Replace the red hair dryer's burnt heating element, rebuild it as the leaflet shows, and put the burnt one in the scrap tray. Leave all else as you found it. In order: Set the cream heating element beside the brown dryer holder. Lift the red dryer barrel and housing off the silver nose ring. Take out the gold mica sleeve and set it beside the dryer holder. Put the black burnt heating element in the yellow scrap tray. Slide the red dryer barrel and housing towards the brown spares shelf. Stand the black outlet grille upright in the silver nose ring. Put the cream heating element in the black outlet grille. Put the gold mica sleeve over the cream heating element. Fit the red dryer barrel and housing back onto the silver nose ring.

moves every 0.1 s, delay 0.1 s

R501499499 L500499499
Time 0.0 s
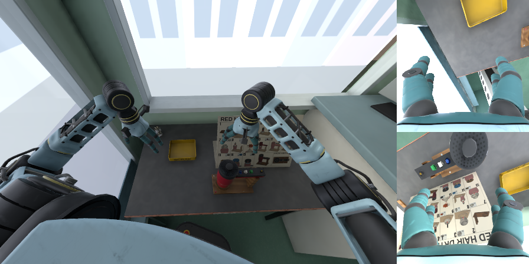C550 R543609327500600500405500532112t519434631i519566631m481566631r481434631e586581270 L446608326500600500595500468111t519566631i519434631m481434631r481566631e393583280

B497496505
B491486518
R501499497 B483473536
L503497494 B476462552
B471454561
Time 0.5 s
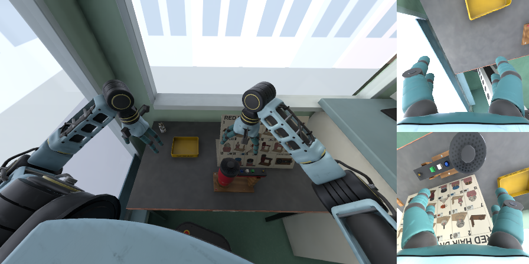C551 R543609326500600500405500532112t519434631i519566631m481566631r481434631e588581268 L447608325500600499595500468111t519566631i519434631m481434631r481566631e394583278

B469451564
B471453561
B476461552
B482472538
B491485520
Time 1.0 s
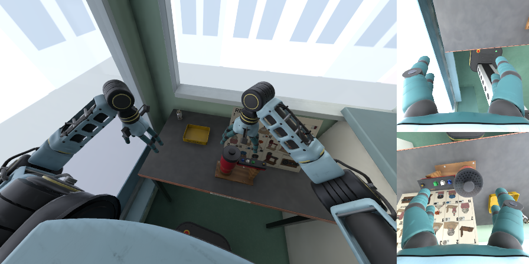C550 R542609328500600500405500532112t519434631i519566631m481566631r481434631e585581272 L446608327500600500595500468111t519566631i519434631m481434631r481566631e392583282

hold
hold
hold
hold
hold
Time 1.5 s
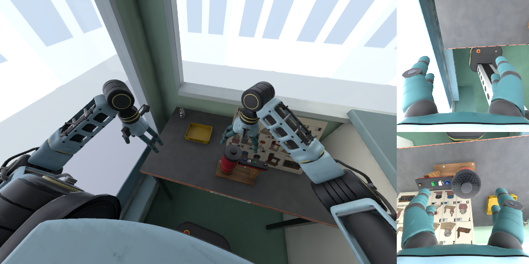C551 R543609327500600500405500532112t519434631i519566631m481566631r481434631e586581269 L446608326500600500595500468111t519566631i519434631m481434631r481566631e394583279

hold
hold
hold
hold
hold
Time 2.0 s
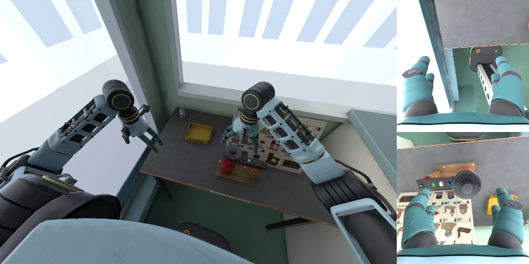C550 R543609327500600500405500532112t519434631i519566631m481566631r481434631e586581270 L446608326500600500595500468111t519566631i519434631m481434631r481566631e393583280

hold
hold
hold
R501502497504507499500t500508500i500492500m500492500r500508500e508498497 L502500506501499500500t500492500i500508500m500508500r500492500e498492505
R501504495507514499500t500512500i500488500m500488500r500512500e515496494 L504501514502499500500t500488500i500512500m500512500r500488500e497485510
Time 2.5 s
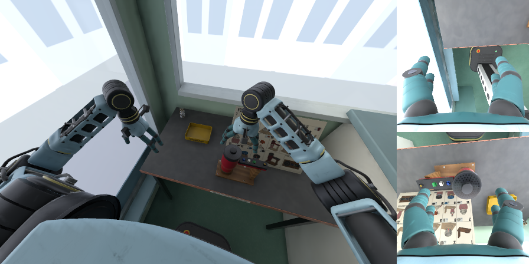C550 R543609327500600500406500533112t519436631i519564631m481564631r481436631e587581270 L446608327500600500595500468111t519564631i519435631m481435631r481565631e393583280

R501506492510520499500t500511500i500489500m500489500r500511500e517500491 L506502520503498499500t500489500i500512500m500512500r500488500e496479513
R501506491511522500500t500511499i500489499m500489499r500510499 L507502522504498499500t500489500i500511500m500511500r500489500e498480514
R501506490512523500500t500502500i500497500m500497500r500503500 L507502523504498499500t500489500i500511500m500511500r500489500e500483514
R500506490512523501500t500512501i500481501m500481501r500519501 L507502523504498499500t500489500i500511500m500511500r500489500e502487514
R500506490512523502500t500501500i500499500m500499500r500502500 L507502524504498499500t500489500i500511500m500511500r500489500e504490514
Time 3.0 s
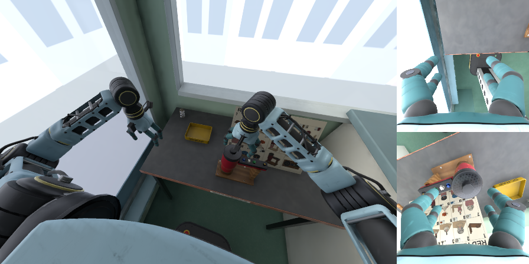C550 R543612325503599513417495556086t519449631i519551631m481551631r481449631e591582267 L448609334500600503595500470079t519547631i519451631m481451631r481549631e392577285

R500506490512523503500t500513500i500482500m500482500r500518500 L506502524504498499500t500489500i500511500m500511500r500489500e506493514
R501505490512523504500t500498499i500502499m500502499r500498499 L506502524504498499500t500490500i500511500m500511500r500489500e508499513
R502505489512522505500i500503499m500503499r500497499 L507502524504498499500t500495500i500504500m500504500r500496500
R501505489512522506500 L507502523504498499500t500497500i500505500m500505500r500495500
R501505489513521507500t500498500 L507502523504498499500t500497499i500504499m500504499r500496499
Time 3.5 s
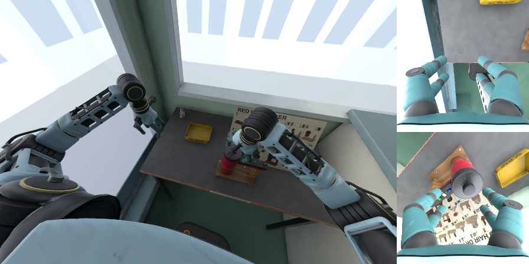C550 R543614321505595530442479578075t519453631i519545631m481545631r481455631e595589259 L451610345502600508596501473053t519534631i519464632m481464632r481536632e396575291

R501505490513521508500 L507502523504498499500t500491498i500513498m500513498r500487498
R501505490513521509500 L507502523505498499500t500497499i500505499m500505499r500495499
R501505491512520510500i500501500m500501500r500499500 L507502523505498499500t500502500i500499500m500499500r500501500
R501505491512520511500 L507502523
R502506492512520511500 L507502524504498500500t500503501
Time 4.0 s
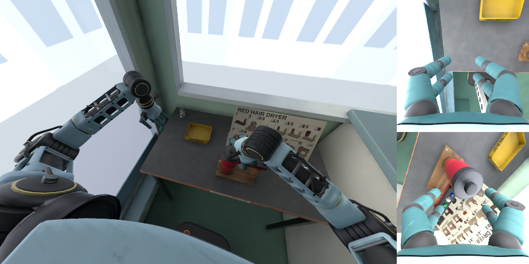C550 R543616318504590544469459586078t519453631i519547631m481547631r481454631e597595251 L453612355503599513597501475045t519531630i519470631m481470631r481530631e401579295

R502507493513519512500 L507502523504498500500
R503508494512519513500 L507502523504498499500
R502508495512518514500 L507502523504498499500
R503508496512518515500 L507502523505498499500
R502509496512517516500 L507502523
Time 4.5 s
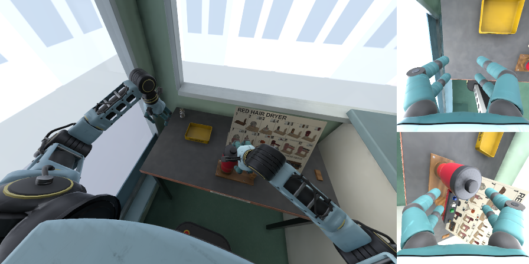C550 R544619317502582557500443582078t519453631i519547631m481547631r481453631e598601240 L456613365503599517598501478048t519532631i519468631m481468631r481532631e407581300

R503510496512516516500 L507502523505498500500
R502511496512516517500 L507502523504498500500
R503511496511515518500 L507502523504498499500
R502511496511515518500 L507502523504498499500
R502511495511514519500 L507502524504498499500
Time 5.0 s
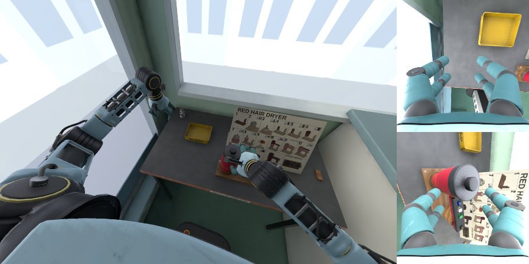C550 R544623316499573568529435570078t519453631i519547631m481547631r481453631e598605230 L458614374503598521598501480048t519532631i519468631m481468631r481532631e412581303

R501511494511514520500e501504467 L507502524505498499500
R501511492510513520500e501503466 L507502523504498499500
R500510489509512521500 L507502523505498499500
R499509487509511521500 L507502523504498500500
R498508485509510522500 L506502524504498500500
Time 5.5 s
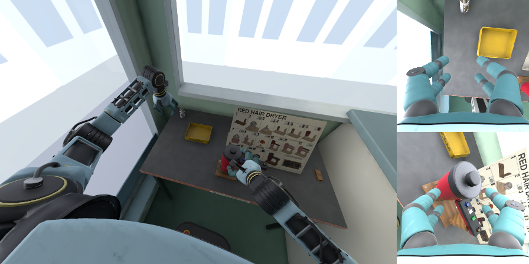C550 R544627314493561579561440552078t519453631i519547631m481547631r481453631e598607214 L461615385504596526599501483048t519532631i519468631m481468631r481532631e419581308

R497508482509510522500 L507502523504498500500
R497507480508510523500 L506502523504498499500
R496506477508509523500 L507502523505498499500
R495505475508508523500 L506502523505498499500
R493504472507507524500 L507502523
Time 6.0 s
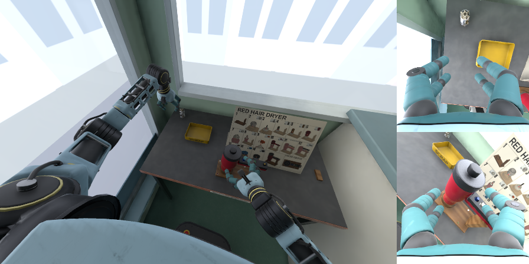C550 R543629307487550585581456539078t519453631i519547631m481547631r481453631e596607201 L463616394504595530599501486048t519532631i519468631m481468631r481532631e425580311

R493503470506507524500 L506502523504498499500
R493502468506506525500e481486452 L507502524504498499500
R493502467506506524500e475484450 L506502524505498499500
R492501465506505525500 L507502523505498500500
R492501466505505524500 L506502522504498500500
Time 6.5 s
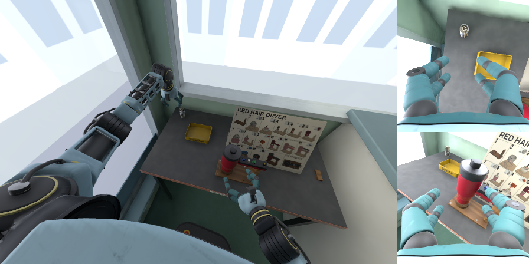C550 R540630295479536591595486527078t519453631i519547631m481547631r481453631e587601178 L466618405504594535599500488048t519532631i519468631m481468631r481532631e434577315

R494500474503503517500 L504501516
R496501485502502510500 L503500508502499500500
L501500503
hold
hold
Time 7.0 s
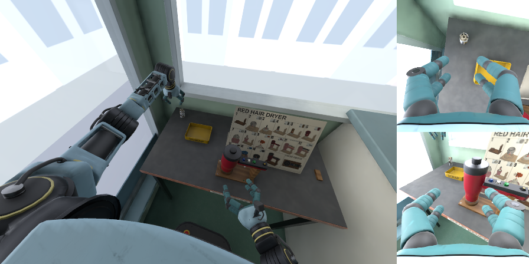C550 R538630289476530592597500525078t519453631i519547631m481547631r481453631e579597168 L467618409503593537599500490048t519532631i519468631m481468631r481532631e439574317

hold
hold
hold
R500499498 L500498498
hold
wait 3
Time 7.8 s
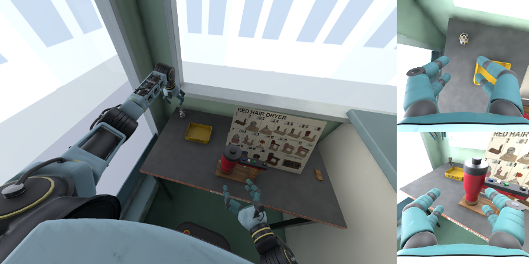C550 R538630288477530592597500524078t519453631i519547631m481547631r481453631e579597168 L467618409503593537599500490048t519532631i519468631m481468631r481532631e439575317

R501501499 L500501498
R501506499e502507501 L500506498e500507500
R500514499e502515501 L500514499e500515500
R500524499e501524501 L500523499e501524500
R500531499e499529501 L500531499e502529500
R500535499e497531501 L500534499e501531499
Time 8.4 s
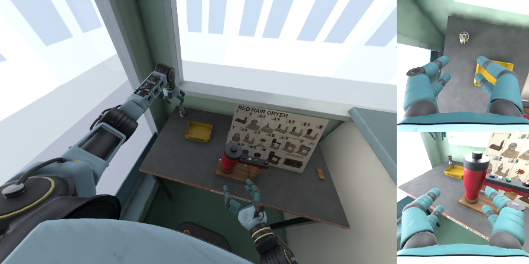C550 R538631288477530592597500524078t519453631i519547631m481547631r481453631e579596168 L467618409503593537599500490048t519532631i519468631m481468631r481532631e439574317

R500533499e498530501 L500532499e501531500
R500531499e499530501 L500530499e501530500
R500528499e501529501 L500528499e500529500
R500528499e501529501 L500528498e500529500
R500527499e502529501 L500527499e500528500
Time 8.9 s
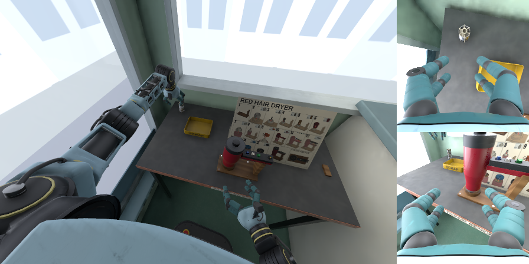C550 R538632288477530592597500524078t519453631i519547631m481547631r481453631e578597168 L467620409503593537599500490048t519532631i519468631m481468631r481532631e439575317

R500529499e501529501 L500528499e500529500
R500527499e502529501 L500526499e501528500
R500522499e504528501 L500521499e500527501
R500514499e505520501 L500513499
hold
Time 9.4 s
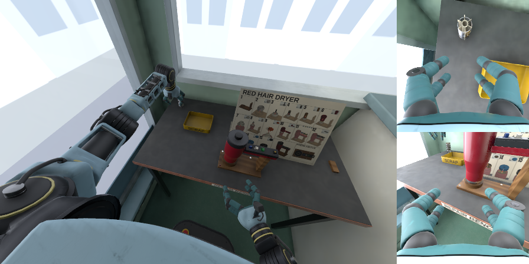C550 R538631288477530592597500524078t519453631i519547631m481547631r481453631e579596168 L467619409503593537599500490048t519532631i519468631m481468631r481532631e439574317

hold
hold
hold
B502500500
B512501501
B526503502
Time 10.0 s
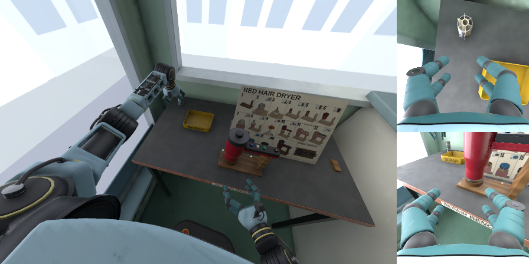C550 R538630289477530592597500524078t519453631i519547631m481547631r481453631e579597169 L467618409503593537599500490048t519532631i519468631m481468631r481532631e439575317

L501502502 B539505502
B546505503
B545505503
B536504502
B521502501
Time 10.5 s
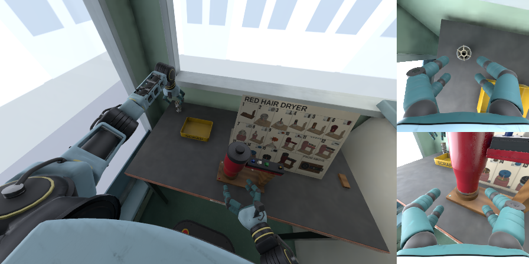C551 R538630288477530592597501524078t519453631i519547631m481547631r481453631e579596168 L467619409503593537599501490048t519532631i519468631m481468631r481532631e439575317

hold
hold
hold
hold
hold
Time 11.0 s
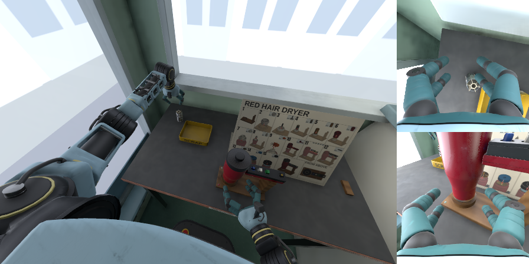C550 R538630289477530593597500524078t519453631i519547631m481547631r481453631e579597169 L467617409503593538599500490048t519532631i519468631m481468631r481532631e439575318

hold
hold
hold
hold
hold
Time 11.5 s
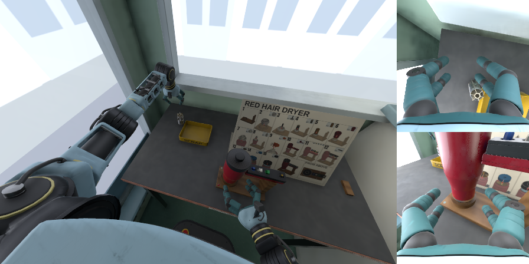C550 R538630288477530592597500524078t519453631i519547631m481547631r481453631e579597168 L467618409503593537599500490048t519532631i519468631m481468631r481532631e439575317

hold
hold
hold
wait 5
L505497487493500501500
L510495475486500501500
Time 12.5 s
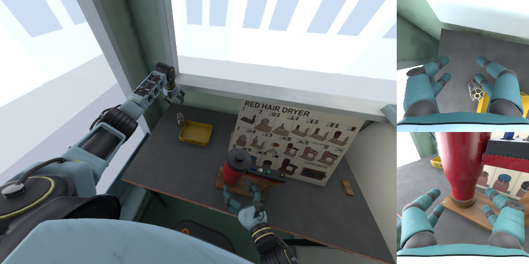C550 R538630288477530592597500524078t519453631i519547631m481547631r481453631e579597168 L467618409503593537599500490048t519532631i519468631m481468631r481532631e439575317

L514495465480500502500
L516497461478499502500
L516502459476499502500
L515506460477499502500
L511505470483500502500
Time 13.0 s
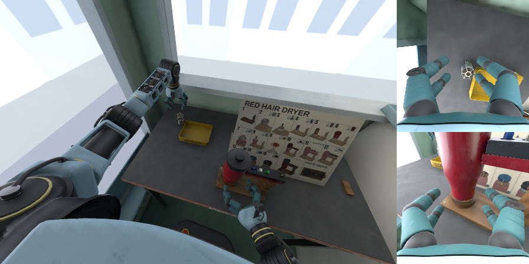C550 R538630288477530592597500524078t519453631i519547631m481547631r481453631e579597168 L472618396501599512600500491048t519532631i519468631m481468631r481532631e443573318

L507503482490500501500
hold
hold
L500499498499500500500
hold
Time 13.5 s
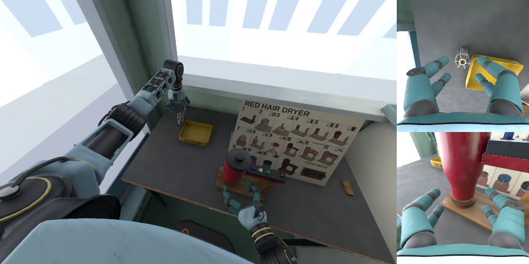C550 R538630288477530592597500524078t519453631i519547631m481547631r481453631e579597168 L475619390500600500600500491048t519532631i519468631m481468631r481532631e446572319

hold
L500507499t500495500i500505500m500505500r500495500
L499515498
L499523498t500495500
L500527498t500495500i500505500m500505500r500495500
L500527499t500495500i500505500m500505500r500495500
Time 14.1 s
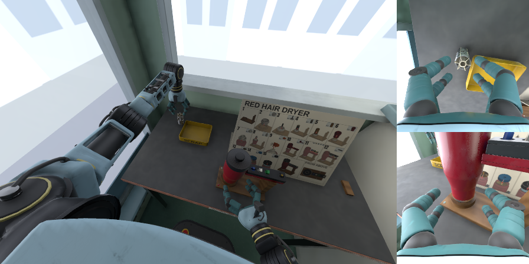C550 R538630288477530592597500524078t519453631i519547631m481547631r481453631e579597168 L474624389500600500600500491038t519527631i519472631m481472631r481528631e447574318

L500525499t500495500
L500520499t500495500i500504500m500504500r500496500
L499516499t500495500i500504500m500504500r500496500
Lt500495500i500504500m500504500r500496500
Lt500495500i500504500m500504500r500496500
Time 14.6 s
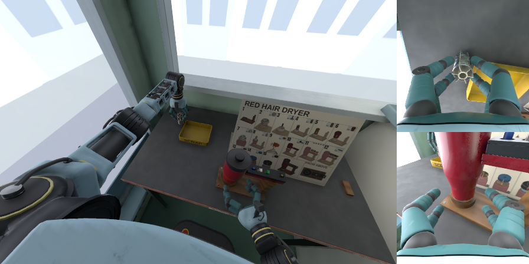C550 R538630288477530592597500524078t519453631i519547631m481547631r481453631e579597168 L474633389500600500600500491024t519519631i519478631m481478631r481522631e449575317

L500501499t500495500i500504500m500504500r500496500
Lt500495500i500504500m500504500r500496500
Lt500499500i500504500m500501500r500496500
Li500499500m500499500r500496500
Li500499500r500496500
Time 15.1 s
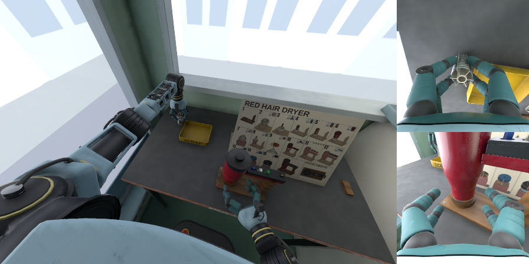C550 R538630288477530592597500524078t519453631i519547631m481547631r481453631e579597168 L474633390500600500600500491016t519515632i519483631m481482631r481516631e449576317

Lt500498500i500501500m500501500r500499500
Lt500492497i500511496m500511496r500492497
Lt500488495i500518493m500518493r500485493
L500498499t500488495i500518493m500518493r500483493
L500489499r500484493
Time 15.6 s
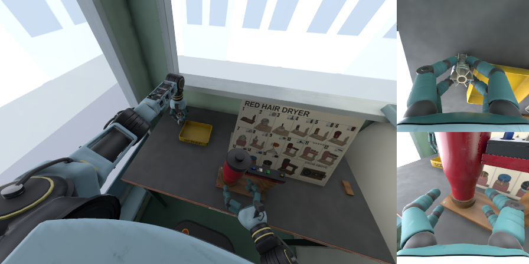C550 R538630288477530592597500524078t519453631i519547631m481547631r481453631e579597168 L474634390500600500600500491011t519512630i519485630m481484630r481513630e449576317

L500478498
L500470498i500516493m500517493
L501468496500501500500t499489495i500517493r500483492
L508474487500506500500t499488494i500519491m500520491r500482491
L517482474499512500500t499487494i500521490m500522490r500479490
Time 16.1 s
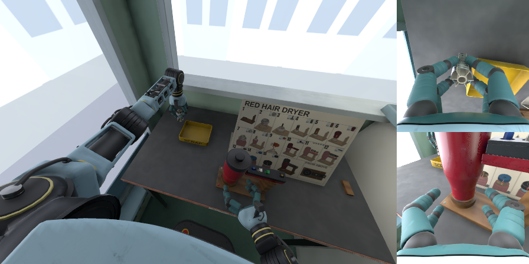C550 R538630288477530592597500524078t519453631i519547631m481547631r481453631e579597168 L475626389500600500600500490009t519511630i519485630m481484630r481513630e447575318

L525490462499519500500t499487494i500521490e484519491
L529495455499523500500e484521489
L532498451499525500500e487520489
L533500449499525500500
L534500449499525500500
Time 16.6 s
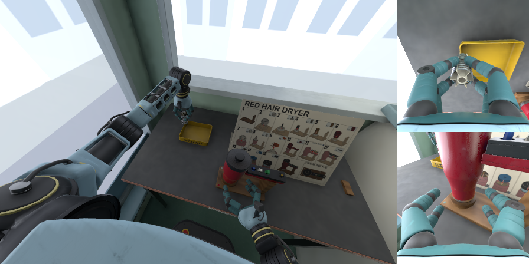C550 R538630288477530592597500524078t519453631i519547631m481547631r481453631e579597168 L485621375500600501594500465007t520510629i519486630m481484630r481513630e440583314

L535500449499525500500e494508495
L535499449499526500500e492498500
L534500449499526500500e491490504
L534500449498526500500e496491504
L533501449498525500500e500490505
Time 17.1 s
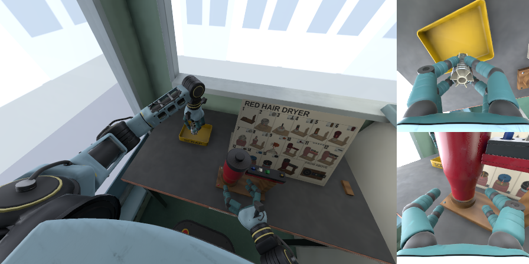C550 R538630289477530592597500524078t519453631i519547631m481547631r481453631e579597168 L499621355499600502576502435007t520510629i519486630m481484630r481513630e437583313

L533503450498525499500e506495504
L532506451498525499500e510500502
L529517455498523499500
L526526460499519500500
L519529471499514500500
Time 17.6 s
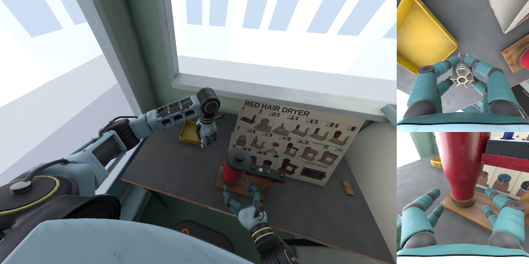C550 R538630289477530592597500524078t519453631i519547631m481547631r481453631e579597169 L511624337500600500551500414007t520510629i519486630m481484630r481513630e440584313

L512525481500509500500
L506519490
L502514495
hold
hold
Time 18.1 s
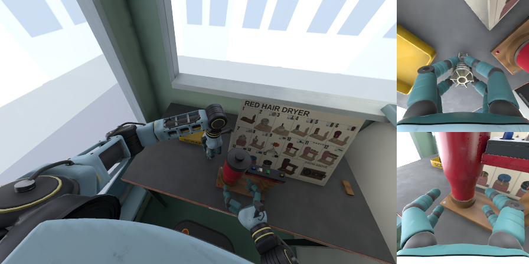C550 R538630289477530592597500524078t519453631i519547631m481547631r481453631e579597169 L515633331499600500542500409007t520510629i519486630m481484630r481513630e442587312

hold
hold
hold
Lt499493497i500516493m500517493r500485493
L500498500t499515504i500492503m500493503r500508503
L500497500t499541504i500463503m500465503r500538503
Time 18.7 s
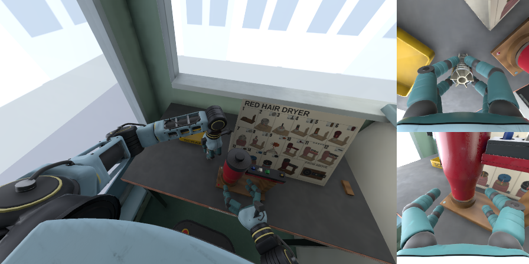C550 R538630289477530592597500524078t519453631i519547631m481547631r481453631e579597169 L515633331500600500542500409010t520512630i519486630m481484630r481514631e442587312

L500495499t499543503i500454501m500456501r500547501
L499488499t499537498i500459498m500461498r500541498
L499478499i500478497r500522497
L499467500m500491498e500485508
L498461500500501499500e497477512
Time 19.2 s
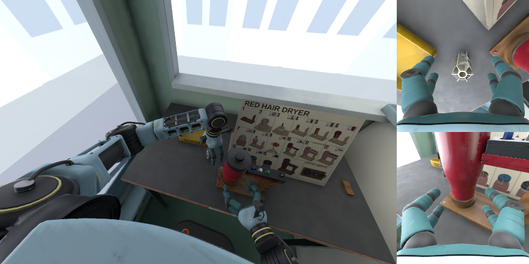C550 R538630289477530592597500524078t519453631i519547631m481547631r481453631e579597169 L515629331500600500542500409103t518560632i519440632m481440631r481560632e442586312

L491466501502503494500r500501499e481480508
L483475503504507488500e463488501
L478484503506509483500e449495492
L476489502507510480500e444499485
L479490498506511479500e446503479
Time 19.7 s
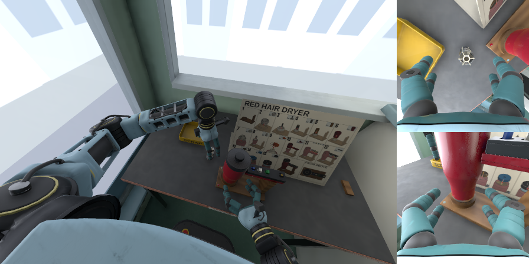C550 R538630289476530592597500525078t519453631i519547631m481547631r481453631e579597169 L510618332516599506534500406106t518561632i519439631m481439631r481561631e429580313

L482491495506511479500
L486491491505511480500
L490491488505511479500
L494490485504511479500
L497488482504511479500
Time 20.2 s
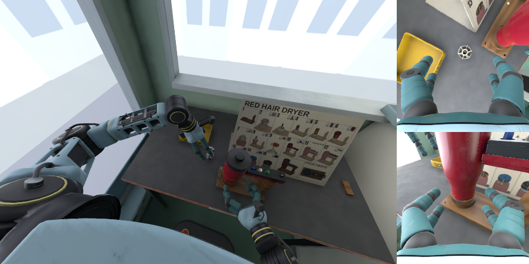C550 R538630289476530592597500525078t519453631i519547631m481547631r481453631e579597169 L506615330541591508521500402106t518561632i519439631m481439631r481561631e413581305

L500487480503511478500
L501486479503511478500
L503487478502511478500
L505488478501511478500
L507492477500511478500
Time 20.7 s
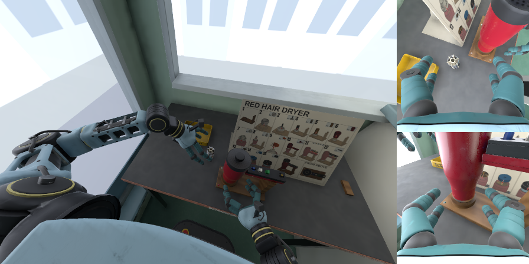C550 R539630289476530592597500525078t519453631i519547631m481547631r481453631e580597169 L507609321569573503504500400106t518561632i519439631m481439631r481561631e398576294

L508496477499511478500
L509502476499511478500
L510507476498511478500
L510511477498510480500
L509513480498508482500
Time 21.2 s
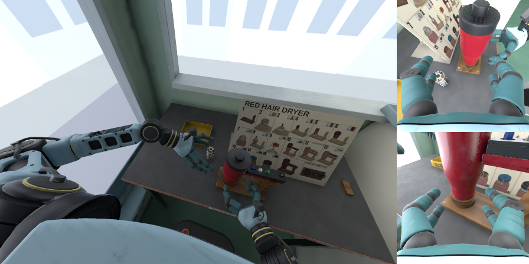C550 R539630289477530592597500524078t519453631i519547631m481547631r481453631e580597169 L511609313585552491490500401106t518561632i519439631m481439631r481561631e394576288

L508512484498506486500
L506509489499504490500
L504505493499503494500
L502503496
hold
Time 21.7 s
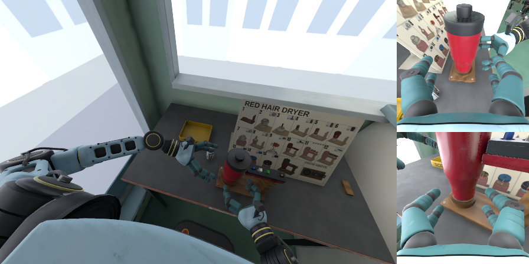C550 R539630289477530592597500524078t519453631i519547631m481547631r481453631e580597169 L513612307591537484483500402106t518561632i519439631m481439631r481561631e394582284

hold
hold
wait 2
R497502513502500500500 L514503496500501498500t500496500i500505500m500505500r500494500
R495504525503500500500t500506500i500491500m500491500r500510500 L527506494500501495500
R493505534504500501500t500503500i500497500m500497500r500503500 L538508492499501494500
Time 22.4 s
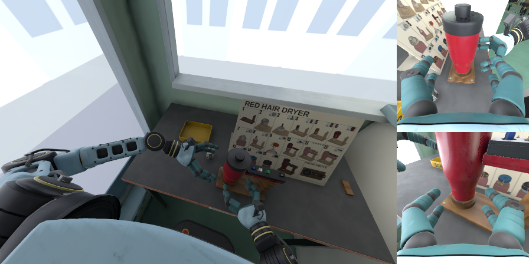C550 R538631292477529593597500524076t519454631i519546631m481546631r481455631e579600172 L517614307592535483481500402099t518558632i519442631m481442631r481557631e397586285

R493505534504500501500t500509500i500487500m500487500r500513500 L541508493499500493500t500496500i500504500m500504500r500495500
R493504528t500499500i500502500m500502500r500498500 L539507493499500493500i500504500m500504500r500495500
R494503521502499501500 L535507492499500494500t500497500i500504500m500504500r500495500
R496501513 L528506493499500495500t500497500i500504500m500504500r500495500
Rt500499500 L522504494500500496500t500497499i500504500m500504500r500495500
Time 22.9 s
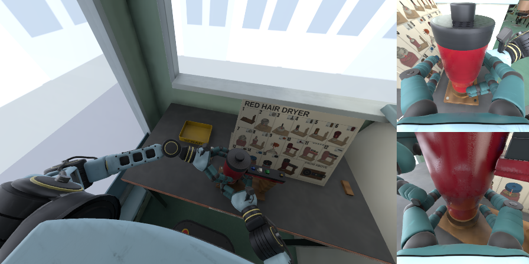C550 R535632303476525594597500525071t519456631i519543631m481543631r481458631e577607181 L531616304595526481481500402089t518554632i519448631m481447631r481551631e408597285

R499500502501500500500 L513503496t500497499i500504500m500505500r500495500
L507501497t500496500i500504500m500505500r500495500
Lt500495500i500504500m500505500r500495500
Lt500494500i500505500m500505500r500495500
Lm500505500r500495500
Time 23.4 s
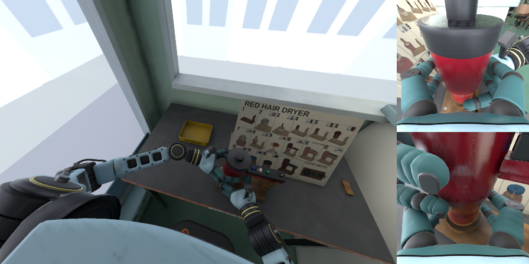C550 R535632303476524594597500525072t519456631i519544631m481544631r481457631e576608181 L535617303595524482481501402077t518547631i519453631m481453631r481544631e411600285

Lt500495500i500505500m500499500r500495500
Lt500495500i500499500m500499500r500499500
Lt500499500i500502500m500502500r500498500
Lt500488500i500520499m500522499r500481499
Lt500477497i500539493m500539493r500464492
Lt500468493i500549486m500549486r500453485
Li500548487
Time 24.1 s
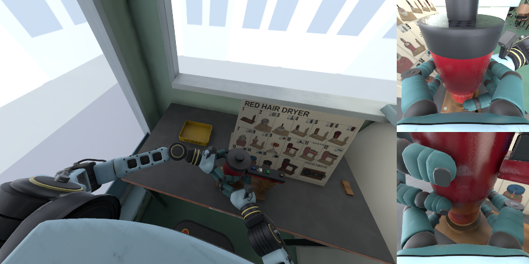C550 R535632303476524594597500525072t519456631i519544631m481544631r481457631e576608181 L535617303595525482481501402070t518542631i519456631m481456631r481541631e411600285

Lt500470494
Rt500504500i500495500m500496500r500505500 L500498499
L499495499
Rt500505500m500496500 L499491499
Rt500505500i500495500m500495500r500505500 L499488499
R500499499t500505500i500495500m500495500r500505500 L500487499
Rt500505500i500495500m500495500 L500489499
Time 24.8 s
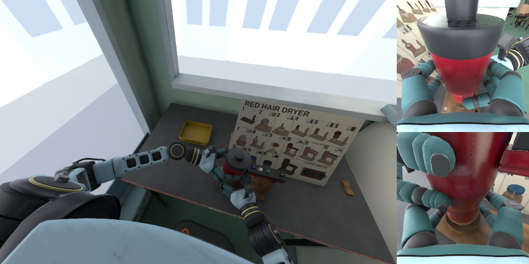C550 R535632303476524594597500525060t519462631i519538631m481539631r481462631e576608181 L535615303595525482481501402069t518541631i519456631m481456631r481540631e411599286

Rt500505500i500495500m500495500r500499500
Rt500499500i500495500m500495500
Rt500499500i500500499m500495500
Ri500501500m500495500
Ri500501500m500495500
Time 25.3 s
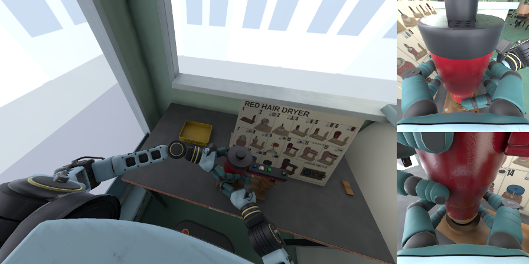C550 R535632303476524594597500524056t519463631i519536631m481532631r481462631e576608181 L535613303595525482481501402069t518541631i519456631m481456631r481540631e411598286

Rm500495500
Rt500506499i500490499m500491498r500510499
Rt500519496i500473493m500475492r500527494
Rt500529492i500459485m500461483r500541486
Rt500531490i500458482m500459480r500540484 L500499500500500499500
Rt500529491
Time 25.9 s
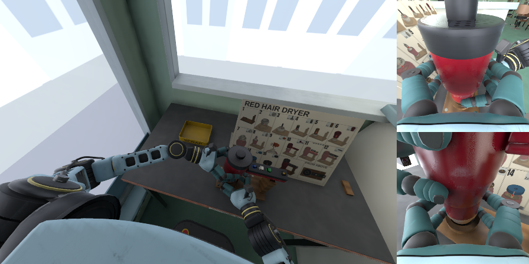C550 R535632303476524594597500524051t519466630i519533631m481528631r481468631e576608181 L535613303595525482481500402069t518541631i519456631m481456631r481541631e411598287

Rr500538485
Rm500459480
Rt500508499i500479495
Rt500483500i500517500
Rt500475498
Rt500472496
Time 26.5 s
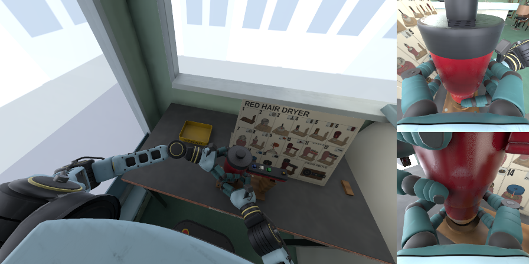C550 R535632303476524594597500524062t519459631i519537631m481528631r481468631e576608181 L535613303595524481481500402069t518541631i519456631m481456631r481541631e411598286

Rt500495499
Rt500511501i500499500
Rt500516502i500495500
hold
hold
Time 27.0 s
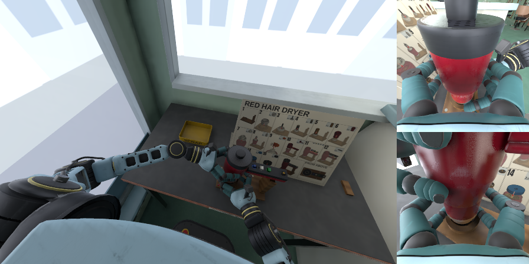C550 R535632303476524594597500525074t519455630i519545631m481528631r481468631e576608181 L535613303595524481481500402069t518541631i519456631m481456631r481541631e411599286

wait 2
R500500498 L500497499
L500496499
R500501498 L500494499
L500493499
R500502499 L500493499
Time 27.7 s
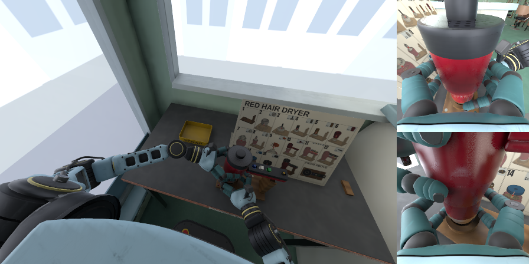C550 R535632303476524594597500525071t519456630i519544631m481528631r481468631e576608181 L535613303595525481481500402069t518541631i519456631m481456631r481541631e411598287

R500503499 L500493499
R500504499 L500493499
L500493499
L500493499
R500504498 L500493499e498496505
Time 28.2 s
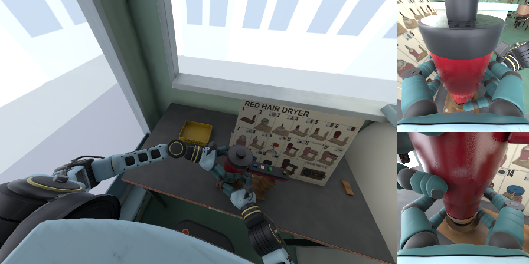C550 R535633303476524594597500525071t519456630i519544631m481528631r481468631e576608181 L535611303595524482481500402069t518541631i519456631m481456631r481540631e410598287

L499496499e498496504
L499495499
L499493499
L500490499
L500488499
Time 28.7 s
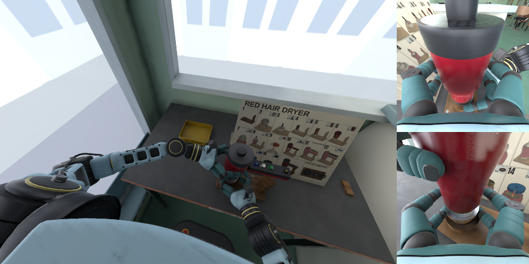C550 R535633303476524594597500525071t519456630i519544631m481528631r481468631e576608181 L535609303595524482481500402069t518541631i519456631m481456631r481540631e410596288

L500486499
hold
L499493499
hold
hold
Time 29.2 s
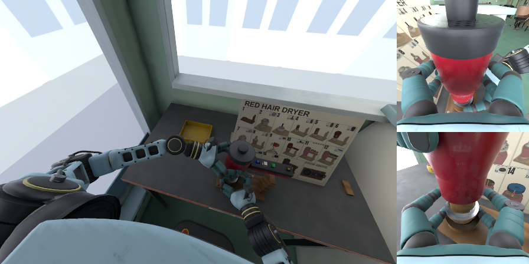C550 R535633303476524594597500525071t519456630i519544631m481528631r481468631e576608181 L534605303595524482481500402069t518541631i519456631m481456631r481540631e409595290

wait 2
Rm500478493r500521495 L500496498
Rm500499500r500499500 L500493498
Rt500498500i500502500m500502500r500498500 L500490499
Rt500495500i500505500m500504500r500497500 L500488499
Rt500492500i500508500m500515500r500487500 L500483499
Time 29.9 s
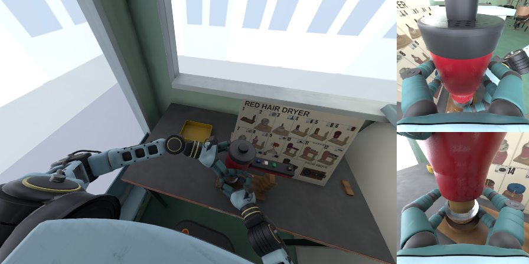C550 R535633303476524594597500525073t519455630i519544631m481530631r481465631e576608181 L534603303595524482481500402069t518541631i519456631m481456631r481540631e409594290

Rt500497500i500504500m500521499r500485500 L498479500
R500499499499500500500t500500501i500501500m500521499r500488500 L486478504
R500498499t500502501i500498500m500510500r500495500 L472481509
R499497499498500499500m500501500r500499500 L455488515
R499497499t500501500i500499500 L444493519
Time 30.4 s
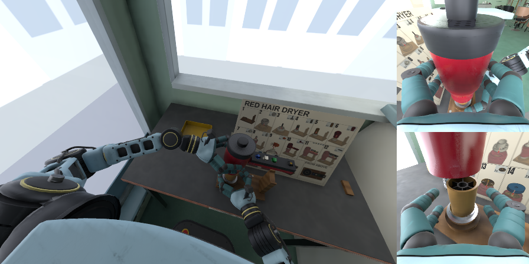C550 R535633303476525594597500525081t519451631i519548631m481551631r481452631e577608181 L529596305595524482481500402069t518541631i519456631m481456631r481540631e403589290

R499497499498500499500m500497500 L438497521
R500497499 L435499521
R501497500498500500500 L434501519
R500496500 L434504515500501500500e470460473
R500496499498500500500 L436509506501506502500e479475473
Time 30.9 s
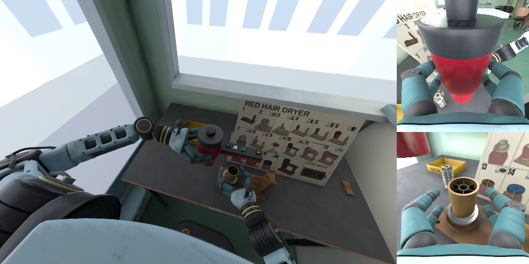C550 R535632303476527593597500525079t519452631i519548631m481548631r481452631e580608183 L505596313595525482481500402069t518541631i519456631m481456631r481540631e388574279

R500496499497500499500 L438514497502512504500e487490475
R500493503492500498500 L440520489502516505500e492499477
R500489506485500496500e530503534 L441524484502518506500
R499487508480500495500e531505545 L442526481502518507500
R498487507477500494500e523508550 L445525480502517507500
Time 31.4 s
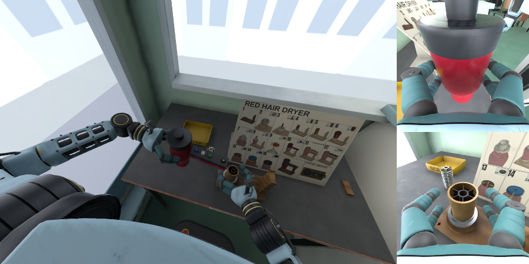C550 R535629305477537590597500524079t519452631i519548631m481548631r481452631e587608191 L481603311590530468466501406069t518541631i519456631m481456631r481540631e384572270

R498487505475500494500 L460519485501513505500
R498487504475499494500 L477510490
R498487503475497494500
R499487502476495493500
R499487501477493493500
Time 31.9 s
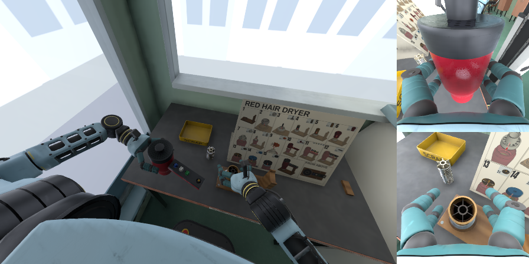C550 R535626307481563575597500524079t519452631i519548631m481548631r481452631e590612207 L468609307583535457454500411069t518541631i519456631m481456631r481540631e384572267

R500487500478491493500
R500487499478490493500
R501487499478490493500
R501487498479490492500 L500499499500500500500
R501487498479490491500e491489551
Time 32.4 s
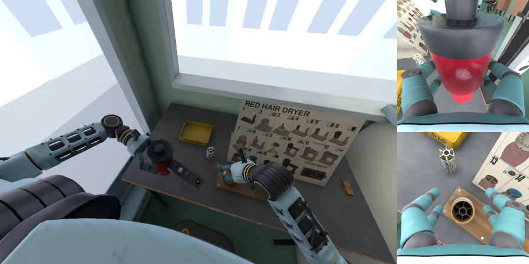C550 R534621306482586548593499536079t519452631i519548631m481548631r481452631e585612230 L468609306583536456453500412069t518541631i519456631m481456631r481540631e384571267

R501488497479489491500e495484550
R500488496480489490500e501478550
R500488496480489489500e515465552
R501488495481489489500e525453553
R503488495480490489500e527445551
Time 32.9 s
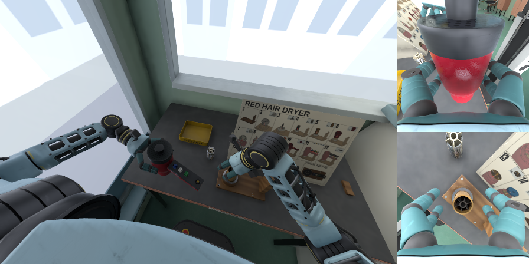C550 R534618305488597523587499549079t519452631i519548631m481548631r481452631e585606246 L468609306582536456453500412069t518541631i519456631m481456631r481540631e384571267

R504489495481491490500e522445544
R503491496486494493500e513459531
R502495497492497496500
hold
R501499499
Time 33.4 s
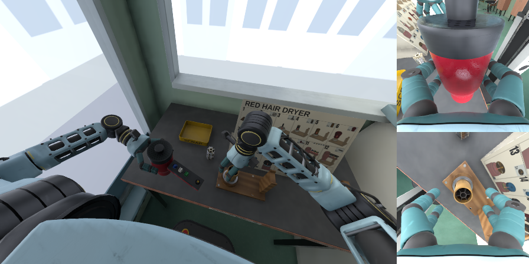C550 R535614303500600501581499559079t519452631i519548631m481548631r481452631e593588261 L468609306583536456453500412069t518541631i519456631m481456631r481540631e384571267

hold
hold
hold
hold
R501509499t500505500i500495500m500494500r500505500e504497499
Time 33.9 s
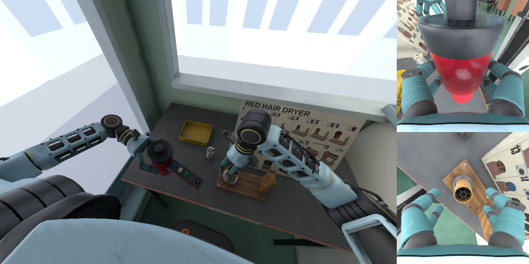C550 R535614303500600500581500559079t519452631i519548631m481548631r481452631e593588262 L468609306583536456453500412069t518541631i519456631m481456631r481540631e384571267

R501519499500499500500e508495497
R501528499t500505500i500495500m500494500r500505500e511493496
R501531499t500505500i500495500m500494500r500505500e511493497
R501528499t500505500i500495500m500494500r500505500e509494497
R501522499t500505500i500495500m500495500r500505500e507495498
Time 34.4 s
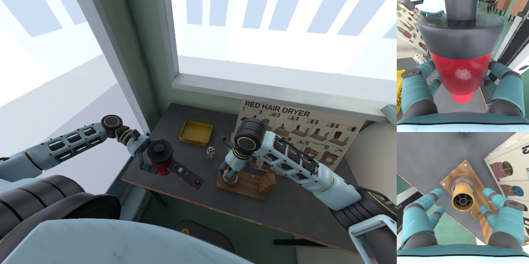C550 R535624303500600500580500560065t519460631i519541631m481540631r481459631e596586261 L468609306583536456453500412069t518541631i519456631m481456631r481540631e384571267

Rt500505500i500495500m500495500r500505500
R500506498t500505500i500495500m500495500r500505500
Rt500505500i500495500m500495500r500505500
Rt500505500i500495500m500495500r500505500
Rt500505500i500495500m500495500r500505500
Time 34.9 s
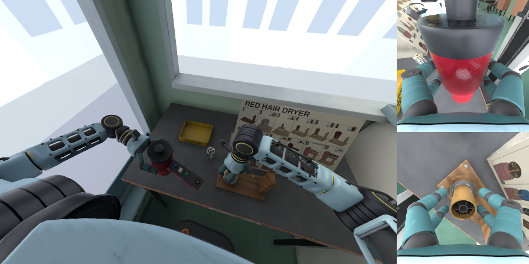C550 R535627303500600500580500560052t519467631i519535631m481534631r481465631e598585261 L468609306583536456453500412069t518541631i519456631m481456631r481540631e384571267

Rt500505500i500495500m500495500r500505500
Rt500505500i500495500m500495500r500505500
Rt500505500i500495500m500495500r500505500
Rt500505500i500495500m500495500r500505500
Rt500505500i500495500m500495500r500505500
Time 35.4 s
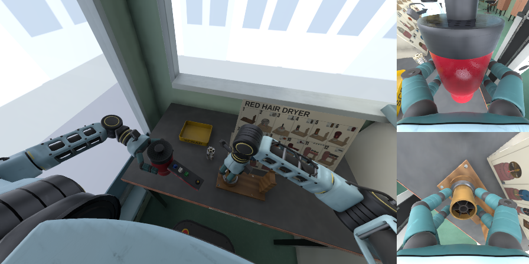C550 R535627303500600500580500560037t519475631i519528631m481526631r481472631e598585261 L468609306583536456453500412069t518541631i519456631m481456631r481540631e384571267

Rt500505500i500495500m500495500r500505500
Rt500505500i500495500m500495500r500505500
Rt500505500i500495500m500495500r500505500
Rt499500500i500495500m500501500r500505500
Rt500499500i500495500m500501500r500505500
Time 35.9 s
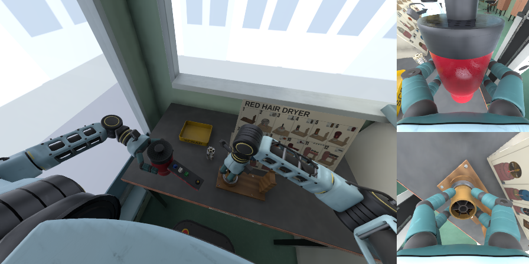C550 R535627303500600500580500560025t519480631i519521631m481522631r481478631e598585261 L468609306583536456453500412069t518541631i519456631m481456631r481540631e384571267

Rt500504499i500496499m500494499r500505499
Rt500511497i500488496m500484495r500513496
Rt500516494i500478491m500476491r500522491
R501499499t500516494i500475489m500475490r500525489
R501495499t500515494m500476490e501495503
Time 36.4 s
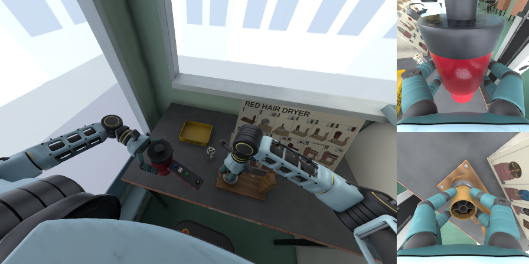C550 R535627303500600500580500560020t519483630i519519631m481520631r481480631e598585261 L468609306583536456453500412069t518541631i519456631m481456631r481540631e384571267

R501489499e504489505
R501477499e506478510
R501465499e508467514
R501455499e509457516
R500452499e507453516
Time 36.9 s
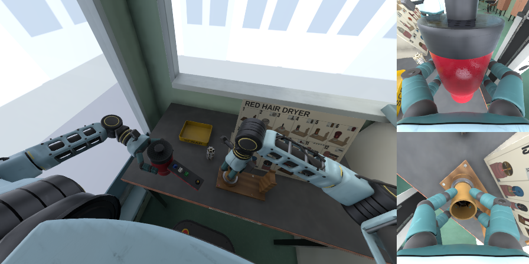C550 R535620303500600500580500560019t519483630i519519631m481520631r481480631e599579263 L468609306583536456453500412069t518541631i519456631m481456631r481540631e384571267

R500454499e506454513
R501461495e507457508
R504475480e512470498
R508490462e519483487
R510508451
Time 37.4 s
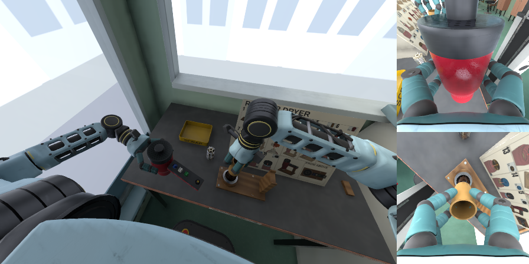C551 R536605299500600501580500560019t519483630i519519631m481520631r481481631e604562266 L468609306583536456453500412069t518541631i519456631m481456631r481540631e384571267

R510523449
R508537457
R506546466
R505550474
R504549480
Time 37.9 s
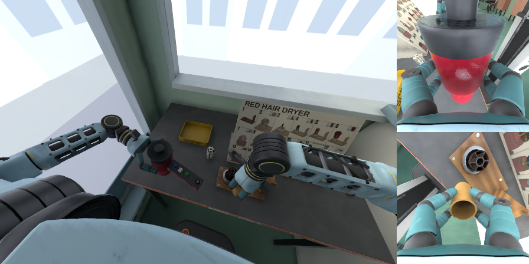C550 R539616284500600500580500559019t519483630i519519631m481520631r481481631e610566259 L468609306583536456453500412069t518541631i519456631m481456631r481540631e383571267

R503541485
R502531490
R501522494
R501515497
R501509498
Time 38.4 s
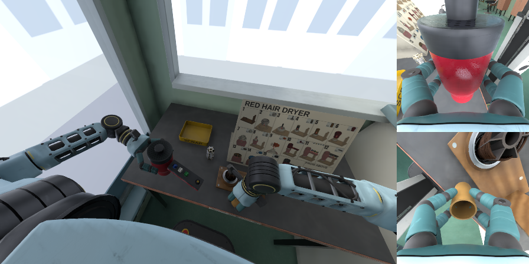C550 R540630280500600500580500560019t519483630i519519631m481520631r481481631e611573254 L468609306583536456453500412069t518541631i519456631m481456631r481540631e383571267

hold
hold
Ri501477490m501476490r501524490
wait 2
R501500499t499507498i501488496m501487496r501512496
R501499499t499500500i500499500m500501500r500500499 Li501548486m501547486r501454485
R501498499t500498500i500502500m500502500r500498500
R501495499t500496500i500504500m500504500r500496500
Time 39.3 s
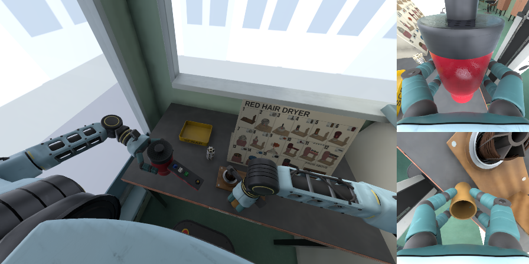C550 R540632280500600500580500560022t519482631i519520631m481521631r481479631e612574253 L468609306583536456453500412069t518541631i519456631m481456631r481540631e384571267

R500485499t500491500i500509500m500508500r500492500
R500474499t500489500i500509500m500509500r500491500e502487505
R500465502501500501500t500493500i500506500m500505500r500495500
R499462507503500502500i500502500
R497466518507500505500m500499500
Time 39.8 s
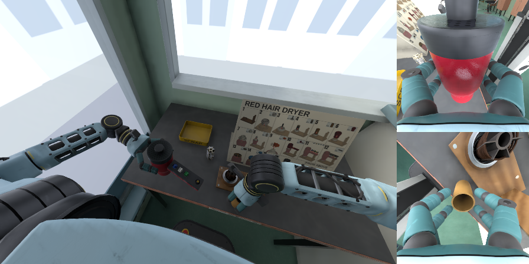C550 R540624280499600501580500560042t519471631i519529631m481530631r481471631e612569255 L468609306583536456453500412069t518541631i519456631m481456631r481540631e383571267

R495474529512500509500
R494483537515500511500
R493489542517500513500
R493493543518500513500
R494494542518500512500
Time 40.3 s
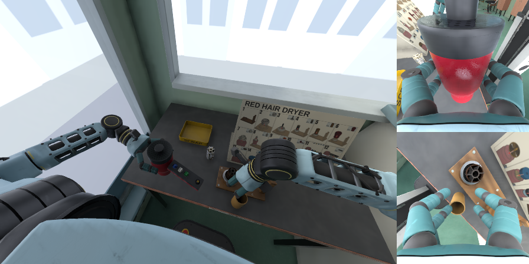C550 R537615291489598514580500559042t519471631i519529631m481529631r481471631e614567254 L468609306583536456453500412069t518541631i519456631m481456631r481540631e383571267

R496496530514500509500
R498498517
R499499506
hold
hold
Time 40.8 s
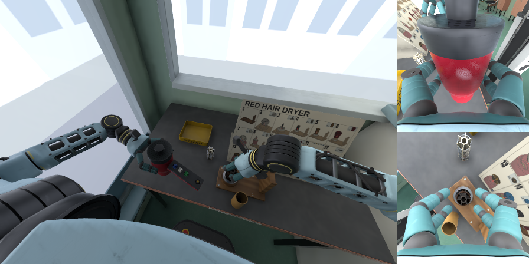C550 R535614303478593530580500560042t519471631i519529631m481529631r481471631e615569251 L468609306583536456453500412069t518541631i519456631m481456631r481540631e383571267

hold
R501507498t500504500i500495500m500495500r500505500 Li501548486m501547486r501454485
R502516497e502503496 Li501548486m501547486r501454485
R502524497t500504500i500495500m500495500r500505500 Li501548486m501547486r501455485
R502527497t500504500i500495500m500495500r500505500 Li501548486m501547486r501454485
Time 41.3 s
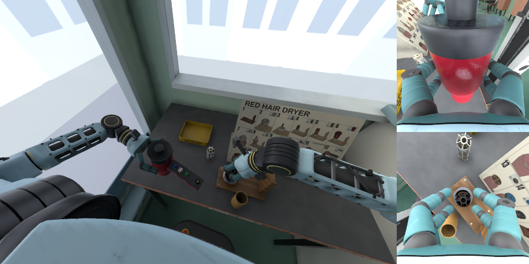C550 R535618303478593530580500559034t519474631i519525631m481525631r481475631e615570250 L468609306583536456453500412069t518541631i519456631m481456631r481540631e383571267

R501527498500500501500t500504500i500495500m500495500r500505500 Li501548486m501547486r501454485
R501526498t500504500i500495500m500495500r500505500 Li501548486m501547486r501455485
R500522498t500504500i500495500m500495500r500505500 Li501548486m501547486r501455485
R500517498t500504500i500495500m500495500r500505500 Li501548486m501547486r501455485
Rt500504500i500495500m500495500r500505500 Li501548486m501547486r501455485
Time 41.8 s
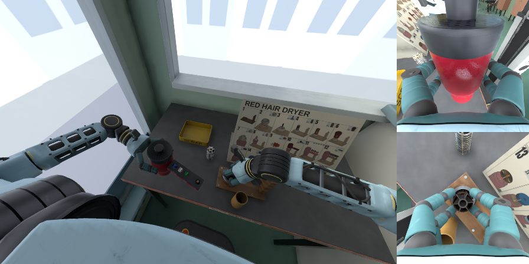C550 R535627303477593530580500559022t519480631i519518631m481518631r481482631e615574249 L468609306583536456453500412069t518541631i519456631m481456631r481540631e383571267

R501505499t500504500i500499500m500495500r500499500 Li501548486m501547486r501455485
Rt499500500i500498499m500498499r500501499 Li501548486m501547486r501455485
Rt499505498i500489496m500490496r500511496 Li501548486m501547486r501455485
Rt500511496i500480492m500482492r500520492 Li501548486m501547486r501455485
Rt500515494i500476489m500477489r500525489 Li501548486m501547486r501455485
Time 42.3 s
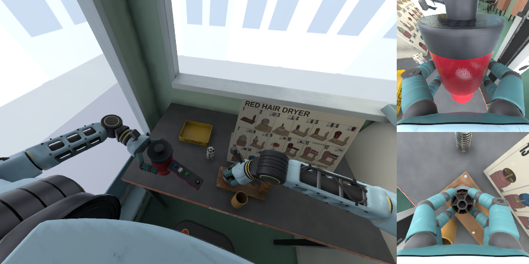C550 R536628303477593530580500559017t519482631i519516631m481515631r481483630e615574248 L468609306583536456453500412069t518541631i519456631m481456631r481540631e383571267

Rr500523489 Li501548486m501547486r501455485
R500500499 Li501548486m501547486r501455485
R500499499 Li501548486m501547486r501455485
R500496499 Li501548486m501547486r501455485
R500490499 Li501548486m501547486r501455485
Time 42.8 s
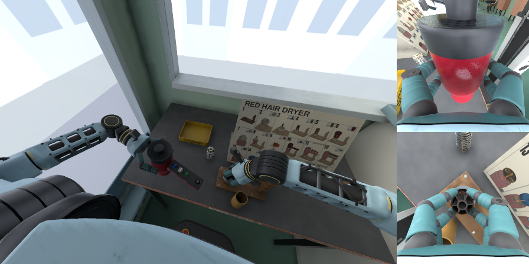C550 R535628303477593530580500559014t519484630i519514630m481514630r481485630e614574248 L468609306583536456453500412069t518541631i519456631m481456631r481540631e383571267

R500479499 Li501548486m501547486r501455485
R500468499 Li501548486m501547486r501455485
R500462499 Li501548486m501547486r501455485
R499462502500501500500e500483509 Li501548486m501547486r501455485
R491470519500502500500e490487522 Li501548486m501547486r501455485
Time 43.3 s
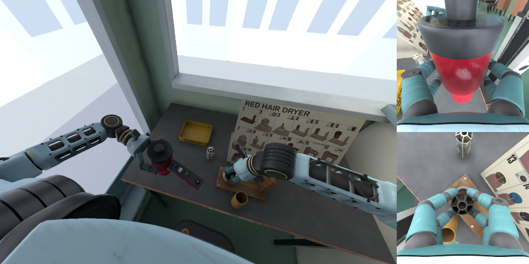C550 R535617303477593530581500559014t519484630i519514630m481514630r481485630e615570250 L468609306583536456453500412069t518541631i519456631m481456631r481540631e383571267

R481479539500504500500e477491536 Li501548486m501547486r501455485
R473488555500505500500 Li501548486m501547486r501455485
R469492562500506500500 Li501548486m501547486r501455485
R467494564501507500500 Li501548486m501547486r501455485
R467496564501507500500 Li501548486m501547486r501455485
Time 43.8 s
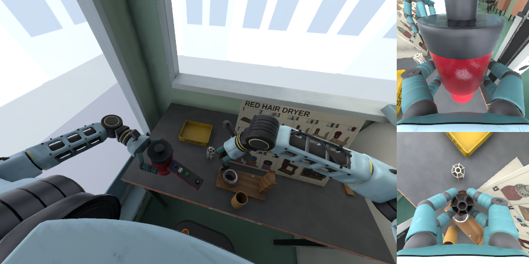C550 R526612322480593530584501554014t519484630i519514630m481514630r481485630e602568266 L468609306582536456453500412069t518541631i519456631m481456631r481540631e384571267

R468499564502507500500 Li501548486m501547486r501455485
R468504564502507500500 Li501548486m501547486r501455485
R470514562502507501500 Li501548486m501547486r501455485
R471524558502506501500e440501522 Li501548486m501547486r501455485
R476534549502505500500 Li501548486m501547486r501455485
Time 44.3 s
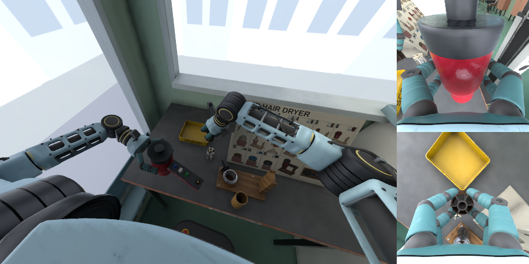C550 R514614345482593532588501547014t519484630i519514630m481514630r481485630e584567277 L468609306582536456453500412069t518541631i519456631m481456631r481540631e384571267

R481539538502504500500 Li501548486m501547486r501455485
R489539524 Li501548486m501547486r501455485
R495535512 Li501548486m501547486r501455485
R499527504 Li501548486m501547486r501455485
R501520500 Li501548486m501547486r501455485
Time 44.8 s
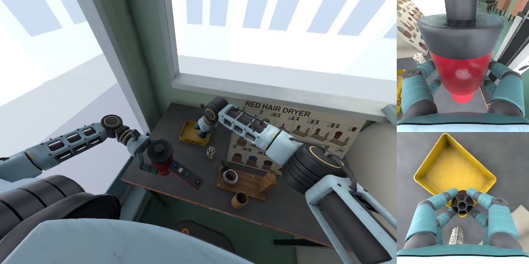C551 R508628358484593533590501543014t519484630i519514630m481514630r481485630e566570280 L468609306582536456453500412069t518541631i519456631m481456631r481540631e384571266

Li501548486m501547486r501455485
Li501548486m501546486r501455485
Li501548486m501546486r501455485
Li501548486m501547486r501455485
Li501548486m501547486r501455485
Li501548486m501546486r501455485
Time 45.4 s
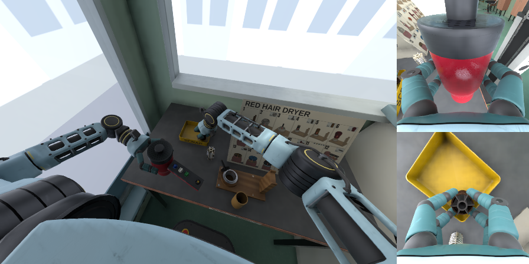C551 R508632358484593534590500543014t519484630i519514630m481514630r481485630e565573280 L468609306583536456453500412069t518541631i519456631m481456631r481540631e384571267

Li501548486m501546486r501455485
Li501548486m501546486r501455485
Li501548486m501547486r501455485
R501499498 Li501548486m501546486r501455485
Li501548486m501546486r501455485
Li501548486m501546486r501455485
Li501548486m501546486r501455485
Li501548486m501546486r501455485
Li501548486m501546486r501455485
Li502548486m501546486r501455485
Rt500507498i500489496m500489496r500512496 Li502548486m502546486r501455485
R501498498t500499500i500499500m500501500r500501500 Li502548486m502546486r501455485
R501497498t500498500i500502500m500502500r500498500 Li502548486m502546486r501455485
R501496498t500496500i500504500m500504500r500496500 Li502548486m502546486r501455485
R501489498t500490500i500512500m500512500r500489500 Li502548486m502546486r502455485
R501478498t499487501i500514500m500515500r500487500 Li502548486m502546486r502455485
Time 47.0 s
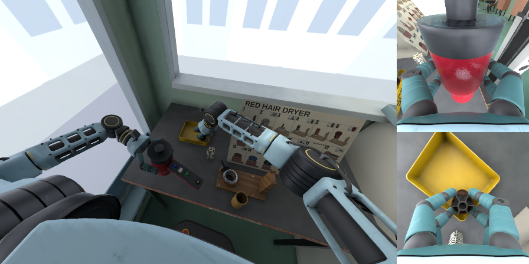C551 R508631358484593534590500543024t519479630i519519631m481519631r481480631e566572280 L468609306583536456453500412069t518541631i519456631m481456631r481540631e384571267

R502468495499500499500t499492501i500510500m500510500r500491500 Li502548486m502546486r502455485
R503463491498499498500e509483503 Li502548486m502546486r502455485
R506465481494497496500i500501500e511481503 Li502548486m502546486r502455485
R509472468489494494500 Li502548486m502546486r502455485
R513481458485491491500 Li502548486m502546486r502455485
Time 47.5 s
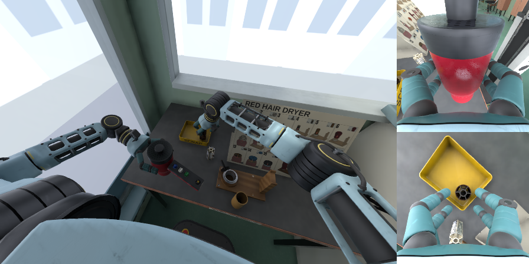C551 R510619353486595529589499545042t518471631i519529631m481529631r481471631e570567281 L468609306583536456453500412069t518541631i519456631m481456631r481540631e384571267

R514489452482490490500 Li502548486m502546486r502455485
R515497449481489489500 Li502548486m502546486r502455485
R514504448481489489500 Li502548486m502546486r502455485
R513507456483491491500 Li502548486m502546486r502455485
R508506470 Li502548486m502546486r502455485
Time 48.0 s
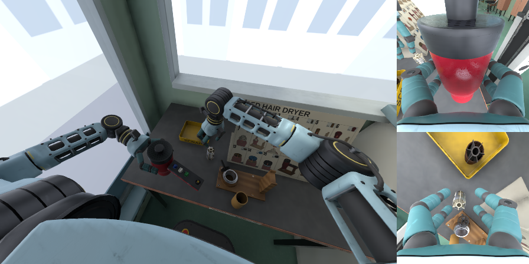C550 R515618334497600506582499557042t518471631i519529631m481529631r481471631e575566280 L468609306583536456453500412069t518541631i519456631m481456631r481540631e384571267

Li502548486m502546486r502455485
R502501493497499498500 Li502548486m502546486r502455485
Li502548486m502546486r502455485
Li502548486m502546486r502455485
Li502548486m502546486r502455485
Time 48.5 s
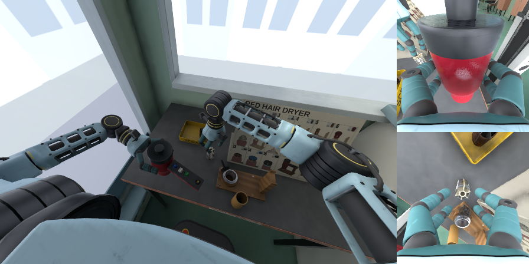C550 R516619331500600500581500559042t518471631i519529631m481529631r481471631e575566280 L468609306583536456453500412069t518541631i519456631m481456631r481540631e384571267

R501504498t500505500i500495500m500496500r500505500 Li502548486m502546486r502455485
R500511498 Li502548486m502546486r502455485
R500519497t500505500i500495500m500496500 Li502548486m502546486r502455485
R500525498t500505500i500495500m500496500r500505500e497508499 Li502548486m502546486r502455485
R500527498t500505500i500495500m500496500r500504500 Li502548486m502546486r502455485
R500526498t500505500i500495500m500496500r500504500 Li502548486m502546486r502455485
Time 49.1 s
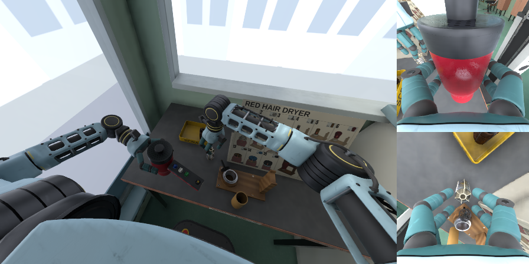C550 R516625330500600500581500559029t518478631i519523631m481524631r481477631e574568280 L468609306583536456453500412069t518541631i519456631m481456631r481540631e384571267

R500523498500500500500t500505500i500495500m500496500r500504500 Li502548486m502546486r502455485
R501519498t500505500i500495500m500496500r500504500 Li502548486m502546486r502455485
R501513499t500505500i500495500m500496500r500504500 Li502548486m502546486r502455485
Rt500505500i500495500m500496500r500504500 Li502548486m502546486r502455485
Rt501500500i500500501m500499500r500504500 Li502548486m502546486r502455485
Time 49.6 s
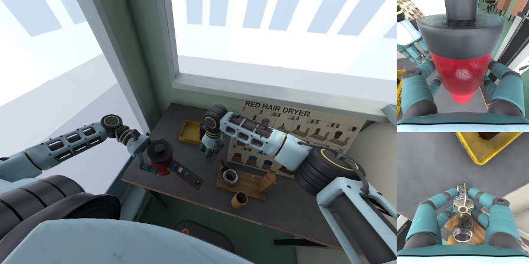C550 R516632330500600500581500559016t518484631i519517631m481519631r481482631e573571279 L468609306583536456453500412069t518541631i519456631m481456631r481540631e384571267

Rt500503499i500495499m500496499r500505499 Li502548486m502546486r502455485
Rt500509496i500486494m500486495r500513495 Li502548486m502546486r502455485
Rt500515493i500477489m500478490r500521490 Li502548486m502546486r502455485
Rt500512495i500481491m500481492r500519491 Li502548486m502546486r502455485
Rt499508497i500486494m500486494r500515493 Li502548486m502546486r502455485
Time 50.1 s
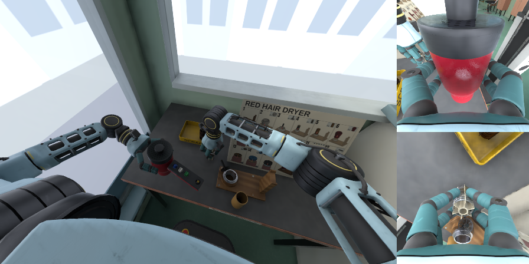C550 R516633330500600500581500559007t519489630i519512630m481516630r481485630e573571279 L468609306583536456453500412069t518541631i519456631m481456631r481540631e384571267

Rr500515494 Li502548486m502546486r502455485
R501495499 Li502548486m502546486r502455485
R501487499t499507497 Li502548486m502546486r502455485
R504478494 Li502548486m502546486r502455485
R510473485 Li502548486m502546486r502455485
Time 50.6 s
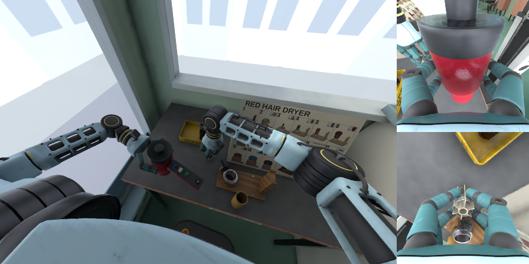C550 R516631330500600500581500559007t519489630i519512630m481516630r481484630e574570279 L468609306583536456453500412069t518541631i519456631m481456631r481540631e384571267

R517470474 Li502548486m502546486r502455485
R525470464t499509496i500485493m500483493r500518492 Li502548486m502546486r502455485
R530470457t499510495i500482491m500481492r500520491e544491485 Li502548486m502546486r502455485
R533471452t499512495i500480490m500479491r500522490e546490481 Li502548486m502546486r502455485
R534476450r500522489 Li502548486m502546486r502455485
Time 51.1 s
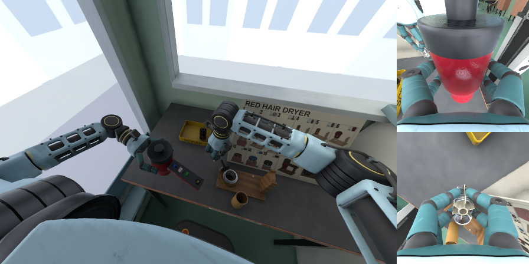C550 R523621321500600501581500559007t519489630i519512630m481516630r481485630e585568276 L468609306583536456453500412069t518541631i519456631m481456631r481540631e384571267

R535486449t499511495 Li502548486m502546486r502455485
R530494457 Li502548486m502546486r502455485
R520498471 Li502548486m502546486r502455485
Li502548486m502546486r502455485
Li502548486m502546486r502455485
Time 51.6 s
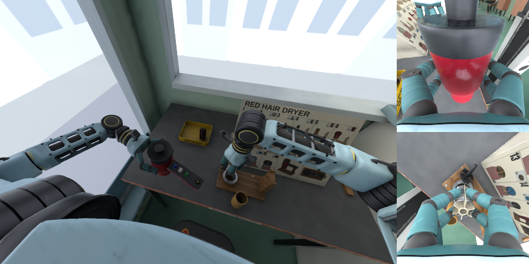C550 R534616304500600501581500559006t519490629i519512630m481516630r481485630e601567267 L468609306583536456453500412069t518541631i519456631m481456631r481540631e383571267

Rt499506498i501487494m501486494r501514494 Li502548486m502546486r502455485
Ri501487494m501486494r501514494 Li502548486m502546486r502455485
Ri501487494m501486494r501515494 Li502548486m502546486r502455485
R501501498i501487494m501486494r501516493 Li502548486m502546486r502455485
R501504498 Li502548486m502546486r502455485
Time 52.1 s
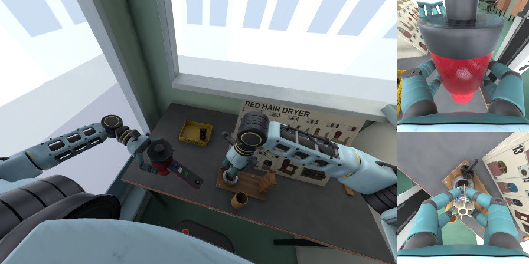C550 R535616303500600500581500559007t519489630i519512630m481516630r481484630e602567266 L468609306583536456453500412069t518541631i519456631m481456631r481540631e384571267

R501507498 Li502548486m502546486r502455485
R501508498500499500500 Li502548486m502546486r502455485
R500509499 Li502548486m502546486r502455485
R500509499 Li502548486m502546486r502455485
R500512499500500500500 Li502548486m502546486r502455485
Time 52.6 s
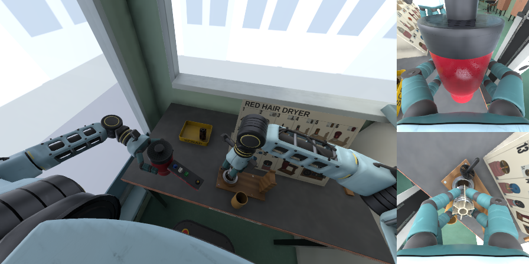C550 R535619303500600500580500560007t519489630i519512630m481516630r481484630e602569266 L468609306583536456453500412069t518541631i519456631m481456631r481540631e383571267

R501516498 Li502548486m502546486r502455485
R501519498 Li502548486m502546486r502455485
R501520499 Li502548486m502546486r502455485
R501519499 Li502548486m502546486r502455485
R500516499 Li502548486m502546486r502455485
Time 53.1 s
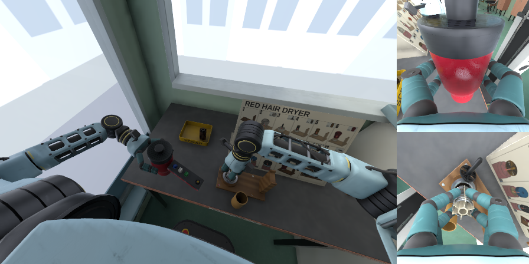C550 R535625303500600499580500560007t519489630i519512630m481516630r481484630e602572265 L468609306583536456453500412069t518541631i519456631m481456631r481540631e383571267

R500511498 Li502548486m502546486r502455485
R500506499i501488494m501486494r501516493 Li502548486m502546486r502455485
Ri501488494m501486494r501516493 Li502548486m502546486r502455485
Ri501487494m501486494r501516493 Li502548486m502546486r502455485
Ri501487495m501486494r501516493 Li502548486m502546486r502455485
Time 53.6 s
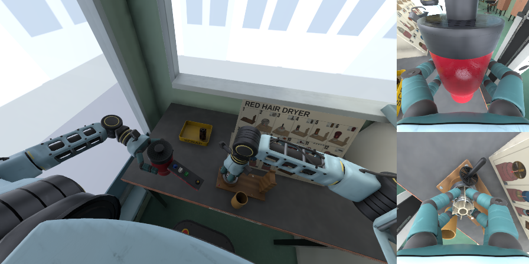C550 R535629303500600499580500560007t519489630i519512630m481516630r481484630e601573265 L468609306583536456453500412069t518541631i519456631m481456631r481540631e384571267

Li502548486m502546486r502455485
Ri501487495m501486494r501516493 Li502548486m502546486r502455485
R501497498i501487494m501486494r501516493 Li502548486m502546486r502455485
R501493498i501487494m501486494r501516493 Li502548486m502546486r502455485
R501484499i501487494m501486494r501516493 Li502548486m502546486r502455485
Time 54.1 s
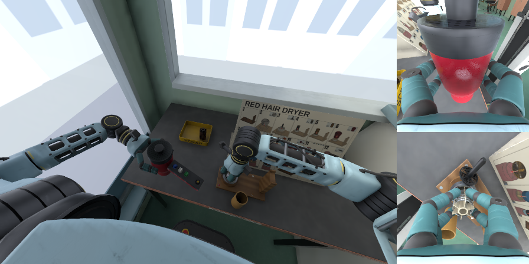C550 R535629303500600499580500560007t519489630i519512630m481516630r481484630e601573264 L468609306583536456453500412069t518541631i519456631m481456631r481540631e384571267

R500473499i501487494m501486494r501516493e502487504 Li502548486m502546486r502455485
R500465499i501487494m501486494r501516493e501483506 Li502548486m502546486r502455485
R500462498i501487494m501485494r501516493 Li502548486m502546486r502455485
R493468507t499508497i501485494m501483493r501519492 Li502548486m502546486r502455485
R481480522t499509496i501483492m501481491r501521490 Li502548486m502546486r502455485
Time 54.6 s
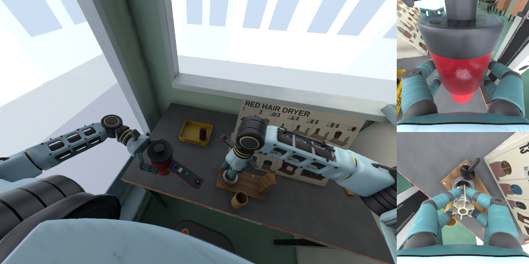C550 R535617303500600500580500560007t519489630i519512630m481516630r481484630e602567266 L468609306583536456453500412069t518541631i519456631m481456631r481540631e383571267

R468492536t499508497i501485494m501483493r501519492 Li502548486m502546486r502455485
R460498545t499506497i502488494m501486494r501516493 Li502548486m502546486r502455485
R458505547t499508497i502485493m501483493r501518492 Li502548486m502546486r502455485
R460514545t499509496i502483492m501481492r501521490 Li502548486m502546486r502455485
R464526540t499511495i502481490m501479490r501523488 Li502548486m502546486r502455485
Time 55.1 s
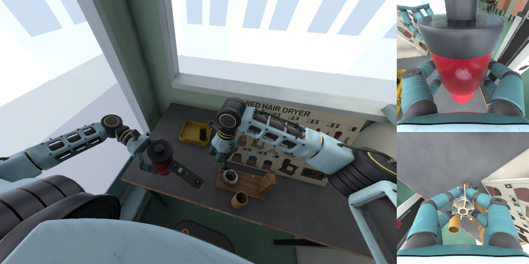C551 R521616319501600498580501560007t519489630i519512630m481515630r481485630e584566277 L468609306582536456453500412069t518541631i519456631m481456631r481540631e384571267

R470538533i502481490m502479490r502523488 Li502548486m502546486r502455485
R478542525i502481490m502479490r502522489 Li502548486m502546486r502455485
R486539516i502481491m502479490r502522490e474511502 Li502548486m502546486r502455485
R492530508t499510496i502481491m502479490r502522490 Li502548486m502546486r502455485
R497521503i502481491m502479490r502522489 Li502548486m502546486r502455485
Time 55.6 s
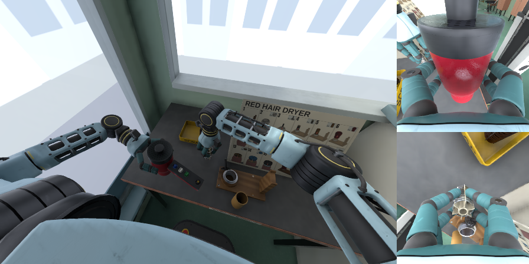C551 R512630329500600498580501559006t519489629i519512630m481515630r481485630e570570280 L468609306582536456453500412069t518541631i519456631m481456631r481540631e384571267

R499514501i502481491m502479490r502522489 Li502548486m502546486r502455485
Ri502481491m502479490r502522489 Li502548486m502546486r502455485
Rt499505498i502488495m502486494r502515493 Li502548486m502546486r502455485
Rt499506498i502487495m502485494r502516493 Li502548486m502546486r502455485
Rt499508497i502485493m502482492r502519491 Li502548486m502546486r502455485
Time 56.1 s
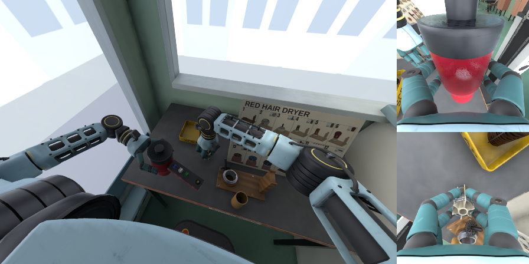C550 R511634330500600500580500560007t519489630i519512630m481516630r481484630e569571280 L468609306583536456453500412069t518541631i519456631m481456631r481540631e384571267

Rt499510496i502482491m502480491r502522489 Li502548486m502546486r502455485
Ri502481491m502479490r502523489 Li502548486m502546486r502455485
Rt499505498i501490496m501489496r501512495 Li502548486m502546486r502455485
R501500499t500499500i500501500m500501500r500499500 Li502548486m502546486r502455485
R501499499t500497500i500502500m500502500r500498500 Li502548486m502546486r502455485
R501498499t500496500i500504500m500504500r500496500 Li502548486m502546486r502455485
R501490498t500487500i500512500m500511500r500490500 Li502548486m502546486r502455485
R501477498t500482501i500518501m500516501r500484501 Li502548486m502546486r502455485
R501466498t500486501m500513501r500488501 Li502548486m502546486r502455485
R503461497499501500500t500494501i500507501m500504501r500496501 Li502548486m502546486r502455485
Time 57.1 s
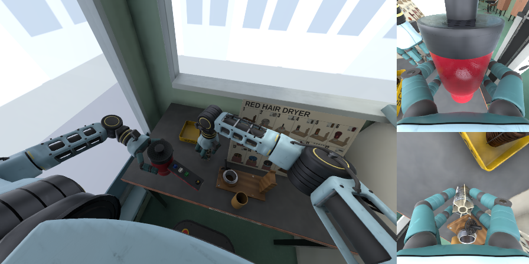C551 R512630330500600500580500559036t519473630i519525631m481528631r481472631e570570280 L468609306583536456453500412069t518541631i519456631m481456631r481540631e384571267

R507466496497505499500 Li502548486m502546486r502455485
R512477494492510497500i500499500 Li502548486m502546486r502455485
R517488493488515496500 Li502548486m502546486r502455485
R520496491486517495500m500499500 Li502548486m502546486r502455485
R522499491485519495500 Li502548486m502546486r502455485
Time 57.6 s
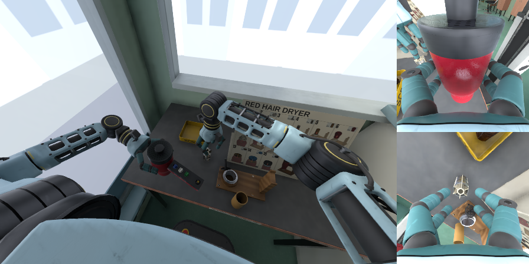C550 R515620329502600493585502553043t519470631i519529631m481530631r481471631e571566281 L468609306583536456453500412069t518541631i519456631m481456631r481540631e384571267

R522500490485519495500 Li502548486m502546486r502455485
R523501490485519495500 Li502548486m502546486r502455485
R523501489485519494500 Li502548486m502546486r502455485
R523501489485519494500e498498501 Li502548486m502546486r502455485
R523501490485519494500e500492501 Li502548486m502546486r502455485
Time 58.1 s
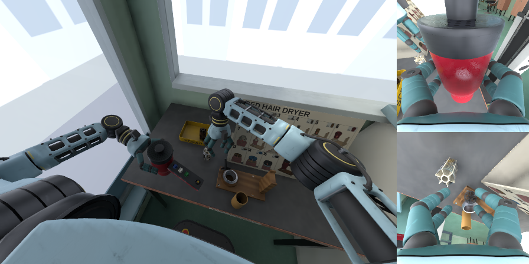C550 R523620325504596472596504528042t519470631i519529631m481529631r481471631e570567281 L468609306583536456453500412069t518541631i519456631m481456631r481540631e384571267

R522502490486518495500e501493501 Li502548486m502546486r502455485
R520505492488516496500 Li502548486m502546486r502455485
R516505493491512497500 Li502548486m502546486r502455485
R510504495 Li502548486m502546486r502455485
Li502548486m502546486r502455485
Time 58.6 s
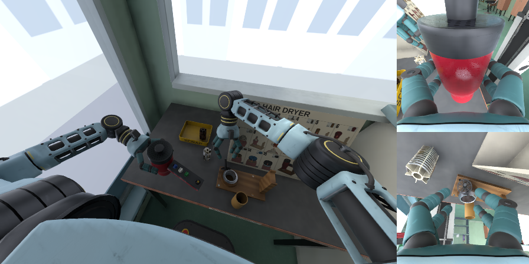C550 R531621321501589454600501503042t519471631i519529631m481529631r481471631e571566281 L468609306583536456453500412069t518541631i519456631m481456631r481540631e384571267

R502500498499501499500 Li502548486m502546486r502455485
Li502548486m502546486r502455485
Li502548486m502546486r502455485
Li502548486m502546486r502455485
R500503497 Li502548486m502546486r502455485
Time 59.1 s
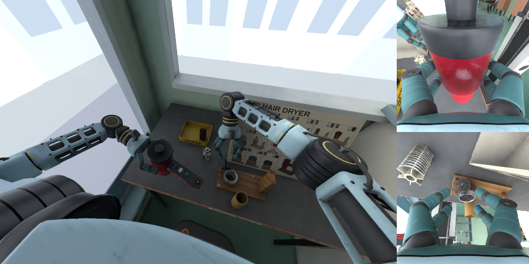C550 R532622321501588453600500502042t519471631i519529631m481529631r481471631e570566281 L468609306583536456453500412069t518541631i519456631m481456631r481540631e384571267

R500508494500499500500 Li502548486m502546486r502455485
R500513491500497500500 Li502548486m502546486r502455485
R500515489 Li502548486m502546486r502455485
R500515489500497500500 Li502548486m502546486r502455485
R500513491 Li502548486m502546486r502455485
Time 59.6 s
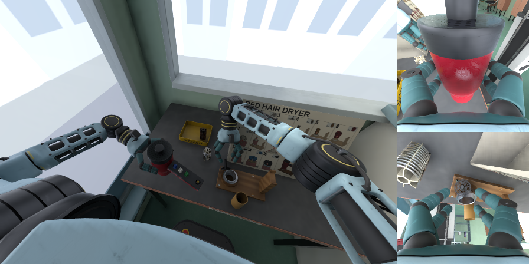C550 R532626318503588452600499504042t519471631i519529631m481529631r481471631e572569280 L468609306583536456453500412069t518541631i519456631m481456631r481540631e384571267

R500511492 Li502548486m502546486r502455485
R501509493 Li502548486m502546486r502455485
R501507494 Li502548486m502546486r502455485
Li502548486m502546486r502455485
Li502548486m502546486r502455485
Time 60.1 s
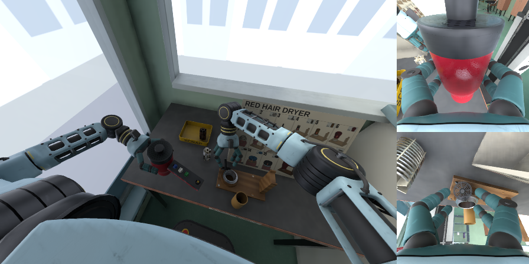C550 R532630316503588452600499505042t519471631i519529631m481529631r481471631e573571279 L468609306583536456453500412069t518541631i519456631m481456631r481540631e384571267

Li502548486m502546486r502455485
Li502548486m502546486r502455485
Li502548486m502546486r502455485
Li502548486m502546486r502455485
Rt499508501i500496501 Li502548486m502546486r502455485
Rt499507502 Li502548486m502546486r502455485
Rt500507502 Li502548486m502546486r502455485
Rt500509500i500496501 Li502548486m502546486r502455485
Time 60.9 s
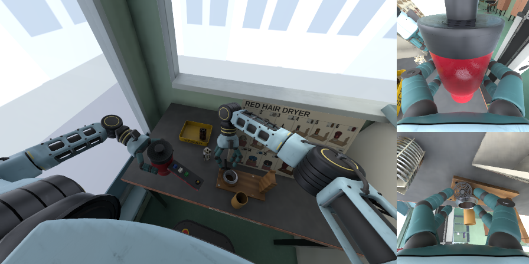C550 R532630316503588452600499505032t518477633i519526632m481529631r481471631e573571279 L468609306583536456453500412069t518541631i519456631m481456631r481540631e384571267

Rt500511499i500496501 Li502548486m502546486r502455485
Rt500511498i500496501 Li502548486m502546486r502455485
Rt500509499i500495501 Li502548486m502546486r502455485
Rt500505499i500494500 Li503548486m502546486r502455485
Ri500493500 Li503548486m503546486r502455485
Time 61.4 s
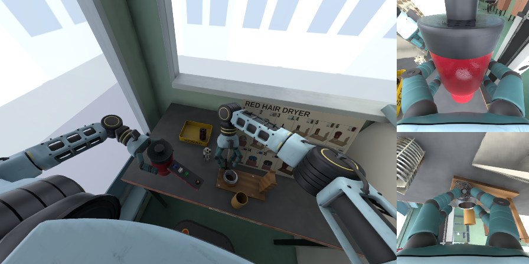C550 R532630316503588452600499505012t519491631i519520633m481529631r481471631e573571279 L468609306583536456453500412069t518541631i519456631m481456631r481540631e384571267

Ri500493499 Li503548486m503546486r502455485
Ri500493499 Li503548486m503546486r502455485
Ri500492498 Li503548486m503546486r502455485
Ri500491498 Li503548486m503546486r502455485
Rt500502499i500491497 Li503548486m503546486r502455485
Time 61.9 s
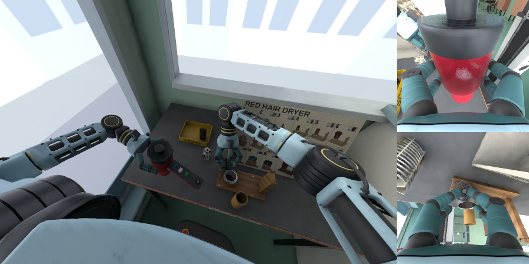C550 R532630316503588452600499505006t518490632i519513632m481529631r481471631e573571279 L468609306583536456453500412069t518541631i519456631m481456631r481540631e384571267

Rt500504499i500491497 Li503548486m503546486r502455485
R501498499t500506498i500491497 Li503548486m503546486r503455485
R501494499t500508497 Li503548486m503546486r503455485
R501489498503500501500t500509496 Li503548486m503546486r503455485
R500484497507500501500 Li503548486m503546486r503455485
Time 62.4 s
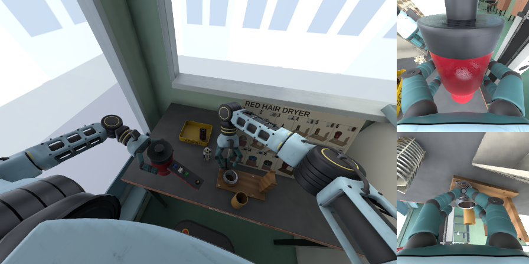C551 R532629316503588453600499505005t518491631i519512633m481529631r481471631e574570279 L468609306583536456453500412069t518541631i519456631m481456631r481540631e384571267

R501480495512499500500 Li503548486m503546486r503455485
R501477494517500500500 Li503548486m503546486r503455485
R502478490520500500500 Li503548486m503546486r503455485
R503481485523500501500e540491486 Li503548486m503546486r503455485
R504485479524500501500e542491482 Li503548486m503546486r503455485
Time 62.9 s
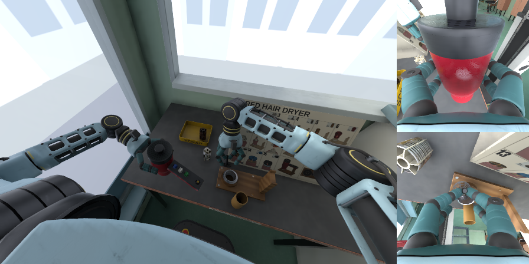C550 R532621314503597474600498506004t518492631i519513633m481529631r481471631e586568276 L468609306583536456453500412069t518541631i519456631m481456631r481540631e384571267

R504491474524500501500 Li503548486m503546486r503455485
R505496471524500501500 Li503548486m503546486r503455485
R505501469524500500500 Li503548486m503546486r503455485
R505504470524500500500 Li503548486m503546486r503455485
R504506472523500501500 Li503548486m503546486r503455485
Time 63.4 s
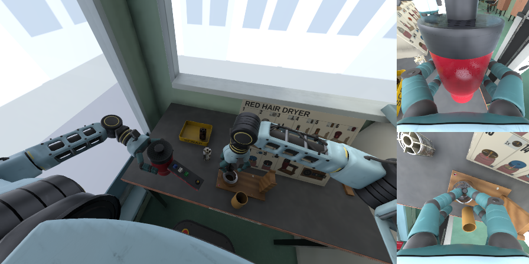C550 R534620305503600508600497505004t518492631i519513633m481529631r481471631e601566267 L468609306583536456453500412069t518541631i519456631m481456631r481540631e383571267

R503507475522500501500 Li503548486m503546486r503455485
R503508479521499501500 Li503548486m503546486r503455485
R502508484519499500500e512514482 Li503548486m503546486r503455485
R502507488516500500500e508517484 Li503548486m503546486r503455485
R501505492512500500500e505515488 Li503548486m503546486r503455485
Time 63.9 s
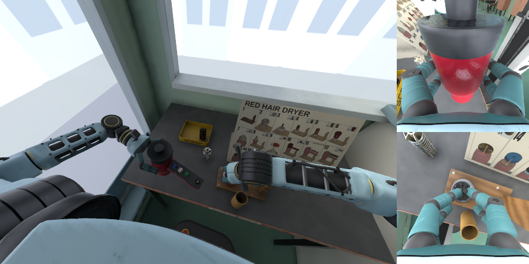C550 R535623298502593536600496505004t518492631i519513633m481529631r481471631e608571259 L468609306583536456453500412069t518541631i519456631m481456631r481540631e383571267

Li503548486m503546486r503455485
Li503548486m503546486r503455485
Li503548486m503546486r503455485
Li503548486m503546486r503455485
Li503548486m503546486r503455485
Li503548486m503546486r503455485
R501500499501498499500 Li503548486m503546486r503455485
R502502499501494495500e498508498 Li503548486m503546486r503455485
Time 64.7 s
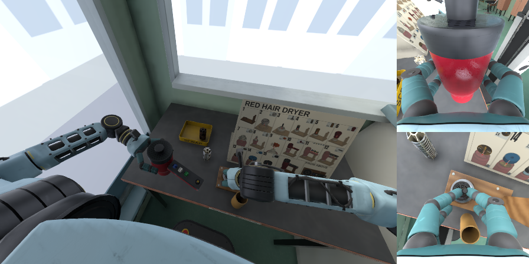C550 R535624298502591541600496504004t518492631i519513633m481529631r481471631e609573257 L468609306583536456453500412069t518541631i519456631m481456631r481540631e383571267

R502503498501491493500 Li503548486m503546486r503455485
R501505498501490492500 Li503548486m503546486r503455485
R500505498501491493500 Li503548486m503546486r503455485
R500505499 Li503548486m503546486r503455485
R500505499 Li503548486m503546486r503455485
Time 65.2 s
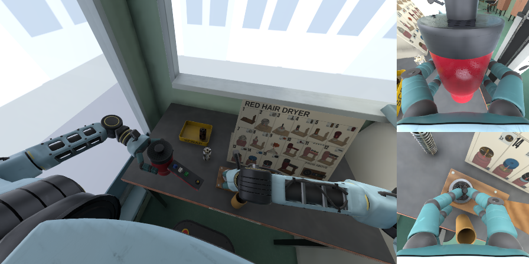C550 R536625298505590543598488514004t518492631i519513633m481529631r481471631e608575258 L468609306583536456453500412069t518541631i519456631m481456631r481540631e383571267

R501506499 Li503548486m503546486r503455485
R501507498 Li503548486m503546486r503455485
R501509498 Li503548486m503546486r503455485
R501512498 Li503548486m503546486r503455485
R501514499e499511495 Li503548486m503546486r503455485
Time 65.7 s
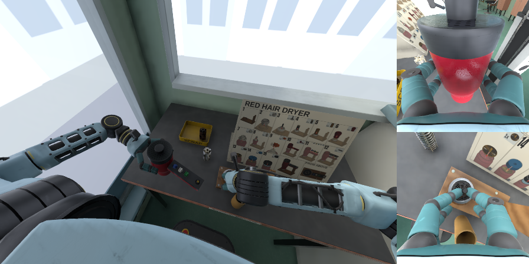C550 R536628297505590543598486517004t518492631i519513633m481529631r481471631e607576257 L468609306583536456453500412069t518541631i519456631m481456631r481540631e383571267

R501514499e498514493 Li503548486m503546486r503454485
R500512499e498515492 Li503548486m503546486r503454485
R500509499e498512493 Li503548486m503546486r503455485
R500507499 Li503548486m503546486r503455485
R501505499 Li503548486m503546486r503455485
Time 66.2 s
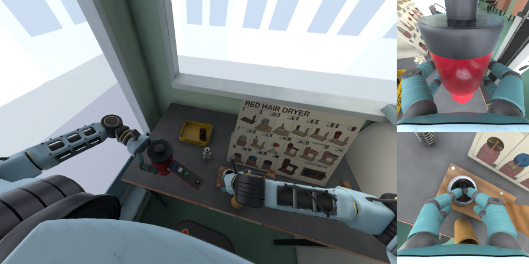C550 R536633298505590543598486516004t518492631i519513633m481529631r481471631e607581255 L468609306583536456453500412069t518541631i519456631m481456631r481540631e383571267

Li503548486m503546486r503455485
Li503548486m503546486r503454485
Li503548486m503546486r503454485
R500499498 Li503548486m503546486r503455485
Li503548486m503546486r503455485
Li503548486m503546486r503455485
Rt500499500i500495498 Li503548486m503546486r503454485
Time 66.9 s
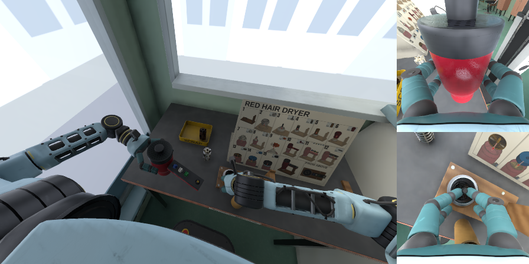C550 R536634297505590543598486517004t518492631i519513633m481529631r481471631e607581254 L468609306583536456453500412069t518541631i519456631m481456631r481540631e384571267

Rt500500501i500501500 Li503548486m503546486r503454485
R501498499t500498500i500502500m500502500r500498500 Li503548486m503546486r503455485
R501497499t500497500i500504500m500505500r500495500 Li503548486m503546486r503455485
R501493499t500483499i500515498m500511500r500489500 Li503548486m503546486r503455485
R500488499t500481500i500517498 Li503548486m503546486r503454485
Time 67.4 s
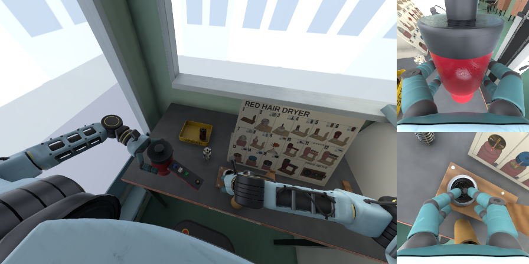C550 R536633297505590543598486517016t518486631i519518633m481533631r481467631e607581254 L468609306583536456453500412069t518541631i519456631m481456631r481540631e383571267

R500480499i500512498m500504500r500496500 Li503548486m503546486r503454485
R500473499t500491500m500497500r500503500 Li503548486m503546486r503455485
R497470505498497500500t500497500m500493500r500507500 Li503548486m503546486r503455485
R490473515492493499500i500499500m500491500r500509500 Li503548486m503546486r503455485
R483477525487488498500t500501500i500499500e482482530 Li503548486m503546486r503454485
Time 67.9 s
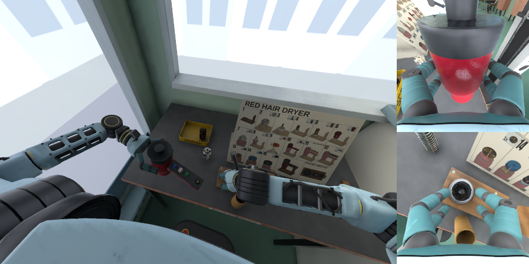C550 R535624299505591541597486519043t518470631i519530631m481533631r481467631e606578257 L468609306583536456453500412069t518541631i519456631m481456631r481540631e383571267

R478480531484485498500m500496500e475483534 Li503548486m503546486r503454485
R474483536484484499500e470484534 Li503548486m503546486r503455485
R471488539484484500500 Li503548486m503546486r503455485
R468494543484484500500 Li503548486m503546486r503455485
R467498545484485499500 Li503548486m503546486r503454485
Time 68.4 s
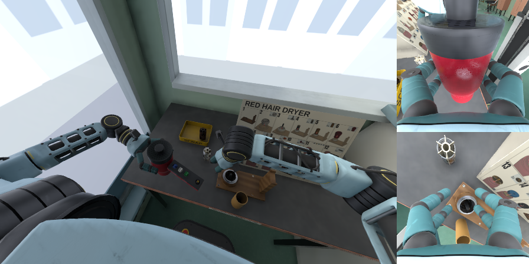C550 R526619311501598522591490539042t518471631i519529631m481529631r481471631e597573268 L468609306582536456453500412069t518541631i519456631m481456631r481540631e384571267

R466500546485485499500 Li503548486m503546486r503454485
R466500546485485499500 Li503548486m503546486r503455485
R471500538488487500500 Li503548486m503546486r503455485
R482500524 Li503548486m503546486r503455485
Li503548486m503546486r503454485
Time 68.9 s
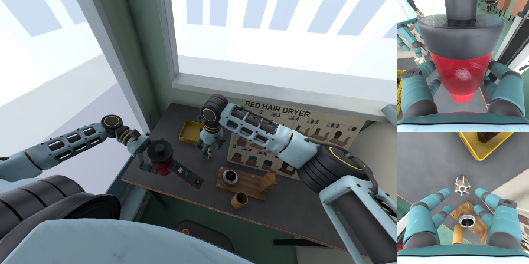C551 R512619329500600499581500559042t518471631i519529631m481529631r481471631e571568280 L468609306582536456453500412069t518541631i519456631m481456631r481540631e384571266

Li503548486m503546486r503454485
Li503548486m503546486r503455485
Li503548486m503546486r503455485
Li503548486m503546486r503455485
R500500498500500500500 Li503548486m503546486r503454485
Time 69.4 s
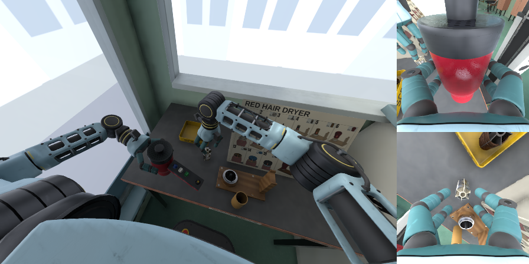C550 R512619330500600500580500559042t518471631i519529631m481529631r481471631e570568281 L468609306583536456453500412069t518541631i519456631m481456631r481540631e384571267

Li503548486m503546486r503454485
R500500498 Li503548486m503546486r503455485
R500500498 Li503548486m503546486r503455485
Li503548486m503546486r503455485
Li503548486m503546486r503454485
Li503548486m503546486r503454485
Li503548486m503546486r503455485
Li503548486m503546486r503455485
R501501498t500505500i500495500m500495500r500506500 Li503548486m503546486r503455485
R502510497 Li503548486m503546486r503454485
R503520496t500505500i500495500m500494500r500506500 Li503548486m503546486r503454485
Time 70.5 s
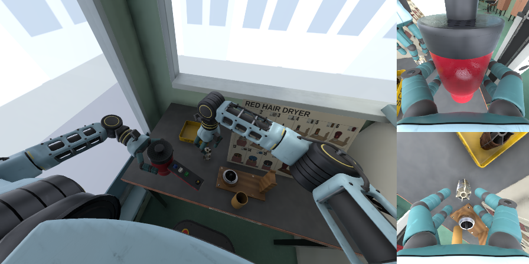C550 R511620330500600500580500559038t518473631i519527631m481527631r481473631e570569280 L468609306583536456453500412069t518541631i519456631m481456631r481540631e384571267

R504529497t500505500i500495500m500494500r500506500 Li503548486m503546486r503455485
R503533498t500505500i500495500m500494500r500506500 Li503548486m503546486r503455485
R502530498t500505500i500495500m500494500r500506500e498510497 Li503548486m503546486r503455485
R501523498501500500500t500505500i500495500m500494500r500506500 Li503548486m503546486r503454485
R501514498t500505500i500495500m500494500r500506500 Li503548486m503546486r503454485
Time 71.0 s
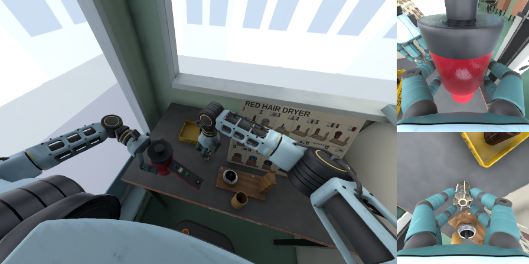C550 R512630329500600499580500559024t518480631i519521631m481520631r481481631e570573279 L468609306583536456453500412069t518541631i519456631m481456631r481540631e384571267

Rt500505500i500495500m500494500r500506500 Li503548486m503546486r503455485
Rt500501499i500499499m500498499r500502499 Li503548486m503546486r503455485
Rt500506497i500490496m500490496r500510496 Li503548486m503546486r503455485
Rt500512495i500481492m500482492r500518492 Li503548486m503546486r503454485
Rt500516493i500475489m500477488r500523488 Li503548486m503546486r503454485
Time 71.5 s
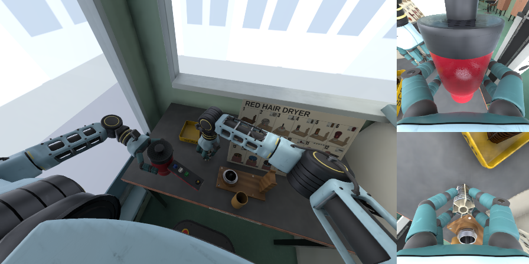C550 R512633329500600500581500559017t519484630i519517631m481514631r481487631e570574279 L468609306583536456453500412069t518541631i519456631m481456631r481540631e384571267

Rt500512495i500480491m500482491r500518491 Li503548486m503546486r503455485
Rt499509497i500484494m500487495r500514494 Li503548486m503546486r503455485
Rm500488495r500513494 Li503548486m503546486r503455485
Li503548486m503546486r503454485
Li503548486m503546486r503454485
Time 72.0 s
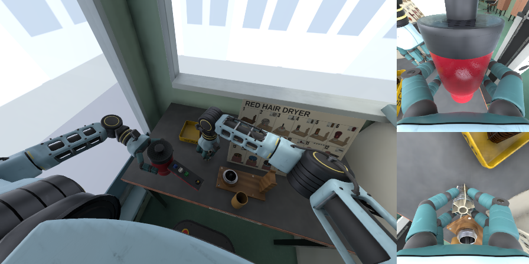C550 R512633329500600500581500559014t519486630i519516630m481512630r481488630e570574279 L468609306583536456453500412069t518541631i519456631m481456631r481540631e384571267

Li503548486m503546486r503455485
R500499499 Li503548486m503545486r503455485
R501499500 Li503548486m503546486r503455485
Li503548487m503545487r503454486
Li503548487m503545487r503454486
Li503548487m503545487r503454486
Li503548486m503545486r503454485
Li503548486m503545486r503454485
Li503548487m503545487r503455486
R500494499 Li503548487m503546487r503455486
R500486498 Li503548486m503546486r503455485
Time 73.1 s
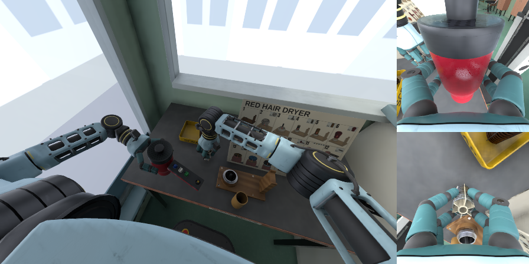C550 R512633329500600500581500559014t519486630i519516630m481512630r481488630e570573279 L468609306583536456453500412069t518541631i519456631m481456631r481540631e384571267

R505478493 Li503548487m503546486r503455486
R513472485 Li503548487m503545487r503455486
R522470474 Li503548487m503545487r503455486
R531469465t499511496i501481492m501485493r501515493 Li503548487m503545487r503455486
R536470458t499512495i501479490m501483492r501518491e549494484 Li503548486m503546486r503455485
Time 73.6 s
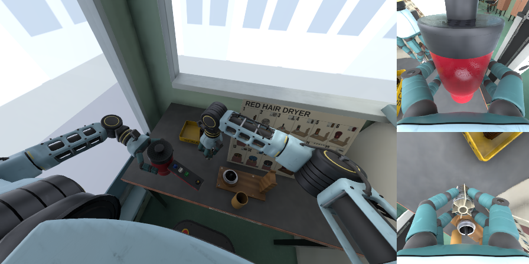C551 R516624325500600501581500559014t519486630i519516630m481512630r481488630e579571277 L468609306583536456453500412069t518541631i519456631m481456631r481540631e384571267

R539471455t499514494i501477489m501481491r501520490e550493480 Li503548486m503546486r503455485
R541477453i501477489m501481491r501520490e549495476 Li503548487m503545487r503455486
R542487452i501477489m501481491r501520490e547497472 Li503548487m503545487r503455486
R535495459i501477489m501481490r501520490e538501474 Li503548487m503545487r503455486
R523499472 Li503548487m503545487r503455486
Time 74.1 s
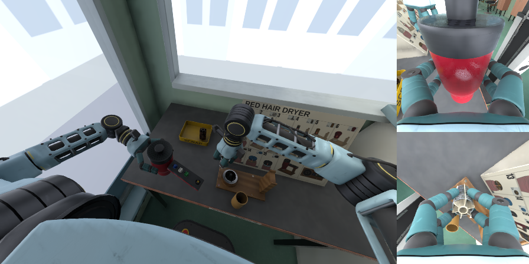C550 R531615308500600502581499559013t519486630i519515630m481512630r481489630e599570268 L468609306583536456453500412069t518541631i519456631m481456631r481540631e384571267

Li503548487m503546487r503455486
Li503548487m503545487r503455486
Rt499508497i501484493m501489495r501513494 Li503548487m503545487r503455486
Ri501484493m501489495r501513494 Li503548487m503545487r503455486
Ri501484493m501488495r501513494 Li503548487m503545487r503455486
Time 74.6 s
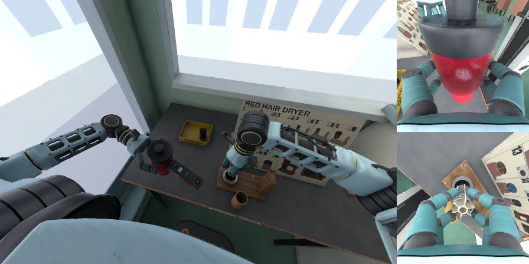C550 R535615303500600500581500559013t519486630i519516630m481512630r481488630e601570266 L468609306583536456453500412069t518541631i519456631m481456631r481540631e384571267

R501501498i501484493m501488495r501513494 Li503548487m503545487r503455486
R500503498 Li503548487m503545487r503455486
R500506497 Li503548487m503545487r503455486
R500507498i501484493m501488495r501513494 Li503548487m503545487r503455486
R501507498i501483493m501488495r501513494 Li503548487m503545487r503455486
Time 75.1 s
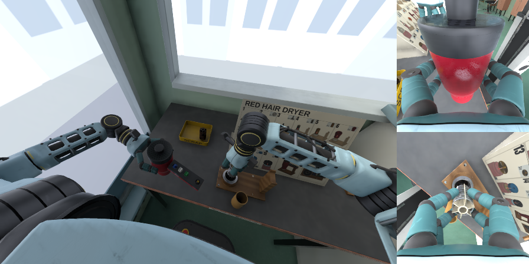C550 R535616303500600500581500559014t519486630i519516630m481512630r481488630e601570266 L468609306583536456453500412069t518541631i519456631m481456631r481540631e383571267

R501508498i501483493m501488495r501513494 Li503548487m503545487r503455486
R501509498i501483493m501488495r501513494 Li503548487m503545487r503455486
R500511498i501483493m501488495r501513494 Li503548487m503545487r503455486
R500513499i501483493m501488495r501513494 Li503548487m503545487r503455486
R500516499i501483493m501488495r501513494 Li503548487m503545487r503455486
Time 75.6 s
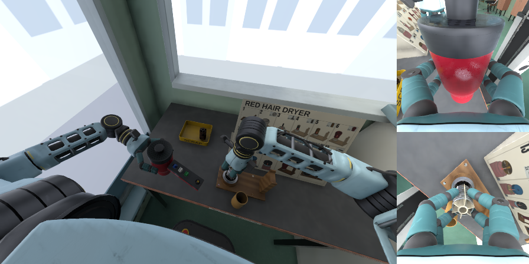C550 R535620303500600500581500559014t519486630i519516630m481512630r481488630e601572265 L468609306583536456453500412069t518541631i519456631m481456631r481540631e383571267

R501517499i502483493m502488495r502513494 Li503548487m503545487r503455486
R501518498i502483493m502488495r502513494 Li503548487m503545487r503455486
R501516499i502483493m502488495r502513494 Li503548487m503545487r503455486
R501513499i502483493m502488495r502513494 Li503548487m503545487r503455486
R500509499i502483492m502488495r502513494 Li504548487m503545487r503455486
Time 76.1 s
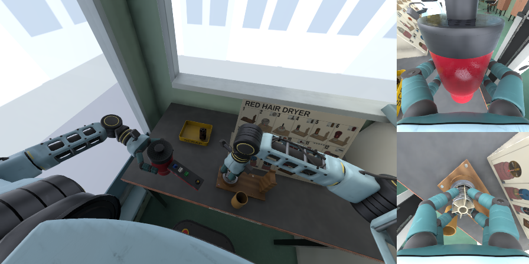C550 R535627303500600500581500559014t519486630i519516630m481512630r481488630e601575264 L468609306583536456453500412069t518541631i519456631m481456631r481540631e383571267

Ri502483492m502488495r502513494 Li504548487m503545487r503455486
Ri502483492m502488495r502513494 Li504548487m504545487r503455486
Rt499510496i502482492m502487494r502514493 Li504548487m504545487r503455486
Rt499511495i502480491m502485493r502517492 Li504548487m504545487r503455486
Rt499513495i502478490m502483492r502519491 Li504548487m504545487r503455486
Rt499513494i502477488m502481491r502520490 Li504548487m504545487r503455486
Rt499507498i501488495m501490496r501510496 Li504548487m504545487r503455486
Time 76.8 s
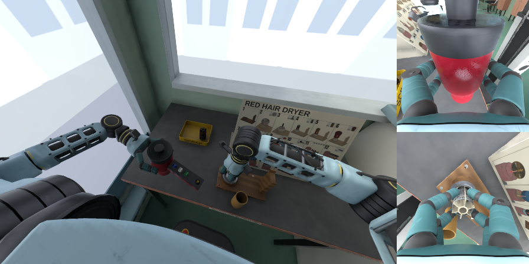C550 R535628303500600500580500559014t519486630i519516630m481512630r481488630e601576264 L468609306583536456453500412069t518541631i519456631m481456631r481540631e384571267

R501500498t500499500i500501500m500501500r500499500 Li504548487m504545487r503455486
R501499498t500497500i500502500m500502500r500498500 Li504548487m504545487r503455486
R501498499t500496500i500504500m500504500r500496500 Li504548487m504545487r503455486
R501490499t499489500i500510500m500513500r500487500 Li504548487m504545487r503455486
R500478499t499481500i500519500m500522500r500477500 Li504548487m504545487r504455486
R501468495t499483501i500514501m500517501 Li504548487m504545487r504455486
R503465488t500492501i500507501m500510501r500489501 Li504548487m504545487r504455486
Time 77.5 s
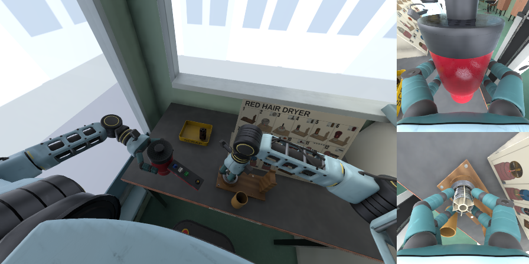C550 R535626303500600500581500559035t519474630i519526630m481524630r481477631e601575264 L468609306583536456453500412069t518541631i519456631m481456631r481540631e383571267

R506471475t500499501r500498501 Li504548487m504545487r504455486
R509482458t500502500e518493485 Li504548487m504545487r504455486
R511493446499500500500r500501500 Li504548487m504545487r504455486
R512502440 Li504548487m504545487r504455486
R510506448 Li504548487m504545487r504455486
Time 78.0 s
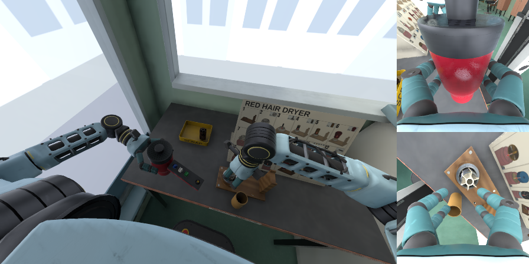C550 R537616292500600501581499559050t519467631i519533631m481533631r481467631e606572260 L468609306583536456453500412069t518541631i519456631m481456631r481540631e384571267

R507506465 Li504548487m504545487r504455486
Li504548487m504545487r504455486
Li504548487m504545487r504455486
Li504548487m504545487r504455486
Li504548487m504545487r504455486
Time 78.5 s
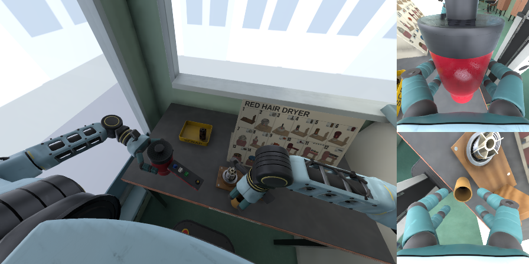C550 R540618280500600500581500559050t519467631i519533631m481534631r481467631e611573254 L468609306583536456453500412069t518541631i519456631m481456631r481540631e383571267

Li504548487m504545487r504455486
R501505499t500505500i500495500m500495500r500505500 Li504548487m504545487r504455486
R501515499 Li504548487m504545487r504455486
R501525499t500505500i500495500m500495500r500505500 Li504548487m504545487r504455486
R501532498t500505500i500494500m500494500r500505500 Li504548487m504545487r504455486
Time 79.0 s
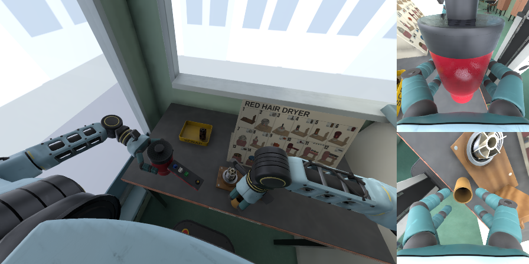C550 R540622280500600499581500559041t519472631i519529631m481530631r481471631e611575253 L468609306583536456453500412069t518541631i519456631m481456631r481540631e383571267

R501531498t500505500i500494500m500494500r500505500 Li504548487m504545487r504455486
R500526498t500505500i500494500m500494500r500505500 Li504548487m504545487r504455486
R500518498t500505500i500494500m500494500r500505500 Li504548487m504545487r504455486
Rt500505500i500494500m500494500r500505500 Li504548487m504545487r504455486
Rt500505500i500494500m500494500r500505500 Li504548487m504545487r504455486
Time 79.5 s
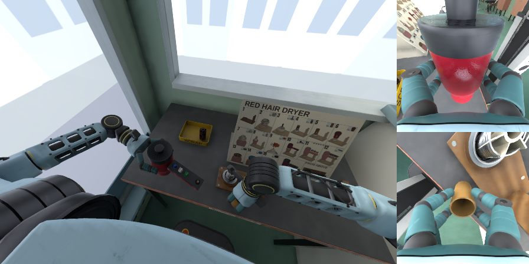C550 R540632279500600499581500559026t519479631i519521631m481522632r481477631e611578251 L468609306583536456453500412069t518541631i519456631m481456631r481540631e383571267

R501501499t500499500i500499500m500499500r500502500 Li504548487m504545487r504455486
Rt500505498i500490496m500490496r500509497 Li504548487m504545487r504455486
Rt500512495i500481492m500481492r500518493 Li504548487m504545487r504455486
Rt500517494i500475489m500475489r500525490 Li504548487m504545487r504455486
Rr500524490 Li504548487m504545487r504455486
Rt500515495i500477490 Li504548487m504545487r504455486
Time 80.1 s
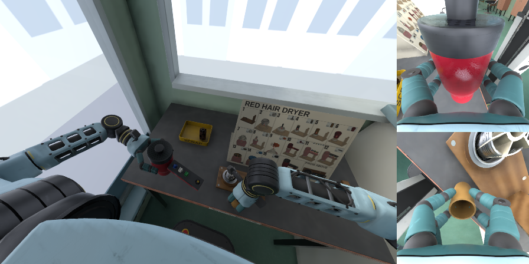C550 R540632280500600499581500559020t519481630i519518631m481519631r481480631e611579251 L468609306583536456453500412069t518541631i519456631m481456631r481540631e383571267

R500493499 Li504548487m504545487r504455486
R500481499t499514495 Li504548487m504545487r504455486
R500467500e501486509 Li504548487m504545487r504455486
R500455503e501481512 Li504548487m504545487r504455486
R500448505e499477515 Li504548487m504545487r504455486
R500444507e499468518 Li504548487m504545487r504455486
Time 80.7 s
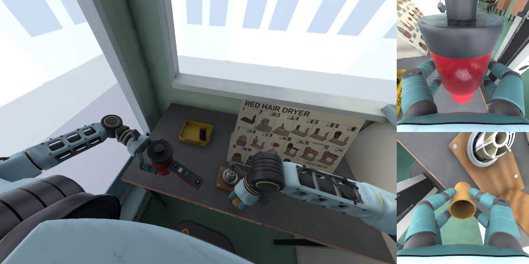C550 R540624280500600500581500559020t519481630i519518631m481519631r481480631e611575253 L468609306583536456453500412069t518541631i519456631m481456631r481540631e383571267

R499448512502500501500e500466516 Li504548487m504545487r504455486
R498457520506500504500e503472509 Li504548487m504545487r504455486
R497470528511500508500e505482500 Li504548487m504545487r504455486
R497483535514500510500e508494493 Li504548487m504545487r504455486
R497495537513500510500 Li504548487m504545487r504455486
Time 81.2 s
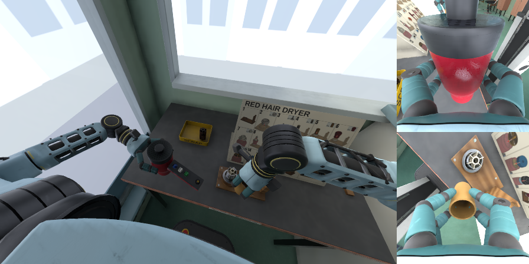C550 R539605286496600505581500559020t519481630i519518631m481519631r481480631e612564258 L468609306583536456453500412069t518541631i519456631m481456631r481540631e384571267

R497504535509500507500 Li504548487m504545487r504455486
R498508527 Li504548487m504545487r504455486
R499507516 Li504548487m504545487r504455486
Li504548487m504545487r504455486
Li504548487m504545487r504455486
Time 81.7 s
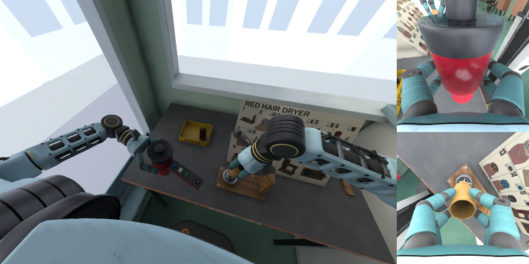C550 R537605299488598516581501559020t519481630i519518631m481519631r481480631e612565257 L468609306583536456453500412069t518541631i519456631m481456631r481540631e383571267

R500500499501500500500 Li504548487m504545487r504455486
Li504548487m504545487r504455486
R500500499 Li504548487m504545487r504455486
R500502499 Li504548487m504545487r504455486
R501505499501500500500 Li504548487m504545487r504455486
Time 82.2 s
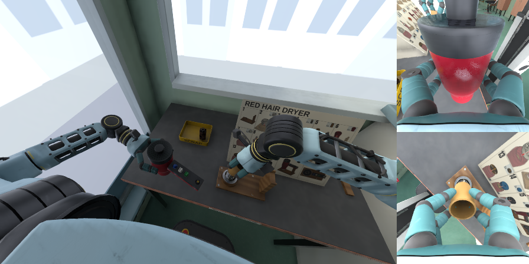C550 R537606300488598517581500559020t519481630i519518631m481519631r481480631e612566257 L468609306583536456453500412069t518541631i519456631m481456631r481540631e383571267

R501507499 Li504548487m504545487r504455486
R501506499 Li504548487m504545487r504455486
R500504500 Li504548487m504545487r504455486
R499502500 Li504548487m504545487r504455486
R499501501 Li504548487m504545487r504455486
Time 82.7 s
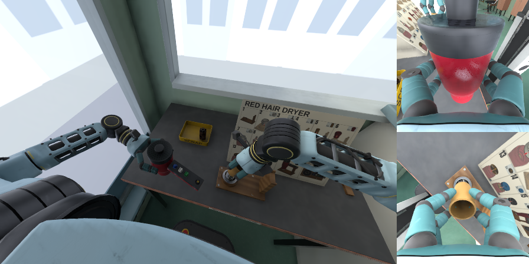C550 R537608300488598517581500559020t519481630i519518631m481519631r481480631e611567257 L468609306583536456453500412069t518541631i519456631m481456631r481540631e383571267

R499501501 Li504548487m504545487r504455486
R498501502498500498500 Li504548487m504545487r504455486
R497501503494500496500 Li504548487m504545487r504455486
R496502505491500493500 Li504548487m504545487r504455486
R495504506489500491500 Li504548487m504545487r504455486
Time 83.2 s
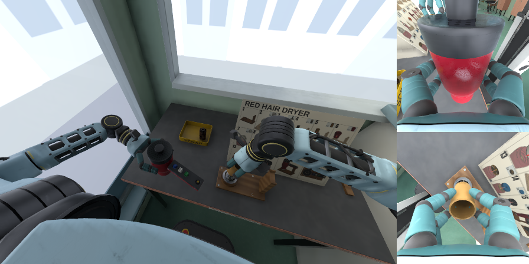C550 R536609301490599514581500559020t519481630i519518631m481519631r481480631e610567259 L468609306583536456453500412069t518541631i519456631m481456631r481540631e383571267

R496506505489500492500 Li504548487m504545487r504455486
R497508504491500493500 Li504548487m504545487r504455486
R498511502494500495500 Li504548487m504545487r504455486
R499515500 Li504548487m504545487r504455486
R500519499 Li504548487m504545487r504455486
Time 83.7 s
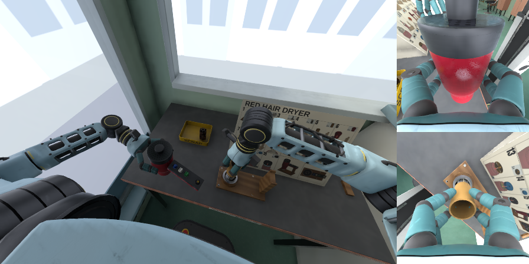C550 R535612303500600501581500559020t519481630i519518631m481519631r481480631e602566266 L468609306582536456453500412069t518541631i519456631m481456631r481540631e384571267

R501520499 Li504548487m504545487r504455486
R501519499 Li504548487m504545487r504455486
R501516499 Li504548487m504545487r504455486
R500513499 Li504548487m504545487r504455486
R500513499 Li504548487m504545487r504455486
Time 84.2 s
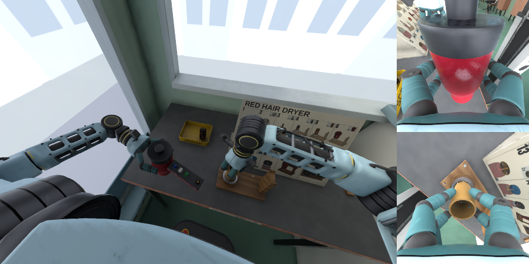C550 R535620303501600500581499559020t519481630i519518631m481519631r481480631e601570266 L468609306583536456453500412069t518541631i519456631m481456631r481540631e383571267

R500514499 Li504548487m504545487r504455486
R501515498 Li504548487m504545487r504455486
R501515498i501477490m501477490r501524489 Li504548487m504545487r504455486
R501514498 Li504548487m504545487r504455486
R501510499 Li504548487m504545487r504455486
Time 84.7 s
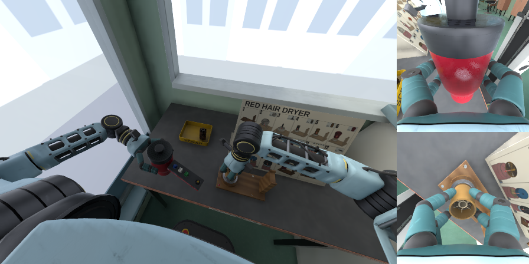C550 R535626303501600500581499559020t519481630i519518631m481519631r481480630e601572265 L468609306583536456453500412069t518541631i519456631m481456631r481540631e383571267

R501506499i501477490m501477490r501523490 Li504548487m504545487r504455486
Li504548487m504545487r504455486
Li504548487m504545487r504455486
Lt499470495i504548487m504545487r504455486
Li504548487m504545487r504455486
Li504548487m504545487r504455486
Rt500507498i501488496m501488496r501512496 Li504548487m504545487r504455486
R500500499t500501500i500501500m500501500r500501500 Li504548487m504545487r504455486
R500499499t500498500i500502500m500502500r500498500 Li504548487m504545487r504455486
R500498499t500496500i500504500m500504500r500496500 Li504548487m504545487r504455486
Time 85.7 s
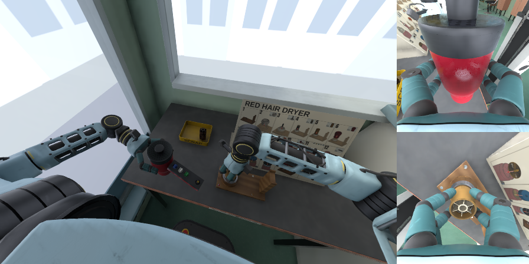C550 R535627303501600501581499559023t519481630i519520631m481521631r481479631e601573265 L468609306583536456453500412069t518541631i519456631m481456631r481540631e384571267

R501496499503502502500t500489500i500511500m500510500r500489500e505496498 Li504548487m504545487r504455486
R501493500509505506500t499477500i500522499m500522499r500478499 Li504548487m504545487r504455486
R501491501514508509500t499482500i500518500m500517500r500483500 Li504548487m504545487r504455486
R500490501517509511500t500490500i500511500m500511500r500490500 Li504548487m504545487r504455486
R500490502519510511500t500499500i500503500m500503500 Li504548487m504545487r504455486
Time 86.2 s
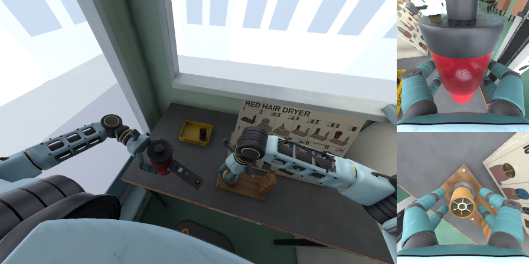C550 R535624304494599513584499553064t518459631i519540631m481539631r481460631e606572261 L468609306583536456453500412069t518541631i519456631m481456631r481540631e383571267

R500491502519510511500 Li504548487m504545487r504455486
R500493502520510511500 Li504548487m504545487r504455486
R500496501520510510500 Li504548487m504545487r504455486
R500500499520510509500 Li504548487m504545487r504455486
R500502499521510509500 Li504548487m504545487r504455486
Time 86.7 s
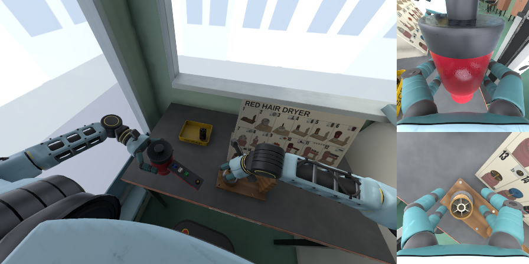C550 R534622306484590539591498541064t519460631i519540631m481540631r481460631e612575251 L468609306583536456453500412069t518541631i519456631m481456631r481540631e383571267

R500503498521510508500 Li504548487m504545487r504455486
R500504498522510508500 Li504548487m504545487r504455486
R501505497522509508500 Li504548487m504545487r504455486
R501507495522508508500 Li504548487m504545487r504455486
R502509490522506508500 L511494501500497499500i504548487m504545487r504455486
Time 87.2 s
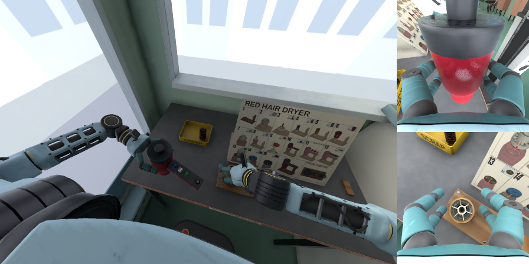C550 R534624306482573566596499528064t519460631i519540631m481540631r481460631e615582241 L468609306583536456453500412069t518541631i519456631m481456631r481540631e383571267

R504511485523504507500e503522451 L531486506499492497500i504548487m504545487r504455486
R506512477524502507500e502521440 L550478511499487495500i504548487m504545487r504455486
R508512470525500506500e501517430 L561473514498483494500i504548487m504545487r503455486
R509511467523500505500e499511433 L558473513499483494500i504548487m504545487r503455486
R507509468518499504500e498505443 L548478509499486495500i504548487m504545487r503455486
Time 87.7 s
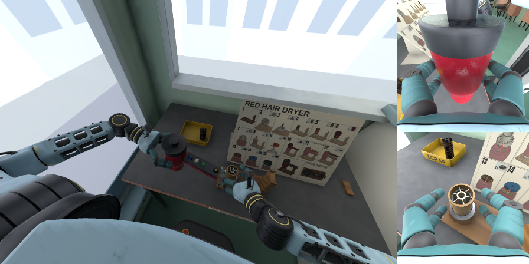C550 R536628299479548585597501524064t519460631i519540631m481540631r481460631e616589219 L485602311590531469467501406069t518541631i519456631m481456631r481540631e384570273

R504507473515499503500e491507444 L538484505499489496500i503548487m503545487r503455486
R502505477513499503500e481511436 L532488503499491496500i503548487m503545487r503455486
R503505479511500502500e467513422 L530490502499491497500i503548487m503545487r503455486
R506506481508500501500e467508431 L537492496500493497500i503548487m503545487r503455486
R508506486e476503453 L548495487i503548487m503545487r503455486
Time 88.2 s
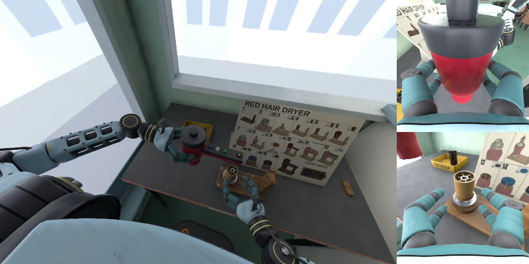C550 R537629291475532591597501526064t519460631i519540631m481540631r481460631e611592199 L498598313594527480479500402069t518541631i519456631m481456631r481540631e386572276

R506504492502501499500 L557499479i503548487m503545487r503455486
R504502498 L562502474i503548487m503545487r503455486
L560503474i503548487m503545487r503455486
L556503477i503548487m503545487r503455486
L552503483i503548487m503545487r503455486
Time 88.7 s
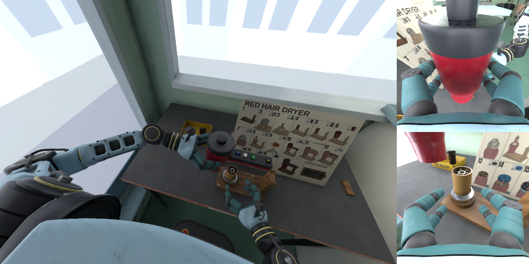C550 R539630289476530592597500525064t519460631i519540631m481540631r481460631e605593188 L522599305595526482481500402069t518541631i519456631m481456631r481540631e399587286

L549503489i503548487m503545487r503455486
L538502494i503548487m503545487r503455486
Li503548487m503545487r503455486
Li503548487m503545487r503455486
L502499498i503548487m503545487r503455486
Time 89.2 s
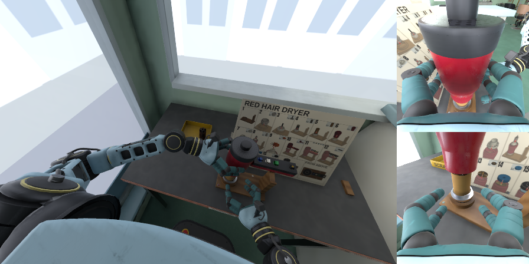C550 R539630289476530592597500525064t519460631i519540631m481540631r481460631e605593187 L535600303595526482481501402069t518541631i519456631m481456631r481540631e410594291

Li503548487m503545487r503455486
Li503548487m503545487r503455486
Li503548487m503545487r503455486
Li503548487m503545487r503455486
R499500499 Li503548487m503545487r503455486
R498500499 L499499500i503548487m503545487r503455486
Li503548487m503545487r503455486
Li503548487m503545487r503455486
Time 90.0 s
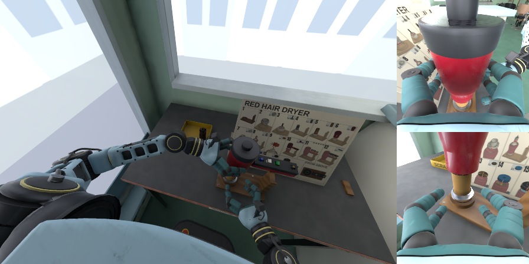C550 R539630289476530592597500525064t519460631i519540631m481540631r481460631e605593188 L535600303595526482481501402069t518541631i519456631m481456631r481540631e410594292

Li503548487m503545487r503455486
Li503548487m503545487r503455486
Li503548487m503546487r503455486
Li503548487m503546487r503455486
L499500499i503548487m503545487r503455486
L498504498499500500500i503548487m503545487r503455486
L498509498i503548487m503545487r503455486
L498513498i503548487m503546487r503455486
L499516499i503548487m503546487r503455486
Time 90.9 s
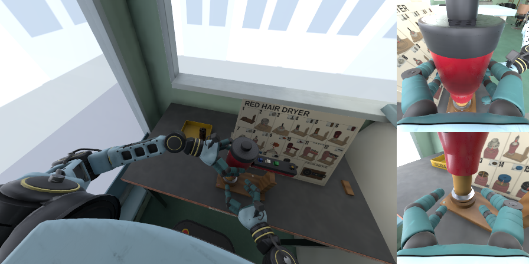C550 R538630289476530592597500525064t519460631i519540631m481540631r481460631e605593188 L535602303595526482481500402069t518541631i519456631m481456631r481540631e410595291

L499520499i503548487m503546487r503455486
L499523499i503548487m503545487r503455486
L499524499i503548487m503545487r503455486
L499522499i503548487m503546487r502455486
L500517499i503548487m503546487r502455486
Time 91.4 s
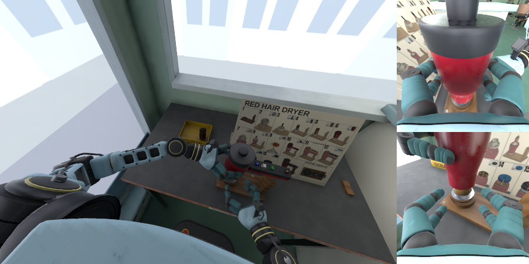C550 R538630289476530592597500525064t519460631i519540631m481540631r481460631e605593188 L535610303595526482481500402069t518541631i519456631m481456631r481540631e410597288

L500513499i502548487m502546487r502455486
L500510499i502548487m502545487r502455486
L499509499i502548487m502545487r502455486
L499509499i502548487m502546487r502455486
L499509499i502548487m502546487r502455486
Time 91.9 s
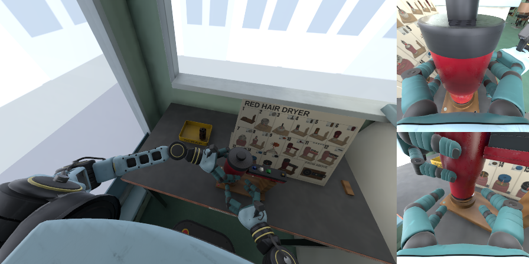C550 R538630289476530592597500525064t519460631i519540631m481540631r481460631e605593188 L535615303595526482481500402069t518541631i519456631m481456631r481540631e411599286

L499510499t500470494i502548486m502546486r502455485
L499511499i502548486m502546486r502455485
L499512499i502548486m502546486r502455485
L500511499i502548487m502546486r502455486
hold
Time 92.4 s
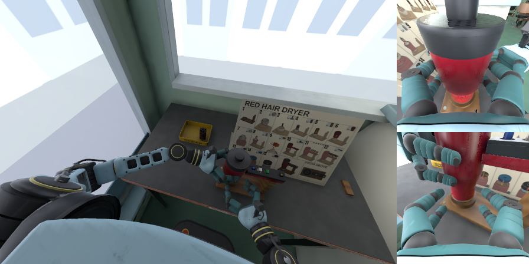C550 R539630289476530592597500525064t519460631i519540631m481540631r481460631e605593188 L535617303595525482482501402069t518541631i519456631m481456631r481540631e412600285

hold
hold
L500506499
L500501499
L501496499
L501493499
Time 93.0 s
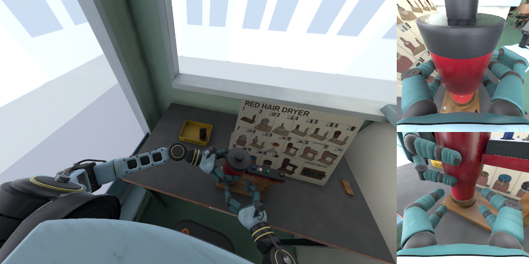C550 R539630289476530592597500525064t519460631i519540631m481540631r481460631e605593188 L535617303595525482482500402069t518541631i519456631m481456631r481540631e411600286

R500499500 L500492499
hold
hold
hold
hold
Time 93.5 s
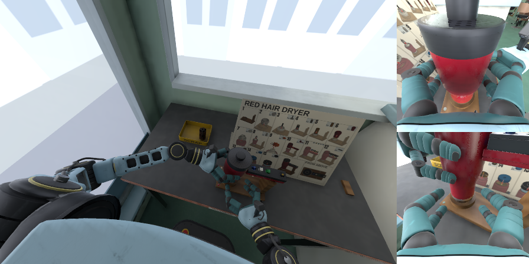C550 R538630289476530592597500525064t519460631i519540631m481540631r481460631e605593188 L535615303595526482481500402069t518541631i519456631m481456631r481540631e411599286

hold
L499501499
L499504499
L499506499
L499507499
hold
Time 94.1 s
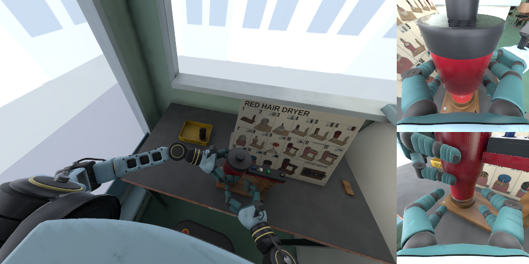C550 R538630289476530592597500525064t519460631i519540631m481540631r481460631e605593188 L535617303595526482481500402069t518541631i519456631m481456631r481540631e411599286

hold
hold
hold
R500499498 Lt500485498i500525497m500525497r500476496
R501499497 L499501499t499500500i500499500m500499500r500499500
R501499495 Lt500502500i500498500m500498500r500502500
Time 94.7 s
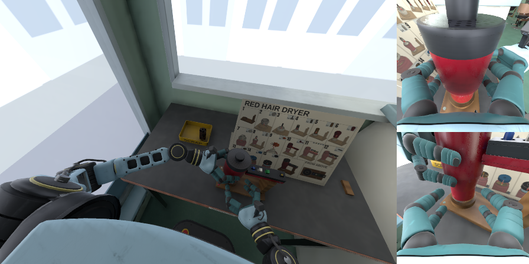C550 R539630289476530592597500525064t519460631i519540631m481540631r481460631e605593188 L535617303595525482481500402070t518542631i519455631m481456631r481541631e411600285

R501499495e499497494 L498501500t500504500i500496500m500496500r500504500
R501499495e497497493 L497501500t500511500i500491500m500491500r500512500
R500499495e496497492 L494500501t501519500i500482500m500482500r500520500
R500499495e497497493 L486498501t501514500i500488500m500488500r500516500
R500499495e497498493 L476496503i500494500m500494500r500509500
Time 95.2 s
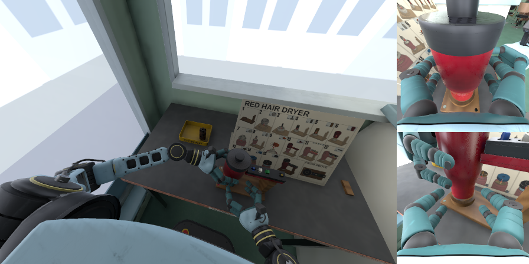C550 R539630287476530592597500525064t519460631i519540631m481540631r481460631e605592185 L533618303595526482481500402104t518560631i519439631m481440631r481558631e410599285

R501499495e498498493 L463494506501500502500i500501500r500502500
R501499495e497498492 L454492508501500504500i500501500
R501499495e497497492 L447490509501500507500t500499500
R500499495e497497492 L443489510501500508500
R501499495e497497493 L441488510502500509500
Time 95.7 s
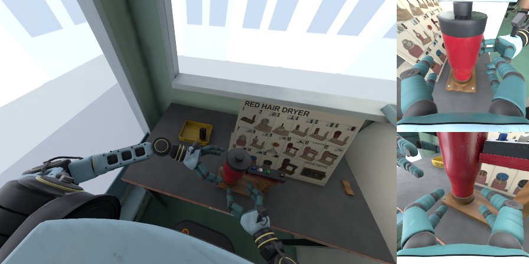C550 R540630285476530592597500525064t519460631i519540631m481540631r481460631e604591183 L518615306594531483482500402104t519560631i519440631m481440631r481560631e400591282

R501499495e497497493 L444488510502501508500
Re498498494 L460491506501501506500
L478494503
R500500498499500500500
hold
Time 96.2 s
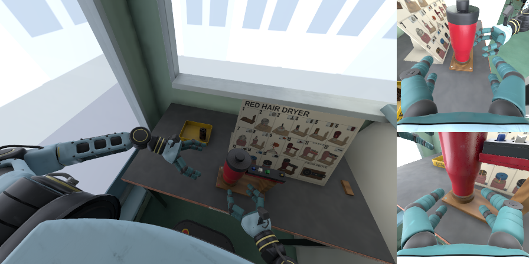C550 R540629284476530592597500525064t519460631i519540631m481540631r481460631e603590181 L501612309591539483482500402103t519560631i519440631m481440631r481560631e388573280

hold
hold
hold
hold
hold
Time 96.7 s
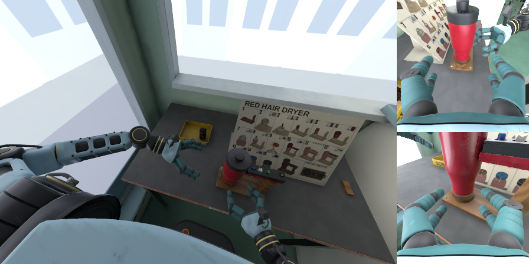C550 R540629284476531592597500525064t519460631i519540631m481540631r481460631e603590181 L501612309590539483482500402103t519560631i519440631m481440631r481560631e388572280

hold
hold
hold
hold
hold
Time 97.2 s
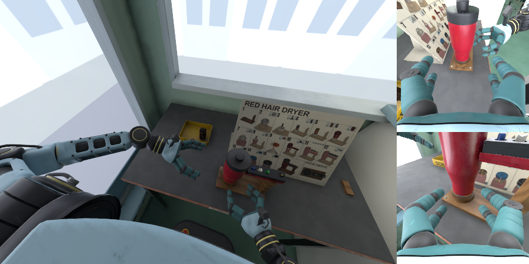C550 R540629284476531592597500525064t519460631i519540631m481540631r481460631e603590181 L501612309590539483482500402103t519560631i519440631m481440631r481560631e388572280

done
